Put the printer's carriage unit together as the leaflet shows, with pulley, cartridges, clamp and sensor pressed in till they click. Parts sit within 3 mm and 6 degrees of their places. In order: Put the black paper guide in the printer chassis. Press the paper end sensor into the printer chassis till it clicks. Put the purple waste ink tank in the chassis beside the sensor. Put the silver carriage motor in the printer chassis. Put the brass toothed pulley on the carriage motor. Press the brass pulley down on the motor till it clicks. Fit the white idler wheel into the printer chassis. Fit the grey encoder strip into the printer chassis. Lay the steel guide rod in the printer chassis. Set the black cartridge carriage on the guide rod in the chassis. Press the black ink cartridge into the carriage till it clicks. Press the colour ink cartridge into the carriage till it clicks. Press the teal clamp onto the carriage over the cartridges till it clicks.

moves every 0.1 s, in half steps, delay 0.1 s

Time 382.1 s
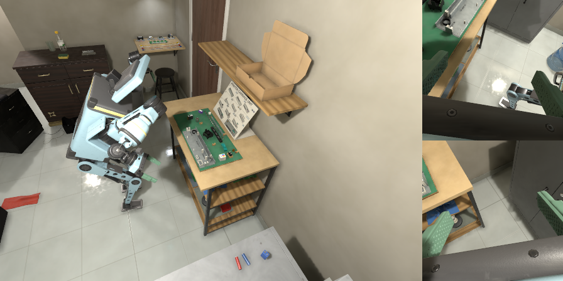C544 R443714410580560494503486401110e432666481 L393695590546559434420496440110e352723672

hold
R500494500e506506499 L500494500
R500482500e514510496 L500482500e494480501
R499468498e516502495 L497466499e488462503
R497454499502500499500e513494495 L497452499501500497500e491450501
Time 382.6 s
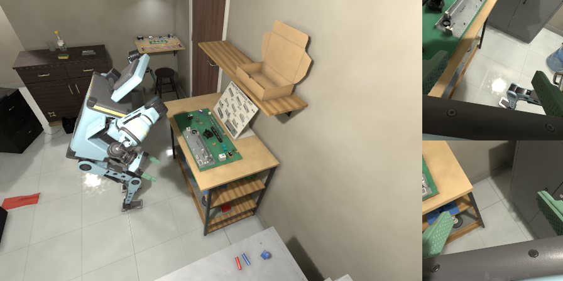C544 R443711410580560494503486401110e433667481 L393692590546559434420496440110e352721672

R498450501e510488497 L497448499e497450499
R500452500e506482499 L500452500e496454498
R502456499e502476499 L500456500e492454498
R500460500e502476499 L500460500e490458499
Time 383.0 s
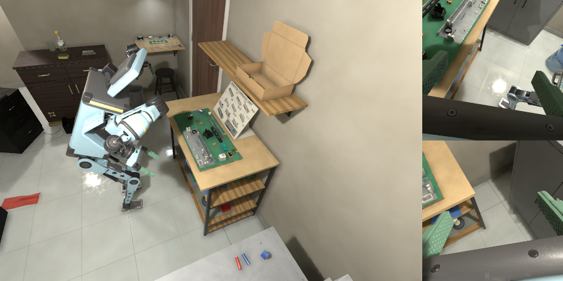C544 R442700409580560494503487401110e435665481 L393681590547559434420498441110e351711672

R500458500499500498500e500478500 L500460500e492458498
R500462500e500480500 L501462502e492460498
R501468502e503484501 L501468502e490466499
R501474502e503488501 L503476501e485470498
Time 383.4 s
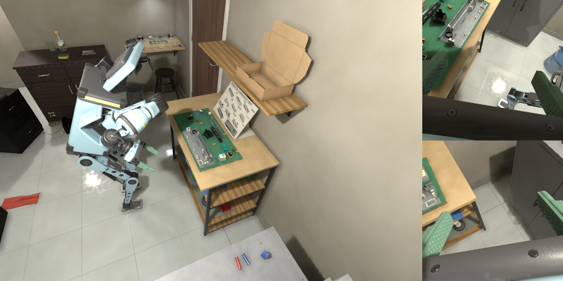C544 R442692409580559494503486401110e435660481 L393673590547559434420497441110e349702672

R503488501499500503500e504500500 L504488500499500503500e481480500
Re506510499 L503500501
hold
hold
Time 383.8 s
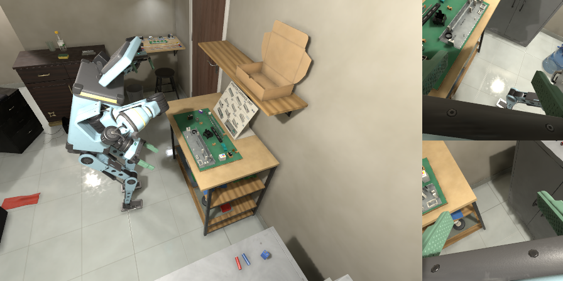C544 R443690410579560494503486401110e436659481 L394671590546559434420496441110e346697672

hold
hold
R500500500 B501499499
B503496498
B506491496
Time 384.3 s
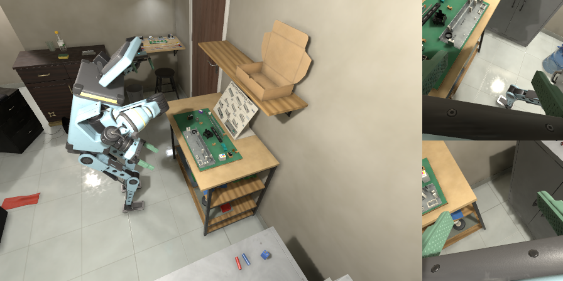C544 R443689409580560494503486401110e437660480 L394671590546559434420496441110e346697672

B509487493
B512482491
B515478489
B518475487
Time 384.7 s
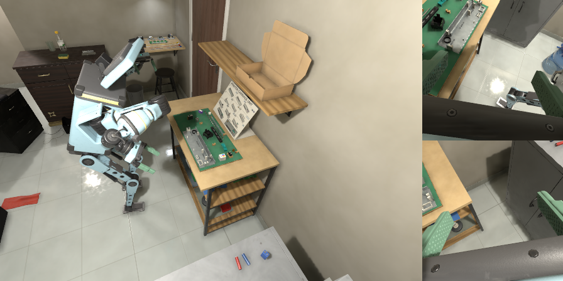C544 R445689403579560492501486401110e441660474 L399671585545559433419496442110e354697667

B520472485
B522469484
B524466483
B525464482
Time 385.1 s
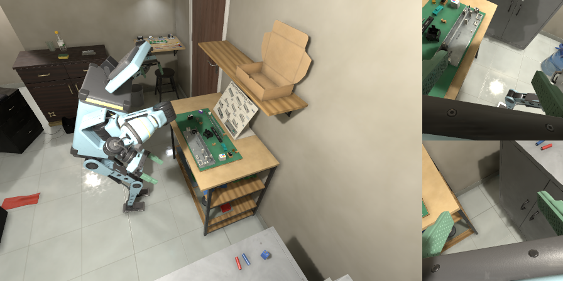C544 R451689389579560489497486401110e450660460 L413671573542559431416496446110e371697657

B525463481
B526462480
B527461480
B527461481
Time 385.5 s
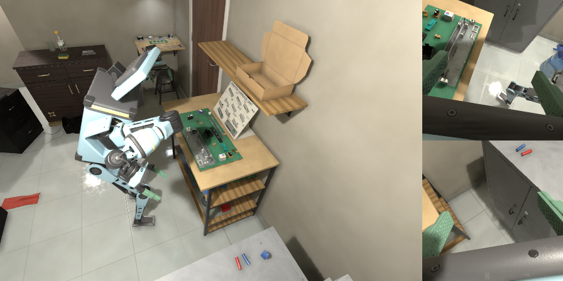C544 R458689370578560484491486401110e460660441 L431671555538559429413496451110e393697642

B526462481
B526463481
B525465481
B523467483
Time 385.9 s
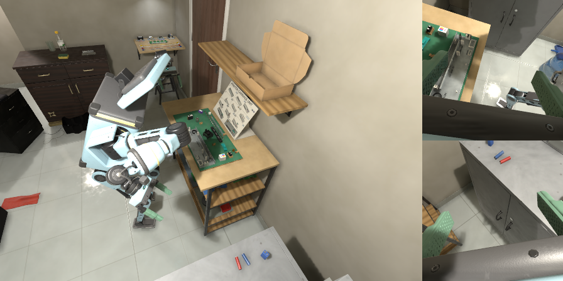C544 R464689350577560480486486402110e471660421 L448671536534559427410496456110e415697625

B521469484
B520472486
B518475487
B515479489
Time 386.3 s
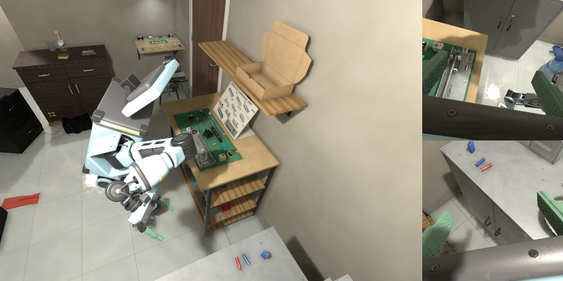C544 R468690333576560476481486403110e478660403 L461671520530559425408496460110e433697610

B512482491
B509487493
B506491495
B503496498
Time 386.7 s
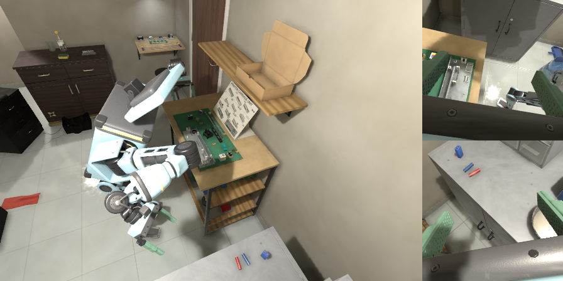C544 R470690322575560474478486403110e482660393 L468671510528559424407496463110e442697601

hold
hold
hold
hold
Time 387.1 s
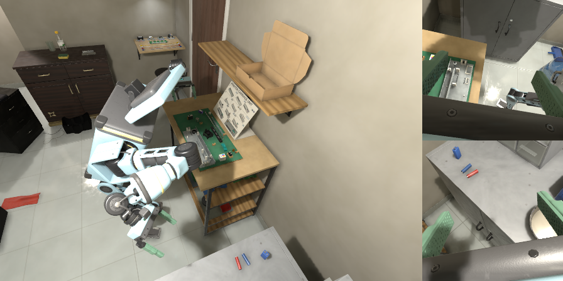C544 R470689322575560474478486404110e483660392 L469671509528559424407496463110e444697600

L503502501501500502500
L513508506508500505500
L528516511515502510483
L547528521524504516500
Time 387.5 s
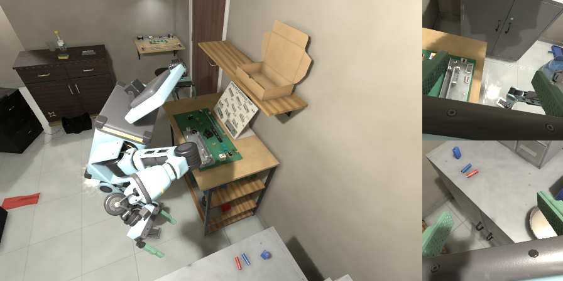C544 R470689322575560474478486404110e483660392 L470671509527561425407495463110e444697599

L562538530528504520471
L573548540529502518500
L577554547527502514481
L579558551521500511500e500498500
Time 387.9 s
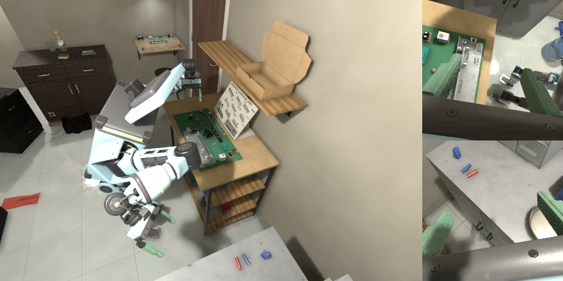C544 R471689321575560474478486404110e483660392 L482679515516577438407491464077e451696595

L578560554513500506480e487502510
L576560557504498500500e481516511
L574562558497498495481
L573558561491496489500
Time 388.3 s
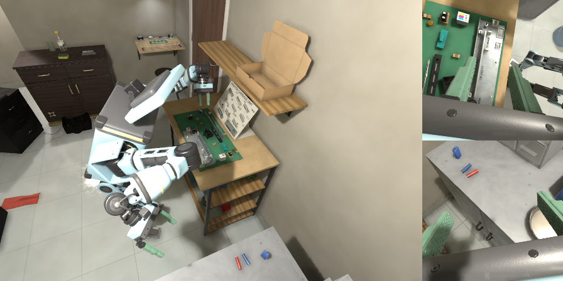C544 R470689322575560474478486404110e483660392 L499691526511583446408489464043e450697595

L571560560486496485500
L566560561482496481500
L562562558476494479500
L552566553477494481500
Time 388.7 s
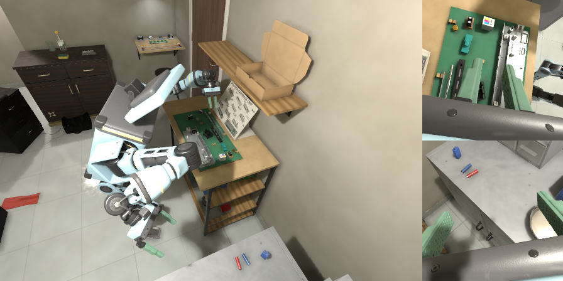C544 R471689322575560474478486404110e483659392 L515704539520576438407494463026e444705598

L542570543480496482500
L524568525488498488500
L511568510495498496500
L501566502
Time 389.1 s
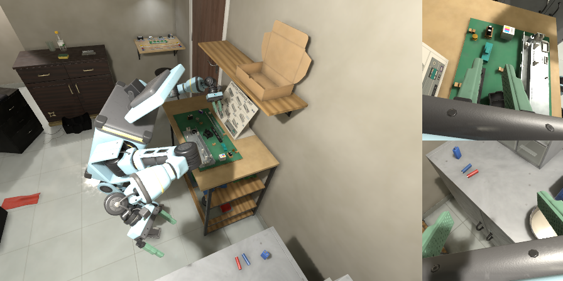C544 R471689322575560474478486404110e483659392 L524718548530563428408499461026e436713600

L497568499
L498568501
L500568500
L500568500
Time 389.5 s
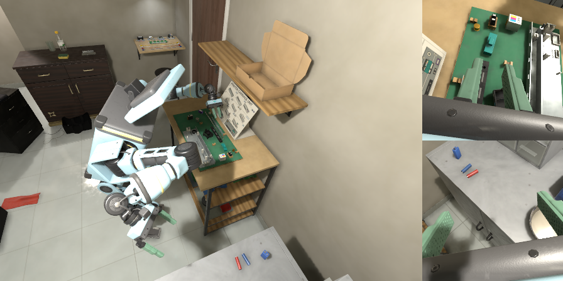C544 R470689322575560474478486404110e482659392 L524733548531562428408499460026e433718600

L500566500
L497566499
L497566499
L500568500
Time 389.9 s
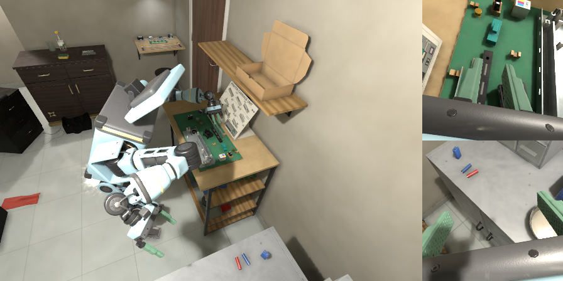C544 R471689322575560474478486404110e483659392 L524747548531562428408499460026e431723598

L500566500
L500562500
L498554501
L497540499
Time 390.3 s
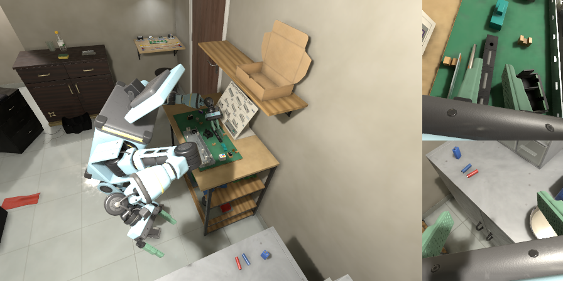C544 R471689322575560474478486404110e483659392 L524761548531562428408499460026e430728596

L500524500502500499500
L500510500
hold
hold
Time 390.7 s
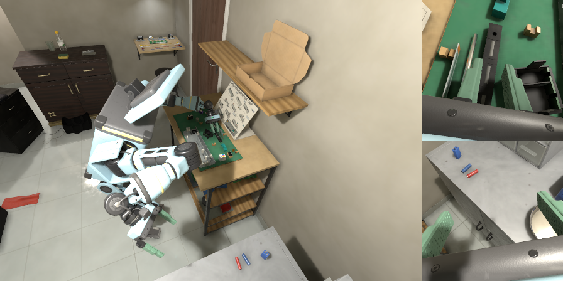C544 R471689322575560474478486404110e483659392 L524767548531562428408500460026e430730595

hold
L506506499497500499500
L510514497
L507520496
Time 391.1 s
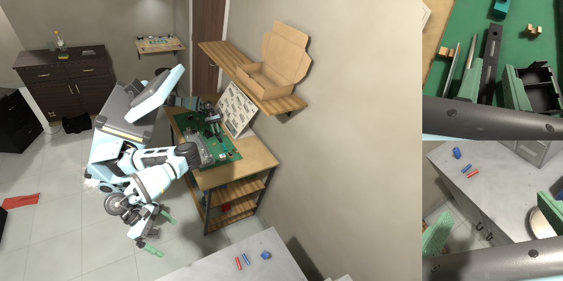C544 R470689322575560474478486404110e483659392 L525768548531561427408499460026e430730594

L503518498
L500514500
L500510500
hold
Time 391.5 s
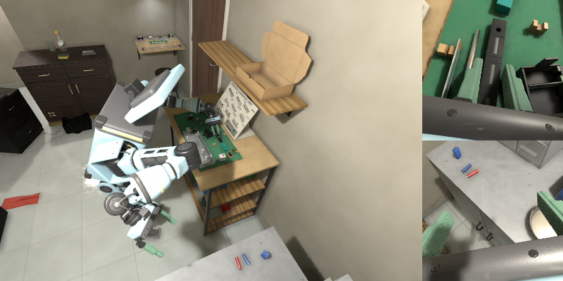C544 R470689322575560474478486404110e483659392 L525771547531561427408499460026e431732593

L500502500
L500500500500500500487
hold
hold
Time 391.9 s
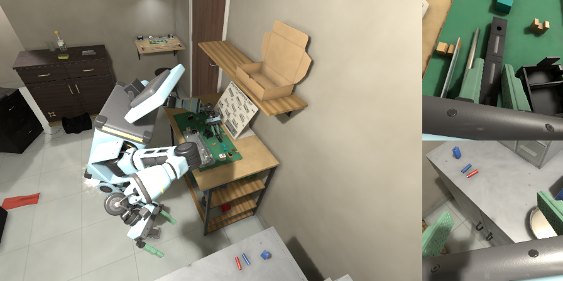C544 R471689322575560474478486404110e483659392 L525772547531561427408499460021e431732593

hold
L500498500
L500490500500500500492
L500476500
L500458500
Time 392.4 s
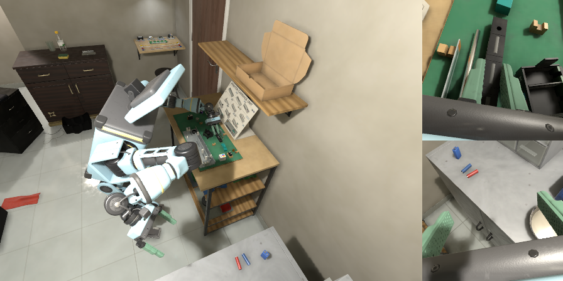C544 R471689322575560474478486404110e483659392 L525770547531561427408499460020e431732593

L497442499
L482436490
L463438478
L441456463
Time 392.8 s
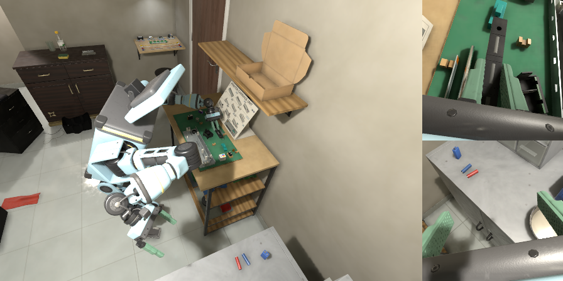C544 R471689322575560474478486404110e483659392 L523758546531561427408500460020e430728596

L423472453
L413488447
L410494446
L410498446
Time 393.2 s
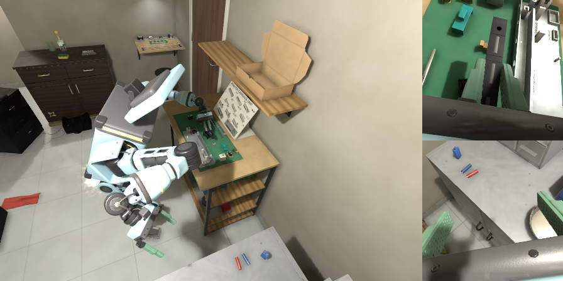C544 R470689322575560474478486404110e483659392 L506753536531561427408499460020e418720603

L412500445500502500500
L412502445
L416504448
L429516458
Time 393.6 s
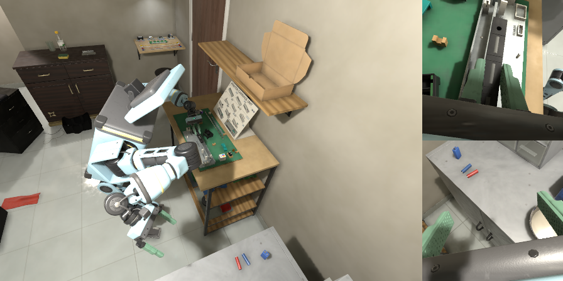C544 R470689322575560474478486404110e483659392 L486754524531561427408499460020e408709609

L448528471
L468540482500502500500
L486546492e500524496
L496538498
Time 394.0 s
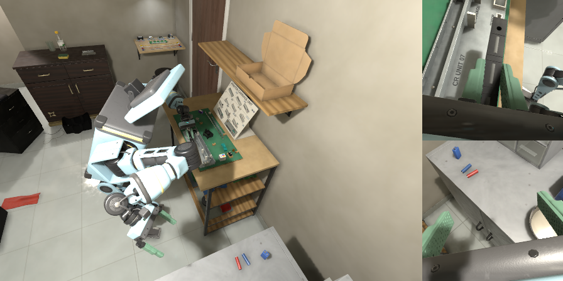C544 R470689322575560474478486404110e483659392 L476760518531561427408499461020e405705610

L500522500
L500510500
hold
hold
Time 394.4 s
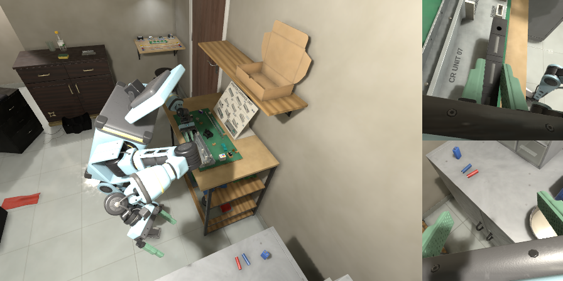C544 R470689322575560474478486404110e483660392 L476764518531561427408499461020e405709609

hold
L501502502
L501504502
L500508500500498500500
L500508500
L500510500
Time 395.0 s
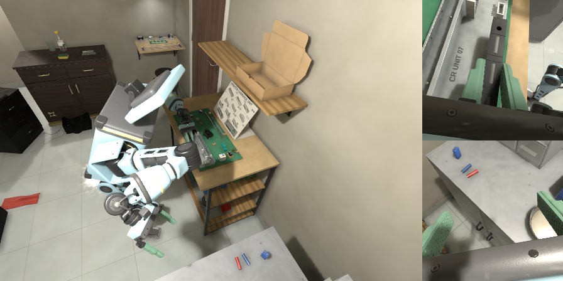C544 R471689322575560474478486404110e483660392 L476765518531561427408499460020e405709609

L500510500
L500510500
L500510500
L500510500
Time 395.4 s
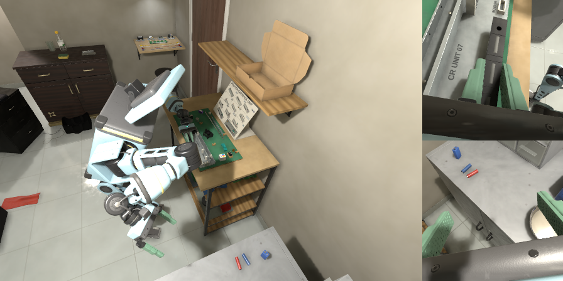C544 R471689322575560474478486404110e483660392 L476767518531561427408499460020e405711609

L501510502
L501510502
L500510500
L498510501
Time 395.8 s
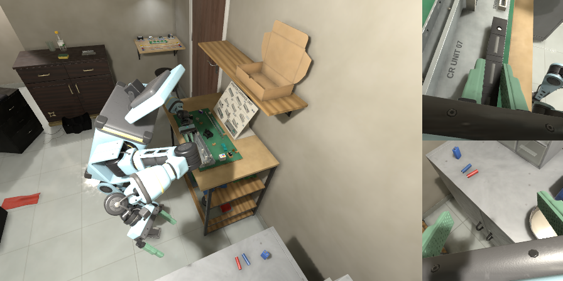C544 R470689321575560474478486404110e483660392 L476770518531561427408499460020e405713608

L498510501
L500508500
hold
hold
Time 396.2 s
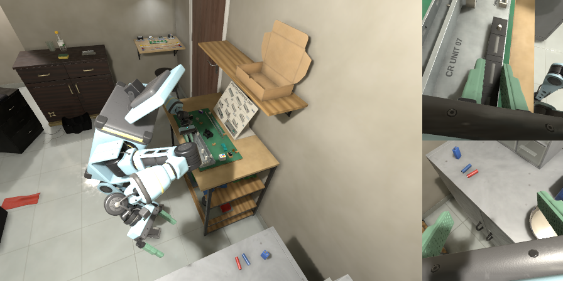C544 R470689322575560474478486404110e483660392 L476771518531561427408499460020e405713608

L500500500
hold
hold
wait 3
L499500503500500500510
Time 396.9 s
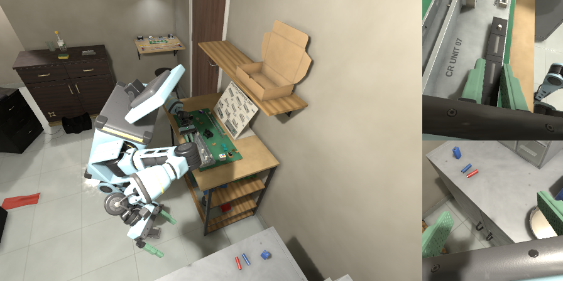C544 R470689322575560474478486404110e483660392 L476771518531561427408499460020e405713608

hold
hold
L500500500
L500494500
L500484500
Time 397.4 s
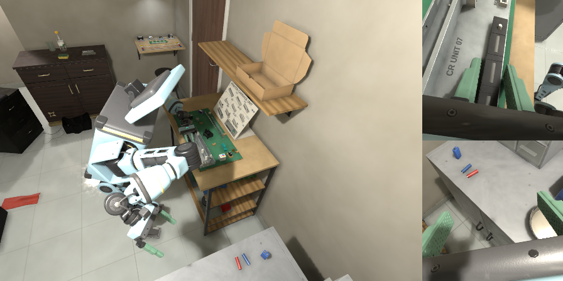C544 R470689322575560474478486404110e483660392 L476771519531561427408499460030e405713608

L508468498
L521448492
L542442484
L567450476
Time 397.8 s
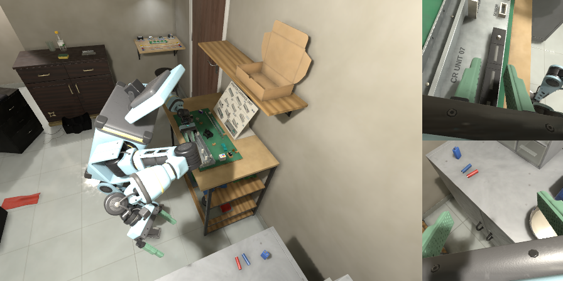C544 R470689322575560474478486404110e483660392 L478764518531561427408499460030e406711609

L589466470
L599482467
L602494465
L602500465
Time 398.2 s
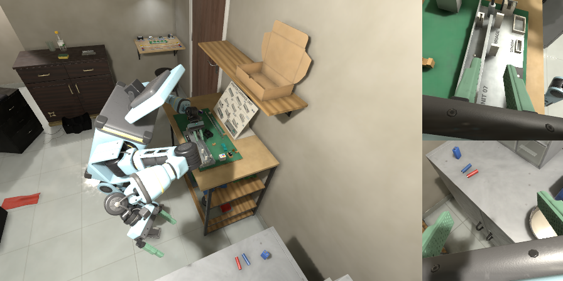C544 R471689322575560474478486404110e483660392 L495756512531561427408499460030e418727601

L601502466
L600502469
L602500468
L602500468
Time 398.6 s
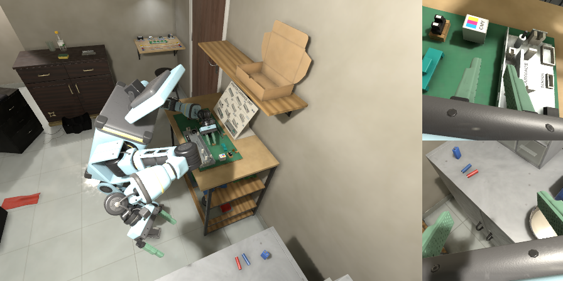C544 R471689322575560474478486404110e483660392 L517756505531561427408499461030e437736587

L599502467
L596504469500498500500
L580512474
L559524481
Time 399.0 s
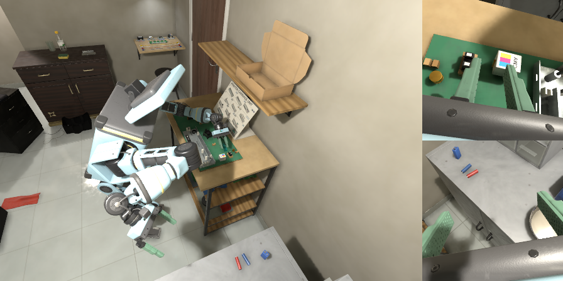C544 R471689322575560474478486404110e483660392 L539756497531561427408499461030e454737572

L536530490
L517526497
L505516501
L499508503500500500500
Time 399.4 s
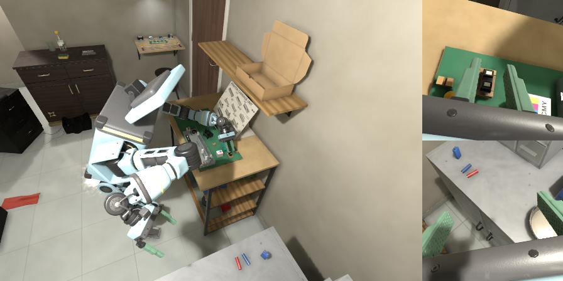C544 R471689322575560474478486404110e483660392 L548761494531561427408499460030e460736564

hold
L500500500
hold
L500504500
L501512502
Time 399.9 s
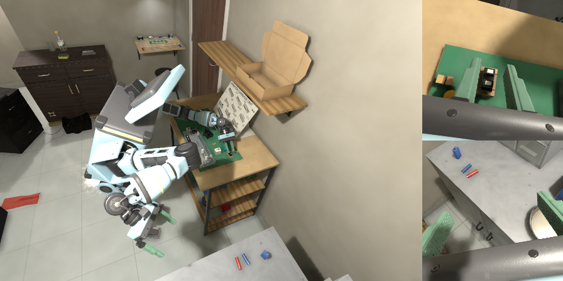C544 R471689322575560474478486404110e483660392 L548762494531561427408499461030e460737564

L501518502
L500522500
L500520500
L500516500
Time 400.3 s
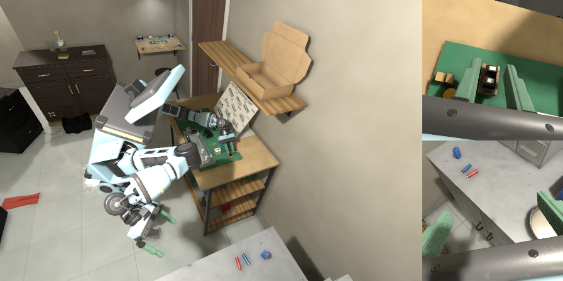C544 R471689322575560474478486404110e483660392 L548765494531561427408499460030e459738563

L500508500
hold
hold
L500500500500500500469
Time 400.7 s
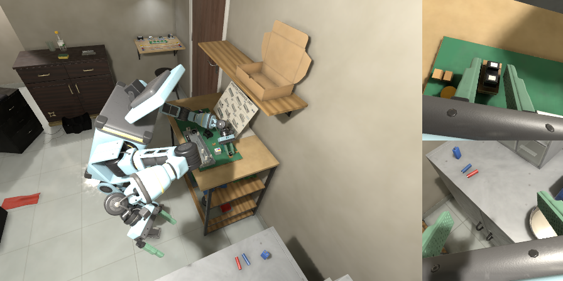C544 R470689322575560474478486404110e483660392 L548768494531561427408499460030e459738563

hold
hold
hold
hold
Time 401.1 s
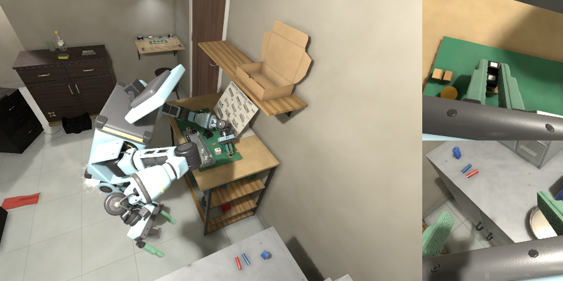C544 R471689322575560474478486404110e483660392 L548768494531561427408499460014e459738563

hold
L500492500
L500482500
L489466497
L471450494
L444448491
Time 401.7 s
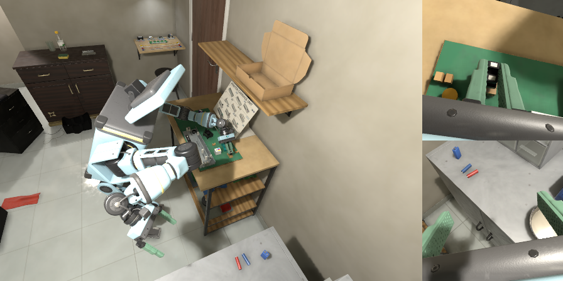C544 R471689322575560474478486404110e483660392 L547764494531561427408499460014e459737564

L416464487
L398482484
L389494482
L389500482
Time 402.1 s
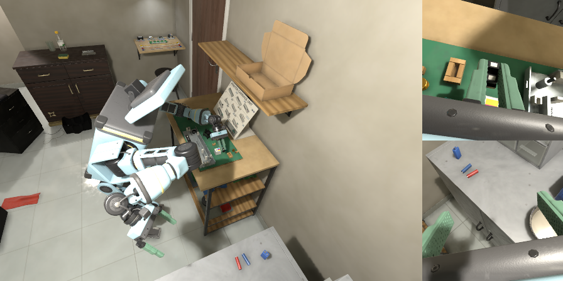C544 R471689322575560474478486404110e483660392 L531756492531561427408500460014e450738574

L389502482
L390502484
L392506483
L406518483
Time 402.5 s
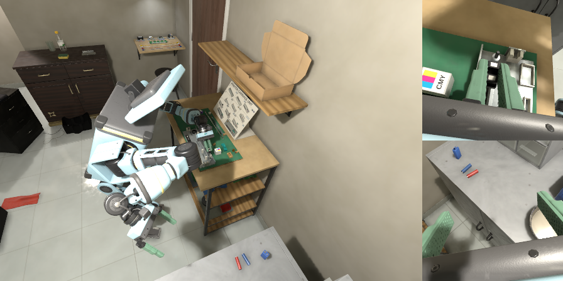C544 R471689322575560474478486404110e483660392 L506756489531561427408499460014e437740584

L427532487
L456538493
L480532498
L495518499
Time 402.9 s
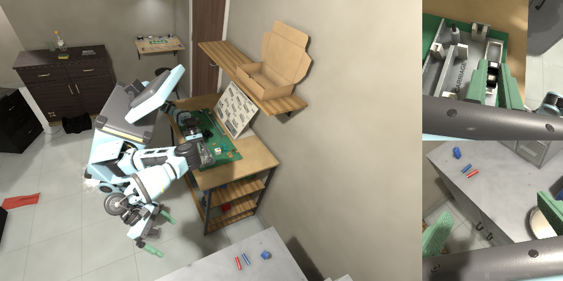C544 R470689322575560474478486404110e483660392 L491762486531561427408499460014e427742587

L500508500502500499500
hold
L500500500
hold
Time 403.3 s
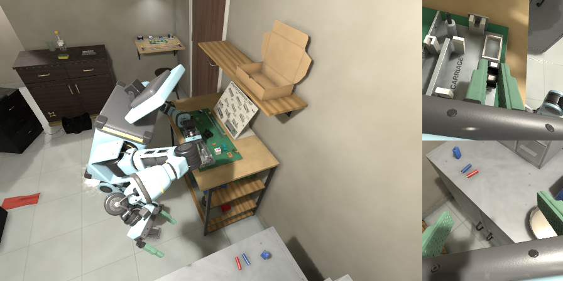C544 R470689322575560474478486404110e483660392 L490764486531561427408500460014e426743587

L500500500498500501500
L499504503497500502500
L498508504
L499510503
L501512502499502498500
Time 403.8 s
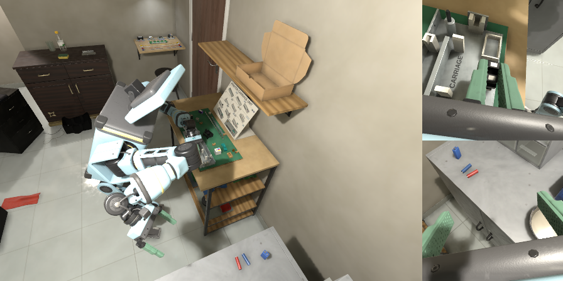C544 R471689322575560474478486404110e483660392 L490765486531560426408498460014e425743587

L500512500
L500510500500500500500
L498510501
L498512501
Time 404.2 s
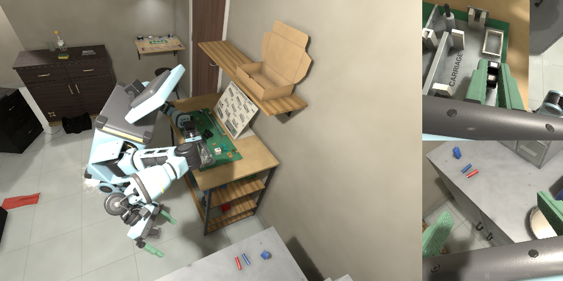C544 R471689322575560474478486404110e483660392 L490767486530560426408499461014e424743587

L500514500
L500514500
hold
hold
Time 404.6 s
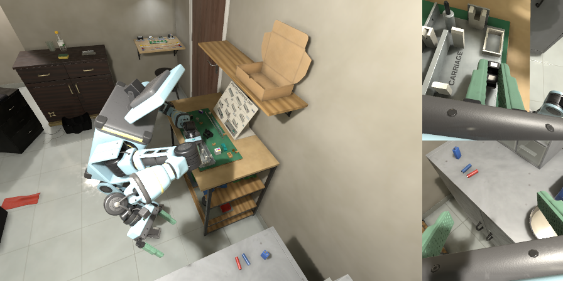C544 R470689322575560474478486404110e483660392 L490768487531559426408499461014e424743587

L500510500
L500506500501500502510
L500504500
hold
hold
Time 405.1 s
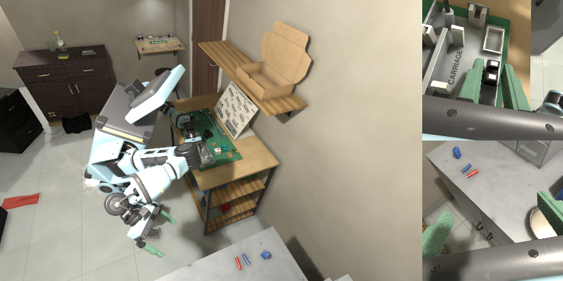C544 R471689322575560474478486404110e483660392 L490769487530560426408498461024e424743587

L500498500
L500488500
L500474500
L498456508507500503500
L497442518513502506503
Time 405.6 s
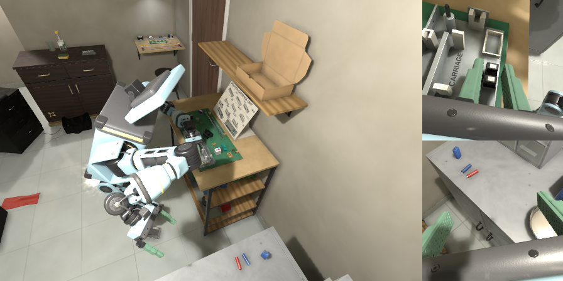C544 R471689322575560474478486404110e483660392 L490766487530560426408498461024e425743587

L493448535521502511500
L488462551530504515500
L487476564534504515500
L487484568534504515503
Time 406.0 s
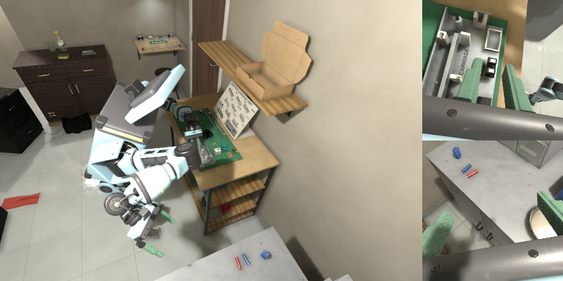C544 R471689322575560474478486404110e483660392 L488756494524573436408498462027e431735591

L486488578535502516500
L486488585536500514500
L488490593534500510500
L489492599531498509504
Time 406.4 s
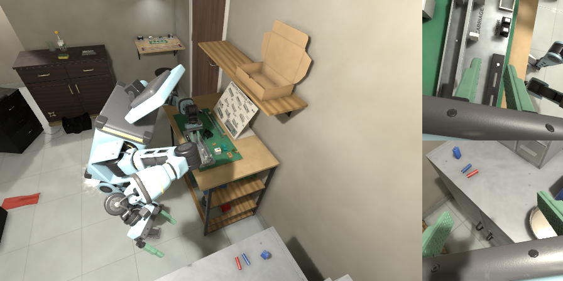C544 R471689322575560474478486404110e483660392 L485753510516589457407498463030e434725596

L492492605527496507500
L493494606521496504500
L496496607516494500500
L500498609512492497500
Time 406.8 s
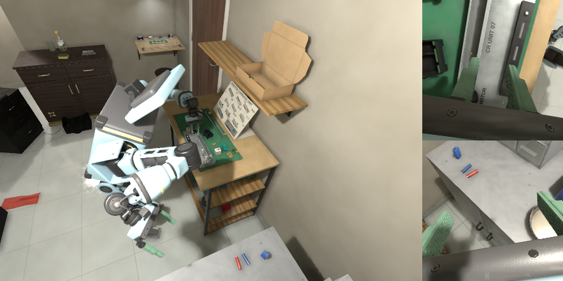C544 R471689322575560474478486404110e483660392 L483752532512596476408502460034e427714603

L501500611506490494500
L504502612501488490500
L505502611496486489500
L509504609493486488500
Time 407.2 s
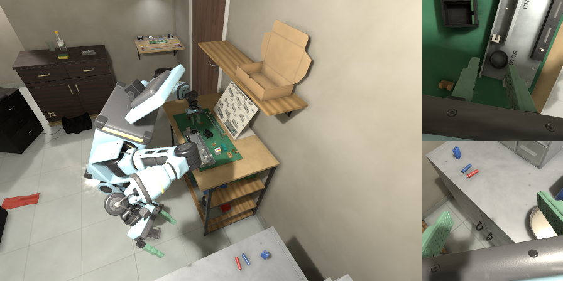C544 R471689322575560474478486404110e483660392 L484752556518597482412507454034e411697611

L511506609487484487500e450410497
L513506608484482484500e455434494
L513506608480480482500
L514510606477478481500
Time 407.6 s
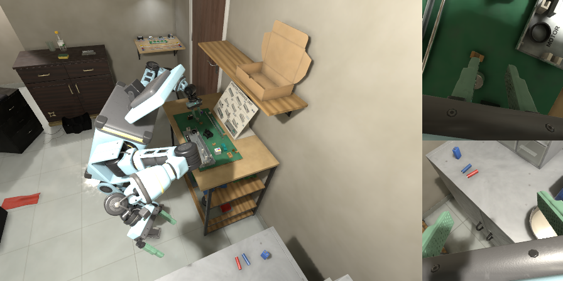C544 R471689321575560474478486404110e483660392 L486753579529593476419510443034e400677611

L515510600474478480500
L516512593473480481500
L516512586471480482500
L516516579472482484500
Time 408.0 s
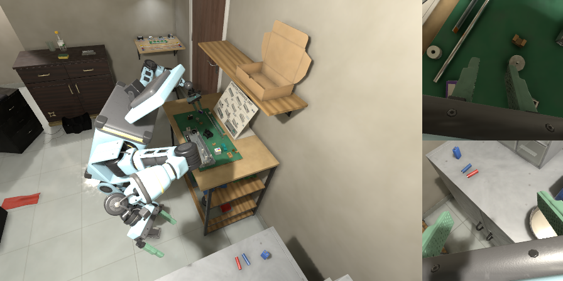C544 R470689322575560474478486404110e483660392 L490755601546582465430508429034e396676611

L514526566475484485500
L510536552478486487500
L507532531487492494500
L504522511495496499500
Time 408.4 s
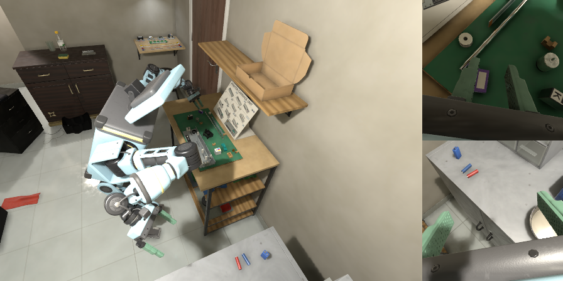C544 R471689322575560474478486404110e483660392 L493761616558569456440500420034e399685612

L501512502
hold
hold
hold
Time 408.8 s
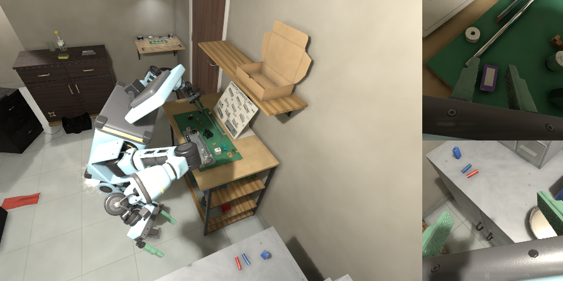C544 R470689321575560474478486404110e483660392 L493764617560567456442498419034e401687612

L501510497499500498500
L502520496
L502526499
L500526500
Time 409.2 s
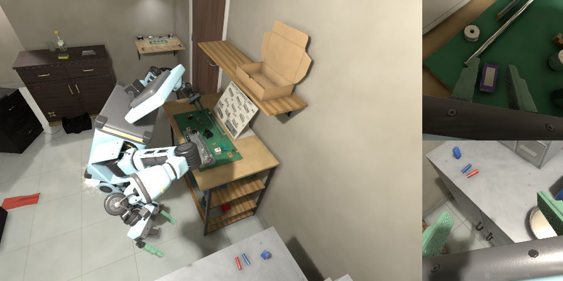C544 R470689322575560474478486404110e483660392 L494766617560566455442498419034e402688612

L500520500
L500512500
L500506500
hold
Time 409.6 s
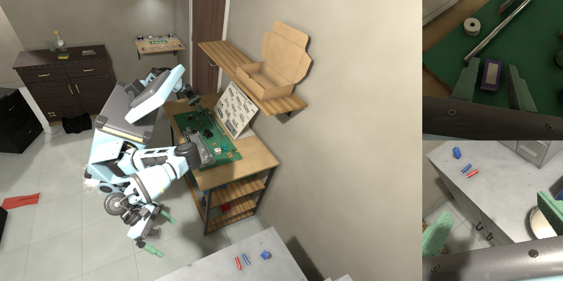C544 R471689322575560474478486404110e483660392 L494770617560566455442498419034e403690612

hold
L500500500500502500477
hold
hold
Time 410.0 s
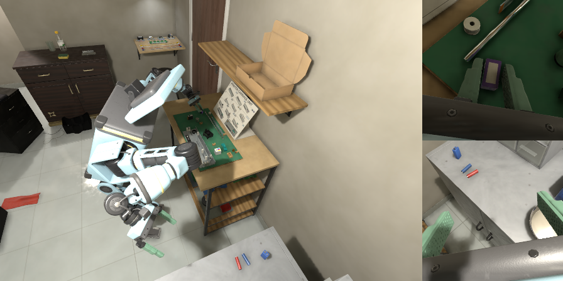C544 R470689322575560474478486404110e483660392 L494770617560566455441498419020e404691612

hold
L500496500
L500488500
L500474496
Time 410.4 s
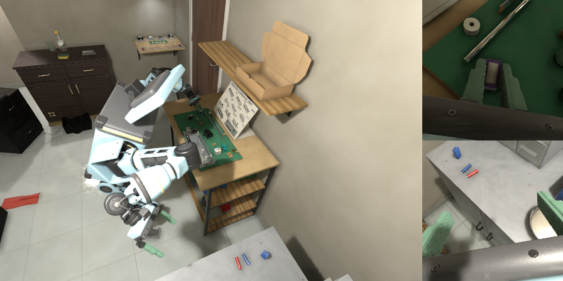C544 R471689322575560474478486404110e483660392 L494770617560566455441498419018e404691612

L501454478500502500500
L502438457500504500500
L503444426500508500500
L503458403499510498500
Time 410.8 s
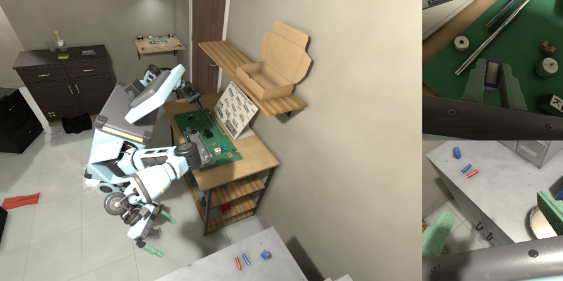C544 R470689322575560474478486404110e483660392 L494759610559567454439499420018e400685612

L503478391497512499500
L504492389498512501500
L503500387500514500500
L503500387500514500500
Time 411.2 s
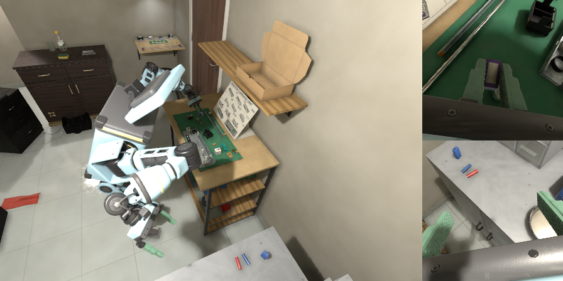C544 R470689322575560474478486404110e483660392 L494755587555566449433498426018e397680611

L505498388500512500500
L505500388500512500500
L503500387499512498500
L503500387499512498500
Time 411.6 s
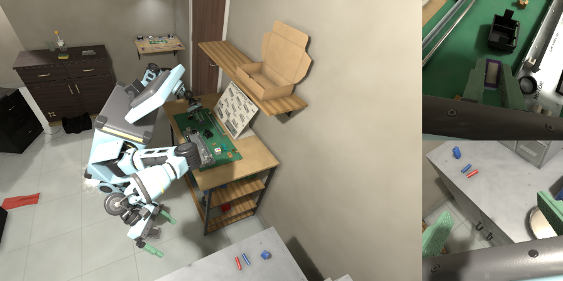C544 R470689322575560474478486404110e483660392 L494755563550566444426499433018e400682612

L503500387500512500500
L503500387498512501500
L504500389498512501500e544570492
L504500386500512500500e555572486
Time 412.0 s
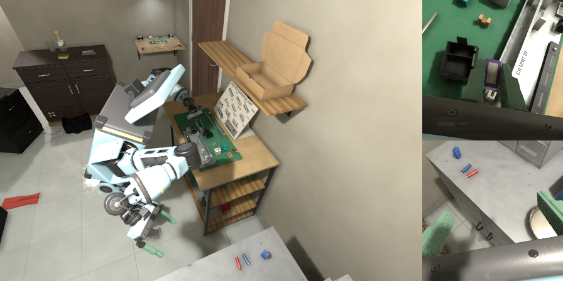C544 R470689322575560474478486404110e483660392 L494755538544566439420499440018e407693612

L505500388502512499500e562572479
L503502387501512502500
L503500387500512500500
L503500387500512500500
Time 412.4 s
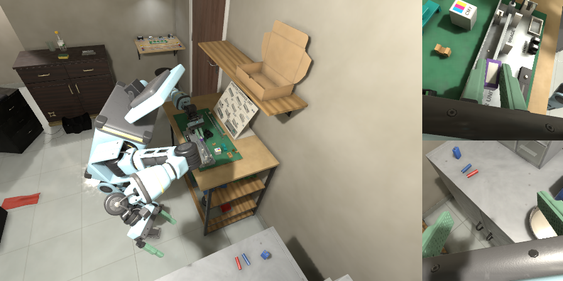C544 R471689322575560474478486404110e483660392 L495755514538566436415499448018e420709607

L501500388500512500500
L503500387500512500500
L502506390500512500500e575558430
L502516397500510500500e568550430
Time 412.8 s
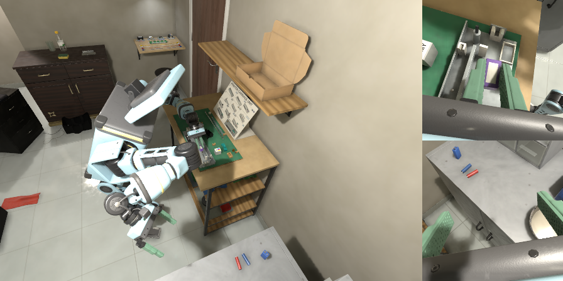C544 R470689322575560474478486404110e483660392 L495755490533566433410499456018e436725595

L500530418500508500500e545544438
L500540442500506500500
L499536470500504500500
L499526491
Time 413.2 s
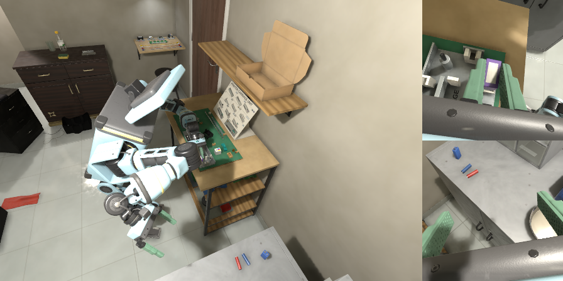C544 R471689321575560474478486404110e483660392 L495761474529567431408499461018e446735582

L500514500
hold
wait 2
L501500502
L502504503498500501500
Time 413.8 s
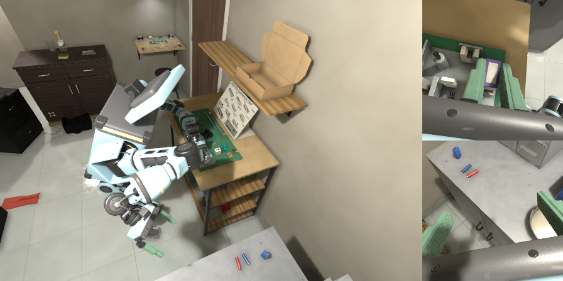C544 R471689322575560474478486404110e483660392 L495764473529567431408499461018e446736581

L502506503
L501508502
L501510502
L500510500
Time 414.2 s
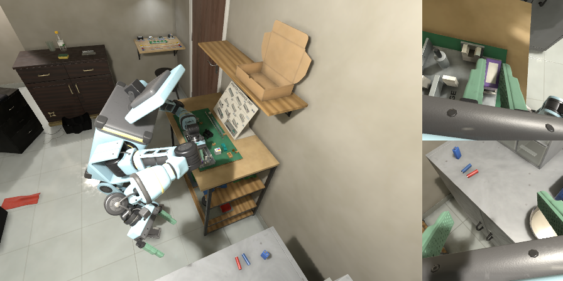C544 R471689322575560474478486404110e483660392 L496765474528566431408499461018e445737581

L500510500
L500510500
L500510500
L498508501
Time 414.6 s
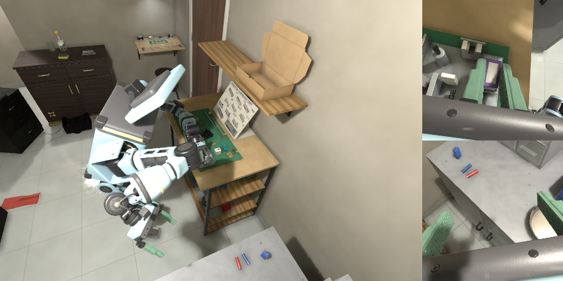C544 R471689322575560474478486404110e483660392 L496767474528566431408499461018e444737581

L498506501
L500504500
hold
hold
L500500500
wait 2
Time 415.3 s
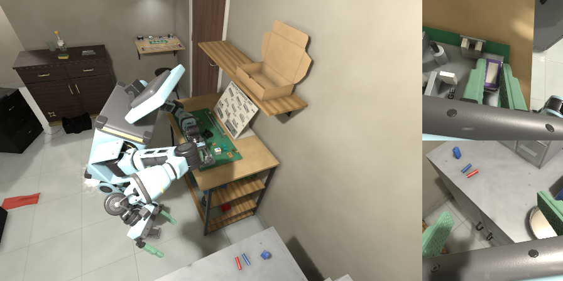C544 R471689322575560474478486404110e483660392 L496768474528566431408499461018e444738581

hold
L500500500500500500510
hold
hold
hold
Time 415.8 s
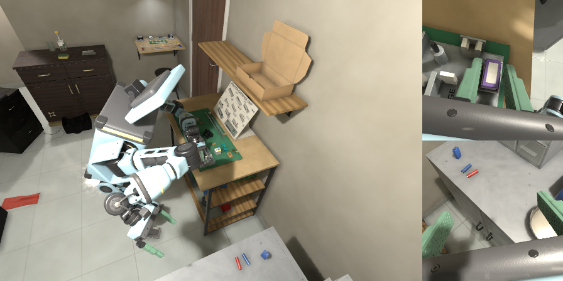C544 R471689322575560474478486404110e483660392 L496768474528566431408499461028e444738581

L500496500
L500486500
L501472506
L500452519500496500500
L498440540500494500503
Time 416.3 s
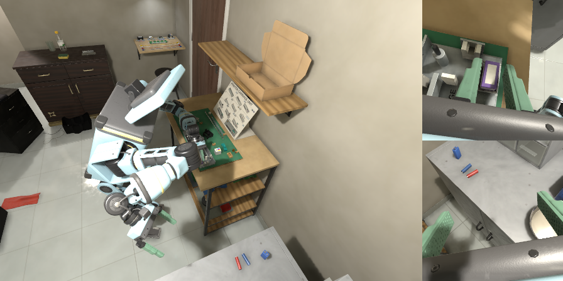C544 R471689322575560474478486404110e483660392 L496765474528566431408499461028e444737581

L494446569501490502500
L492462593501488502505
L492480605503486501500
L491494610503486501503e428430571
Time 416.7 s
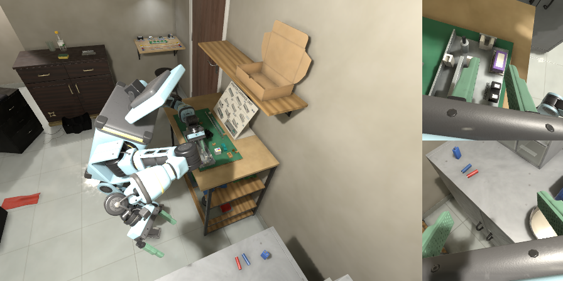C544 R471689321575560474478486404110e483660392 L495754488533567433411498455034e439728592

L491500610501486502500
L491500610501486502500
L491500610503486501500
L491500610503486501505
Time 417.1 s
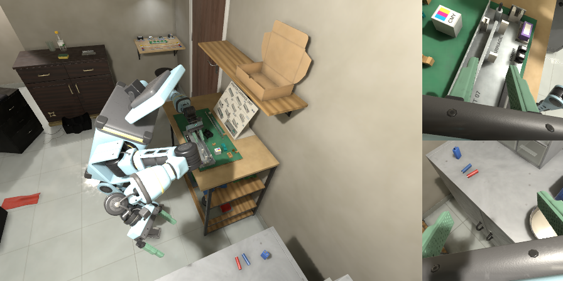C544 R471689322575560474478486404110e483660392 L493754512539568438416498445037e422712606

L491502610503486501500
L491500610501484502500
L490500608501484502500
L491500610503486501500
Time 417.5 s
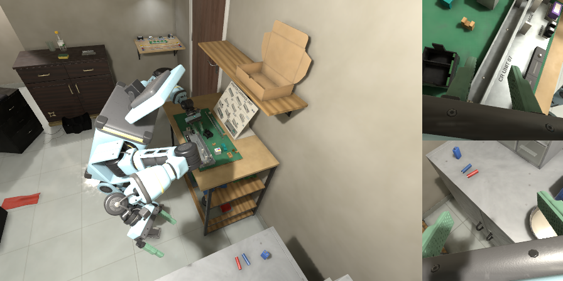C544 R471689322575560474478486404110e483660392 L491754535545569443423498436042e408694611

L491500610503486501500
L488500609501486502500
L488500609501486502500
L490502608501486502500
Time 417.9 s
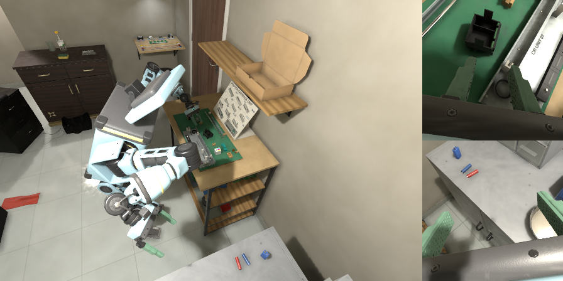C544 R471689322575560474478486404110e483660392 L489754559550570450430498428042e398679611

L490502604501486502500
L490508592501488502500
L493522571501490502500
L495530547501492502500
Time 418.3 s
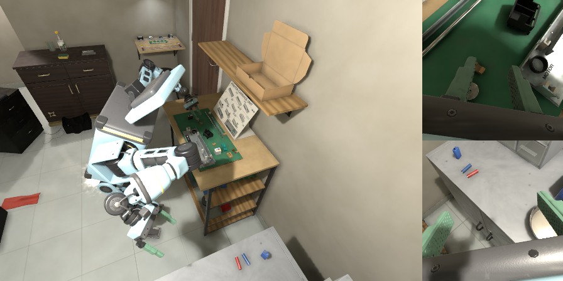C544 R470689322575560474478486404110e483660392 L487755581554571455438498422042e392675610

L499528522
L499520505
hold
hold
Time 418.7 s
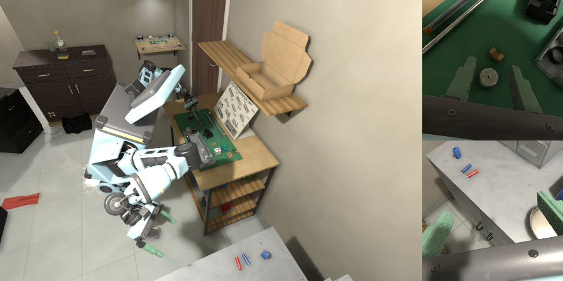C544 R471689322575560474478486404110e483660392 L487760587555572457441497419042e393677611

hold
L502506499502500499500
L502514499501500497500
L500524500
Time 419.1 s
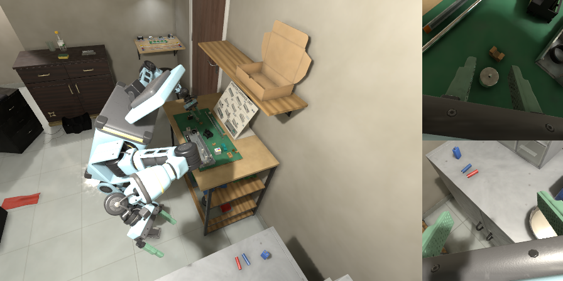C544 R470689322575560474478486404110e483660392 L487762587556572458441498419042e393678611

L500528500
L500526500
L500520500
L500514500
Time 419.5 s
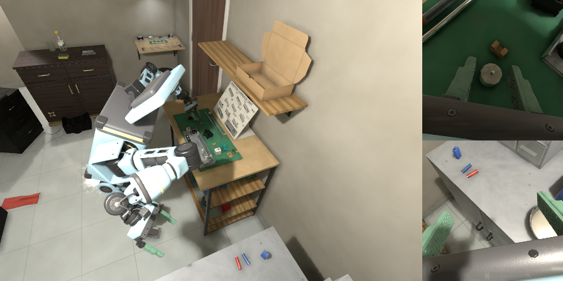C544 R471689322575560474478486404110e483660392 L487767587556571457441498419042e394681611

L500508500
L500504500
hold
hold
L500500500500502500477
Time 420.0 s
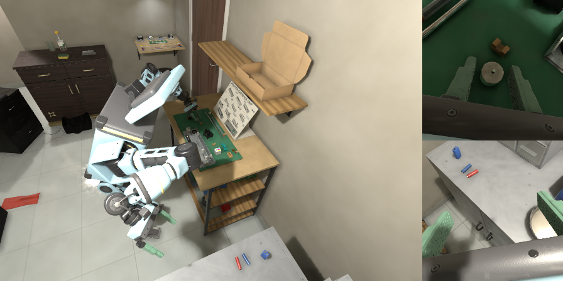C544 R471689322575560474478486404110e483660392 L487769587556571457441498419042e395682611

hold
L500500500500500500500
hold
L500498500
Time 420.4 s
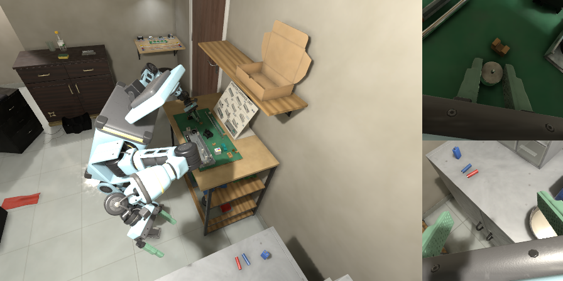C544 R471689322575560474478486404110e483660392 L487769587556571457440499420026e395682611

L500490500
L499480498
L499466487500504500500
L497456472500508500500e482484497
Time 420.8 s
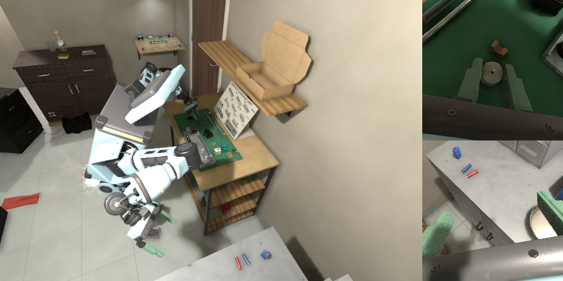C544 R471689322575560474478486404110e483660392 L487766586556571457440499420026e395681611

L493462446500514500500
L491476422500522500500
L489490407500526500500
L489498404500526500500
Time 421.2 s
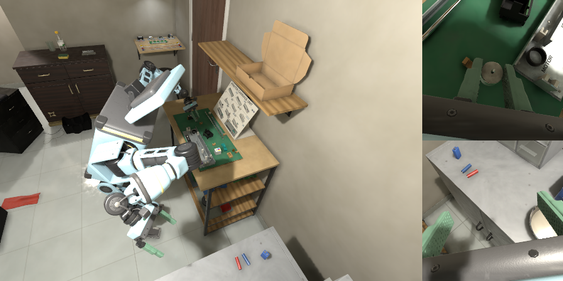C544 R470689322575560474478486404110e483660392 L485759573550571451430499428026e393678611

L489500407498526501500
L489502416498524501500
L492506435500518500500
L493514457500512500500
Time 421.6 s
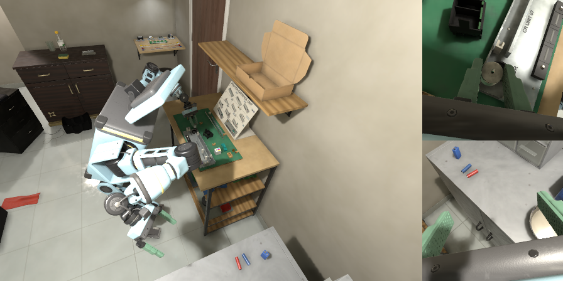C544 R471689322575560474478486404110e483660392 L482759555540571443419499442026e397681611

L497516479
L499516494
hold
L500502500
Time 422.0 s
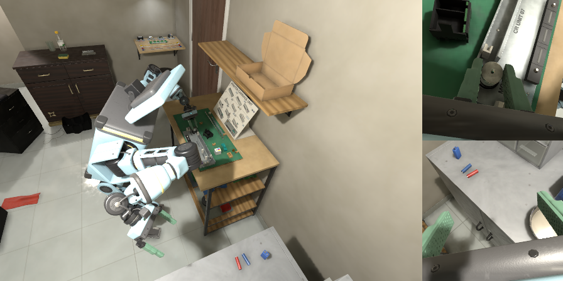C544 R471689322575560474478486404110e483660392 L482762551538571441417499445026e400684612

hold
L500500500
hold
L500504500500502500500
L500506500
L500508500
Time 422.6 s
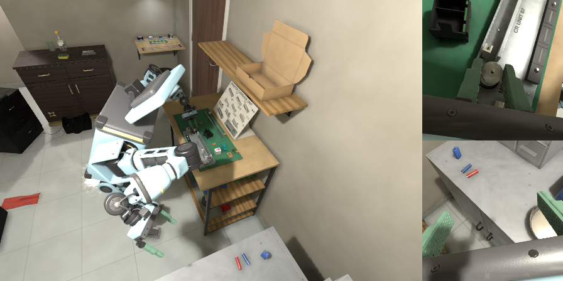C544 R470689322575560474478486404110e483660392 L482763550538571441416499445026e400685612

L500510500
L500510500
L500510500
L499510498
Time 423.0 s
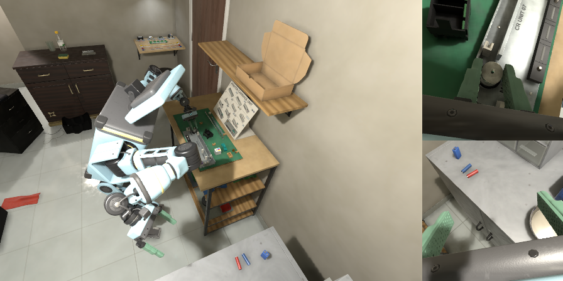C544 R471689322575560474478486404110e483660392 L482765551537571441416499445026e401686612

L500512500
L500512500
L500510500
L500508500
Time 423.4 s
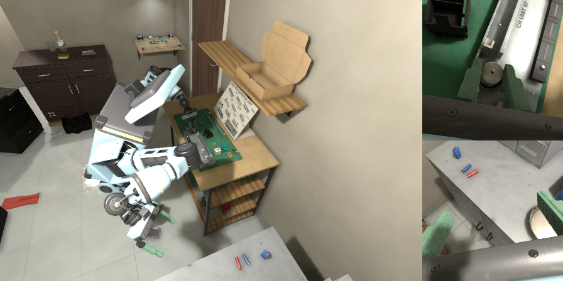C544 R470689322575560474478486404110e483660392 L482767550538571441416499445026e402687612

hold
hold
L500502500
L500500500500500500510
L500500500500500500506
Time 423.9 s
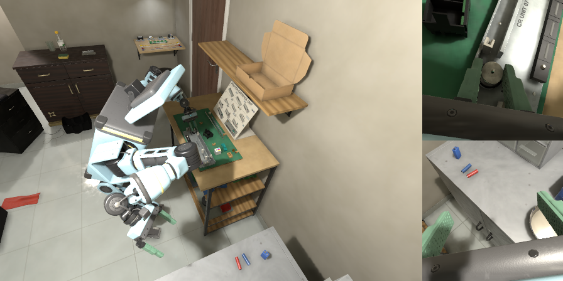C544 R470689321575560474478486404110e483660392 L482767550538571441416499445026e402687612

L500498500
L500488500
L500474500
L503456498
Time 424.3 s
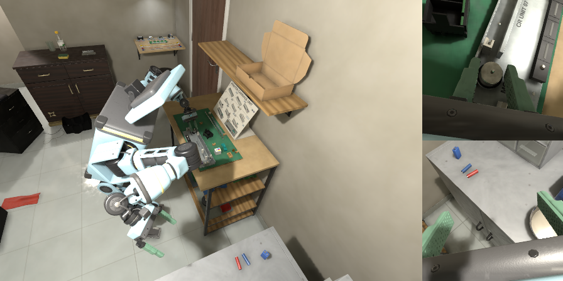C544 R471689322575560474478486404110e483660392 L482766550538571441416499445032e402687612

L514446492
L537456480499500498500
L560474464496500498500
L580490450493500497500
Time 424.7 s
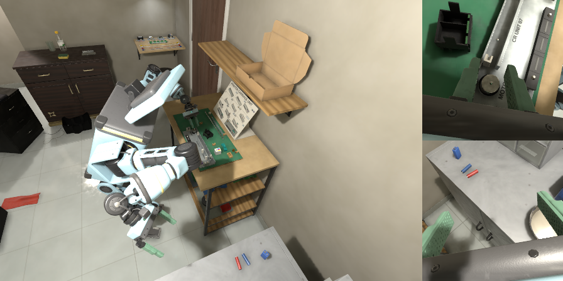C544 R470689321575560474478486404110e483660392 L485757548538571441416499445032e401685612

L591496446493500497500
L595500444493498497500e581580480
L596500443495498496500e586570472
L596500443494500494500e586562465
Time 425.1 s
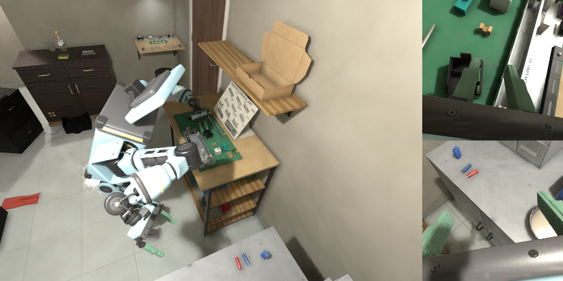C544 R471689322575560474478486404110e483660392 L503755537539567437416498445032e416702609

L595502444494500494500
L595500444495500496500
L594500442493498497500
L595500444493498497500
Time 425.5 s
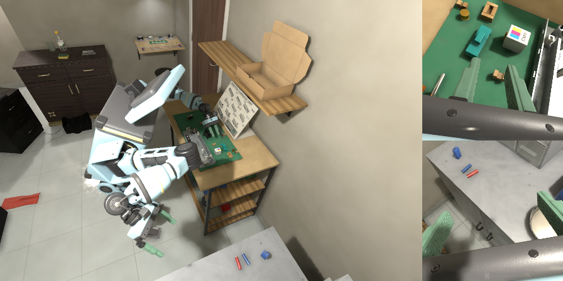C544 R470689322575560474478486404110e483660392 L524755525541564435416499446032e435714600

L593502445494500494500
L591510446494500494500
L586522449495498496500
L569536459496498498500
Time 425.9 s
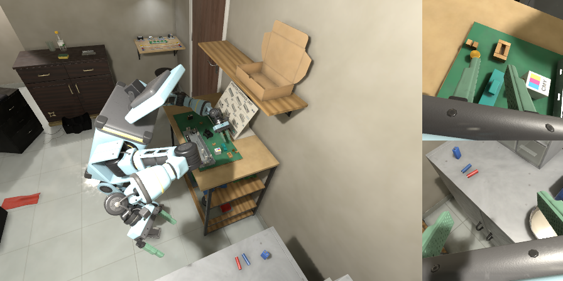C544 R471689322575560474478486404110e483660392 L544756512543559432416499446032e452722586

L546546472
L523540488
L508526498
L501512502499500498500
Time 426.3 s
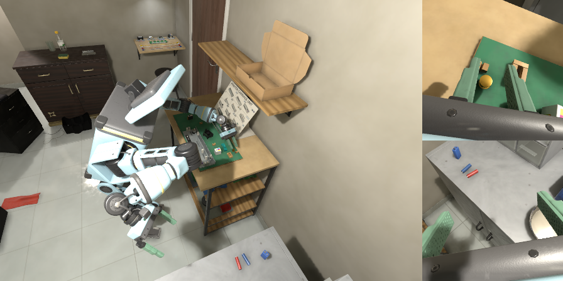C544 R471689321575560474478486404110e483660392 L555764505544557431416498446032e460727574

hold
L501500502
hold
L500502500
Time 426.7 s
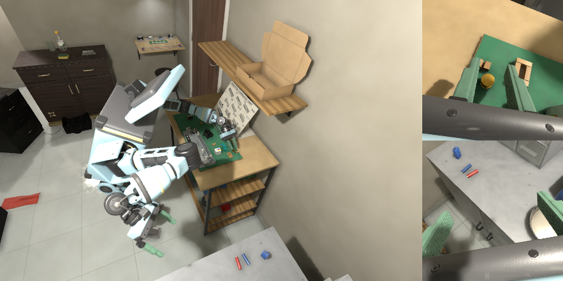C544 R471689322575560474478486404110e483660392 L555765506544557430416499446032e460728574

L500510500
L501518502502498499500
L501522502
L500524500
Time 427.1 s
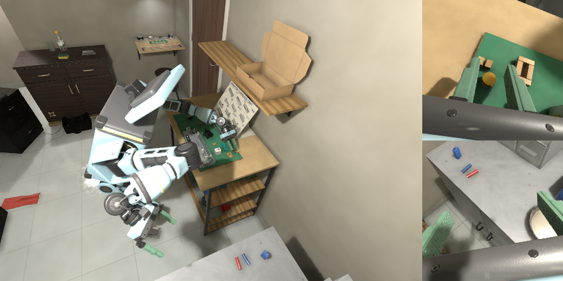C544 R471689322575560474478486404110e483660392 L556767506545557431416499445032e459729573

L500518500
L500512500
hold
hold
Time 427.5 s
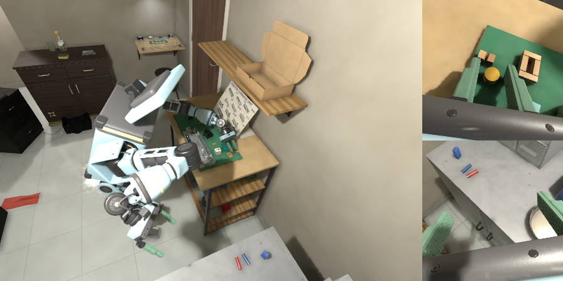C544 R471689322575560474478486404110e483660392 L556771506545557431417499445032e459730572

L500500500500500500467
hold
hold
hold
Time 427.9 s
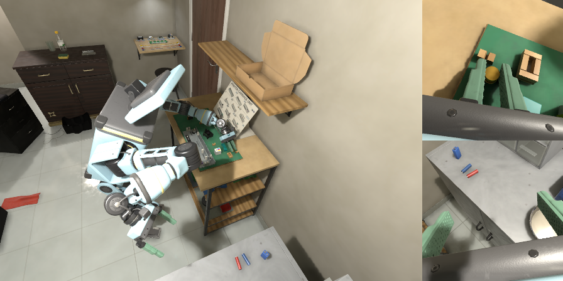C544 R470689322575560474478486404110e483660392 L556771506545557431417499445018e459730572

L500498500
L500490500
L498476501
L486456508500498500500
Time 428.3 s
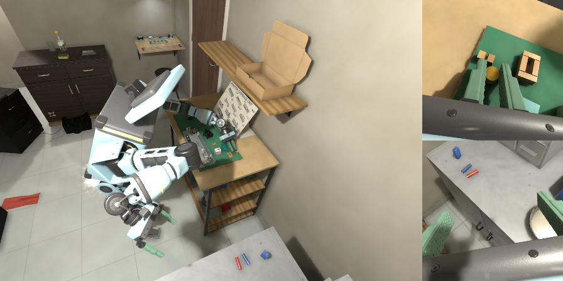C544 R471689322575560474478486404110e483660392 L556770506545557431417499445017e459730572

L472442519500496500500
L451436531500494500500
L431442541498492501500
L421454547498490501500
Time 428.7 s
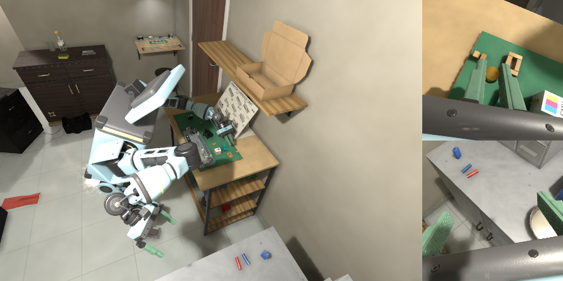C544 R471689322575560474478486404110e483660392 L548758511548557433419500442017e454725582

L416468550500490500500e422458576
L412484552500488500500
L409496554498488501500
L409500554498488501500
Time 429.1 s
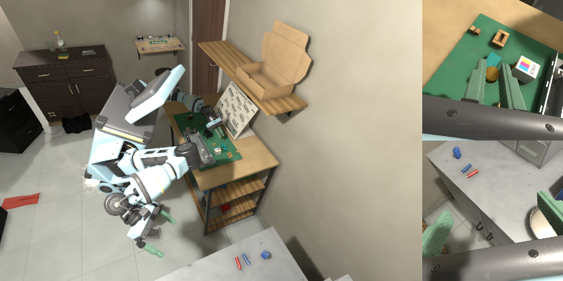C544 R471689322575560474478486404110e483660392 L529752522553557438424499434017e438716598

L409500554500488500500
L411500553500490500500
L411500553500490500500
L410500556500488500500
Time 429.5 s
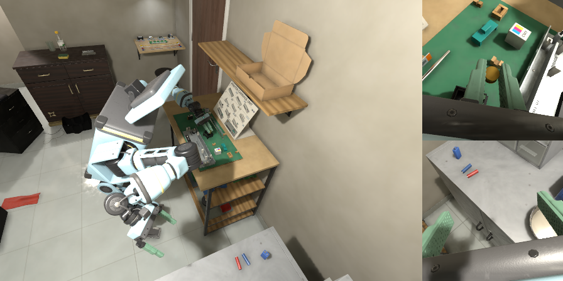C544 R470689322575560474478486404110e483660392 L510752534559557442431499428017e418705608

L409502554500488500500
L412502552500490500500
L419506548500490500500
L438520537500492500500
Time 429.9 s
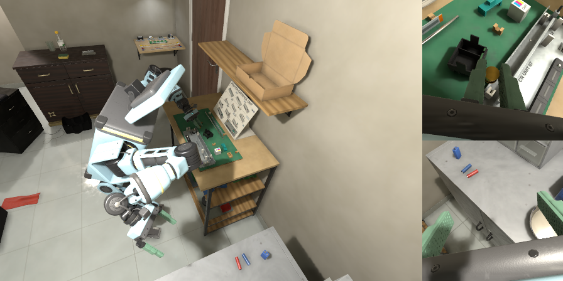C544 R470689322575560474478486404110e483660392 L491753546564557448437499422017e401685612

L456530524500494500500
L477530512
L493522504
L500514500
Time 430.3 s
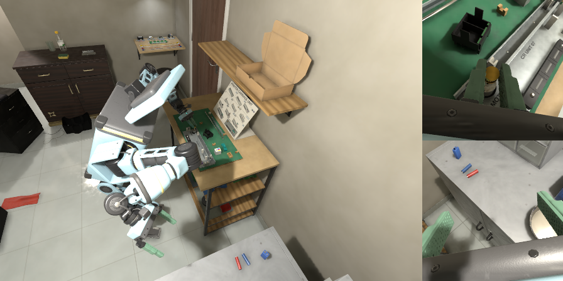C544 R470689322575560474478486404110e483660392 L483758550566556450440498420017e392682611

hold
hold
hold
L498502501
L498504501498498501500
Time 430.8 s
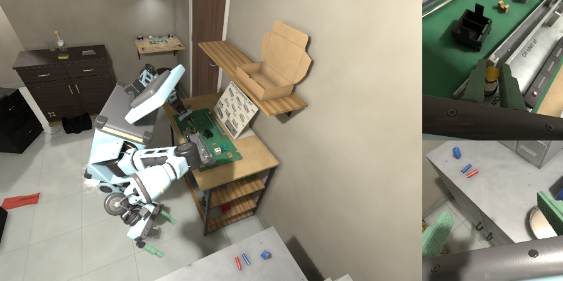C544 R470689322575560474478486404110e483660392 L483759550565557450440498420017e392684611

L498508501
L500508500
L500510500
L500512500
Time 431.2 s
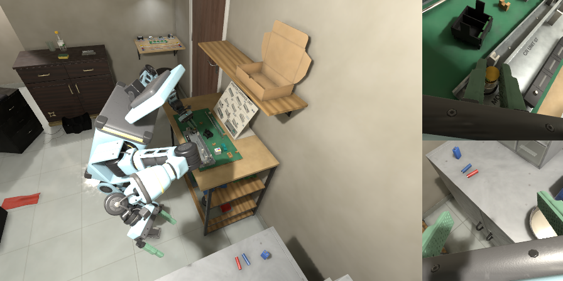C544 R470689322575560474478486404110e483660392 L483761551566557450441498420017e392685611

L498512501
L498510501
L500508500
L500506500
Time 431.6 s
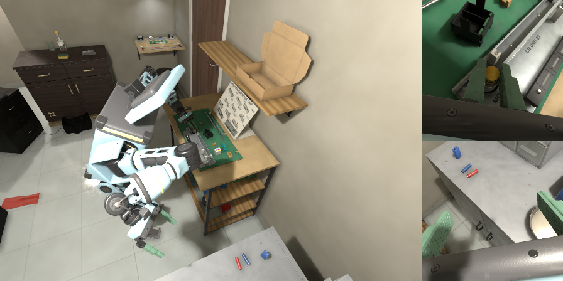C544 R471689322575560474478486404110e483660392 L483763551566556450441498420017e392687611

hold
hold
L498502501
L498502501501500502511
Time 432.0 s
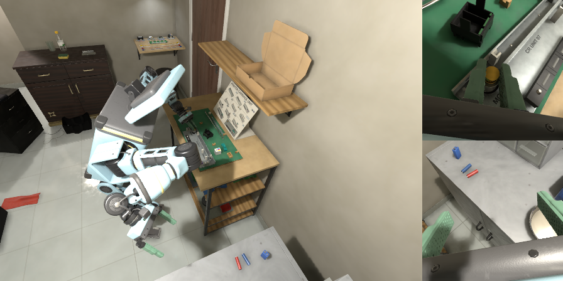C544 R470689321575560474478486404110e483660392 L483763551566556450441498420017e392688611

hold
hold
hold
L500498500
L500490500
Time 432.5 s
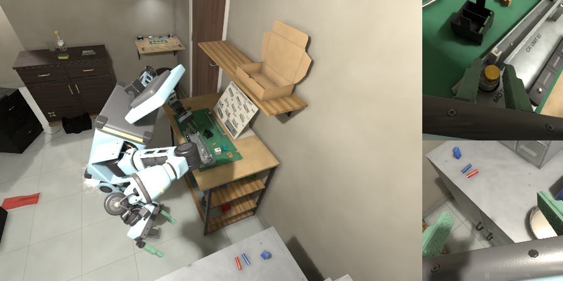C544 R470689322575560474478486404110e483660392 L482763551566557450441498419028e392688611

L498480501
L498480501
L498486501
L500492500
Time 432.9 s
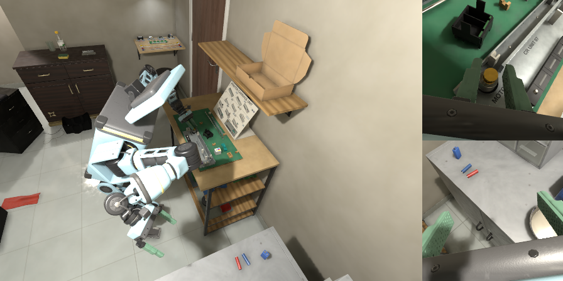C544 R470689322575560474478486404110e483660392 L482760551565557450441498419028e392685611

hold
hold
L500500500500500500472
hold
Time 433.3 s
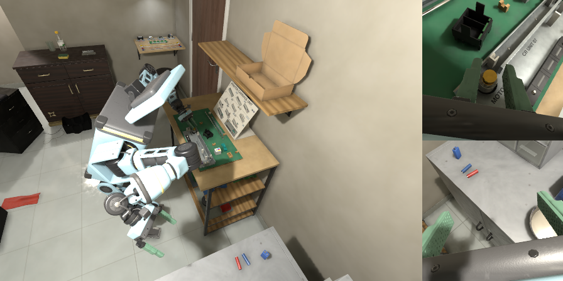C544 R471689322575560474478486404110e483660392 L482759551565557450441498420028e392683611

hold
hold
L500502500
L500506500
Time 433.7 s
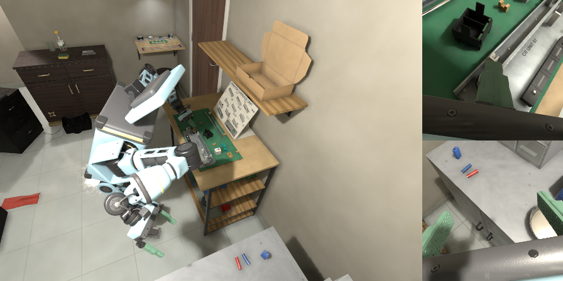C544 R471689322575560474478486404110e483660392 L482759551566557450441498420000e392683611

L500510500
L500510500
L498512501
L498516501
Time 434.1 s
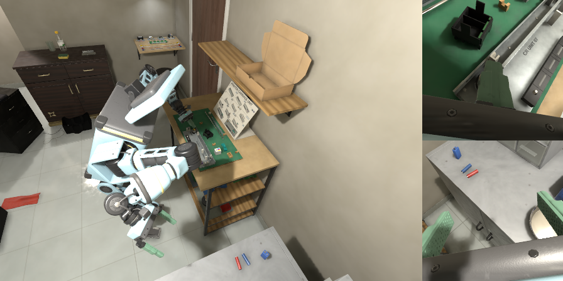C544 R470689322575560474478486404110e483660392 L482760551566556450441498420000e392685611

L498520504
L499524505
L497528507
hold
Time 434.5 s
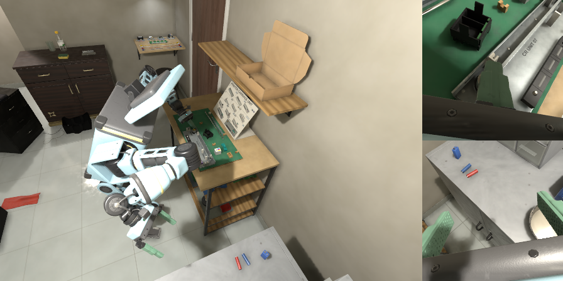C544 R470689321575560474478486404110e483660392 L482760550567555449440499420000e392686611

hold
hold
L499506510
L501486513502498508510
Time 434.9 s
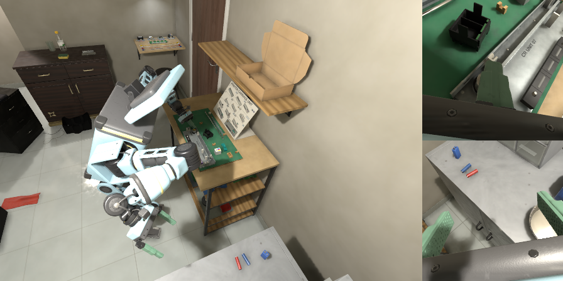C544 R470690321575560474478486404110e483660392 L482760550567553449440499420000e391687611

L512476523503494505509
L521478539502488503516
L531488568502480503500
L541496592502472503508
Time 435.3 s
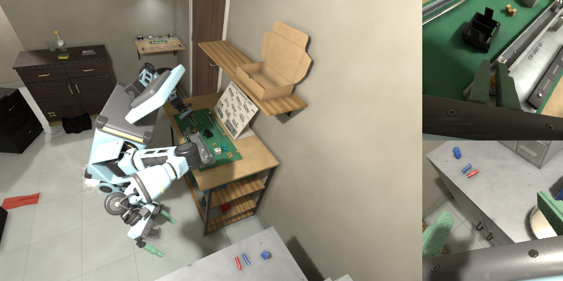C544 R471689322575560474478486404110e483660392 L485757555568557453444498417015e392681611

L548500604504470502500
L548500604504468502507
L546502605502468503500
L547500607502468503508
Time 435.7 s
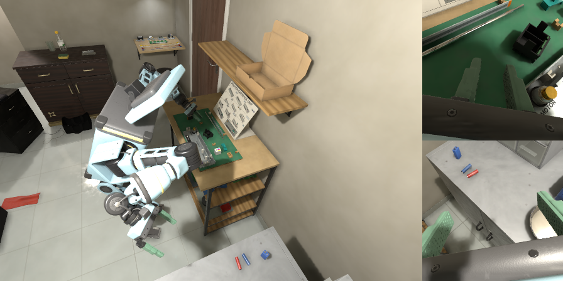C544 R471689322575560474478486404110e483660392 L494757576574560469463498407030e391682611

L546502605503468505500
L548500604502468503500
L545504603502468503500
L543512600502470503500
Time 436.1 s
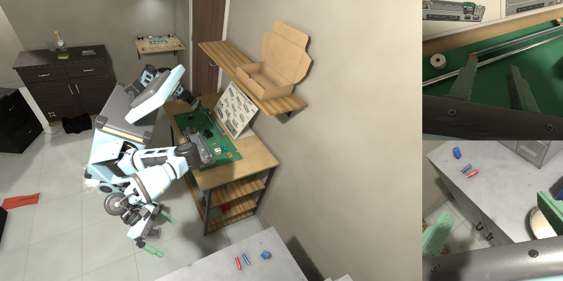C544 R471689322575560474478486404110e483660392 L505758598577562488486498401038e395685612

L536526584502474503500
L525540562501482502500
L513540534500490500500
L504528514
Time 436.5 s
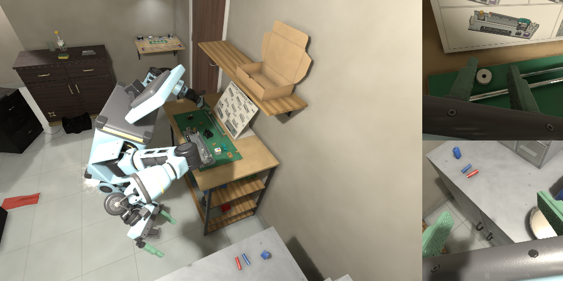C544 R471689322575560474478486404110e483660392 L513763615577564503504499400038e403690612

L499514503
hold
hold
L505508497501498497500
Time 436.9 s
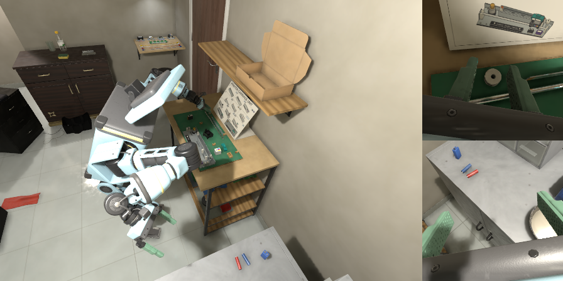C544 R470689322575560474478486404110e483660392 L513767617577564504506499400038e405692612

L509516492499500494500
L507522491
L501524497499500498500
L499520498
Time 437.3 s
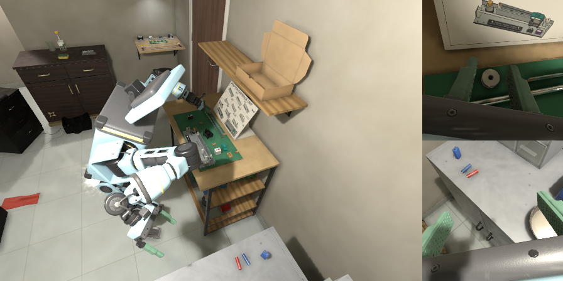C544 R471689322575560474478486404110e483660392 L514770616579562503506498400038e406693612

L500512500
L500506500
hold
hold
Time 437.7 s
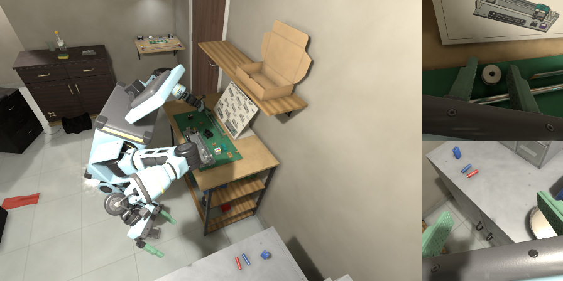C544 R471689322575560474478486404110e483660392 L514773616579562504507498400038e407694611

L500500500500500500477
hold
hold
hold
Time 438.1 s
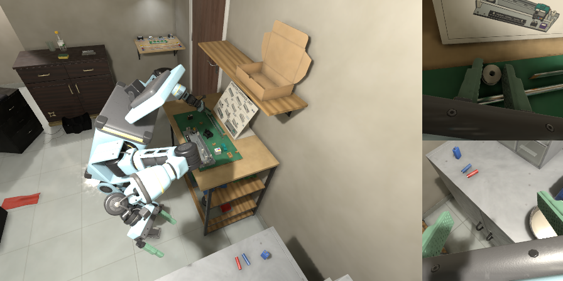C544 R471689322575560474478486404110e483660392 L514773616579562504507498400023e408694611

L500498500
L500488500500500500493
L501476497
L500458481500506500500
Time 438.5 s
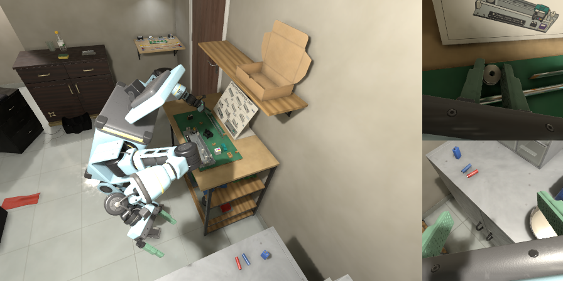C544 R471689322575560474478486404110e483660392 L514772616579562504507498400022e407694611

L499442463500512500500
L500434437500518500500
L501438416500524500500
L503450398500530500500
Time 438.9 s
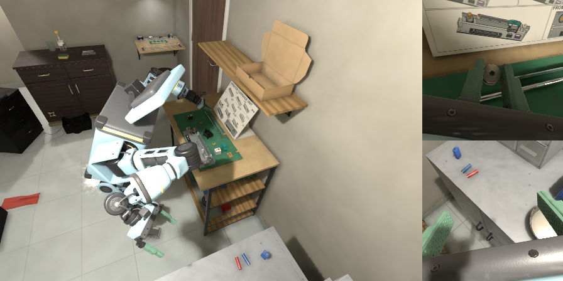C544 R470689322575560474478486404110e483660392 L514760608579562498499498400022e403690612

L503464391500532500500
L502480390500532500500
L502492390500532500500
L501500388500532500500
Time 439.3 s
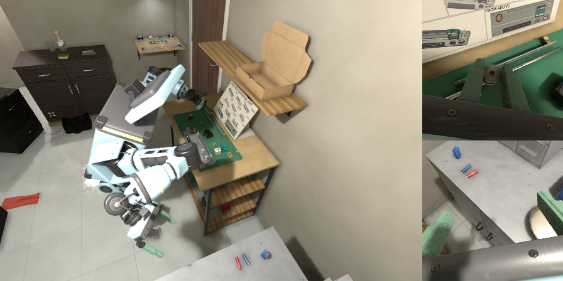C544 R470689322575560474478486404110e483660392 L514752586576562481477498403022e402688612

L501502388500534500500
L501502388500534500500
L501500388498532501500
L499502389498532501500e550518494
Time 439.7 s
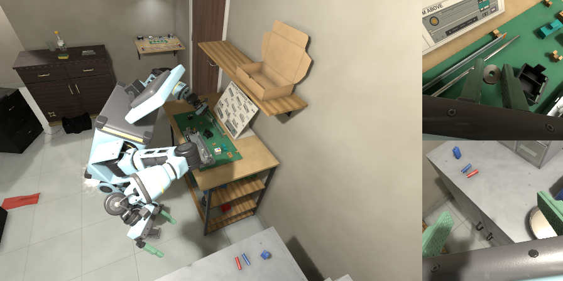C544 R471689322575560474478486404110e483660392 L514752562570561463453499411022e408693611

L501500388499532498500
L502498385499534498500
L500502386501532502500
L500500391500532500500
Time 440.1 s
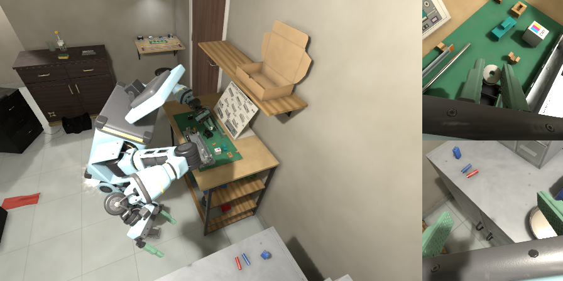C544 R470689322575560474478486404110e483660392 L514752538559561447434499425022e420697609

L500500391500532500500
L499500389498532501500
L501500388498532501500e577522461
L500500391500532500500e578518456
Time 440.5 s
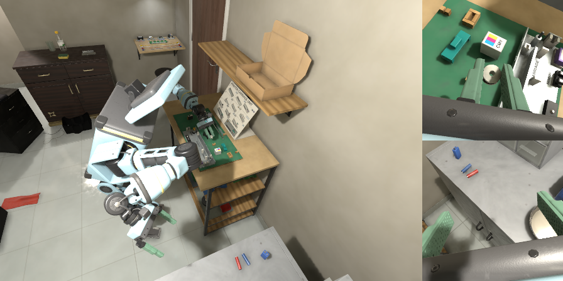C544 R470689322575560474478486404110e483660392 L513751514544561435418499443022e434703604

L500500391500532500500e577520450
L498502394500530500500e572522445
L500502398500530500500
L499516419500524500500
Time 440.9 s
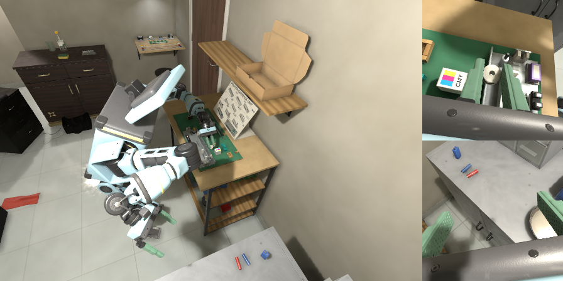C544 R471689322575560474478486404110e483660392 L513752491528561426407499464022e451708593

L499528443500516500500
L499530470500508500500
L499522491
L500512500
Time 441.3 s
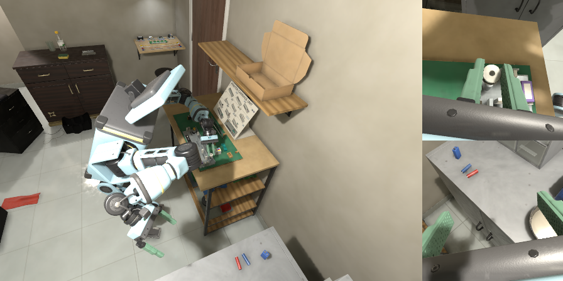C544 R471689321575560474478486404110e483660392 L512756478517562423403499477022e459713584

L500504500
hold
hold
L498500501
L494504501
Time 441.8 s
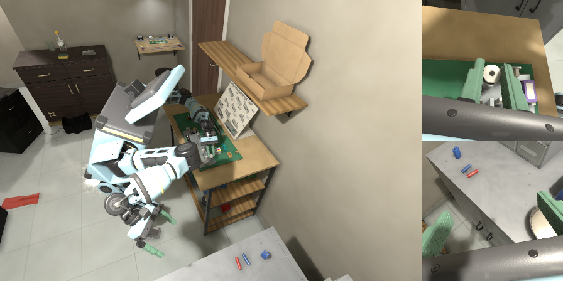C544 R471689322575560474478486404110e483660392 L512758478517562423403499477022e459714583

L494508501500502500500
L496508500
L500508500
L500510500
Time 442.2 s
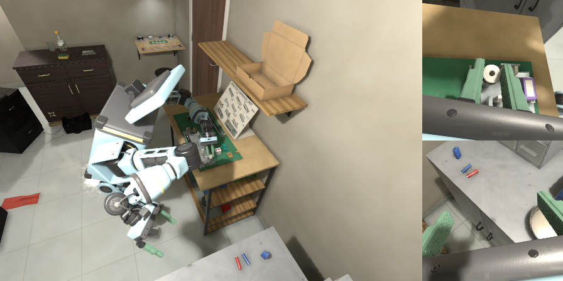C544 R471689322575560474478486404110e483660392 L511759478517562423403499478022e459714584

L500510500
L500510500
L500510500
L500510500
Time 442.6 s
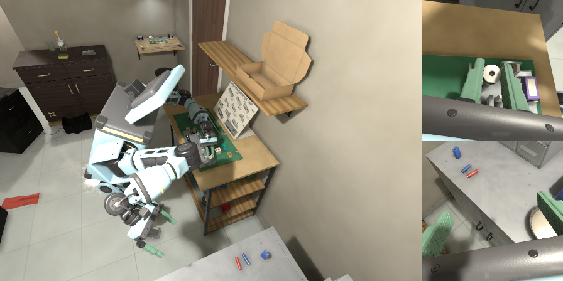C544 R470689322575560474478486404110e483660392 L511761478517562423403499478022e459715583

L500510500
L500510500
L498508501
hold
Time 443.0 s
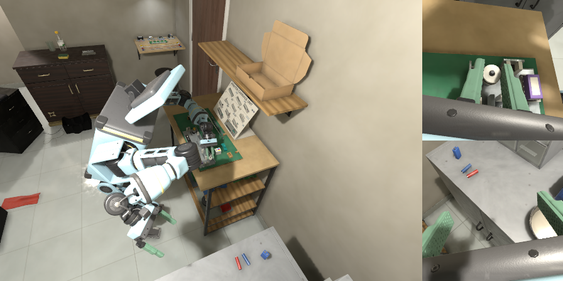C544 R471689322575560474478486404110e483660392 L511763478517561423403499478022e459716583

hold
L500502500500500500511
hold
hold
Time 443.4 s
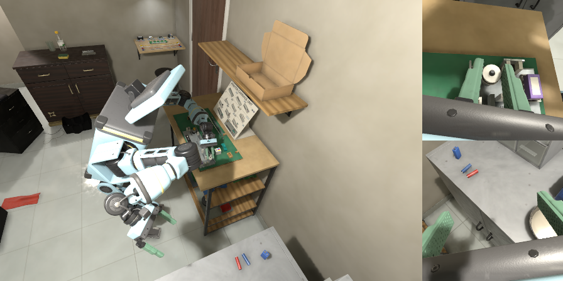C544 R470689322575560474478486404110e483660392 L511763478517561423403499478032e458716583

L500500500
hold
L500490500
L501480502
L503470512
L504468526500498500495
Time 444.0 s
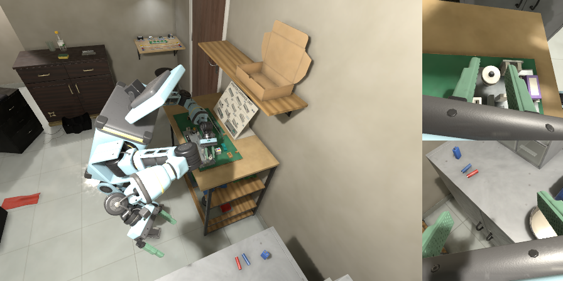C544 R471689322575560474478486404110e483660392 L511762478517561423403499478033e458716583

L508478553500496500500
L512492579500496500495e462484539
L515500596498496501500e456486543
L516500602500494500496
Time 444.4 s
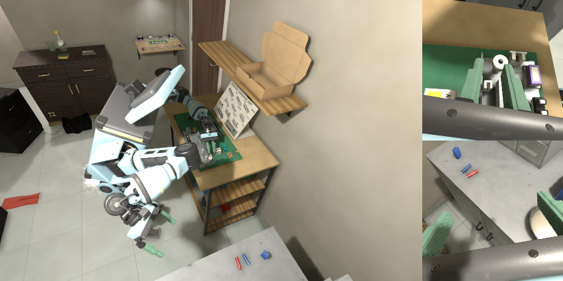C544 R471689321575560474478486404110e483660392 L513757489519561423403499475024e453712589

L516502605500494500500
L516500605500496500496
L516502605501494502500
L516500605500494500496
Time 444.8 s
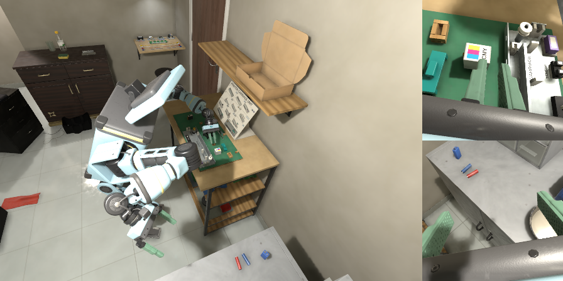C544 R470689322575560474478486404110e483660392 L517757511522561424404499472016e443710597

L516500605500494500500
L516502605500494500500
L517500604500494500500
L516502602500494500500
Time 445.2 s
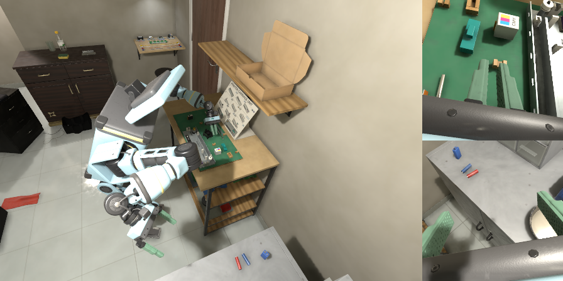C544 R470689322575560474478486404110e483660392 L521757533525561425406499467012e436709602

L515502603e491490505
L515502603500494500500
L515500600500494500500
L513506592501494502500
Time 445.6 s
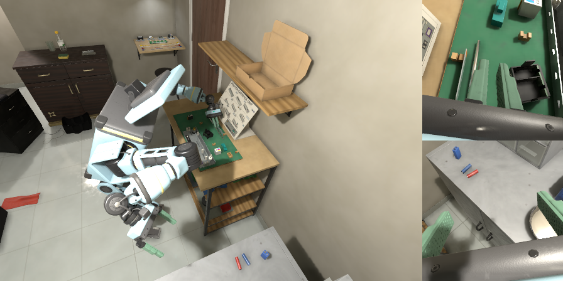C544 R470689322575560474478486404110e483660392 L525757555528561426407499464012e433707603

L512518572
L508528549500498500500
L504530526
L501522509
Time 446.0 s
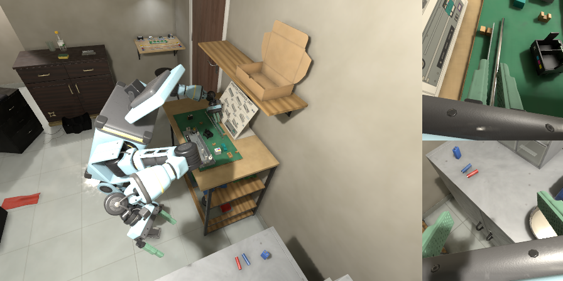C544 R470689322575560474478486404110e483660392 L527761571530561426408499461012e436709601

L501512502
hold
hold
hold
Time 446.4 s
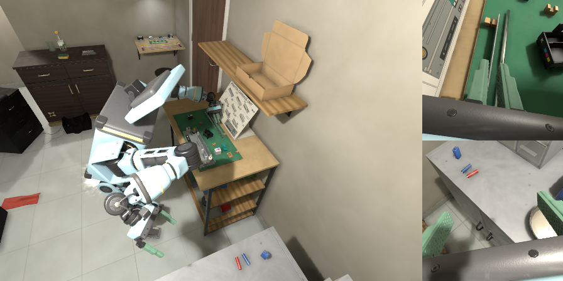C544 R471689322575560474478486404110e483660392 L527764573530561427408499461012e437711601

L499508498
L500518496503500501500
L501524497
L499524498500500500500
L500518500
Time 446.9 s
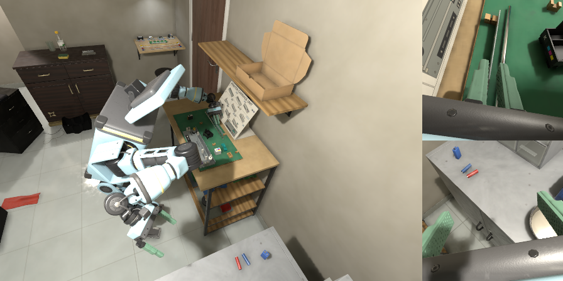C544 R470689322575560474478486404110e483660392 L528767572530562427408499461012e437712600

L501510502
L500506500
hold
hold
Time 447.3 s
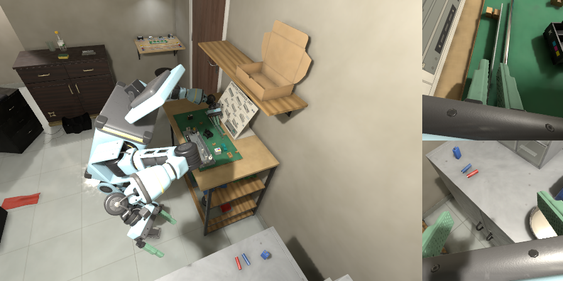C544 R471689322575560474478486404110e483660392 L527770572530561427408499461012e438713599

L500500500500500500488
hold
hold
hold
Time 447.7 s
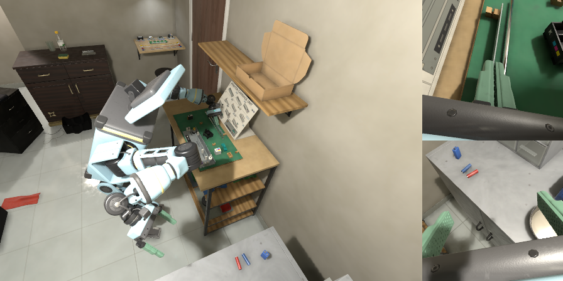C544 R471689322575560474478486404110e483660392 L527770572530561427408499461000e438713599

L500498500
L500488500
L499476498
L495458487
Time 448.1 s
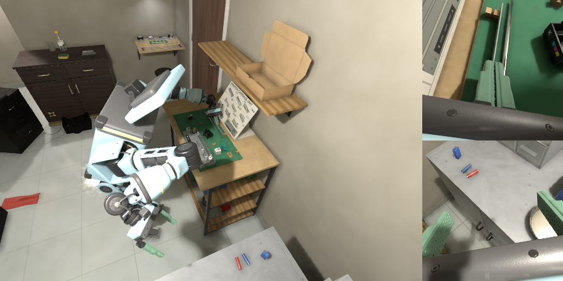C544 R471689322575560474478486404110e483660392 L527769572530561427408499461000e438713600

L487444470
L476442444
L467450424
L461468411e463472520
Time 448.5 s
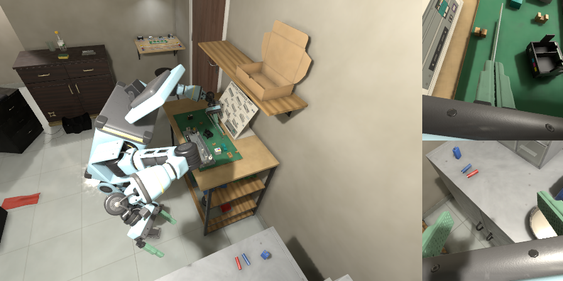C544 R471689322575560474478486404110e483660392 L524758566530561427408499461000e432708604

L458484406e473478514
L456494403
L459498403
L457502404
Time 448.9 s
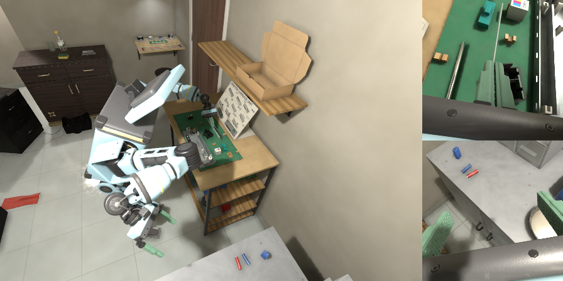C544 R470689322575560474478486404110e483660392 L515754546531562427408499460000e426703607

L457500404
L459500408
L462502413
L471514431
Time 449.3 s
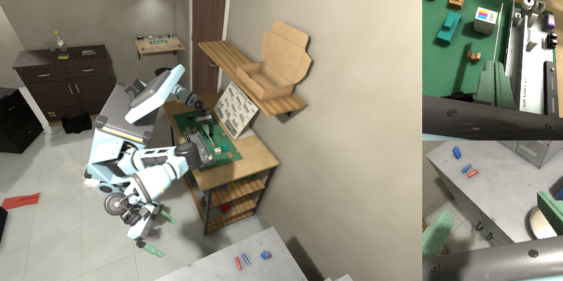C544 R470689322575560474478486404110e483660392 L506754526530562427408499460000e426703607

L480524454
L488526477
L496518493
L499510503
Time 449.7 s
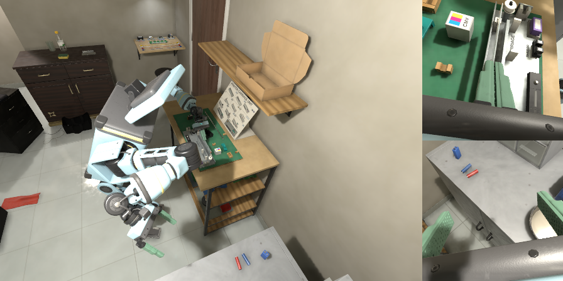C544 R471689322575560474478486404110e483660392 L501758515530561427408499461000e428706605

Le503494501
L500502500
hold
L500500500
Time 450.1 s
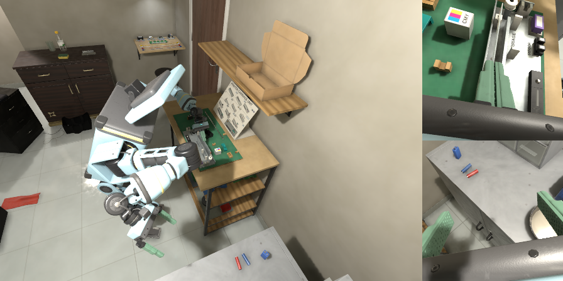C544 R471689322575560474478486404110e483660392 L501759515530561427408498461000e429706605

hold
L499500505503502501500
L498502508
L500506507503500501500
L501508502
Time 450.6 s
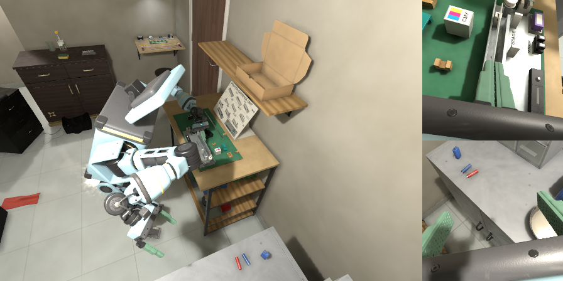C544 R471689322575560474478486404110e483660392 L501759516529562428408499461000e428706606

L501508497501500502500
L501508497
L501506495501500502500
L503504493
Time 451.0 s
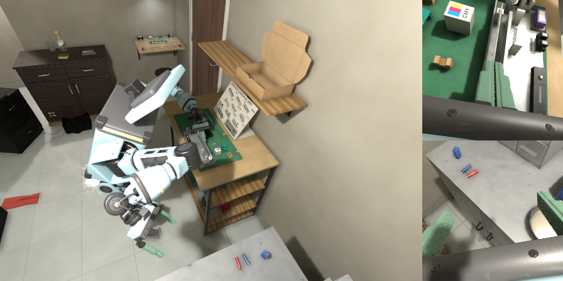C544 R471689322575560474478486404110e483660392 L501761516529563428408498461000e429706605

L501504495499500498500
L502508499
L500508500497500499500
L498506501497500499500
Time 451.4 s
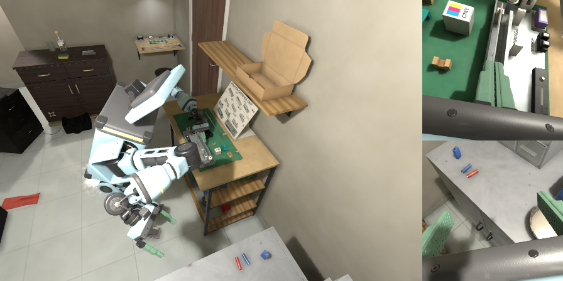C544 R470689322575560474478486404110e483660392 L501762515529563428408499461000e430707605

L498508501496500498500
L501508502
hold
hold
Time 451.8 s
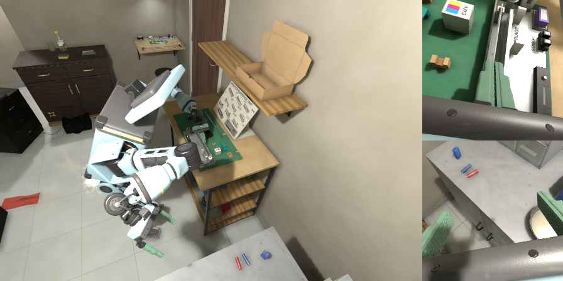C544 R470689321575560474478486404110e483660392 L501764515530561427408498461000e429708605

hold
L500500500
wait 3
L500500500500500500511
hold
hold
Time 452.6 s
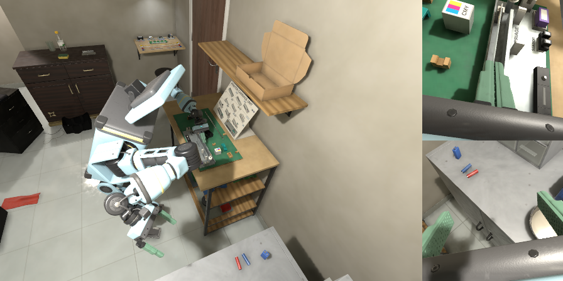C544 R470689322575560474478486404110e483660392 L501764515530561427408498461002e429708605

hold
hold
L500492500
L501482502
L504470511504500502500
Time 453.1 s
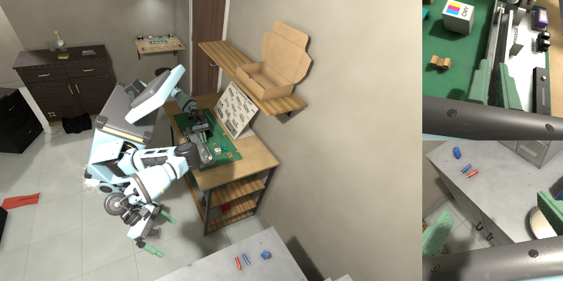C544 R471689322575560474478486404110e483660392 L501763515530561427408498461011e429708605

L508462525509500504503
L512468548518500508500
L519484570526500512500
L523496586531500514500
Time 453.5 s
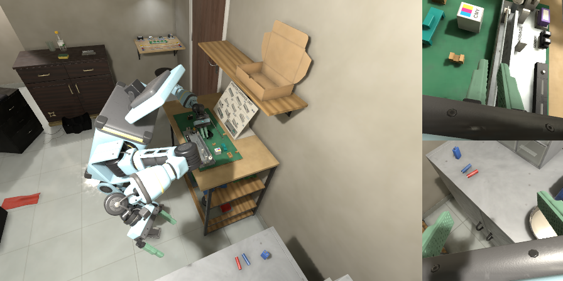C544 R470689322575560474478486404110e483660392 L503756523527569433408499461014e428703606

L524502591533500513504
L524502591534500515500
L524502591534500515500
L525500592534500515500e525486492
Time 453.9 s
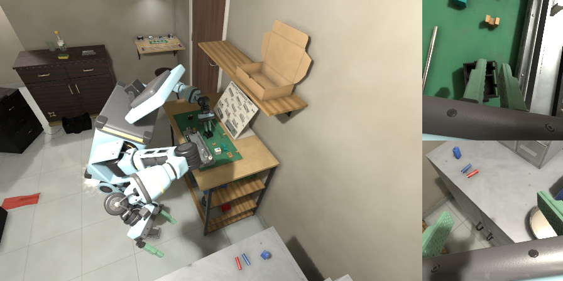C544 R470689322575560474478486404110e483660392 L508756542519586452408499461018e430700606

L523502593534500515505e529486490
L525502592534500515500e532490488
L524506591534500515500
L522514587534500515500
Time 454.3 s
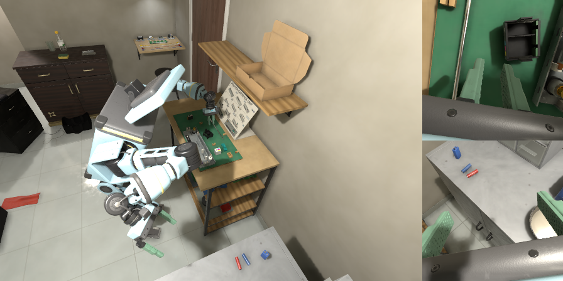C544 R470689322575560474478486404110e483660392 L514757562510596475408499461023e436698604

L519526584531500514500
L516540567525500511500
L512546548518500508500
L506540526512500505500
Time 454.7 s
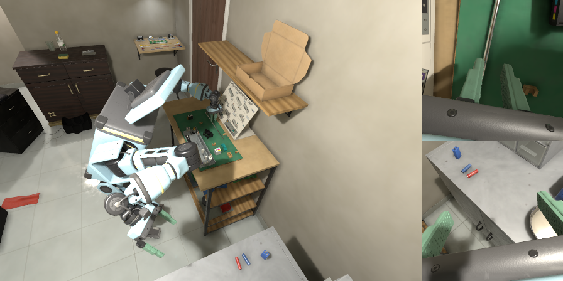C544 R471689322575560474478486404110e483660392 L518763578501600496408499460023e442699600

L502528511
L501514502
hold
hold
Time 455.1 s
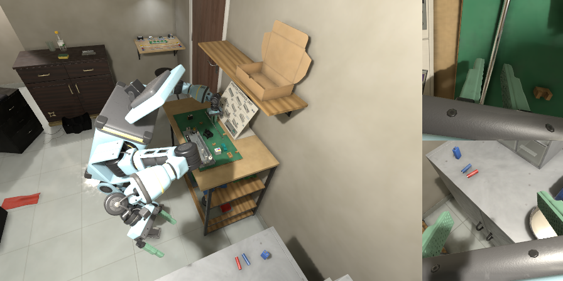C544 R470689322575560474478486404110e483660392 L519768581500600499408499460023e445701599

L501510497502500499500
L502518499
L500524500
L500526500
L500520500
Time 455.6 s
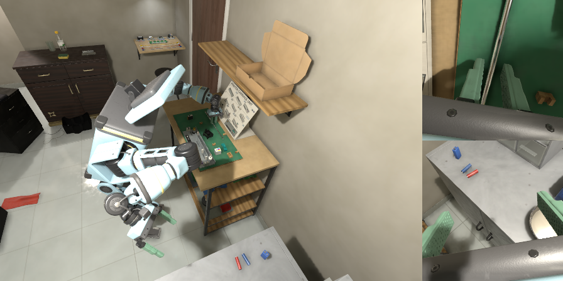C544 R471689322575560474478486404110e483660392 L519771580500600500408500460023e445702598

L500512500
hold
hold
L500500500500498500477
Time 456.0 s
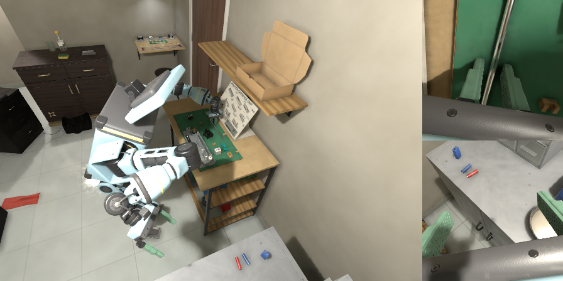C544 R471689322575560474478486404110e483660392 L519774580500600500408500460023e445703598

hold
hold
hold
L500498500
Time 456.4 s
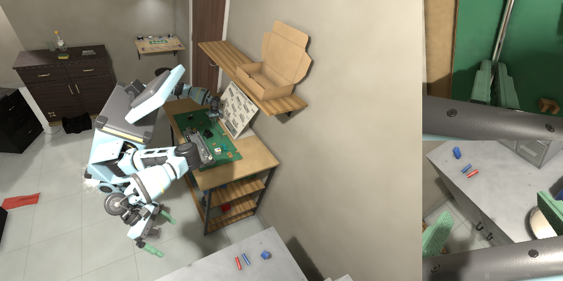C544 R470689322575560474478486404110e483660392 L519774580500600500409500460007e445703598

L500490500
L499476498
L494456485
L486440469
L477438446
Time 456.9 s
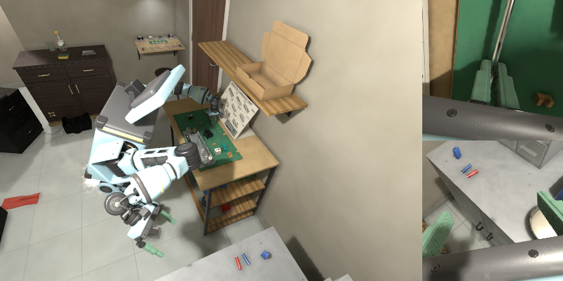C544 R471689322575560474478486404110e483660392 L518770579500600500409500459007e444702599

L466446427e489478509
L461464414e496484505
L458478406e503490501
L456492403498502501500
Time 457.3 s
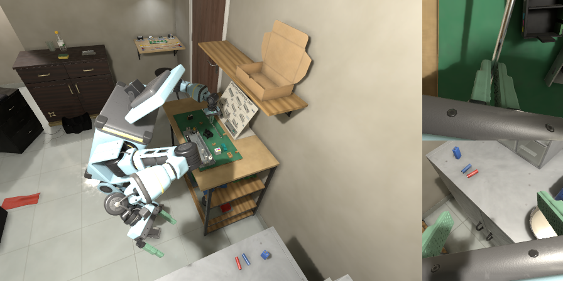C544 R470689322575560474478486404110e483660392 L512758565501600500409501459007e443697600

L457496404
L456500405
L455500404
L456500403
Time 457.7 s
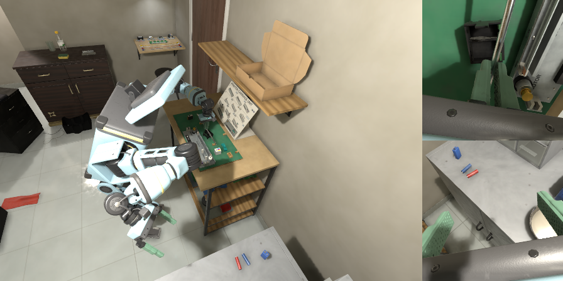C544 R471689322575560474478486404110e483660392 L502757545500600500408500460007e446698599

L457500404
L458502409
L462506416
L468516435e533512466
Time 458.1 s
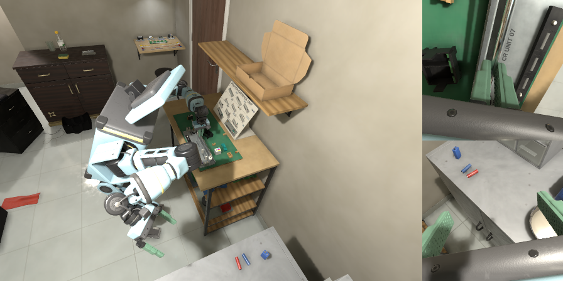C544 R471689322575560474478486404110e483660392 L492758525500600500408500460007e454701592

L479526457
L489526478
L496520493
L500508500
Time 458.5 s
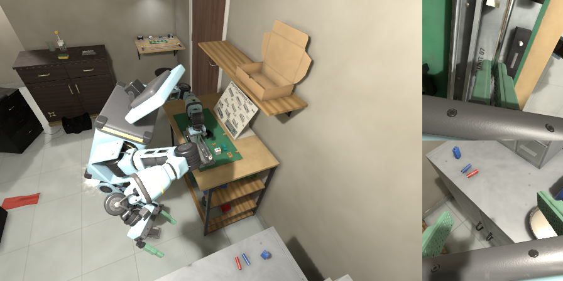C544 R471689321575560474478486404110e483660392 L487762515500600500408500460007e459704587

L500502500
hold
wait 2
L499500505503500501500
L496502509
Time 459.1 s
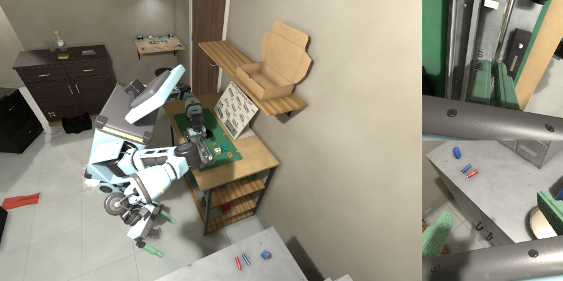C544 R471689322575560474478486404110e483660392 L487764514500600500408500460007e459705587

L498504508503500501500
L498506504
L500508500
L501508497
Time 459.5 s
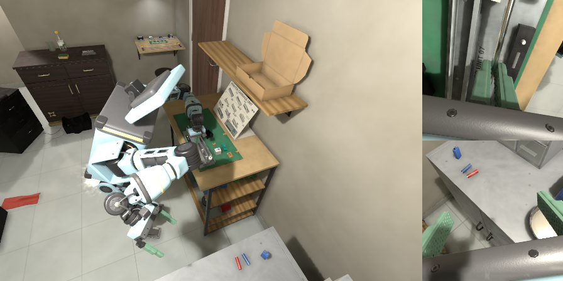C544 R471689322575560474478486404110e483660392 L486765516500600502408500460007e458705587

L502506496
L503504493
L503502493
L502504496
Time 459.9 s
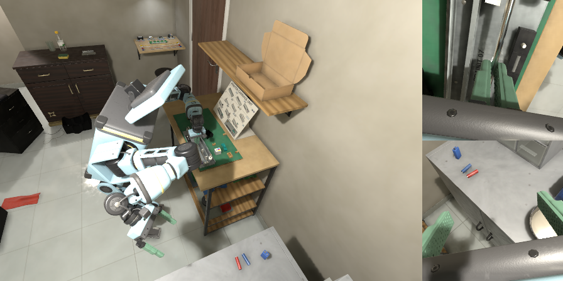C544 R471689322575560474478486404110e483660392 L487766515500600502408500460007e459706586

L500508500
L500512500499500498500
L498512501
L498510501497500499500
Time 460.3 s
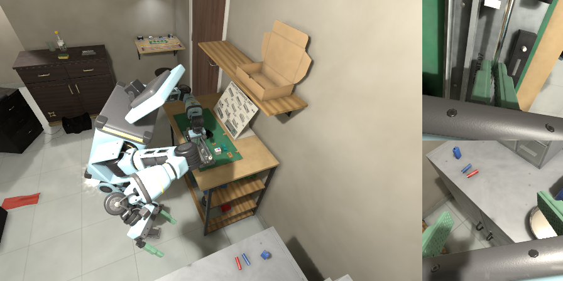C544 R470689322575560474478486404110e483660392 L487768515500600501408501460007e459707586

L499506503
L501504502
hold
hold
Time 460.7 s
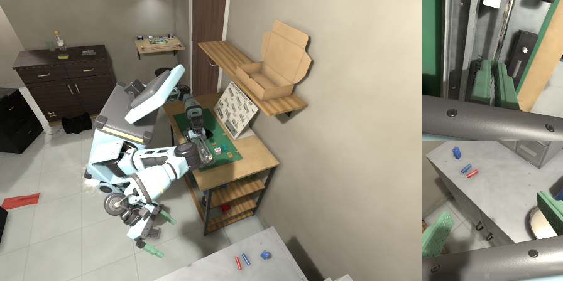C544 R470689321575560474478486404110e483660392 L487769515500600500408500460007e458708587

L500502500
L500502500500500500510
hold
hold
hold
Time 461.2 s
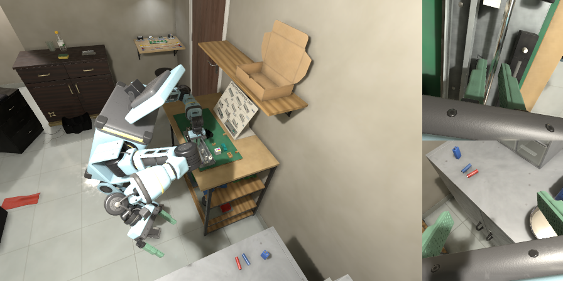C544 R471689322575560474478486404110e483660392 L487769515500600500408500460017e458708587

L501498502
L501488502
L501474502
L504456502497506499500
L508442509495514499512
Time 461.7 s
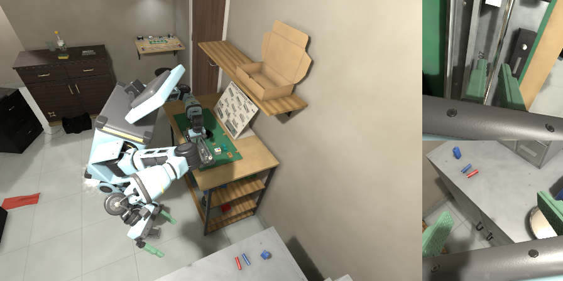C544 R471689322575560474478486404110e483660392 L487765515500600500408500461017e458707587

L513446518491522496500
L517462525488530495515
L519480528486534497500
L522492529487534498512
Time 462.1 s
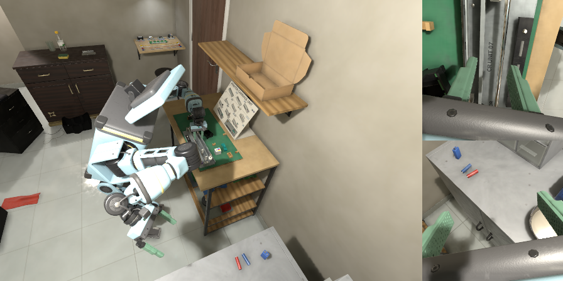C544 R470689322575560474478486404110e483660392 L490755519502600492402501479040e454702592

L520500530486534499500
L519500528486536499512e473492521
L519500528486536499500e479492515
L519500528487536501511
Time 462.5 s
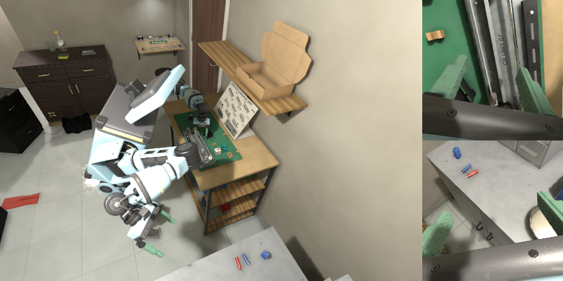C544 R470689322575560474478486404110e483660392 L494755525500598482400500504064e448700597

L518502531485534502500
L518502531486534504500
L519500528486536504500
L519498528486536504500
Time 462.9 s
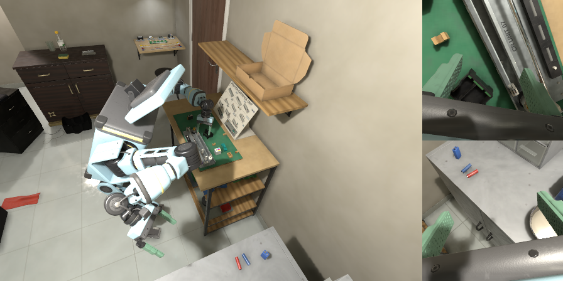C544 R470689322575560474478486404110e483660392 L499755532491596473405500530075e445700598

L517500529487536505500
L517502529488536507500
L518500526488534507500
L519500528489534509500
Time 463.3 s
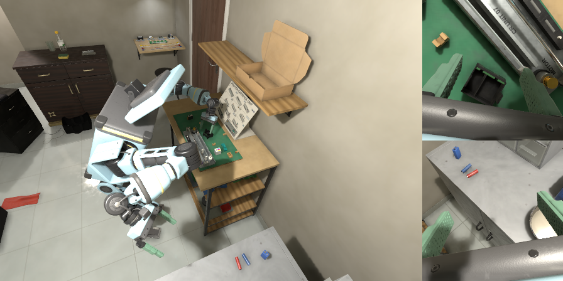C544 R470689322575560474478486404110e483660392 L503755538479592467416500554075e447701597

L516500528489534509500
L515500526491532508500
L512506521494526506500
L508514514496518505500
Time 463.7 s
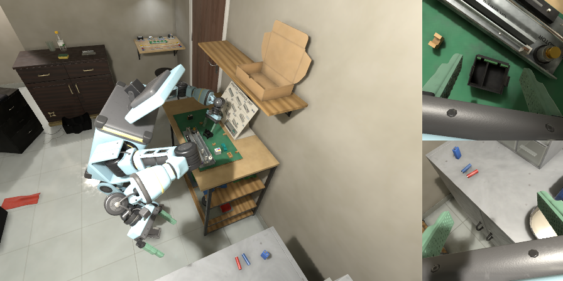C544 R471689322575560474478486404110e483660392 L506755544465588467431500572075e453703592

L504520507
L502518503501502502500
L501512502
L500504500
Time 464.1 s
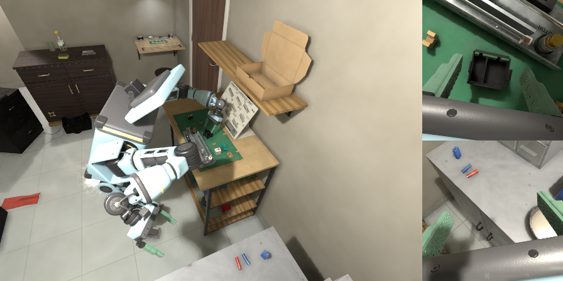C544 R471689322575560474478486404110e483660392 L507758545462587468435499576075e456704590

hold
hold
L499508498
L499518498
L499526498
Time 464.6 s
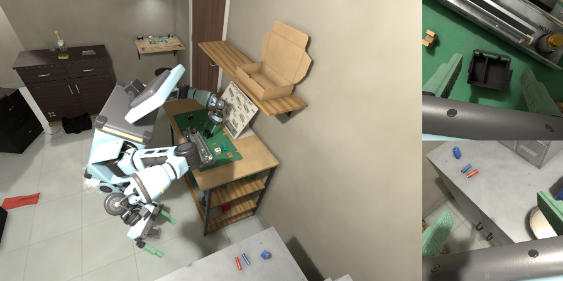C544 R470689322575560474478486404110e483660392 L507759545462587468435499576075e456705589

L500530500
L500530500
L500526500
L500516500501500497500
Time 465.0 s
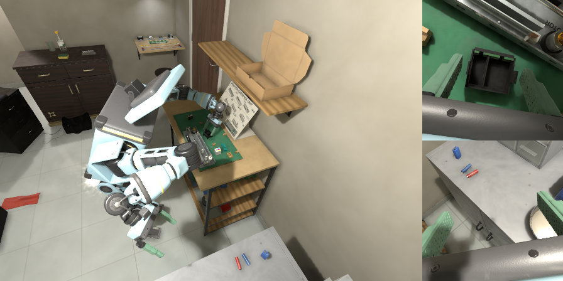C544 R471689322575560474478486404110e483660392 L507765545462587468435499576075e456707589

L498510501e501496502
hold
L500502500500500500500
hold
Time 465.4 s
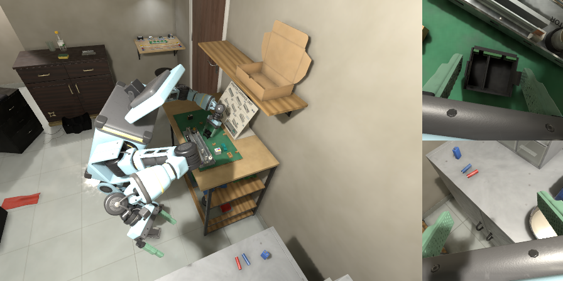C544 R470689322575560474478486404110e483660392 L507768545462587468435500576075e456707589

L500500500500500500478
hold
hold
hold
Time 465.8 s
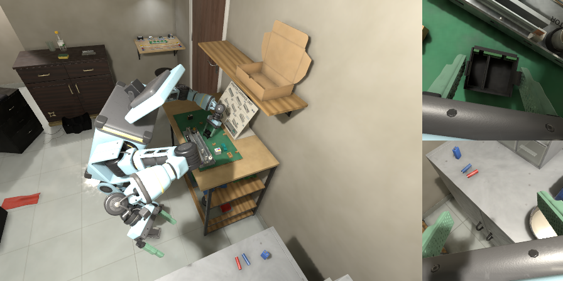C544 R471689322575560474478486404110e483660392 L507768545462587468435500576060e456707589

hold
L500500500500500500492
L500494500
L500482500
L501464497500496500500
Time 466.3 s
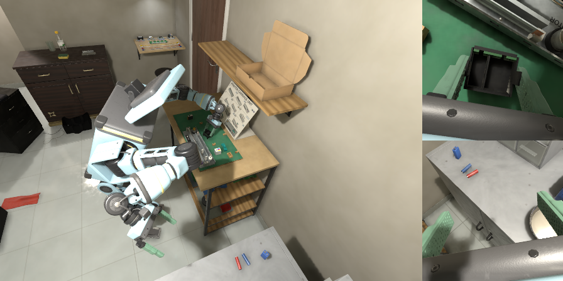C544 R471689322575560474478486404110e483660392 L507767545462587468435500576060e456707589

L500446493500490500500
L499438487498482501500
L499442479498470501500
L499458475500464500500
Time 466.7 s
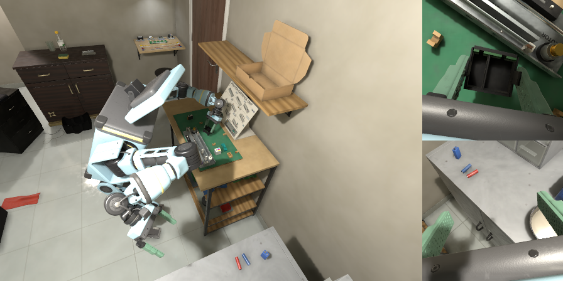C544 R471689322575560474478486404110e483660392 L507756543466587465428500569060e454704591

L499478475500462500500
L498492473497462499500
L496500474497462499500
L499500475500462500500
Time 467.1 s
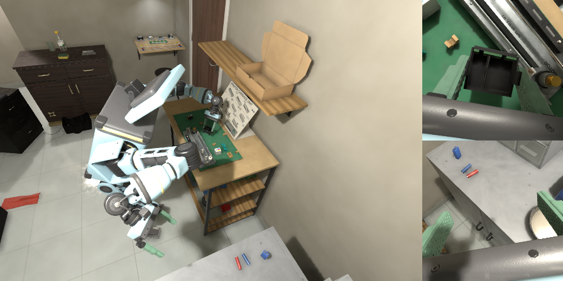C544 R471689322575560474478486404110e483660392 L506752537477587456411500546060e450702595

L499500475500462500500
L499500475499462498500
L497500476499462498500e479492515
L497500476500462500500e482490513
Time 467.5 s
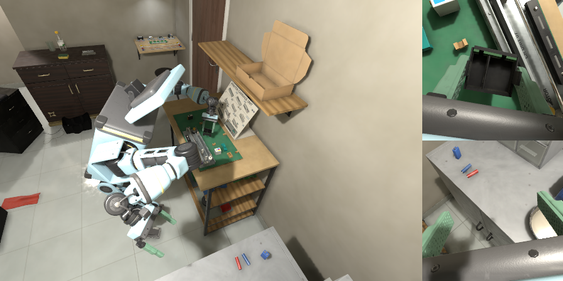C544 R471689322575560474478486404110e483660392 L506752532491587451402501519060e445702598

L499498475500462500500
L499498475498462501500
L497500476498462501500
L497500476499460498500
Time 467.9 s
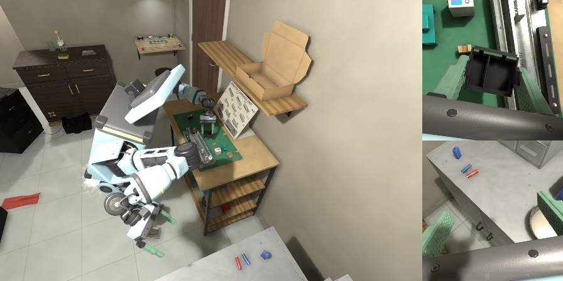C544 R471689322575560474478486404110e483660392 L505752526505586450400500491060e442701601

L500500477499460498500
L499500475500462500500
L499500475500462500500
L499500475500462500500
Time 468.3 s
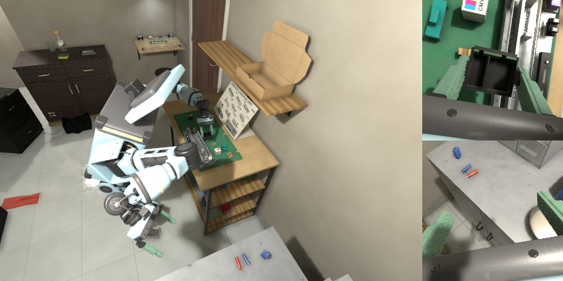C544 R470689322575560474478486404110e483660392 L505752521520586453407501463060e440701602

L497500476498462501500
L496500474498462501500
L497500476500460500500
L497500476500460500500e522504487
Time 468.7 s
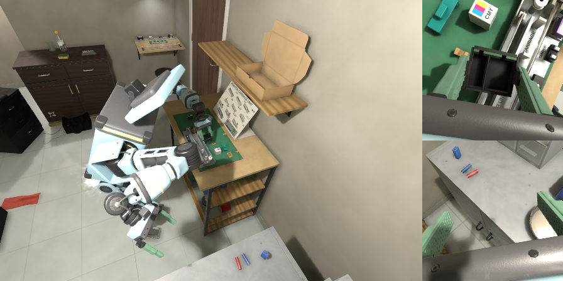C544 R470689322575560474478486404110e483660392 L504752516532586460421500438060e441702601

L497500476498462501500
L497498476498462501500
L497500476500462500500
L497500476500460500500
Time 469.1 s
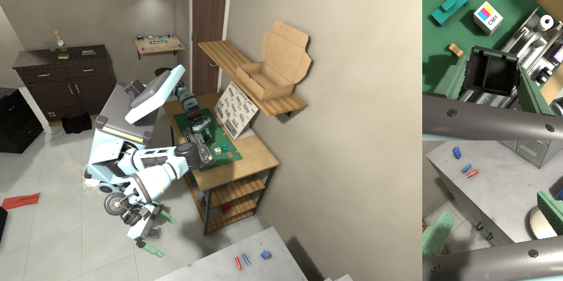C544 R471689322575560474478486404110e483660392 L504752511542586470442500418060e446704597

L497500476500460500500
L499500475500462500500
L496500474498462501500
L496500474498460501500e543514456
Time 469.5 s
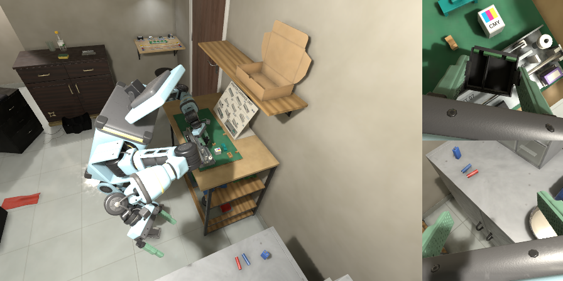C544 R471689322575560474478486404110e483660392 L503752505548586483468500405060e454708590

L496500474500460500500e545512450
L497500476500462500500
L495500475500462500500
L496500477500462500500
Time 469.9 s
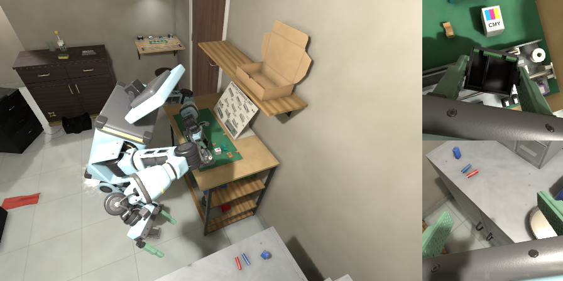C544 R471689321575560474478486404110e483660392 L503752500551586497496499400060e463711580

L497500476500462500500e535510442
L496500474498462501500e537494445
L496500477500464500500e537482445
L496506481500468500500e531480454
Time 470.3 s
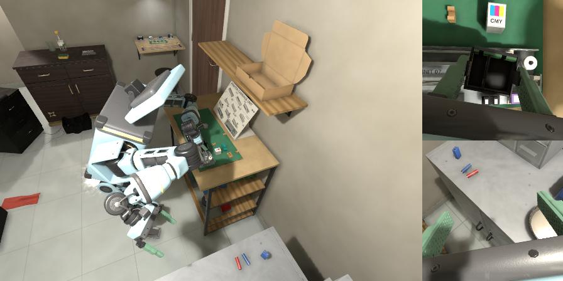C544 R471689322575560474478486404110e483660392 L502752495550586511525498403060e471713568

L498516485498476501500e520482467
L499522491498486501500e512486481
L500522496e507490491
L500516500e502494496
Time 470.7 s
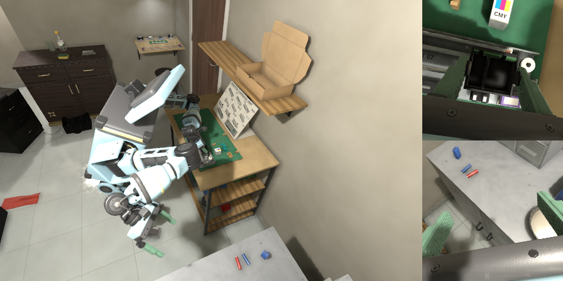C544 R471689322575560474478486404110e483660392 L502755492547586518539498408060e476709560

L500506500500500500500
hold
hold
L498502501
L498504501501500502500e503490498
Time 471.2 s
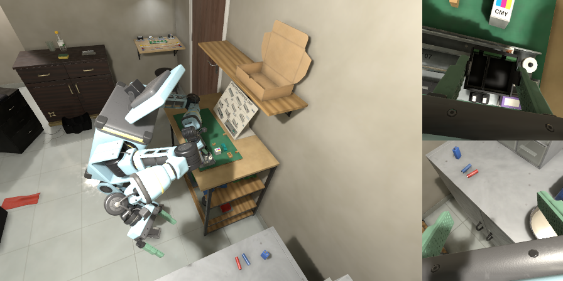C544 R471689322575560474478486404110e483660392 L502757492547586518539498408060e476709560

L500508500502498503500e505484497
L500508500e505484497
L500510500e503492501
L500512500
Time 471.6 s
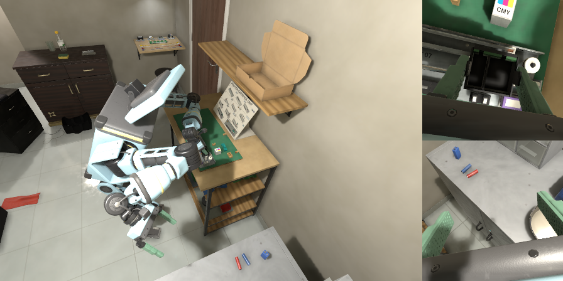C544 R471689321575560474478486404110e483660392 L501758493546587519540500408060e477706559

L500510500
L500512500
L500512500
L500512500
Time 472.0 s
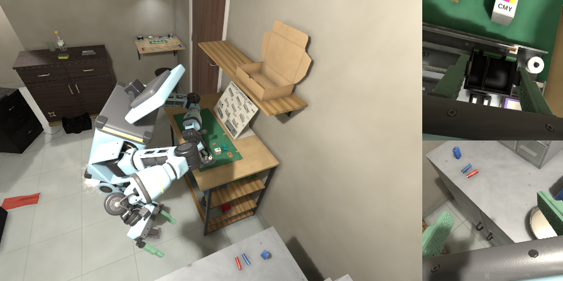C544 R471689322575560474478486404110e483660392 L502761493546587519540499408060e477707559

L500512500
L500512500
L500508500
hold
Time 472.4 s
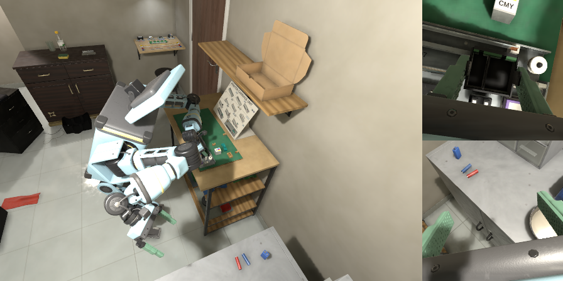C544 R470689322575560474478486404110e483660392 L502763493546587519540499408060e477708559

L500506500
L500500500500500500500
hold
hold
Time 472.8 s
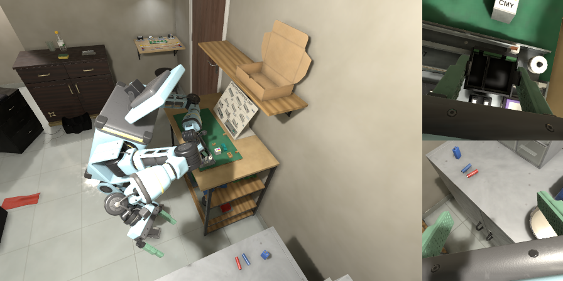C544 R471689322575560474478486404110e483660392 L501763493546587519540499408060e476708559

hold
hold
hold
L500500500500500500510
hold
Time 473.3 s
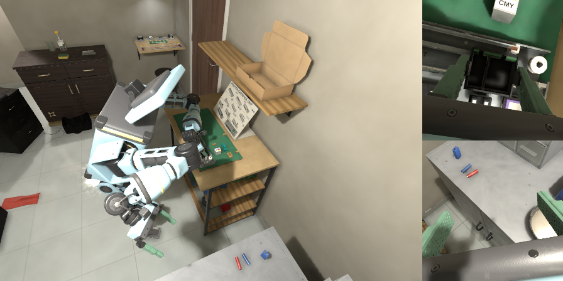C544 R470689322575560474478486404110e483660392 L501763493546587519540499408060e476708559

hold
hold
hold
L500494500
L500482500
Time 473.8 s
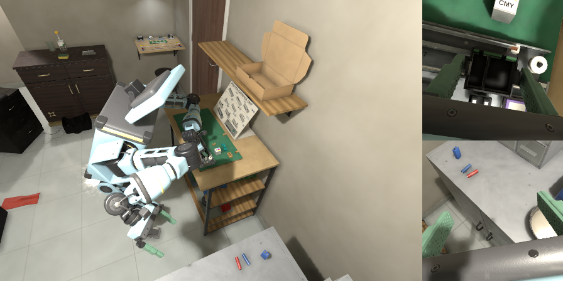C544 R471689322575560474478486404110e483660392 L501763493546587519540499408070e476708559

L500464500
L500448500e511452498
L498448508500496500500e509444504
L493462523502488499497e503454512
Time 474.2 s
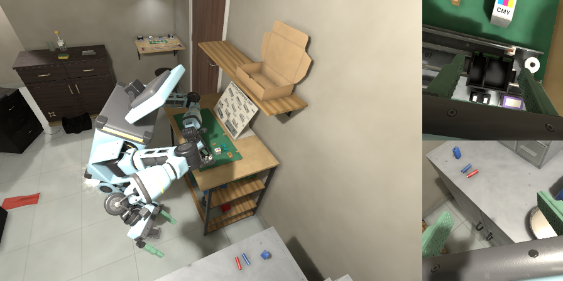C544 R471689322575560474478486404110e483660392 L501756493546587519540499408070e478703559

L485482546502478499500e494460522
L481494567502470496500e490456529
L477498579504464495500e486452536
L475500583504462495497e484458535
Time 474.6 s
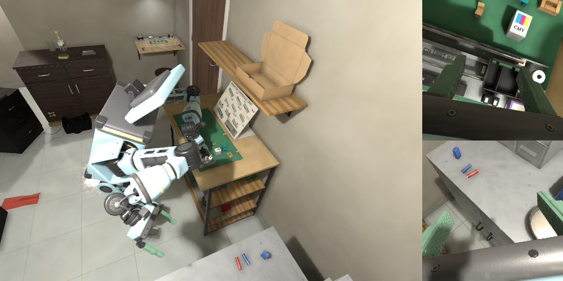C544 R471689321575560474478486404110e483660392 L499751502544586526553499415067e477693564

L475498583504462495500e479474538
L475500583505462497500e477476539
L476498582505462497500e474478539
L474500581503460498496e470488543
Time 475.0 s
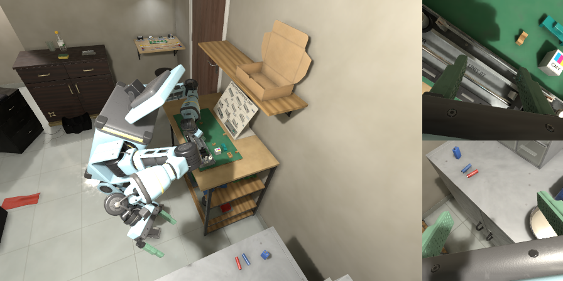C544 R470689322575560474478486404110e483660392 L494750520538583541574499433064e472686572

L474500581505462497500
L475500583506462499500
L475500583506462499500
L474500581506462499500
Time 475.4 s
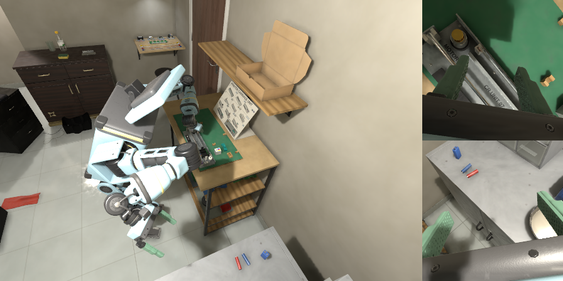C544 R471689322575560474478486404110e483660392 L488750537526581552590499457060e465685582

L474500581506462499500e456500543
L475500583506462499500e453494542
L475500583506462499500
L474498581507462500500
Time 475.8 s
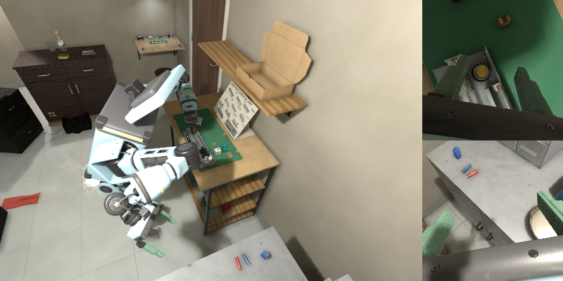C544 R471689322575560474478486404110e483660392 L483751555511579561599499484060e455686592

L472500582505462501500
L472500582505462501500
L474500581505462501500
L474500581507462500500
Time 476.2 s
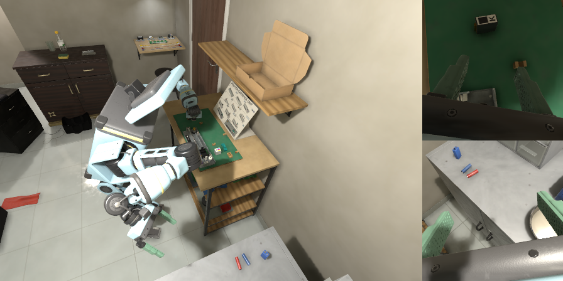C544 R471689322575560474478486404110e483660392 L477750572492576564599499513060e443687601

L474508581507462500500
L475518575505464501500e463504515
L479532563504470502500e476504510
L485546549503478501500
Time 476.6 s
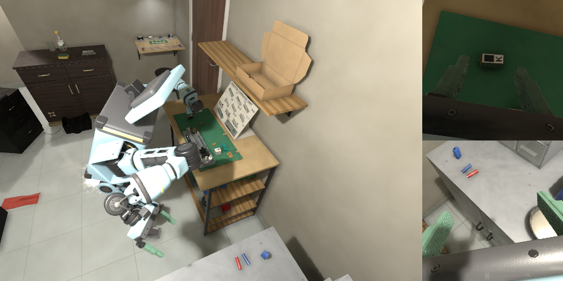C544 R470689322575560474478486404110e483660392 L472752590473573562592499540060e433689606

L490546529503486501500
L495530512
L501516502
hold
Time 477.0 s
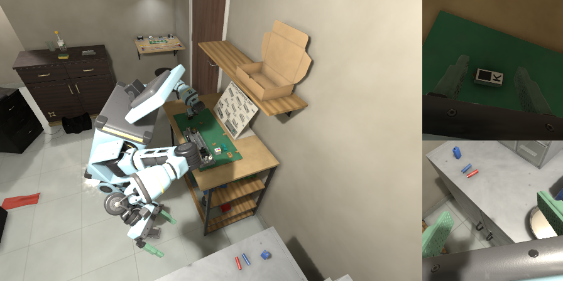C544 R471689322575560474478486404110e483660392 L470761597465572560586499551060e432691606

hold
L500502500
L497510499
L496520498499500498500
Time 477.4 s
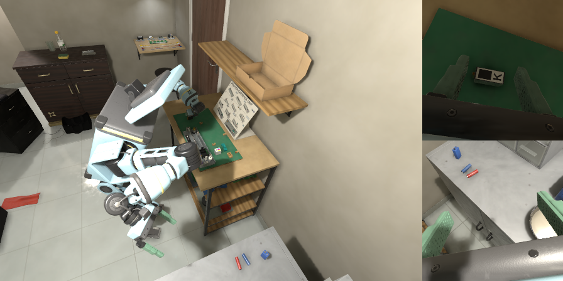C544 R470689322575560474478486404110e483660392 L470762597466572560586499550060e432691606

L499528498
L500528500
L500522500
L500514500
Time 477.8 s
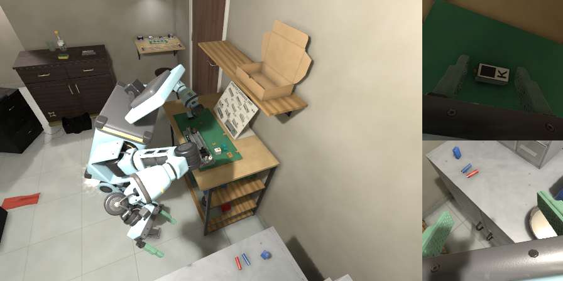C544 R471689322575560474478486404110e483660392 L469768596466573560586499551060e433693606

L500506500
hold
L500500500500500500460
L500500500500500500460
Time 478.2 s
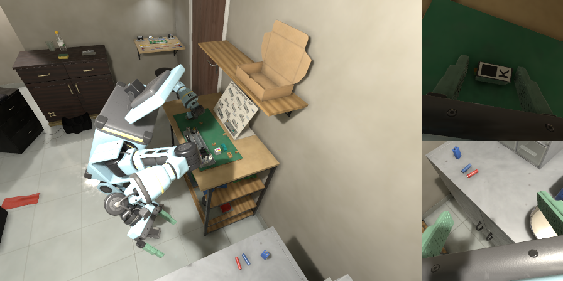C544 R471689322575560474478486404110e483660392 L469769596466573560586499550060e433693605

L500500500500500500460
L500500500500500500460
L500498500500500500490
L500488500500500500490
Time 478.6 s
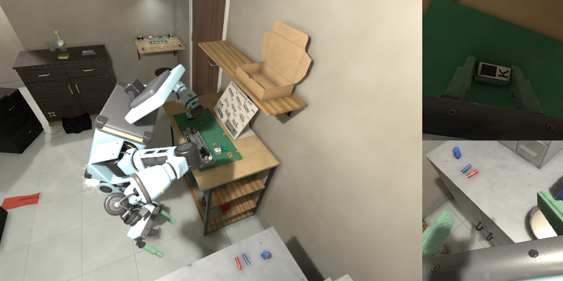C544 R471689322575560474478486404110e483660392 L469769596466573560586499550044e433693605

L502474499500500500490
L509456492500506500500
L519440484500514500500
L530430475500524500500e506472499
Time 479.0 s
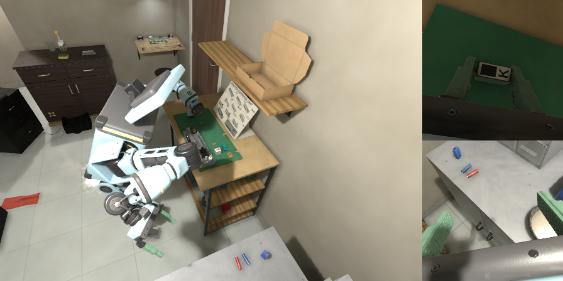C544 R470689322575560474478486404110e483660392 L471762595468573561588498548044e432692606

L539428468501534502500
L543432463503538501500
L543442463503538501500
L542462461500538500500
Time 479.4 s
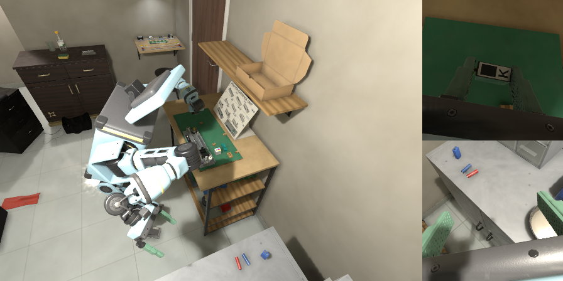C544 R471689322575560474478486404110e483660392 L479747588484572568597498524044e435687605

L542480461500538500500
L540492462500538500500
L538498461500538500500
L535500461500538500500
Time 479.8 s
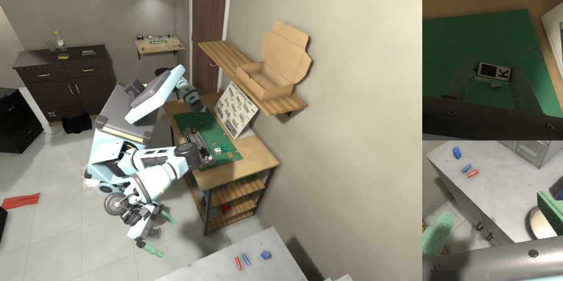C544 R471689322575560474478486404110e483660392 L487743580504572569600498496044e440684602

L533502462500538500500
L532500460500538500500e515490491
L530500461500538500500e516488488
L529500459500538500500
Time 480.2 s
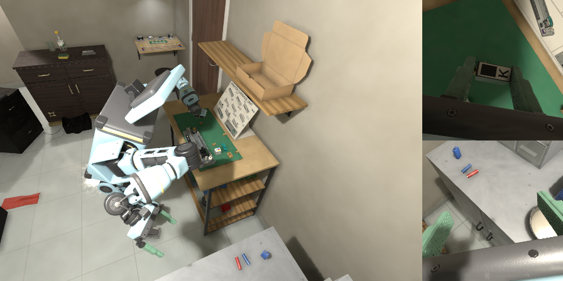C544 R470689322575560474478486404110e483660392 L494743571523572566595499468044e444683600

L528502460501538502500
L527498459500540500500
L523500461498538501500
L521500462498538501500
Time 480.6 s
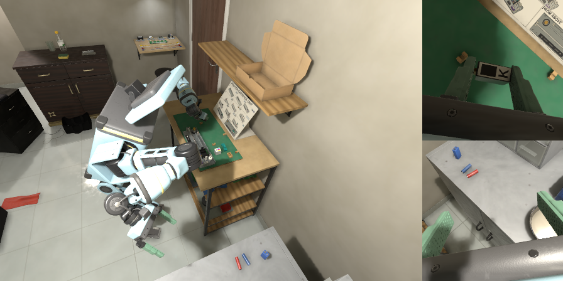C544 R471689322575560474478486404110e483660392 L500743562541572557582499442044e446682599

L522500459500538500500
L519500458500538500500e498496501
L518500459500538500500e497492502
L516500460500538500500e495492503
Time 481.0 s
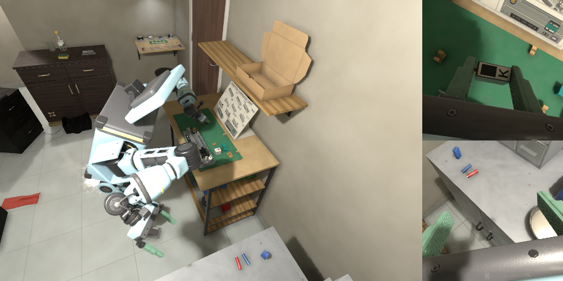C544 R470689321575560474478486404110e483660392 L504743554555572543562500422044e446682599

L515500459500540500500
L515498459500538500500
L512500458500538500500
L509500457500538500500
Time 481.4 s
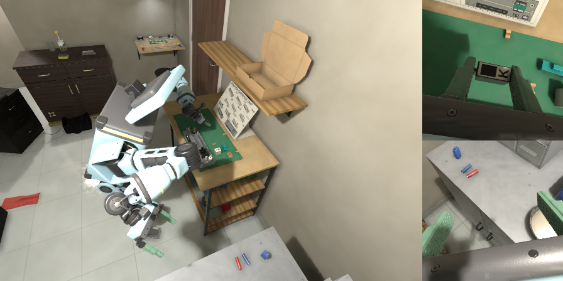C544 R470689322575560474478486404110e483660392 L507743545564572527538500407044e445681599

L508500458498540501500
L505500457498540501500e486494508
L505500457499538498500
L505500457499538498500
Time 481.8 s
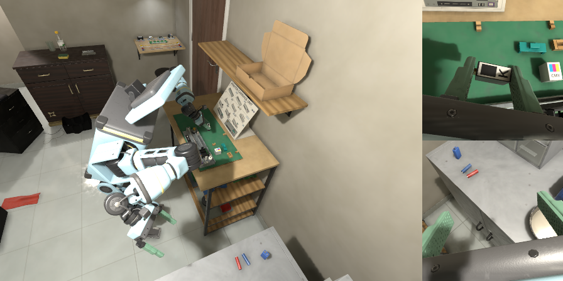C544 R470689322575560474478486404110e483660392 L509743535569572506509500400044e443681600

L502500457500538500500
L501498458498538501500
L498500457498538501500
L496500458500538500500
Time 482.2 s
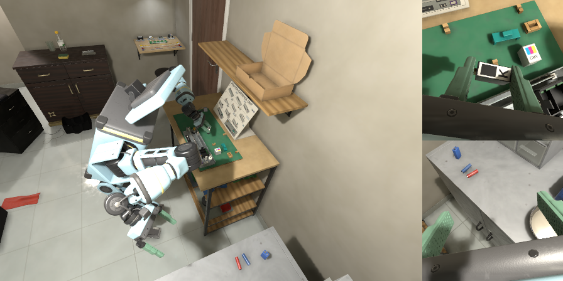C544 R471689322575560474478486404110e483660392 L509743526568572486481499402044e442681601

L495500456500538500500
L493500457500538500500
L493500457500538500500
L491500457498538501500
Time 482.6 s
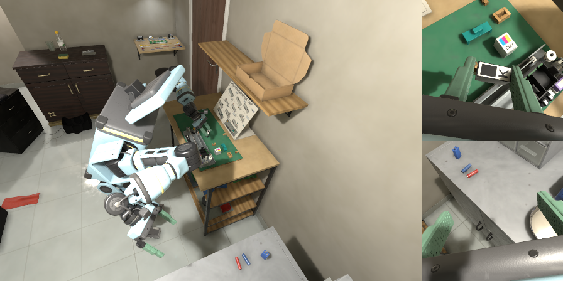C544 R471689322575560474478486404110e483660392 L507743517562572468454500411044e442681601

L488500456498538501500
L486500457500540500500
L485498455500540500500e516492488
L485498455500538500500e517496490
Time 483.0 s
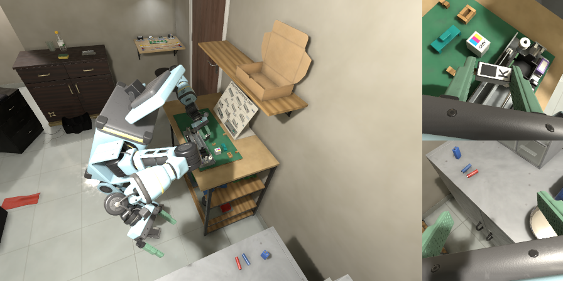C544 R471689322575560474478486404110e483660392 L505743508550572452430500428044e444678600

L483502456498538501500e521500485
L480504458498538501500e521500485
L478506459500536500500e525492483
L483514468499528498500
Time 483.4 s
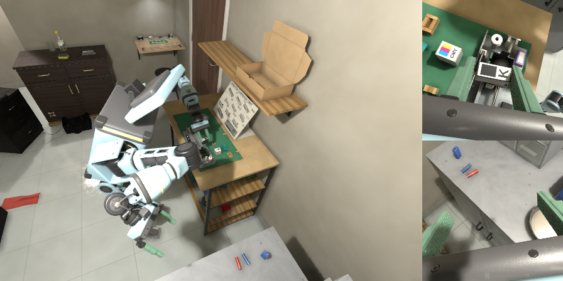C544 R471689322575560474478486404110e483660392 L501743498534572439413498450044e448678597

L489526478500518500500
L494528490500510500500
L496524498
L498512501
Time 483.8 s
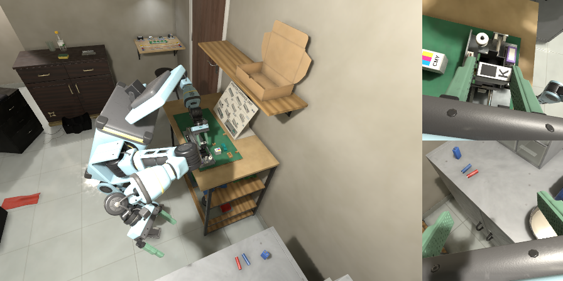C544 R471689322575560474478486404110e483660392 L499748494526572436408499461044e452678594

hold
L500500500
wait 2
L500502500
L501506497503500501500
L502510499
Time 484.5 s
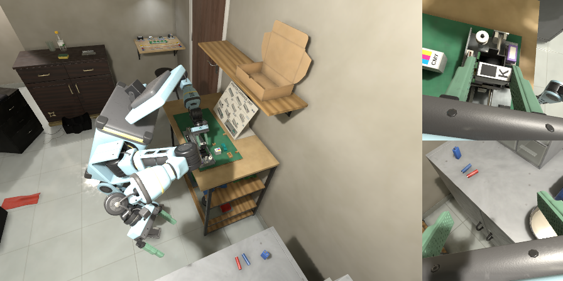C544 R471689322575560474478486404110e483660392 L499749494526572436408499461044e453679594

L500510500
L500512500
L500512500
L500512500
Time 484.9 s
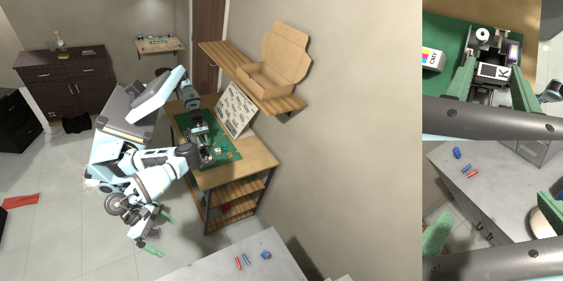C544 R471689322575560474478486404110e483660392 L499751494526573436408499461044e454680593

L501510502
L501510502
L500512500
L500512500
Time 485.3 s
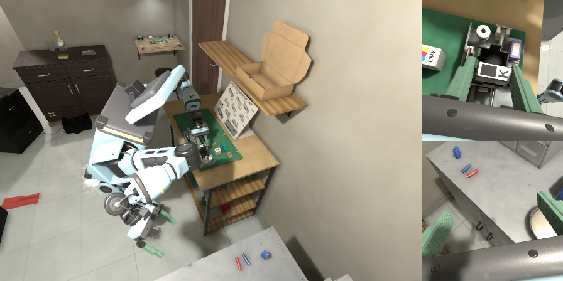C544 R471689322575560474478486404110e483660392 L499754494526573436408499461044e454682593

L500510500
L498510501
L498512501
L500512500
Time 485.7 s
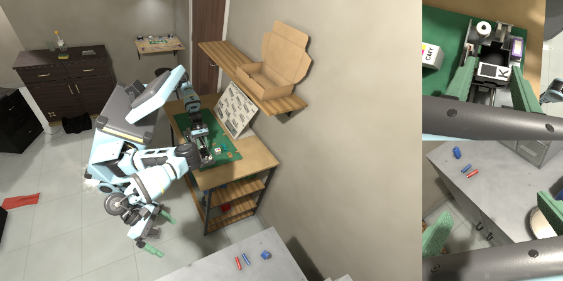C544 R471689322575560474478486404110e483660392 L499756494526573436408499461044e455683593

L500512500e506498494
L500512500e506498494
L500514500e503504498
L500518500e503510498
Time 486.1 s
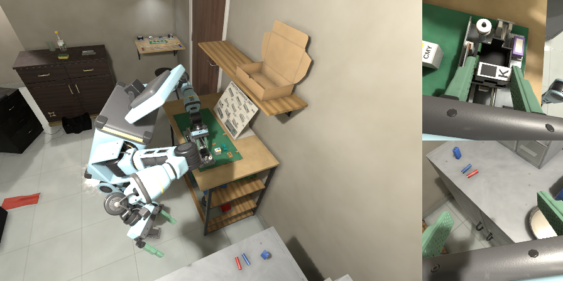C544 R470689322575560474478486404110e483660392 L499758494527572436408499461044e455684592

L500516500e503508498
L500520500e505510497
L501524502e505512497
L501526502502500503500e505512497
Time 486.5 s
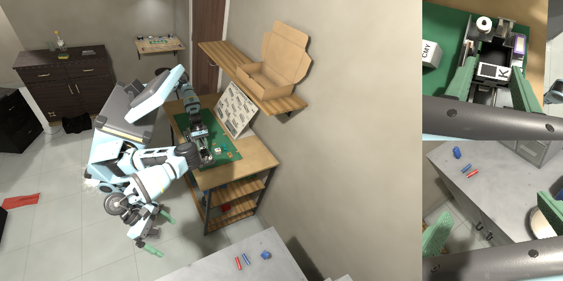C544 R470689322575560474478486404110e483660392 L499759494527572436408499461044e455685592

L499524503
hold
hold
hold
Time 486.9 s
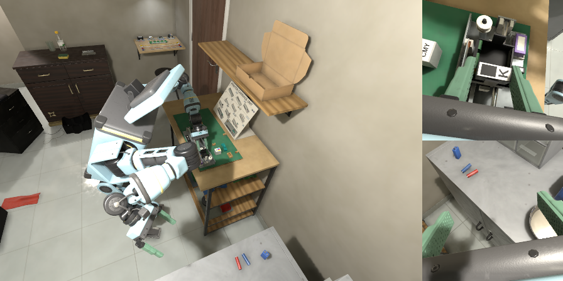C544 R470689321575560474478486404110e483660392 L499760494527571435408499461044e455686592

hold
L500514500
L500506500504500502510
hold
L500502500501500502500
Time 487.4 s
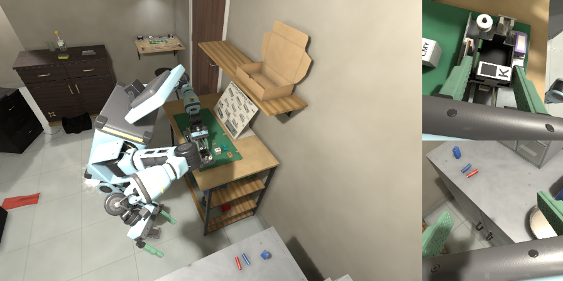C544 R471689322575560474478486404110e483660392 L499760494526572436408499461054e455686592

hold
hold
L500492500
L500480500e495494503
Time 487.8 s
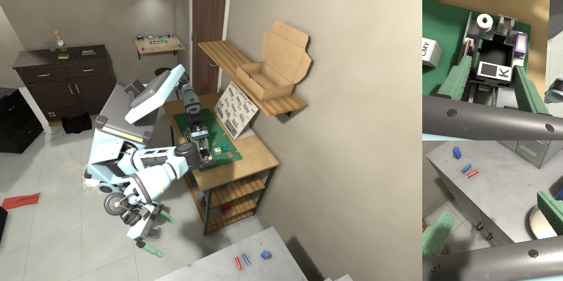C544 R470689322575560474478486404110e483660392 L499760494526572436408499461054e455686592

L502462499e489492509
L503454498e489486509
L517458501
L534470506497502499503
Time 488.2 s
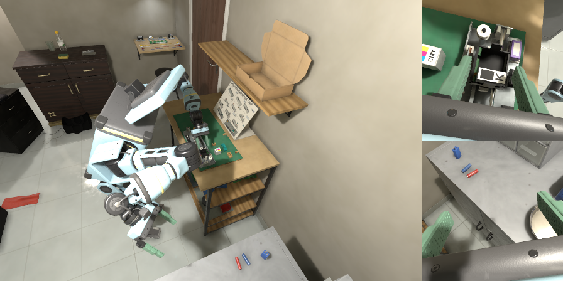C544 R470689322575560474478486404110e483660392 L499752494526573436408499461054e454684593

L558492512495502499500
L580508518495502499505
L587526521495504499500
L581538519
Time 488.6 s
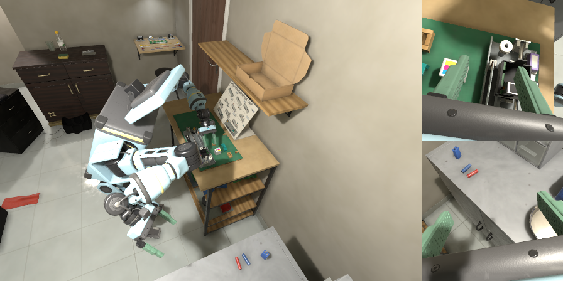C544 R470689322575560474478486404110e483660392 L513751497525570434407498462060e455684592

L560546515496502498500
L540544509
L519536505
L508522502
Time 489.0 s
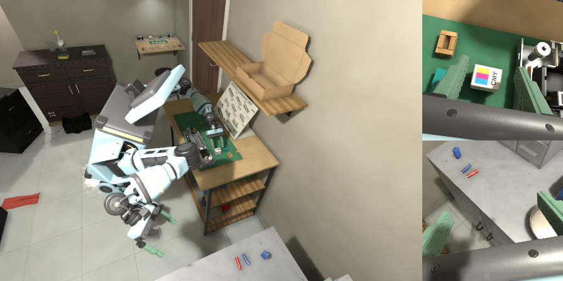C544 R471689322575560474478486404110e483660392 L525760499525568431407498464060e459695588

hold
hold
hold
L498510501497502499500
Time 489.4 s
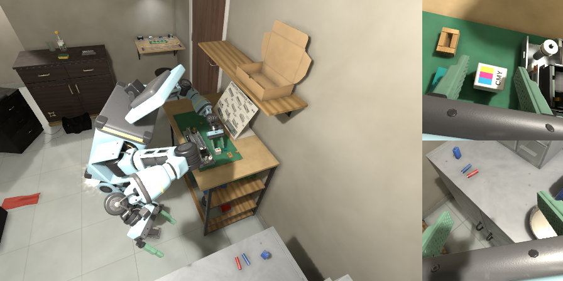C544 R470689322575560474478486404110e483660392 L525762499525568431407498464060e460697588

L498518501496504498500
L498526501
L500524500
L499520498
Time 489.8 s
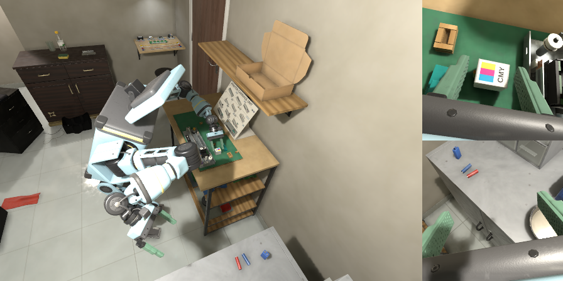C544 R471689322575560474478486404110e483660392 L525766500525567430406498466060e459700588

L499512498
hold
hold
L501500502500500500460
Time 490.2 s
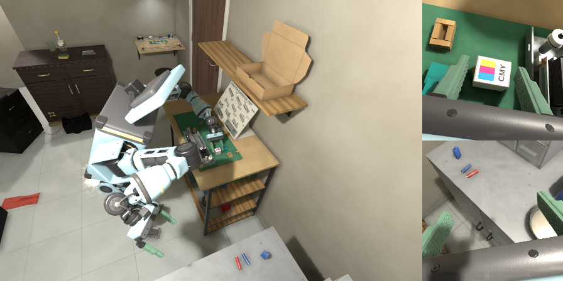C544 R471689322575560474478486404110e483660392 L525768499525567430406498466060e460702587

L501500502500500500460
L500500500500500500460
L500500500500500500460
L500498500500500500490
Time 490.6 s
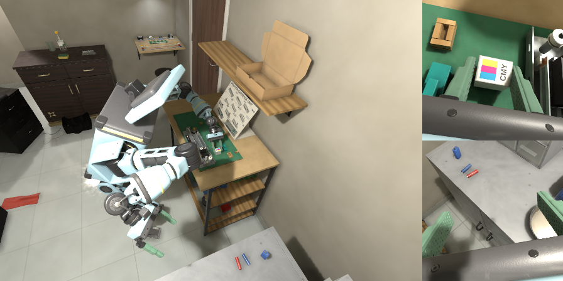C544 R471689322575560474478486404110e483660392 L525768499525567430406499466044e459702587

L500488500500500500490
L499474498500500500490
L492454495
L482438490e494450513
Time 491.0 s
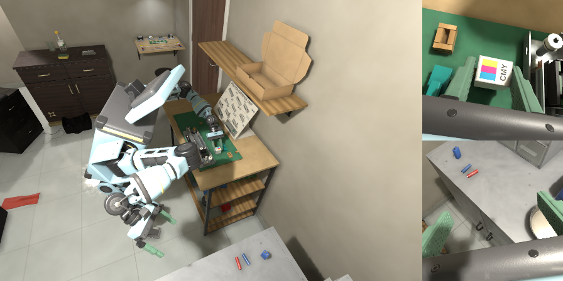C544 R471689322575560474478486404110e483660392 L525764499525567430406498465044e459700588

L462430479500498500500
L438432467498496501500
L424438459498496501500
L421448456
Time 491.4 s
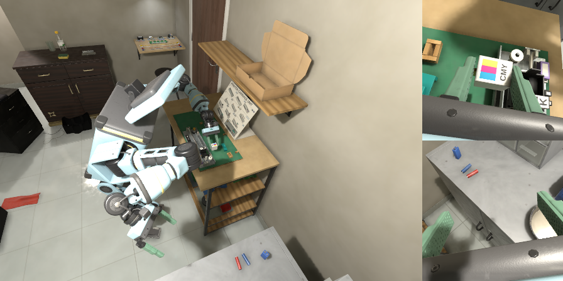C544 R471689322575560474478486404110e483660392 L515750494526567430407498464044e457688590

L432476464501498502500
L449506472
L472520484498498501500e505504497
L490520494
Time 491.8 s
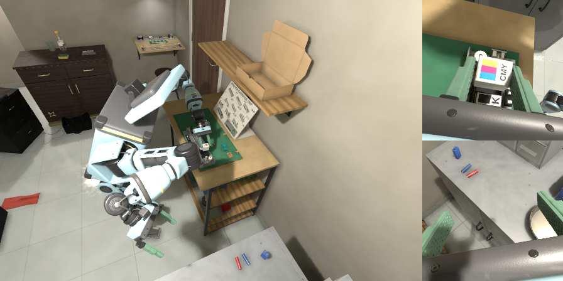C544 R470689321575560474478486404110e483660392 L502747488527567431407498462044e457679590

L499510498
hold
hold
hold
L501502502502500499500
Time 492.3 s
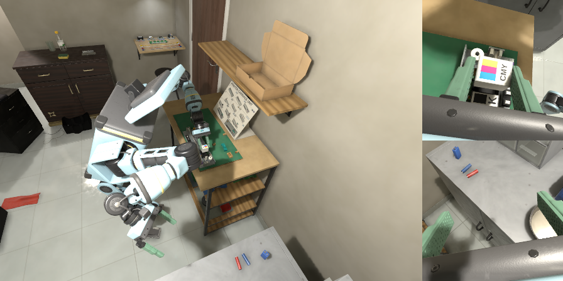C544 R471689322575560474478486404110e483660392 L501749487527567431408498462044e458680590

L501506502501500497500
L499508503501500497500
L499510503
L500510500
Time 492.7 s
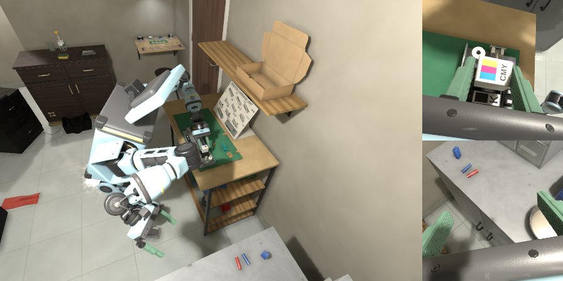C544 R471689322575560474478486404110e483660392 L501750488528567431408500462044e457682590

L500512500
L500512500
L500510500
L500510500
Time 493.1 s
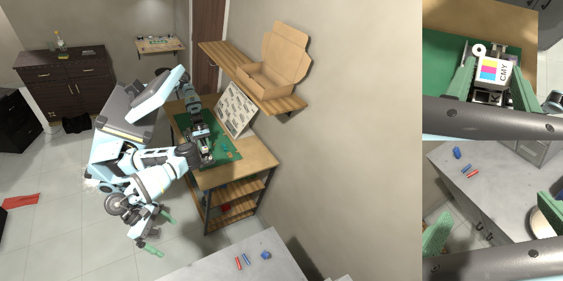C544 R471689322575560474478486404110e483660392 L501753488528567431408500462044e458684590

L500512500
L500512500
L500510500
L500510500
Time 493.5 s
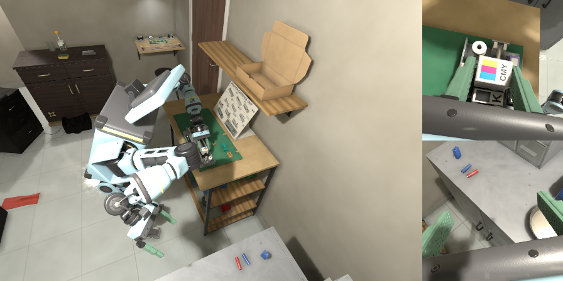C544 R471689322575560474478486404110e483660392 L501755488528567431408500462044e458686590

L500512500
L500512500
L500510500
L498512501
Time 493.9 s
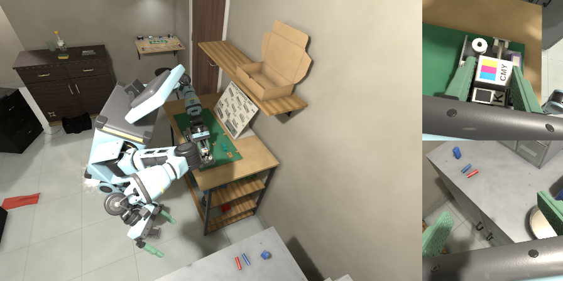C544 R470689322575560474478486404110e483660392 L501757488528567431408500462044e458687590

L498514501
L498518501
L498522501e506506494
L500520500
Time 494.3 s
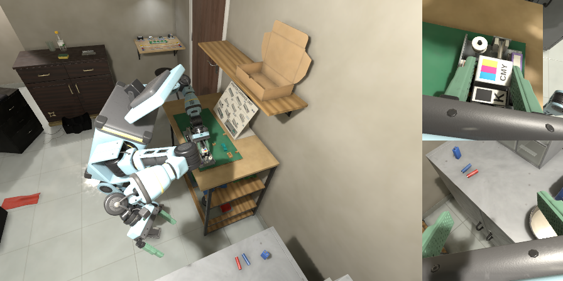C544 R470689322575560474478486404110e483660392 L501759488529566430408500462044e458689590

L498522501
L498528501
L498532501
L498532501
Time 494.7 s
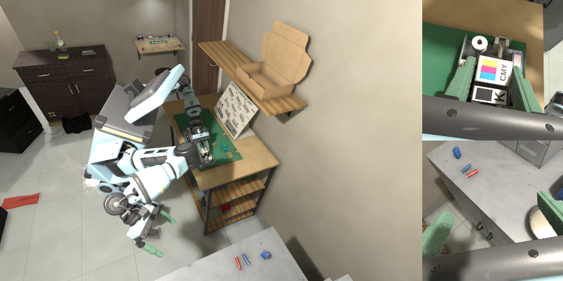C544 R470689322575560474478486404110e483660392 L501759488529565430407501462044e458690590

hold
hold
hold
L498530501
L498534501
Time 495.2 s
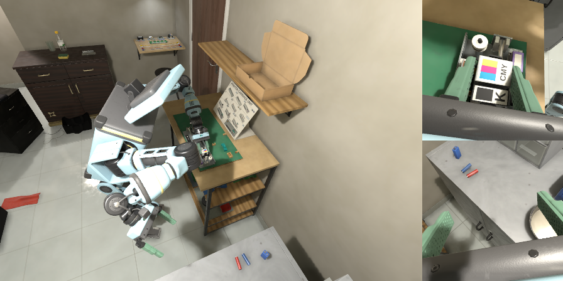C544 R470689322575560474478486404110e483660392 L501760488529565430408500462044e458690590

L499538503
L499542503
hold
hold
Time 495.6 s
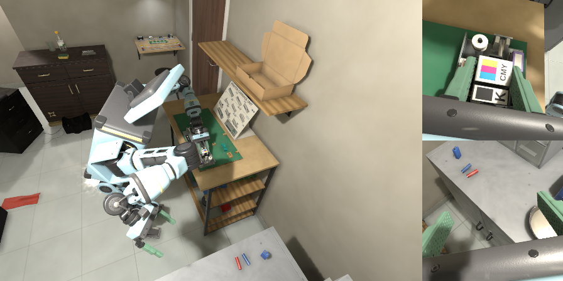C544 R470689321576560474478486404110e483660392 L501760487529565430408500462044e458691590

L499524503
L498512501506500506510
L498510501
L500508500
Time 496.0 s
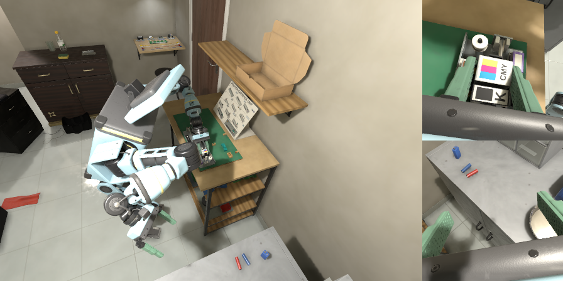C544 R470690321575560474478486404110e483660392 L501760488529565430408500462046e458691590

hold
L498504501503500501500
L498494501
L502480499e503474498
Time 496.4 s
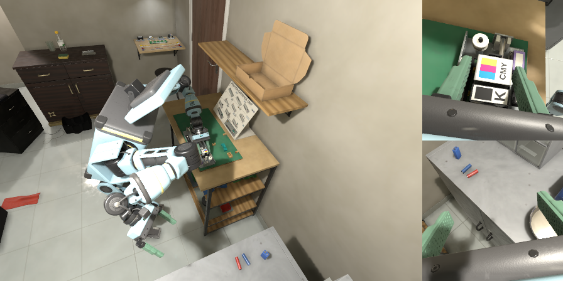C544 R470689321575560474478486404110e483660392 L502760488529566431408500462054e458691590

L513454502498496504500
L528438509494490506493
L555440523490480511500e487472510
L580452536486472515487e487494513
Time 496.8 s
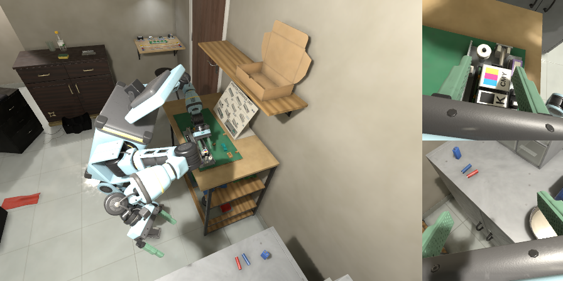C544 R470689321575560474478486404110e483660392 L504752489530566431409497458053e458683590

L594466549485474514500e488522512
L597478554486480508493e492540510
L588496557490494503500
L574516558495508496493
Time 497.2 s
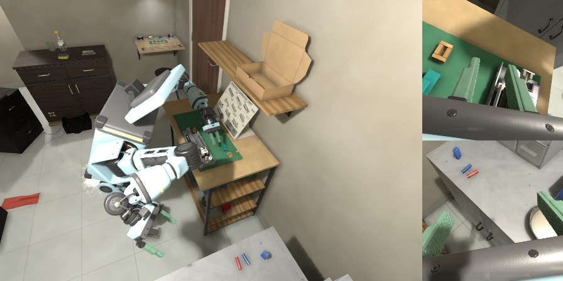C544 R471689322575560474478486404110e483660392 L523743498536562430419485444033e455686592

L557534552498520489500
L538554545503530486500
L520568534507534484500
L509574527507532484500
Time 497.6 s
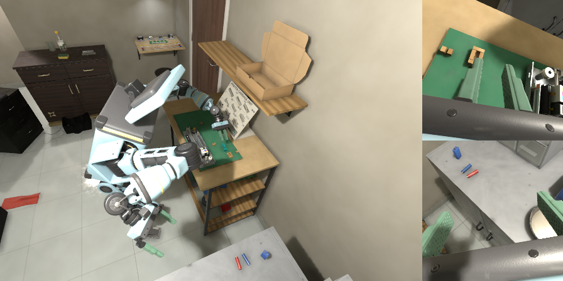C544 R470689322575560474478486404110e483660392 L536750509530559425411488455026e456700590

L503560517505522488500
L501538506503510493500
L500516500
hold
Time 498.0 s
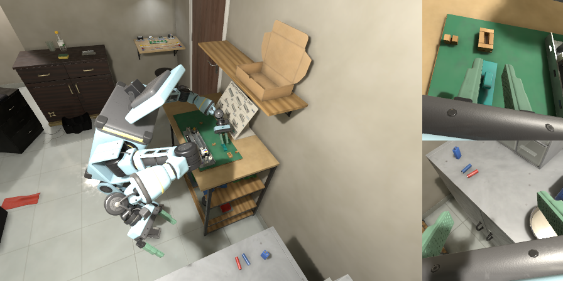C544 R471689322575560474478486404110e483660392 L538762512522559422404497471026e458709586

hold
L500508500499498498500
L501518502495498496500
L500522500
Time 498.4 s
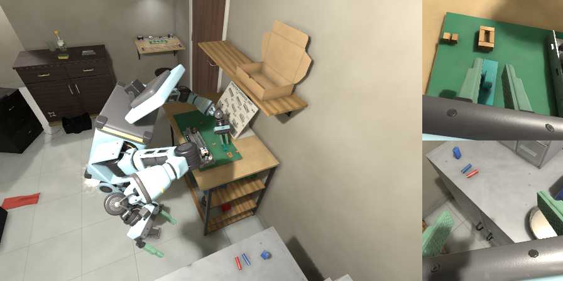C544 R470689322575560474478486404110e483660392 L538763512523559423405498470026e458710586

L500522500
L500516500
L500512500
hold
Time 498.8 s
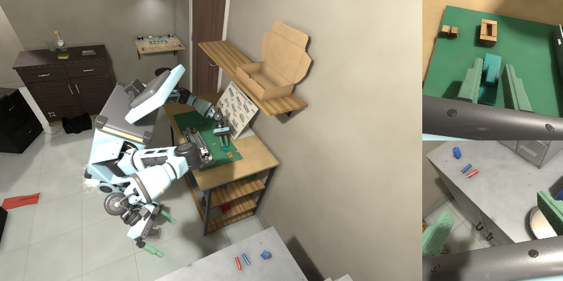C544 R471689322575560474478486404110e483660392 L538767513524557422405499470026e457713586

hold
L500500500500500500474
hold
hold
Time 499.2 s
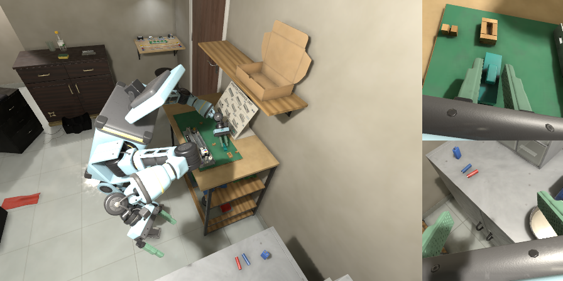C544 R471689322575560474478486404110e483660392 L538768512524557422405499470019e457714585

hold
L500498500
L500488500
L496474498
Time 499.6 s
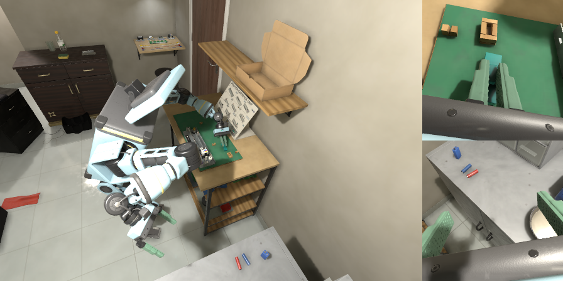C544 R471689322575560474478486404110e483660392 L538767512524557422405499470010e457714585

L481454488
L466438478500498500500e483454531
L445432465500496500500
L429434454500496500500
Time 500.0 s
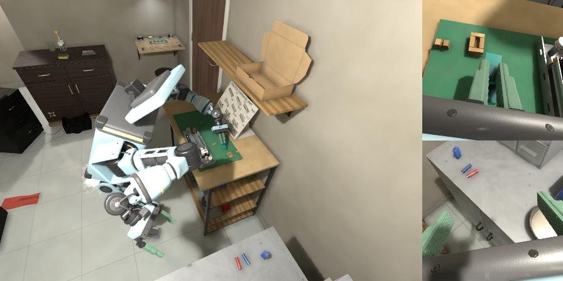C544 R471689322575560474478486404110e483660392 L533757509525557422405499469010e455708590

L417442447500496500500
L416450445498494501500
L419470446498494501500
L420486447500496500500
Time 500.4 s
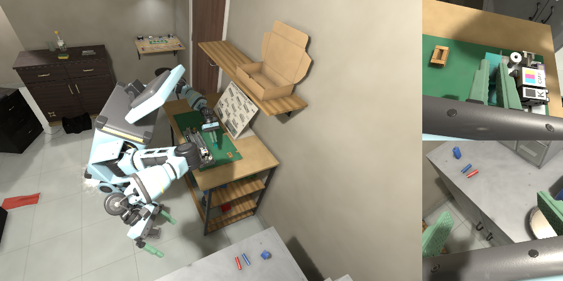C544 R470689322575560474478486404110e483660392 L515746499529557423407499464010e449697596

L431502455501496502500e504466500
L445512465499496503500e507484496
L466518478e505502497
L485522490e503512498
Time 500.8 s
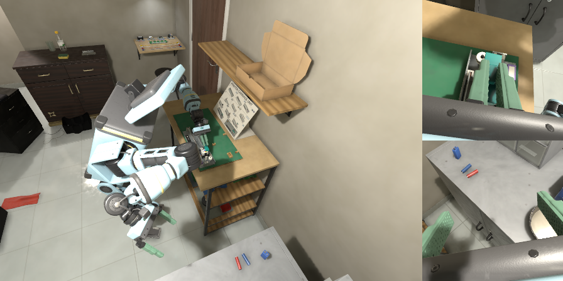C544 R470689321575560474478486404110e483660392 L501747490530558424408498462010e450690597

L496514498e502508499
L500506500e500504500
hold
hold
hold
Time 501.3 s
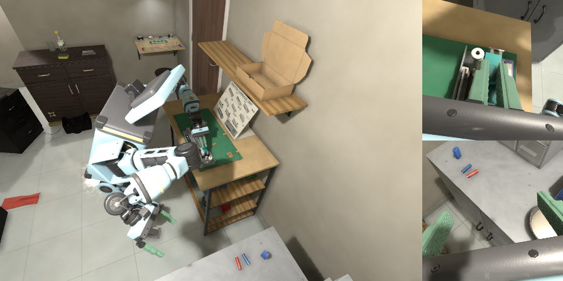C544 R470689322575560474478486404110e483660392 L500749490530558424408498462010e450692596

L501502502
L501506502
L501508502
L501508502
L501510502
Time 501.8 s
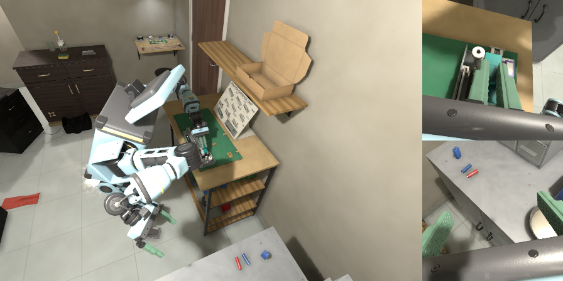C544 R470689322575560474478486404110e483660392 L501750490530558424408498462010e450693596

L500510500
L500510500
L500510500
L500510500
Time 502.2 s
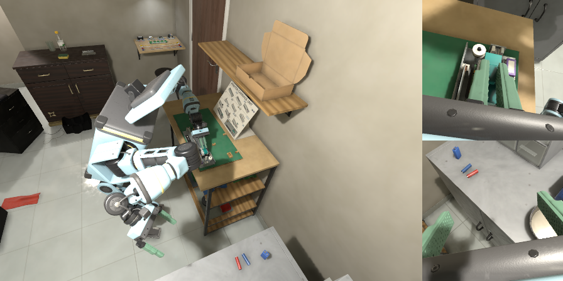C544 R471689322575560474478486404110e483660392 L501752490530558424408498462010e450694596

L500508500
L500508500
L500512500
L500516500
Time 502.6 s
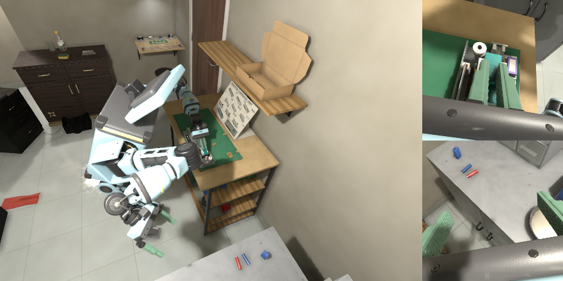C544 R470689322575560474478486404110e483660392 L501753490531557424408498462010e450695596

L500520500
hold
L501520502
hold
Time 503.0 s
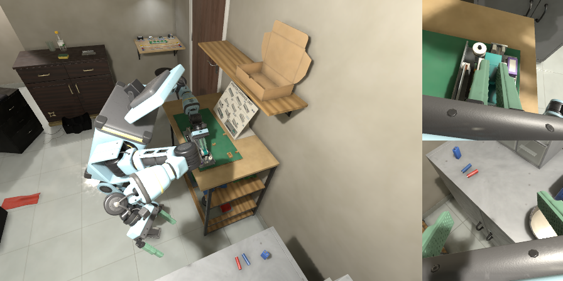C544 R470689322575560474478486404110e483660392 L501753490531556424408499462010e450695596

hold
L500524500
L500528500
L501530502
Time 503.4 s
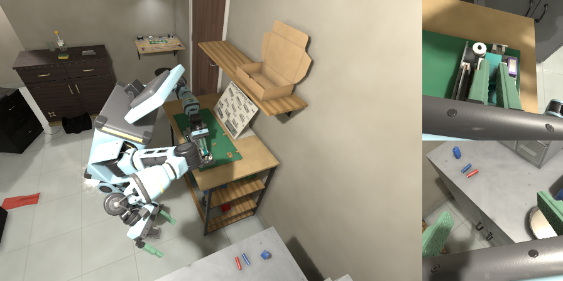C544 R470689322575560474478486404110e483660392 L501754490531556423408499462010e450695596

L501534502
L501538502e506514494
L501542502e508514493
L501542502505498504500e508514493
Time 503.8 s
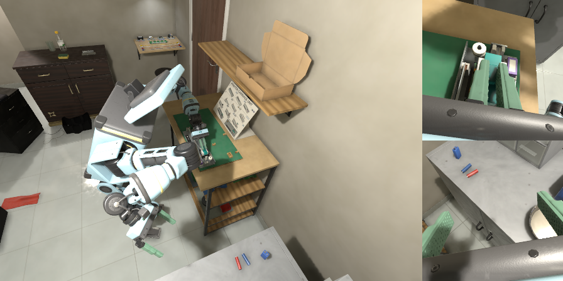C544 R470689322576560474478486404110e483660392 L500754490531555423408499462010e450696596

Le508514493
hold
hold
L501526502
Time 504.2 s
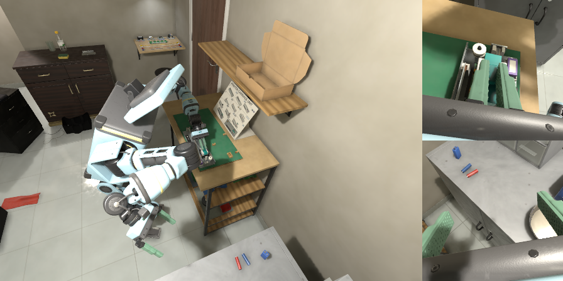C544 R470689322575560474478486404110e483660392 L500754490532554422408500462010e450695596

L503512501507500508510
L503508501506500506500
L500508500
hold
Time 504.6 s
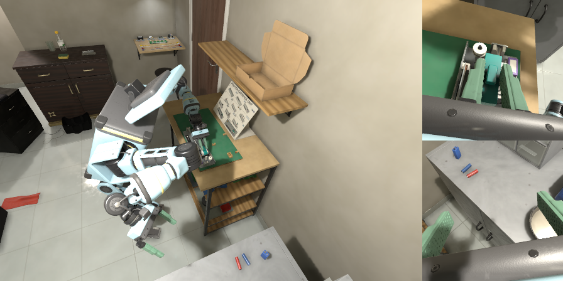C544 R471689321575560474478486404110e483660392 L501754490531556423408499462020e450695596

L498506501
L501496502
L502482503
L507458512500496500500
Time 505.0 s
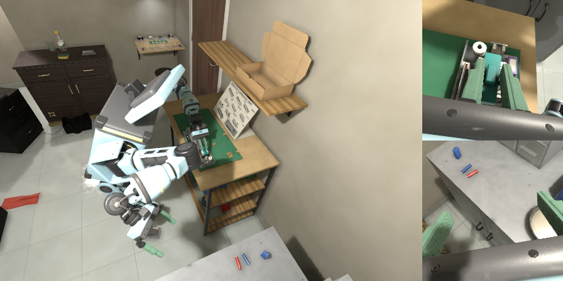C544 R471689322575560474478486404110e483660392 L501753490531557424408498461020e450694596

L509442527500490500540
L515432549503484501540
L519432563503480501540
L516434551501482502540e458468523
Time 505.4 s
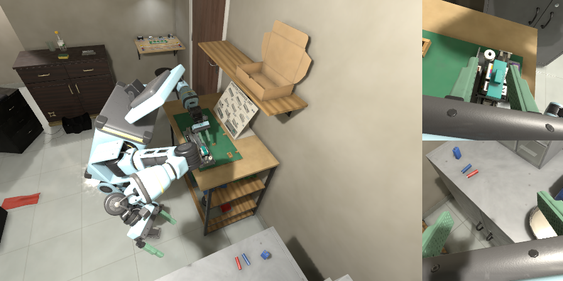C544 R470689322575560474478486404110e483660392 L503740498537558428412499453044e445689600

L511442531500490500538e471474515
L505462513500496500500
L502484503
L503494501
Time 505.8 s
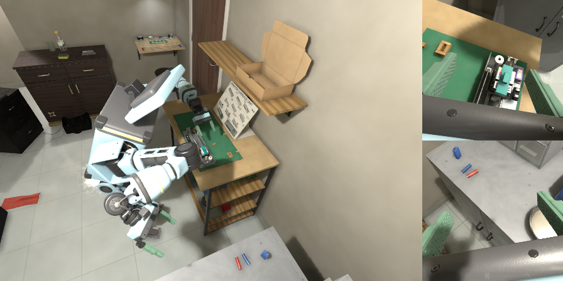C544 R470689321575560474478486404110e483660392 L505730503542558431415499447090e438685604

hold
hold
hold
hold
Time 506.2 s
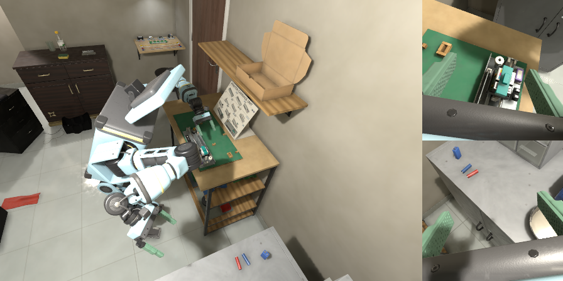C544 R470689322575560474478486404110e483660392 L506729504542558431415499447090e438684604

hold
hold
hold
hold
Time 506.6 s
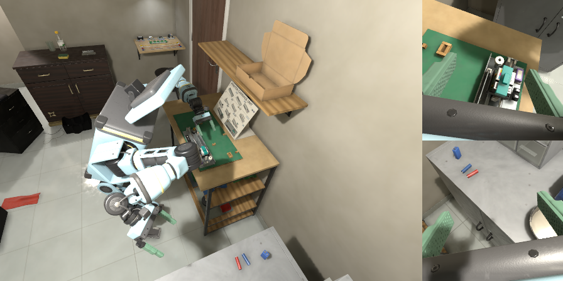C544 R470689322575560474478486404110e483660392 L506730504542558430415499448090e438684603

hold
hold
hold
hold
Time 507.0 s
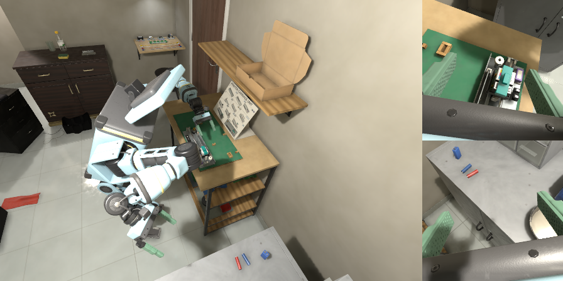C544 R470689322575560474478486404110e483660392 L506730504542558430415499448090e438684603

done
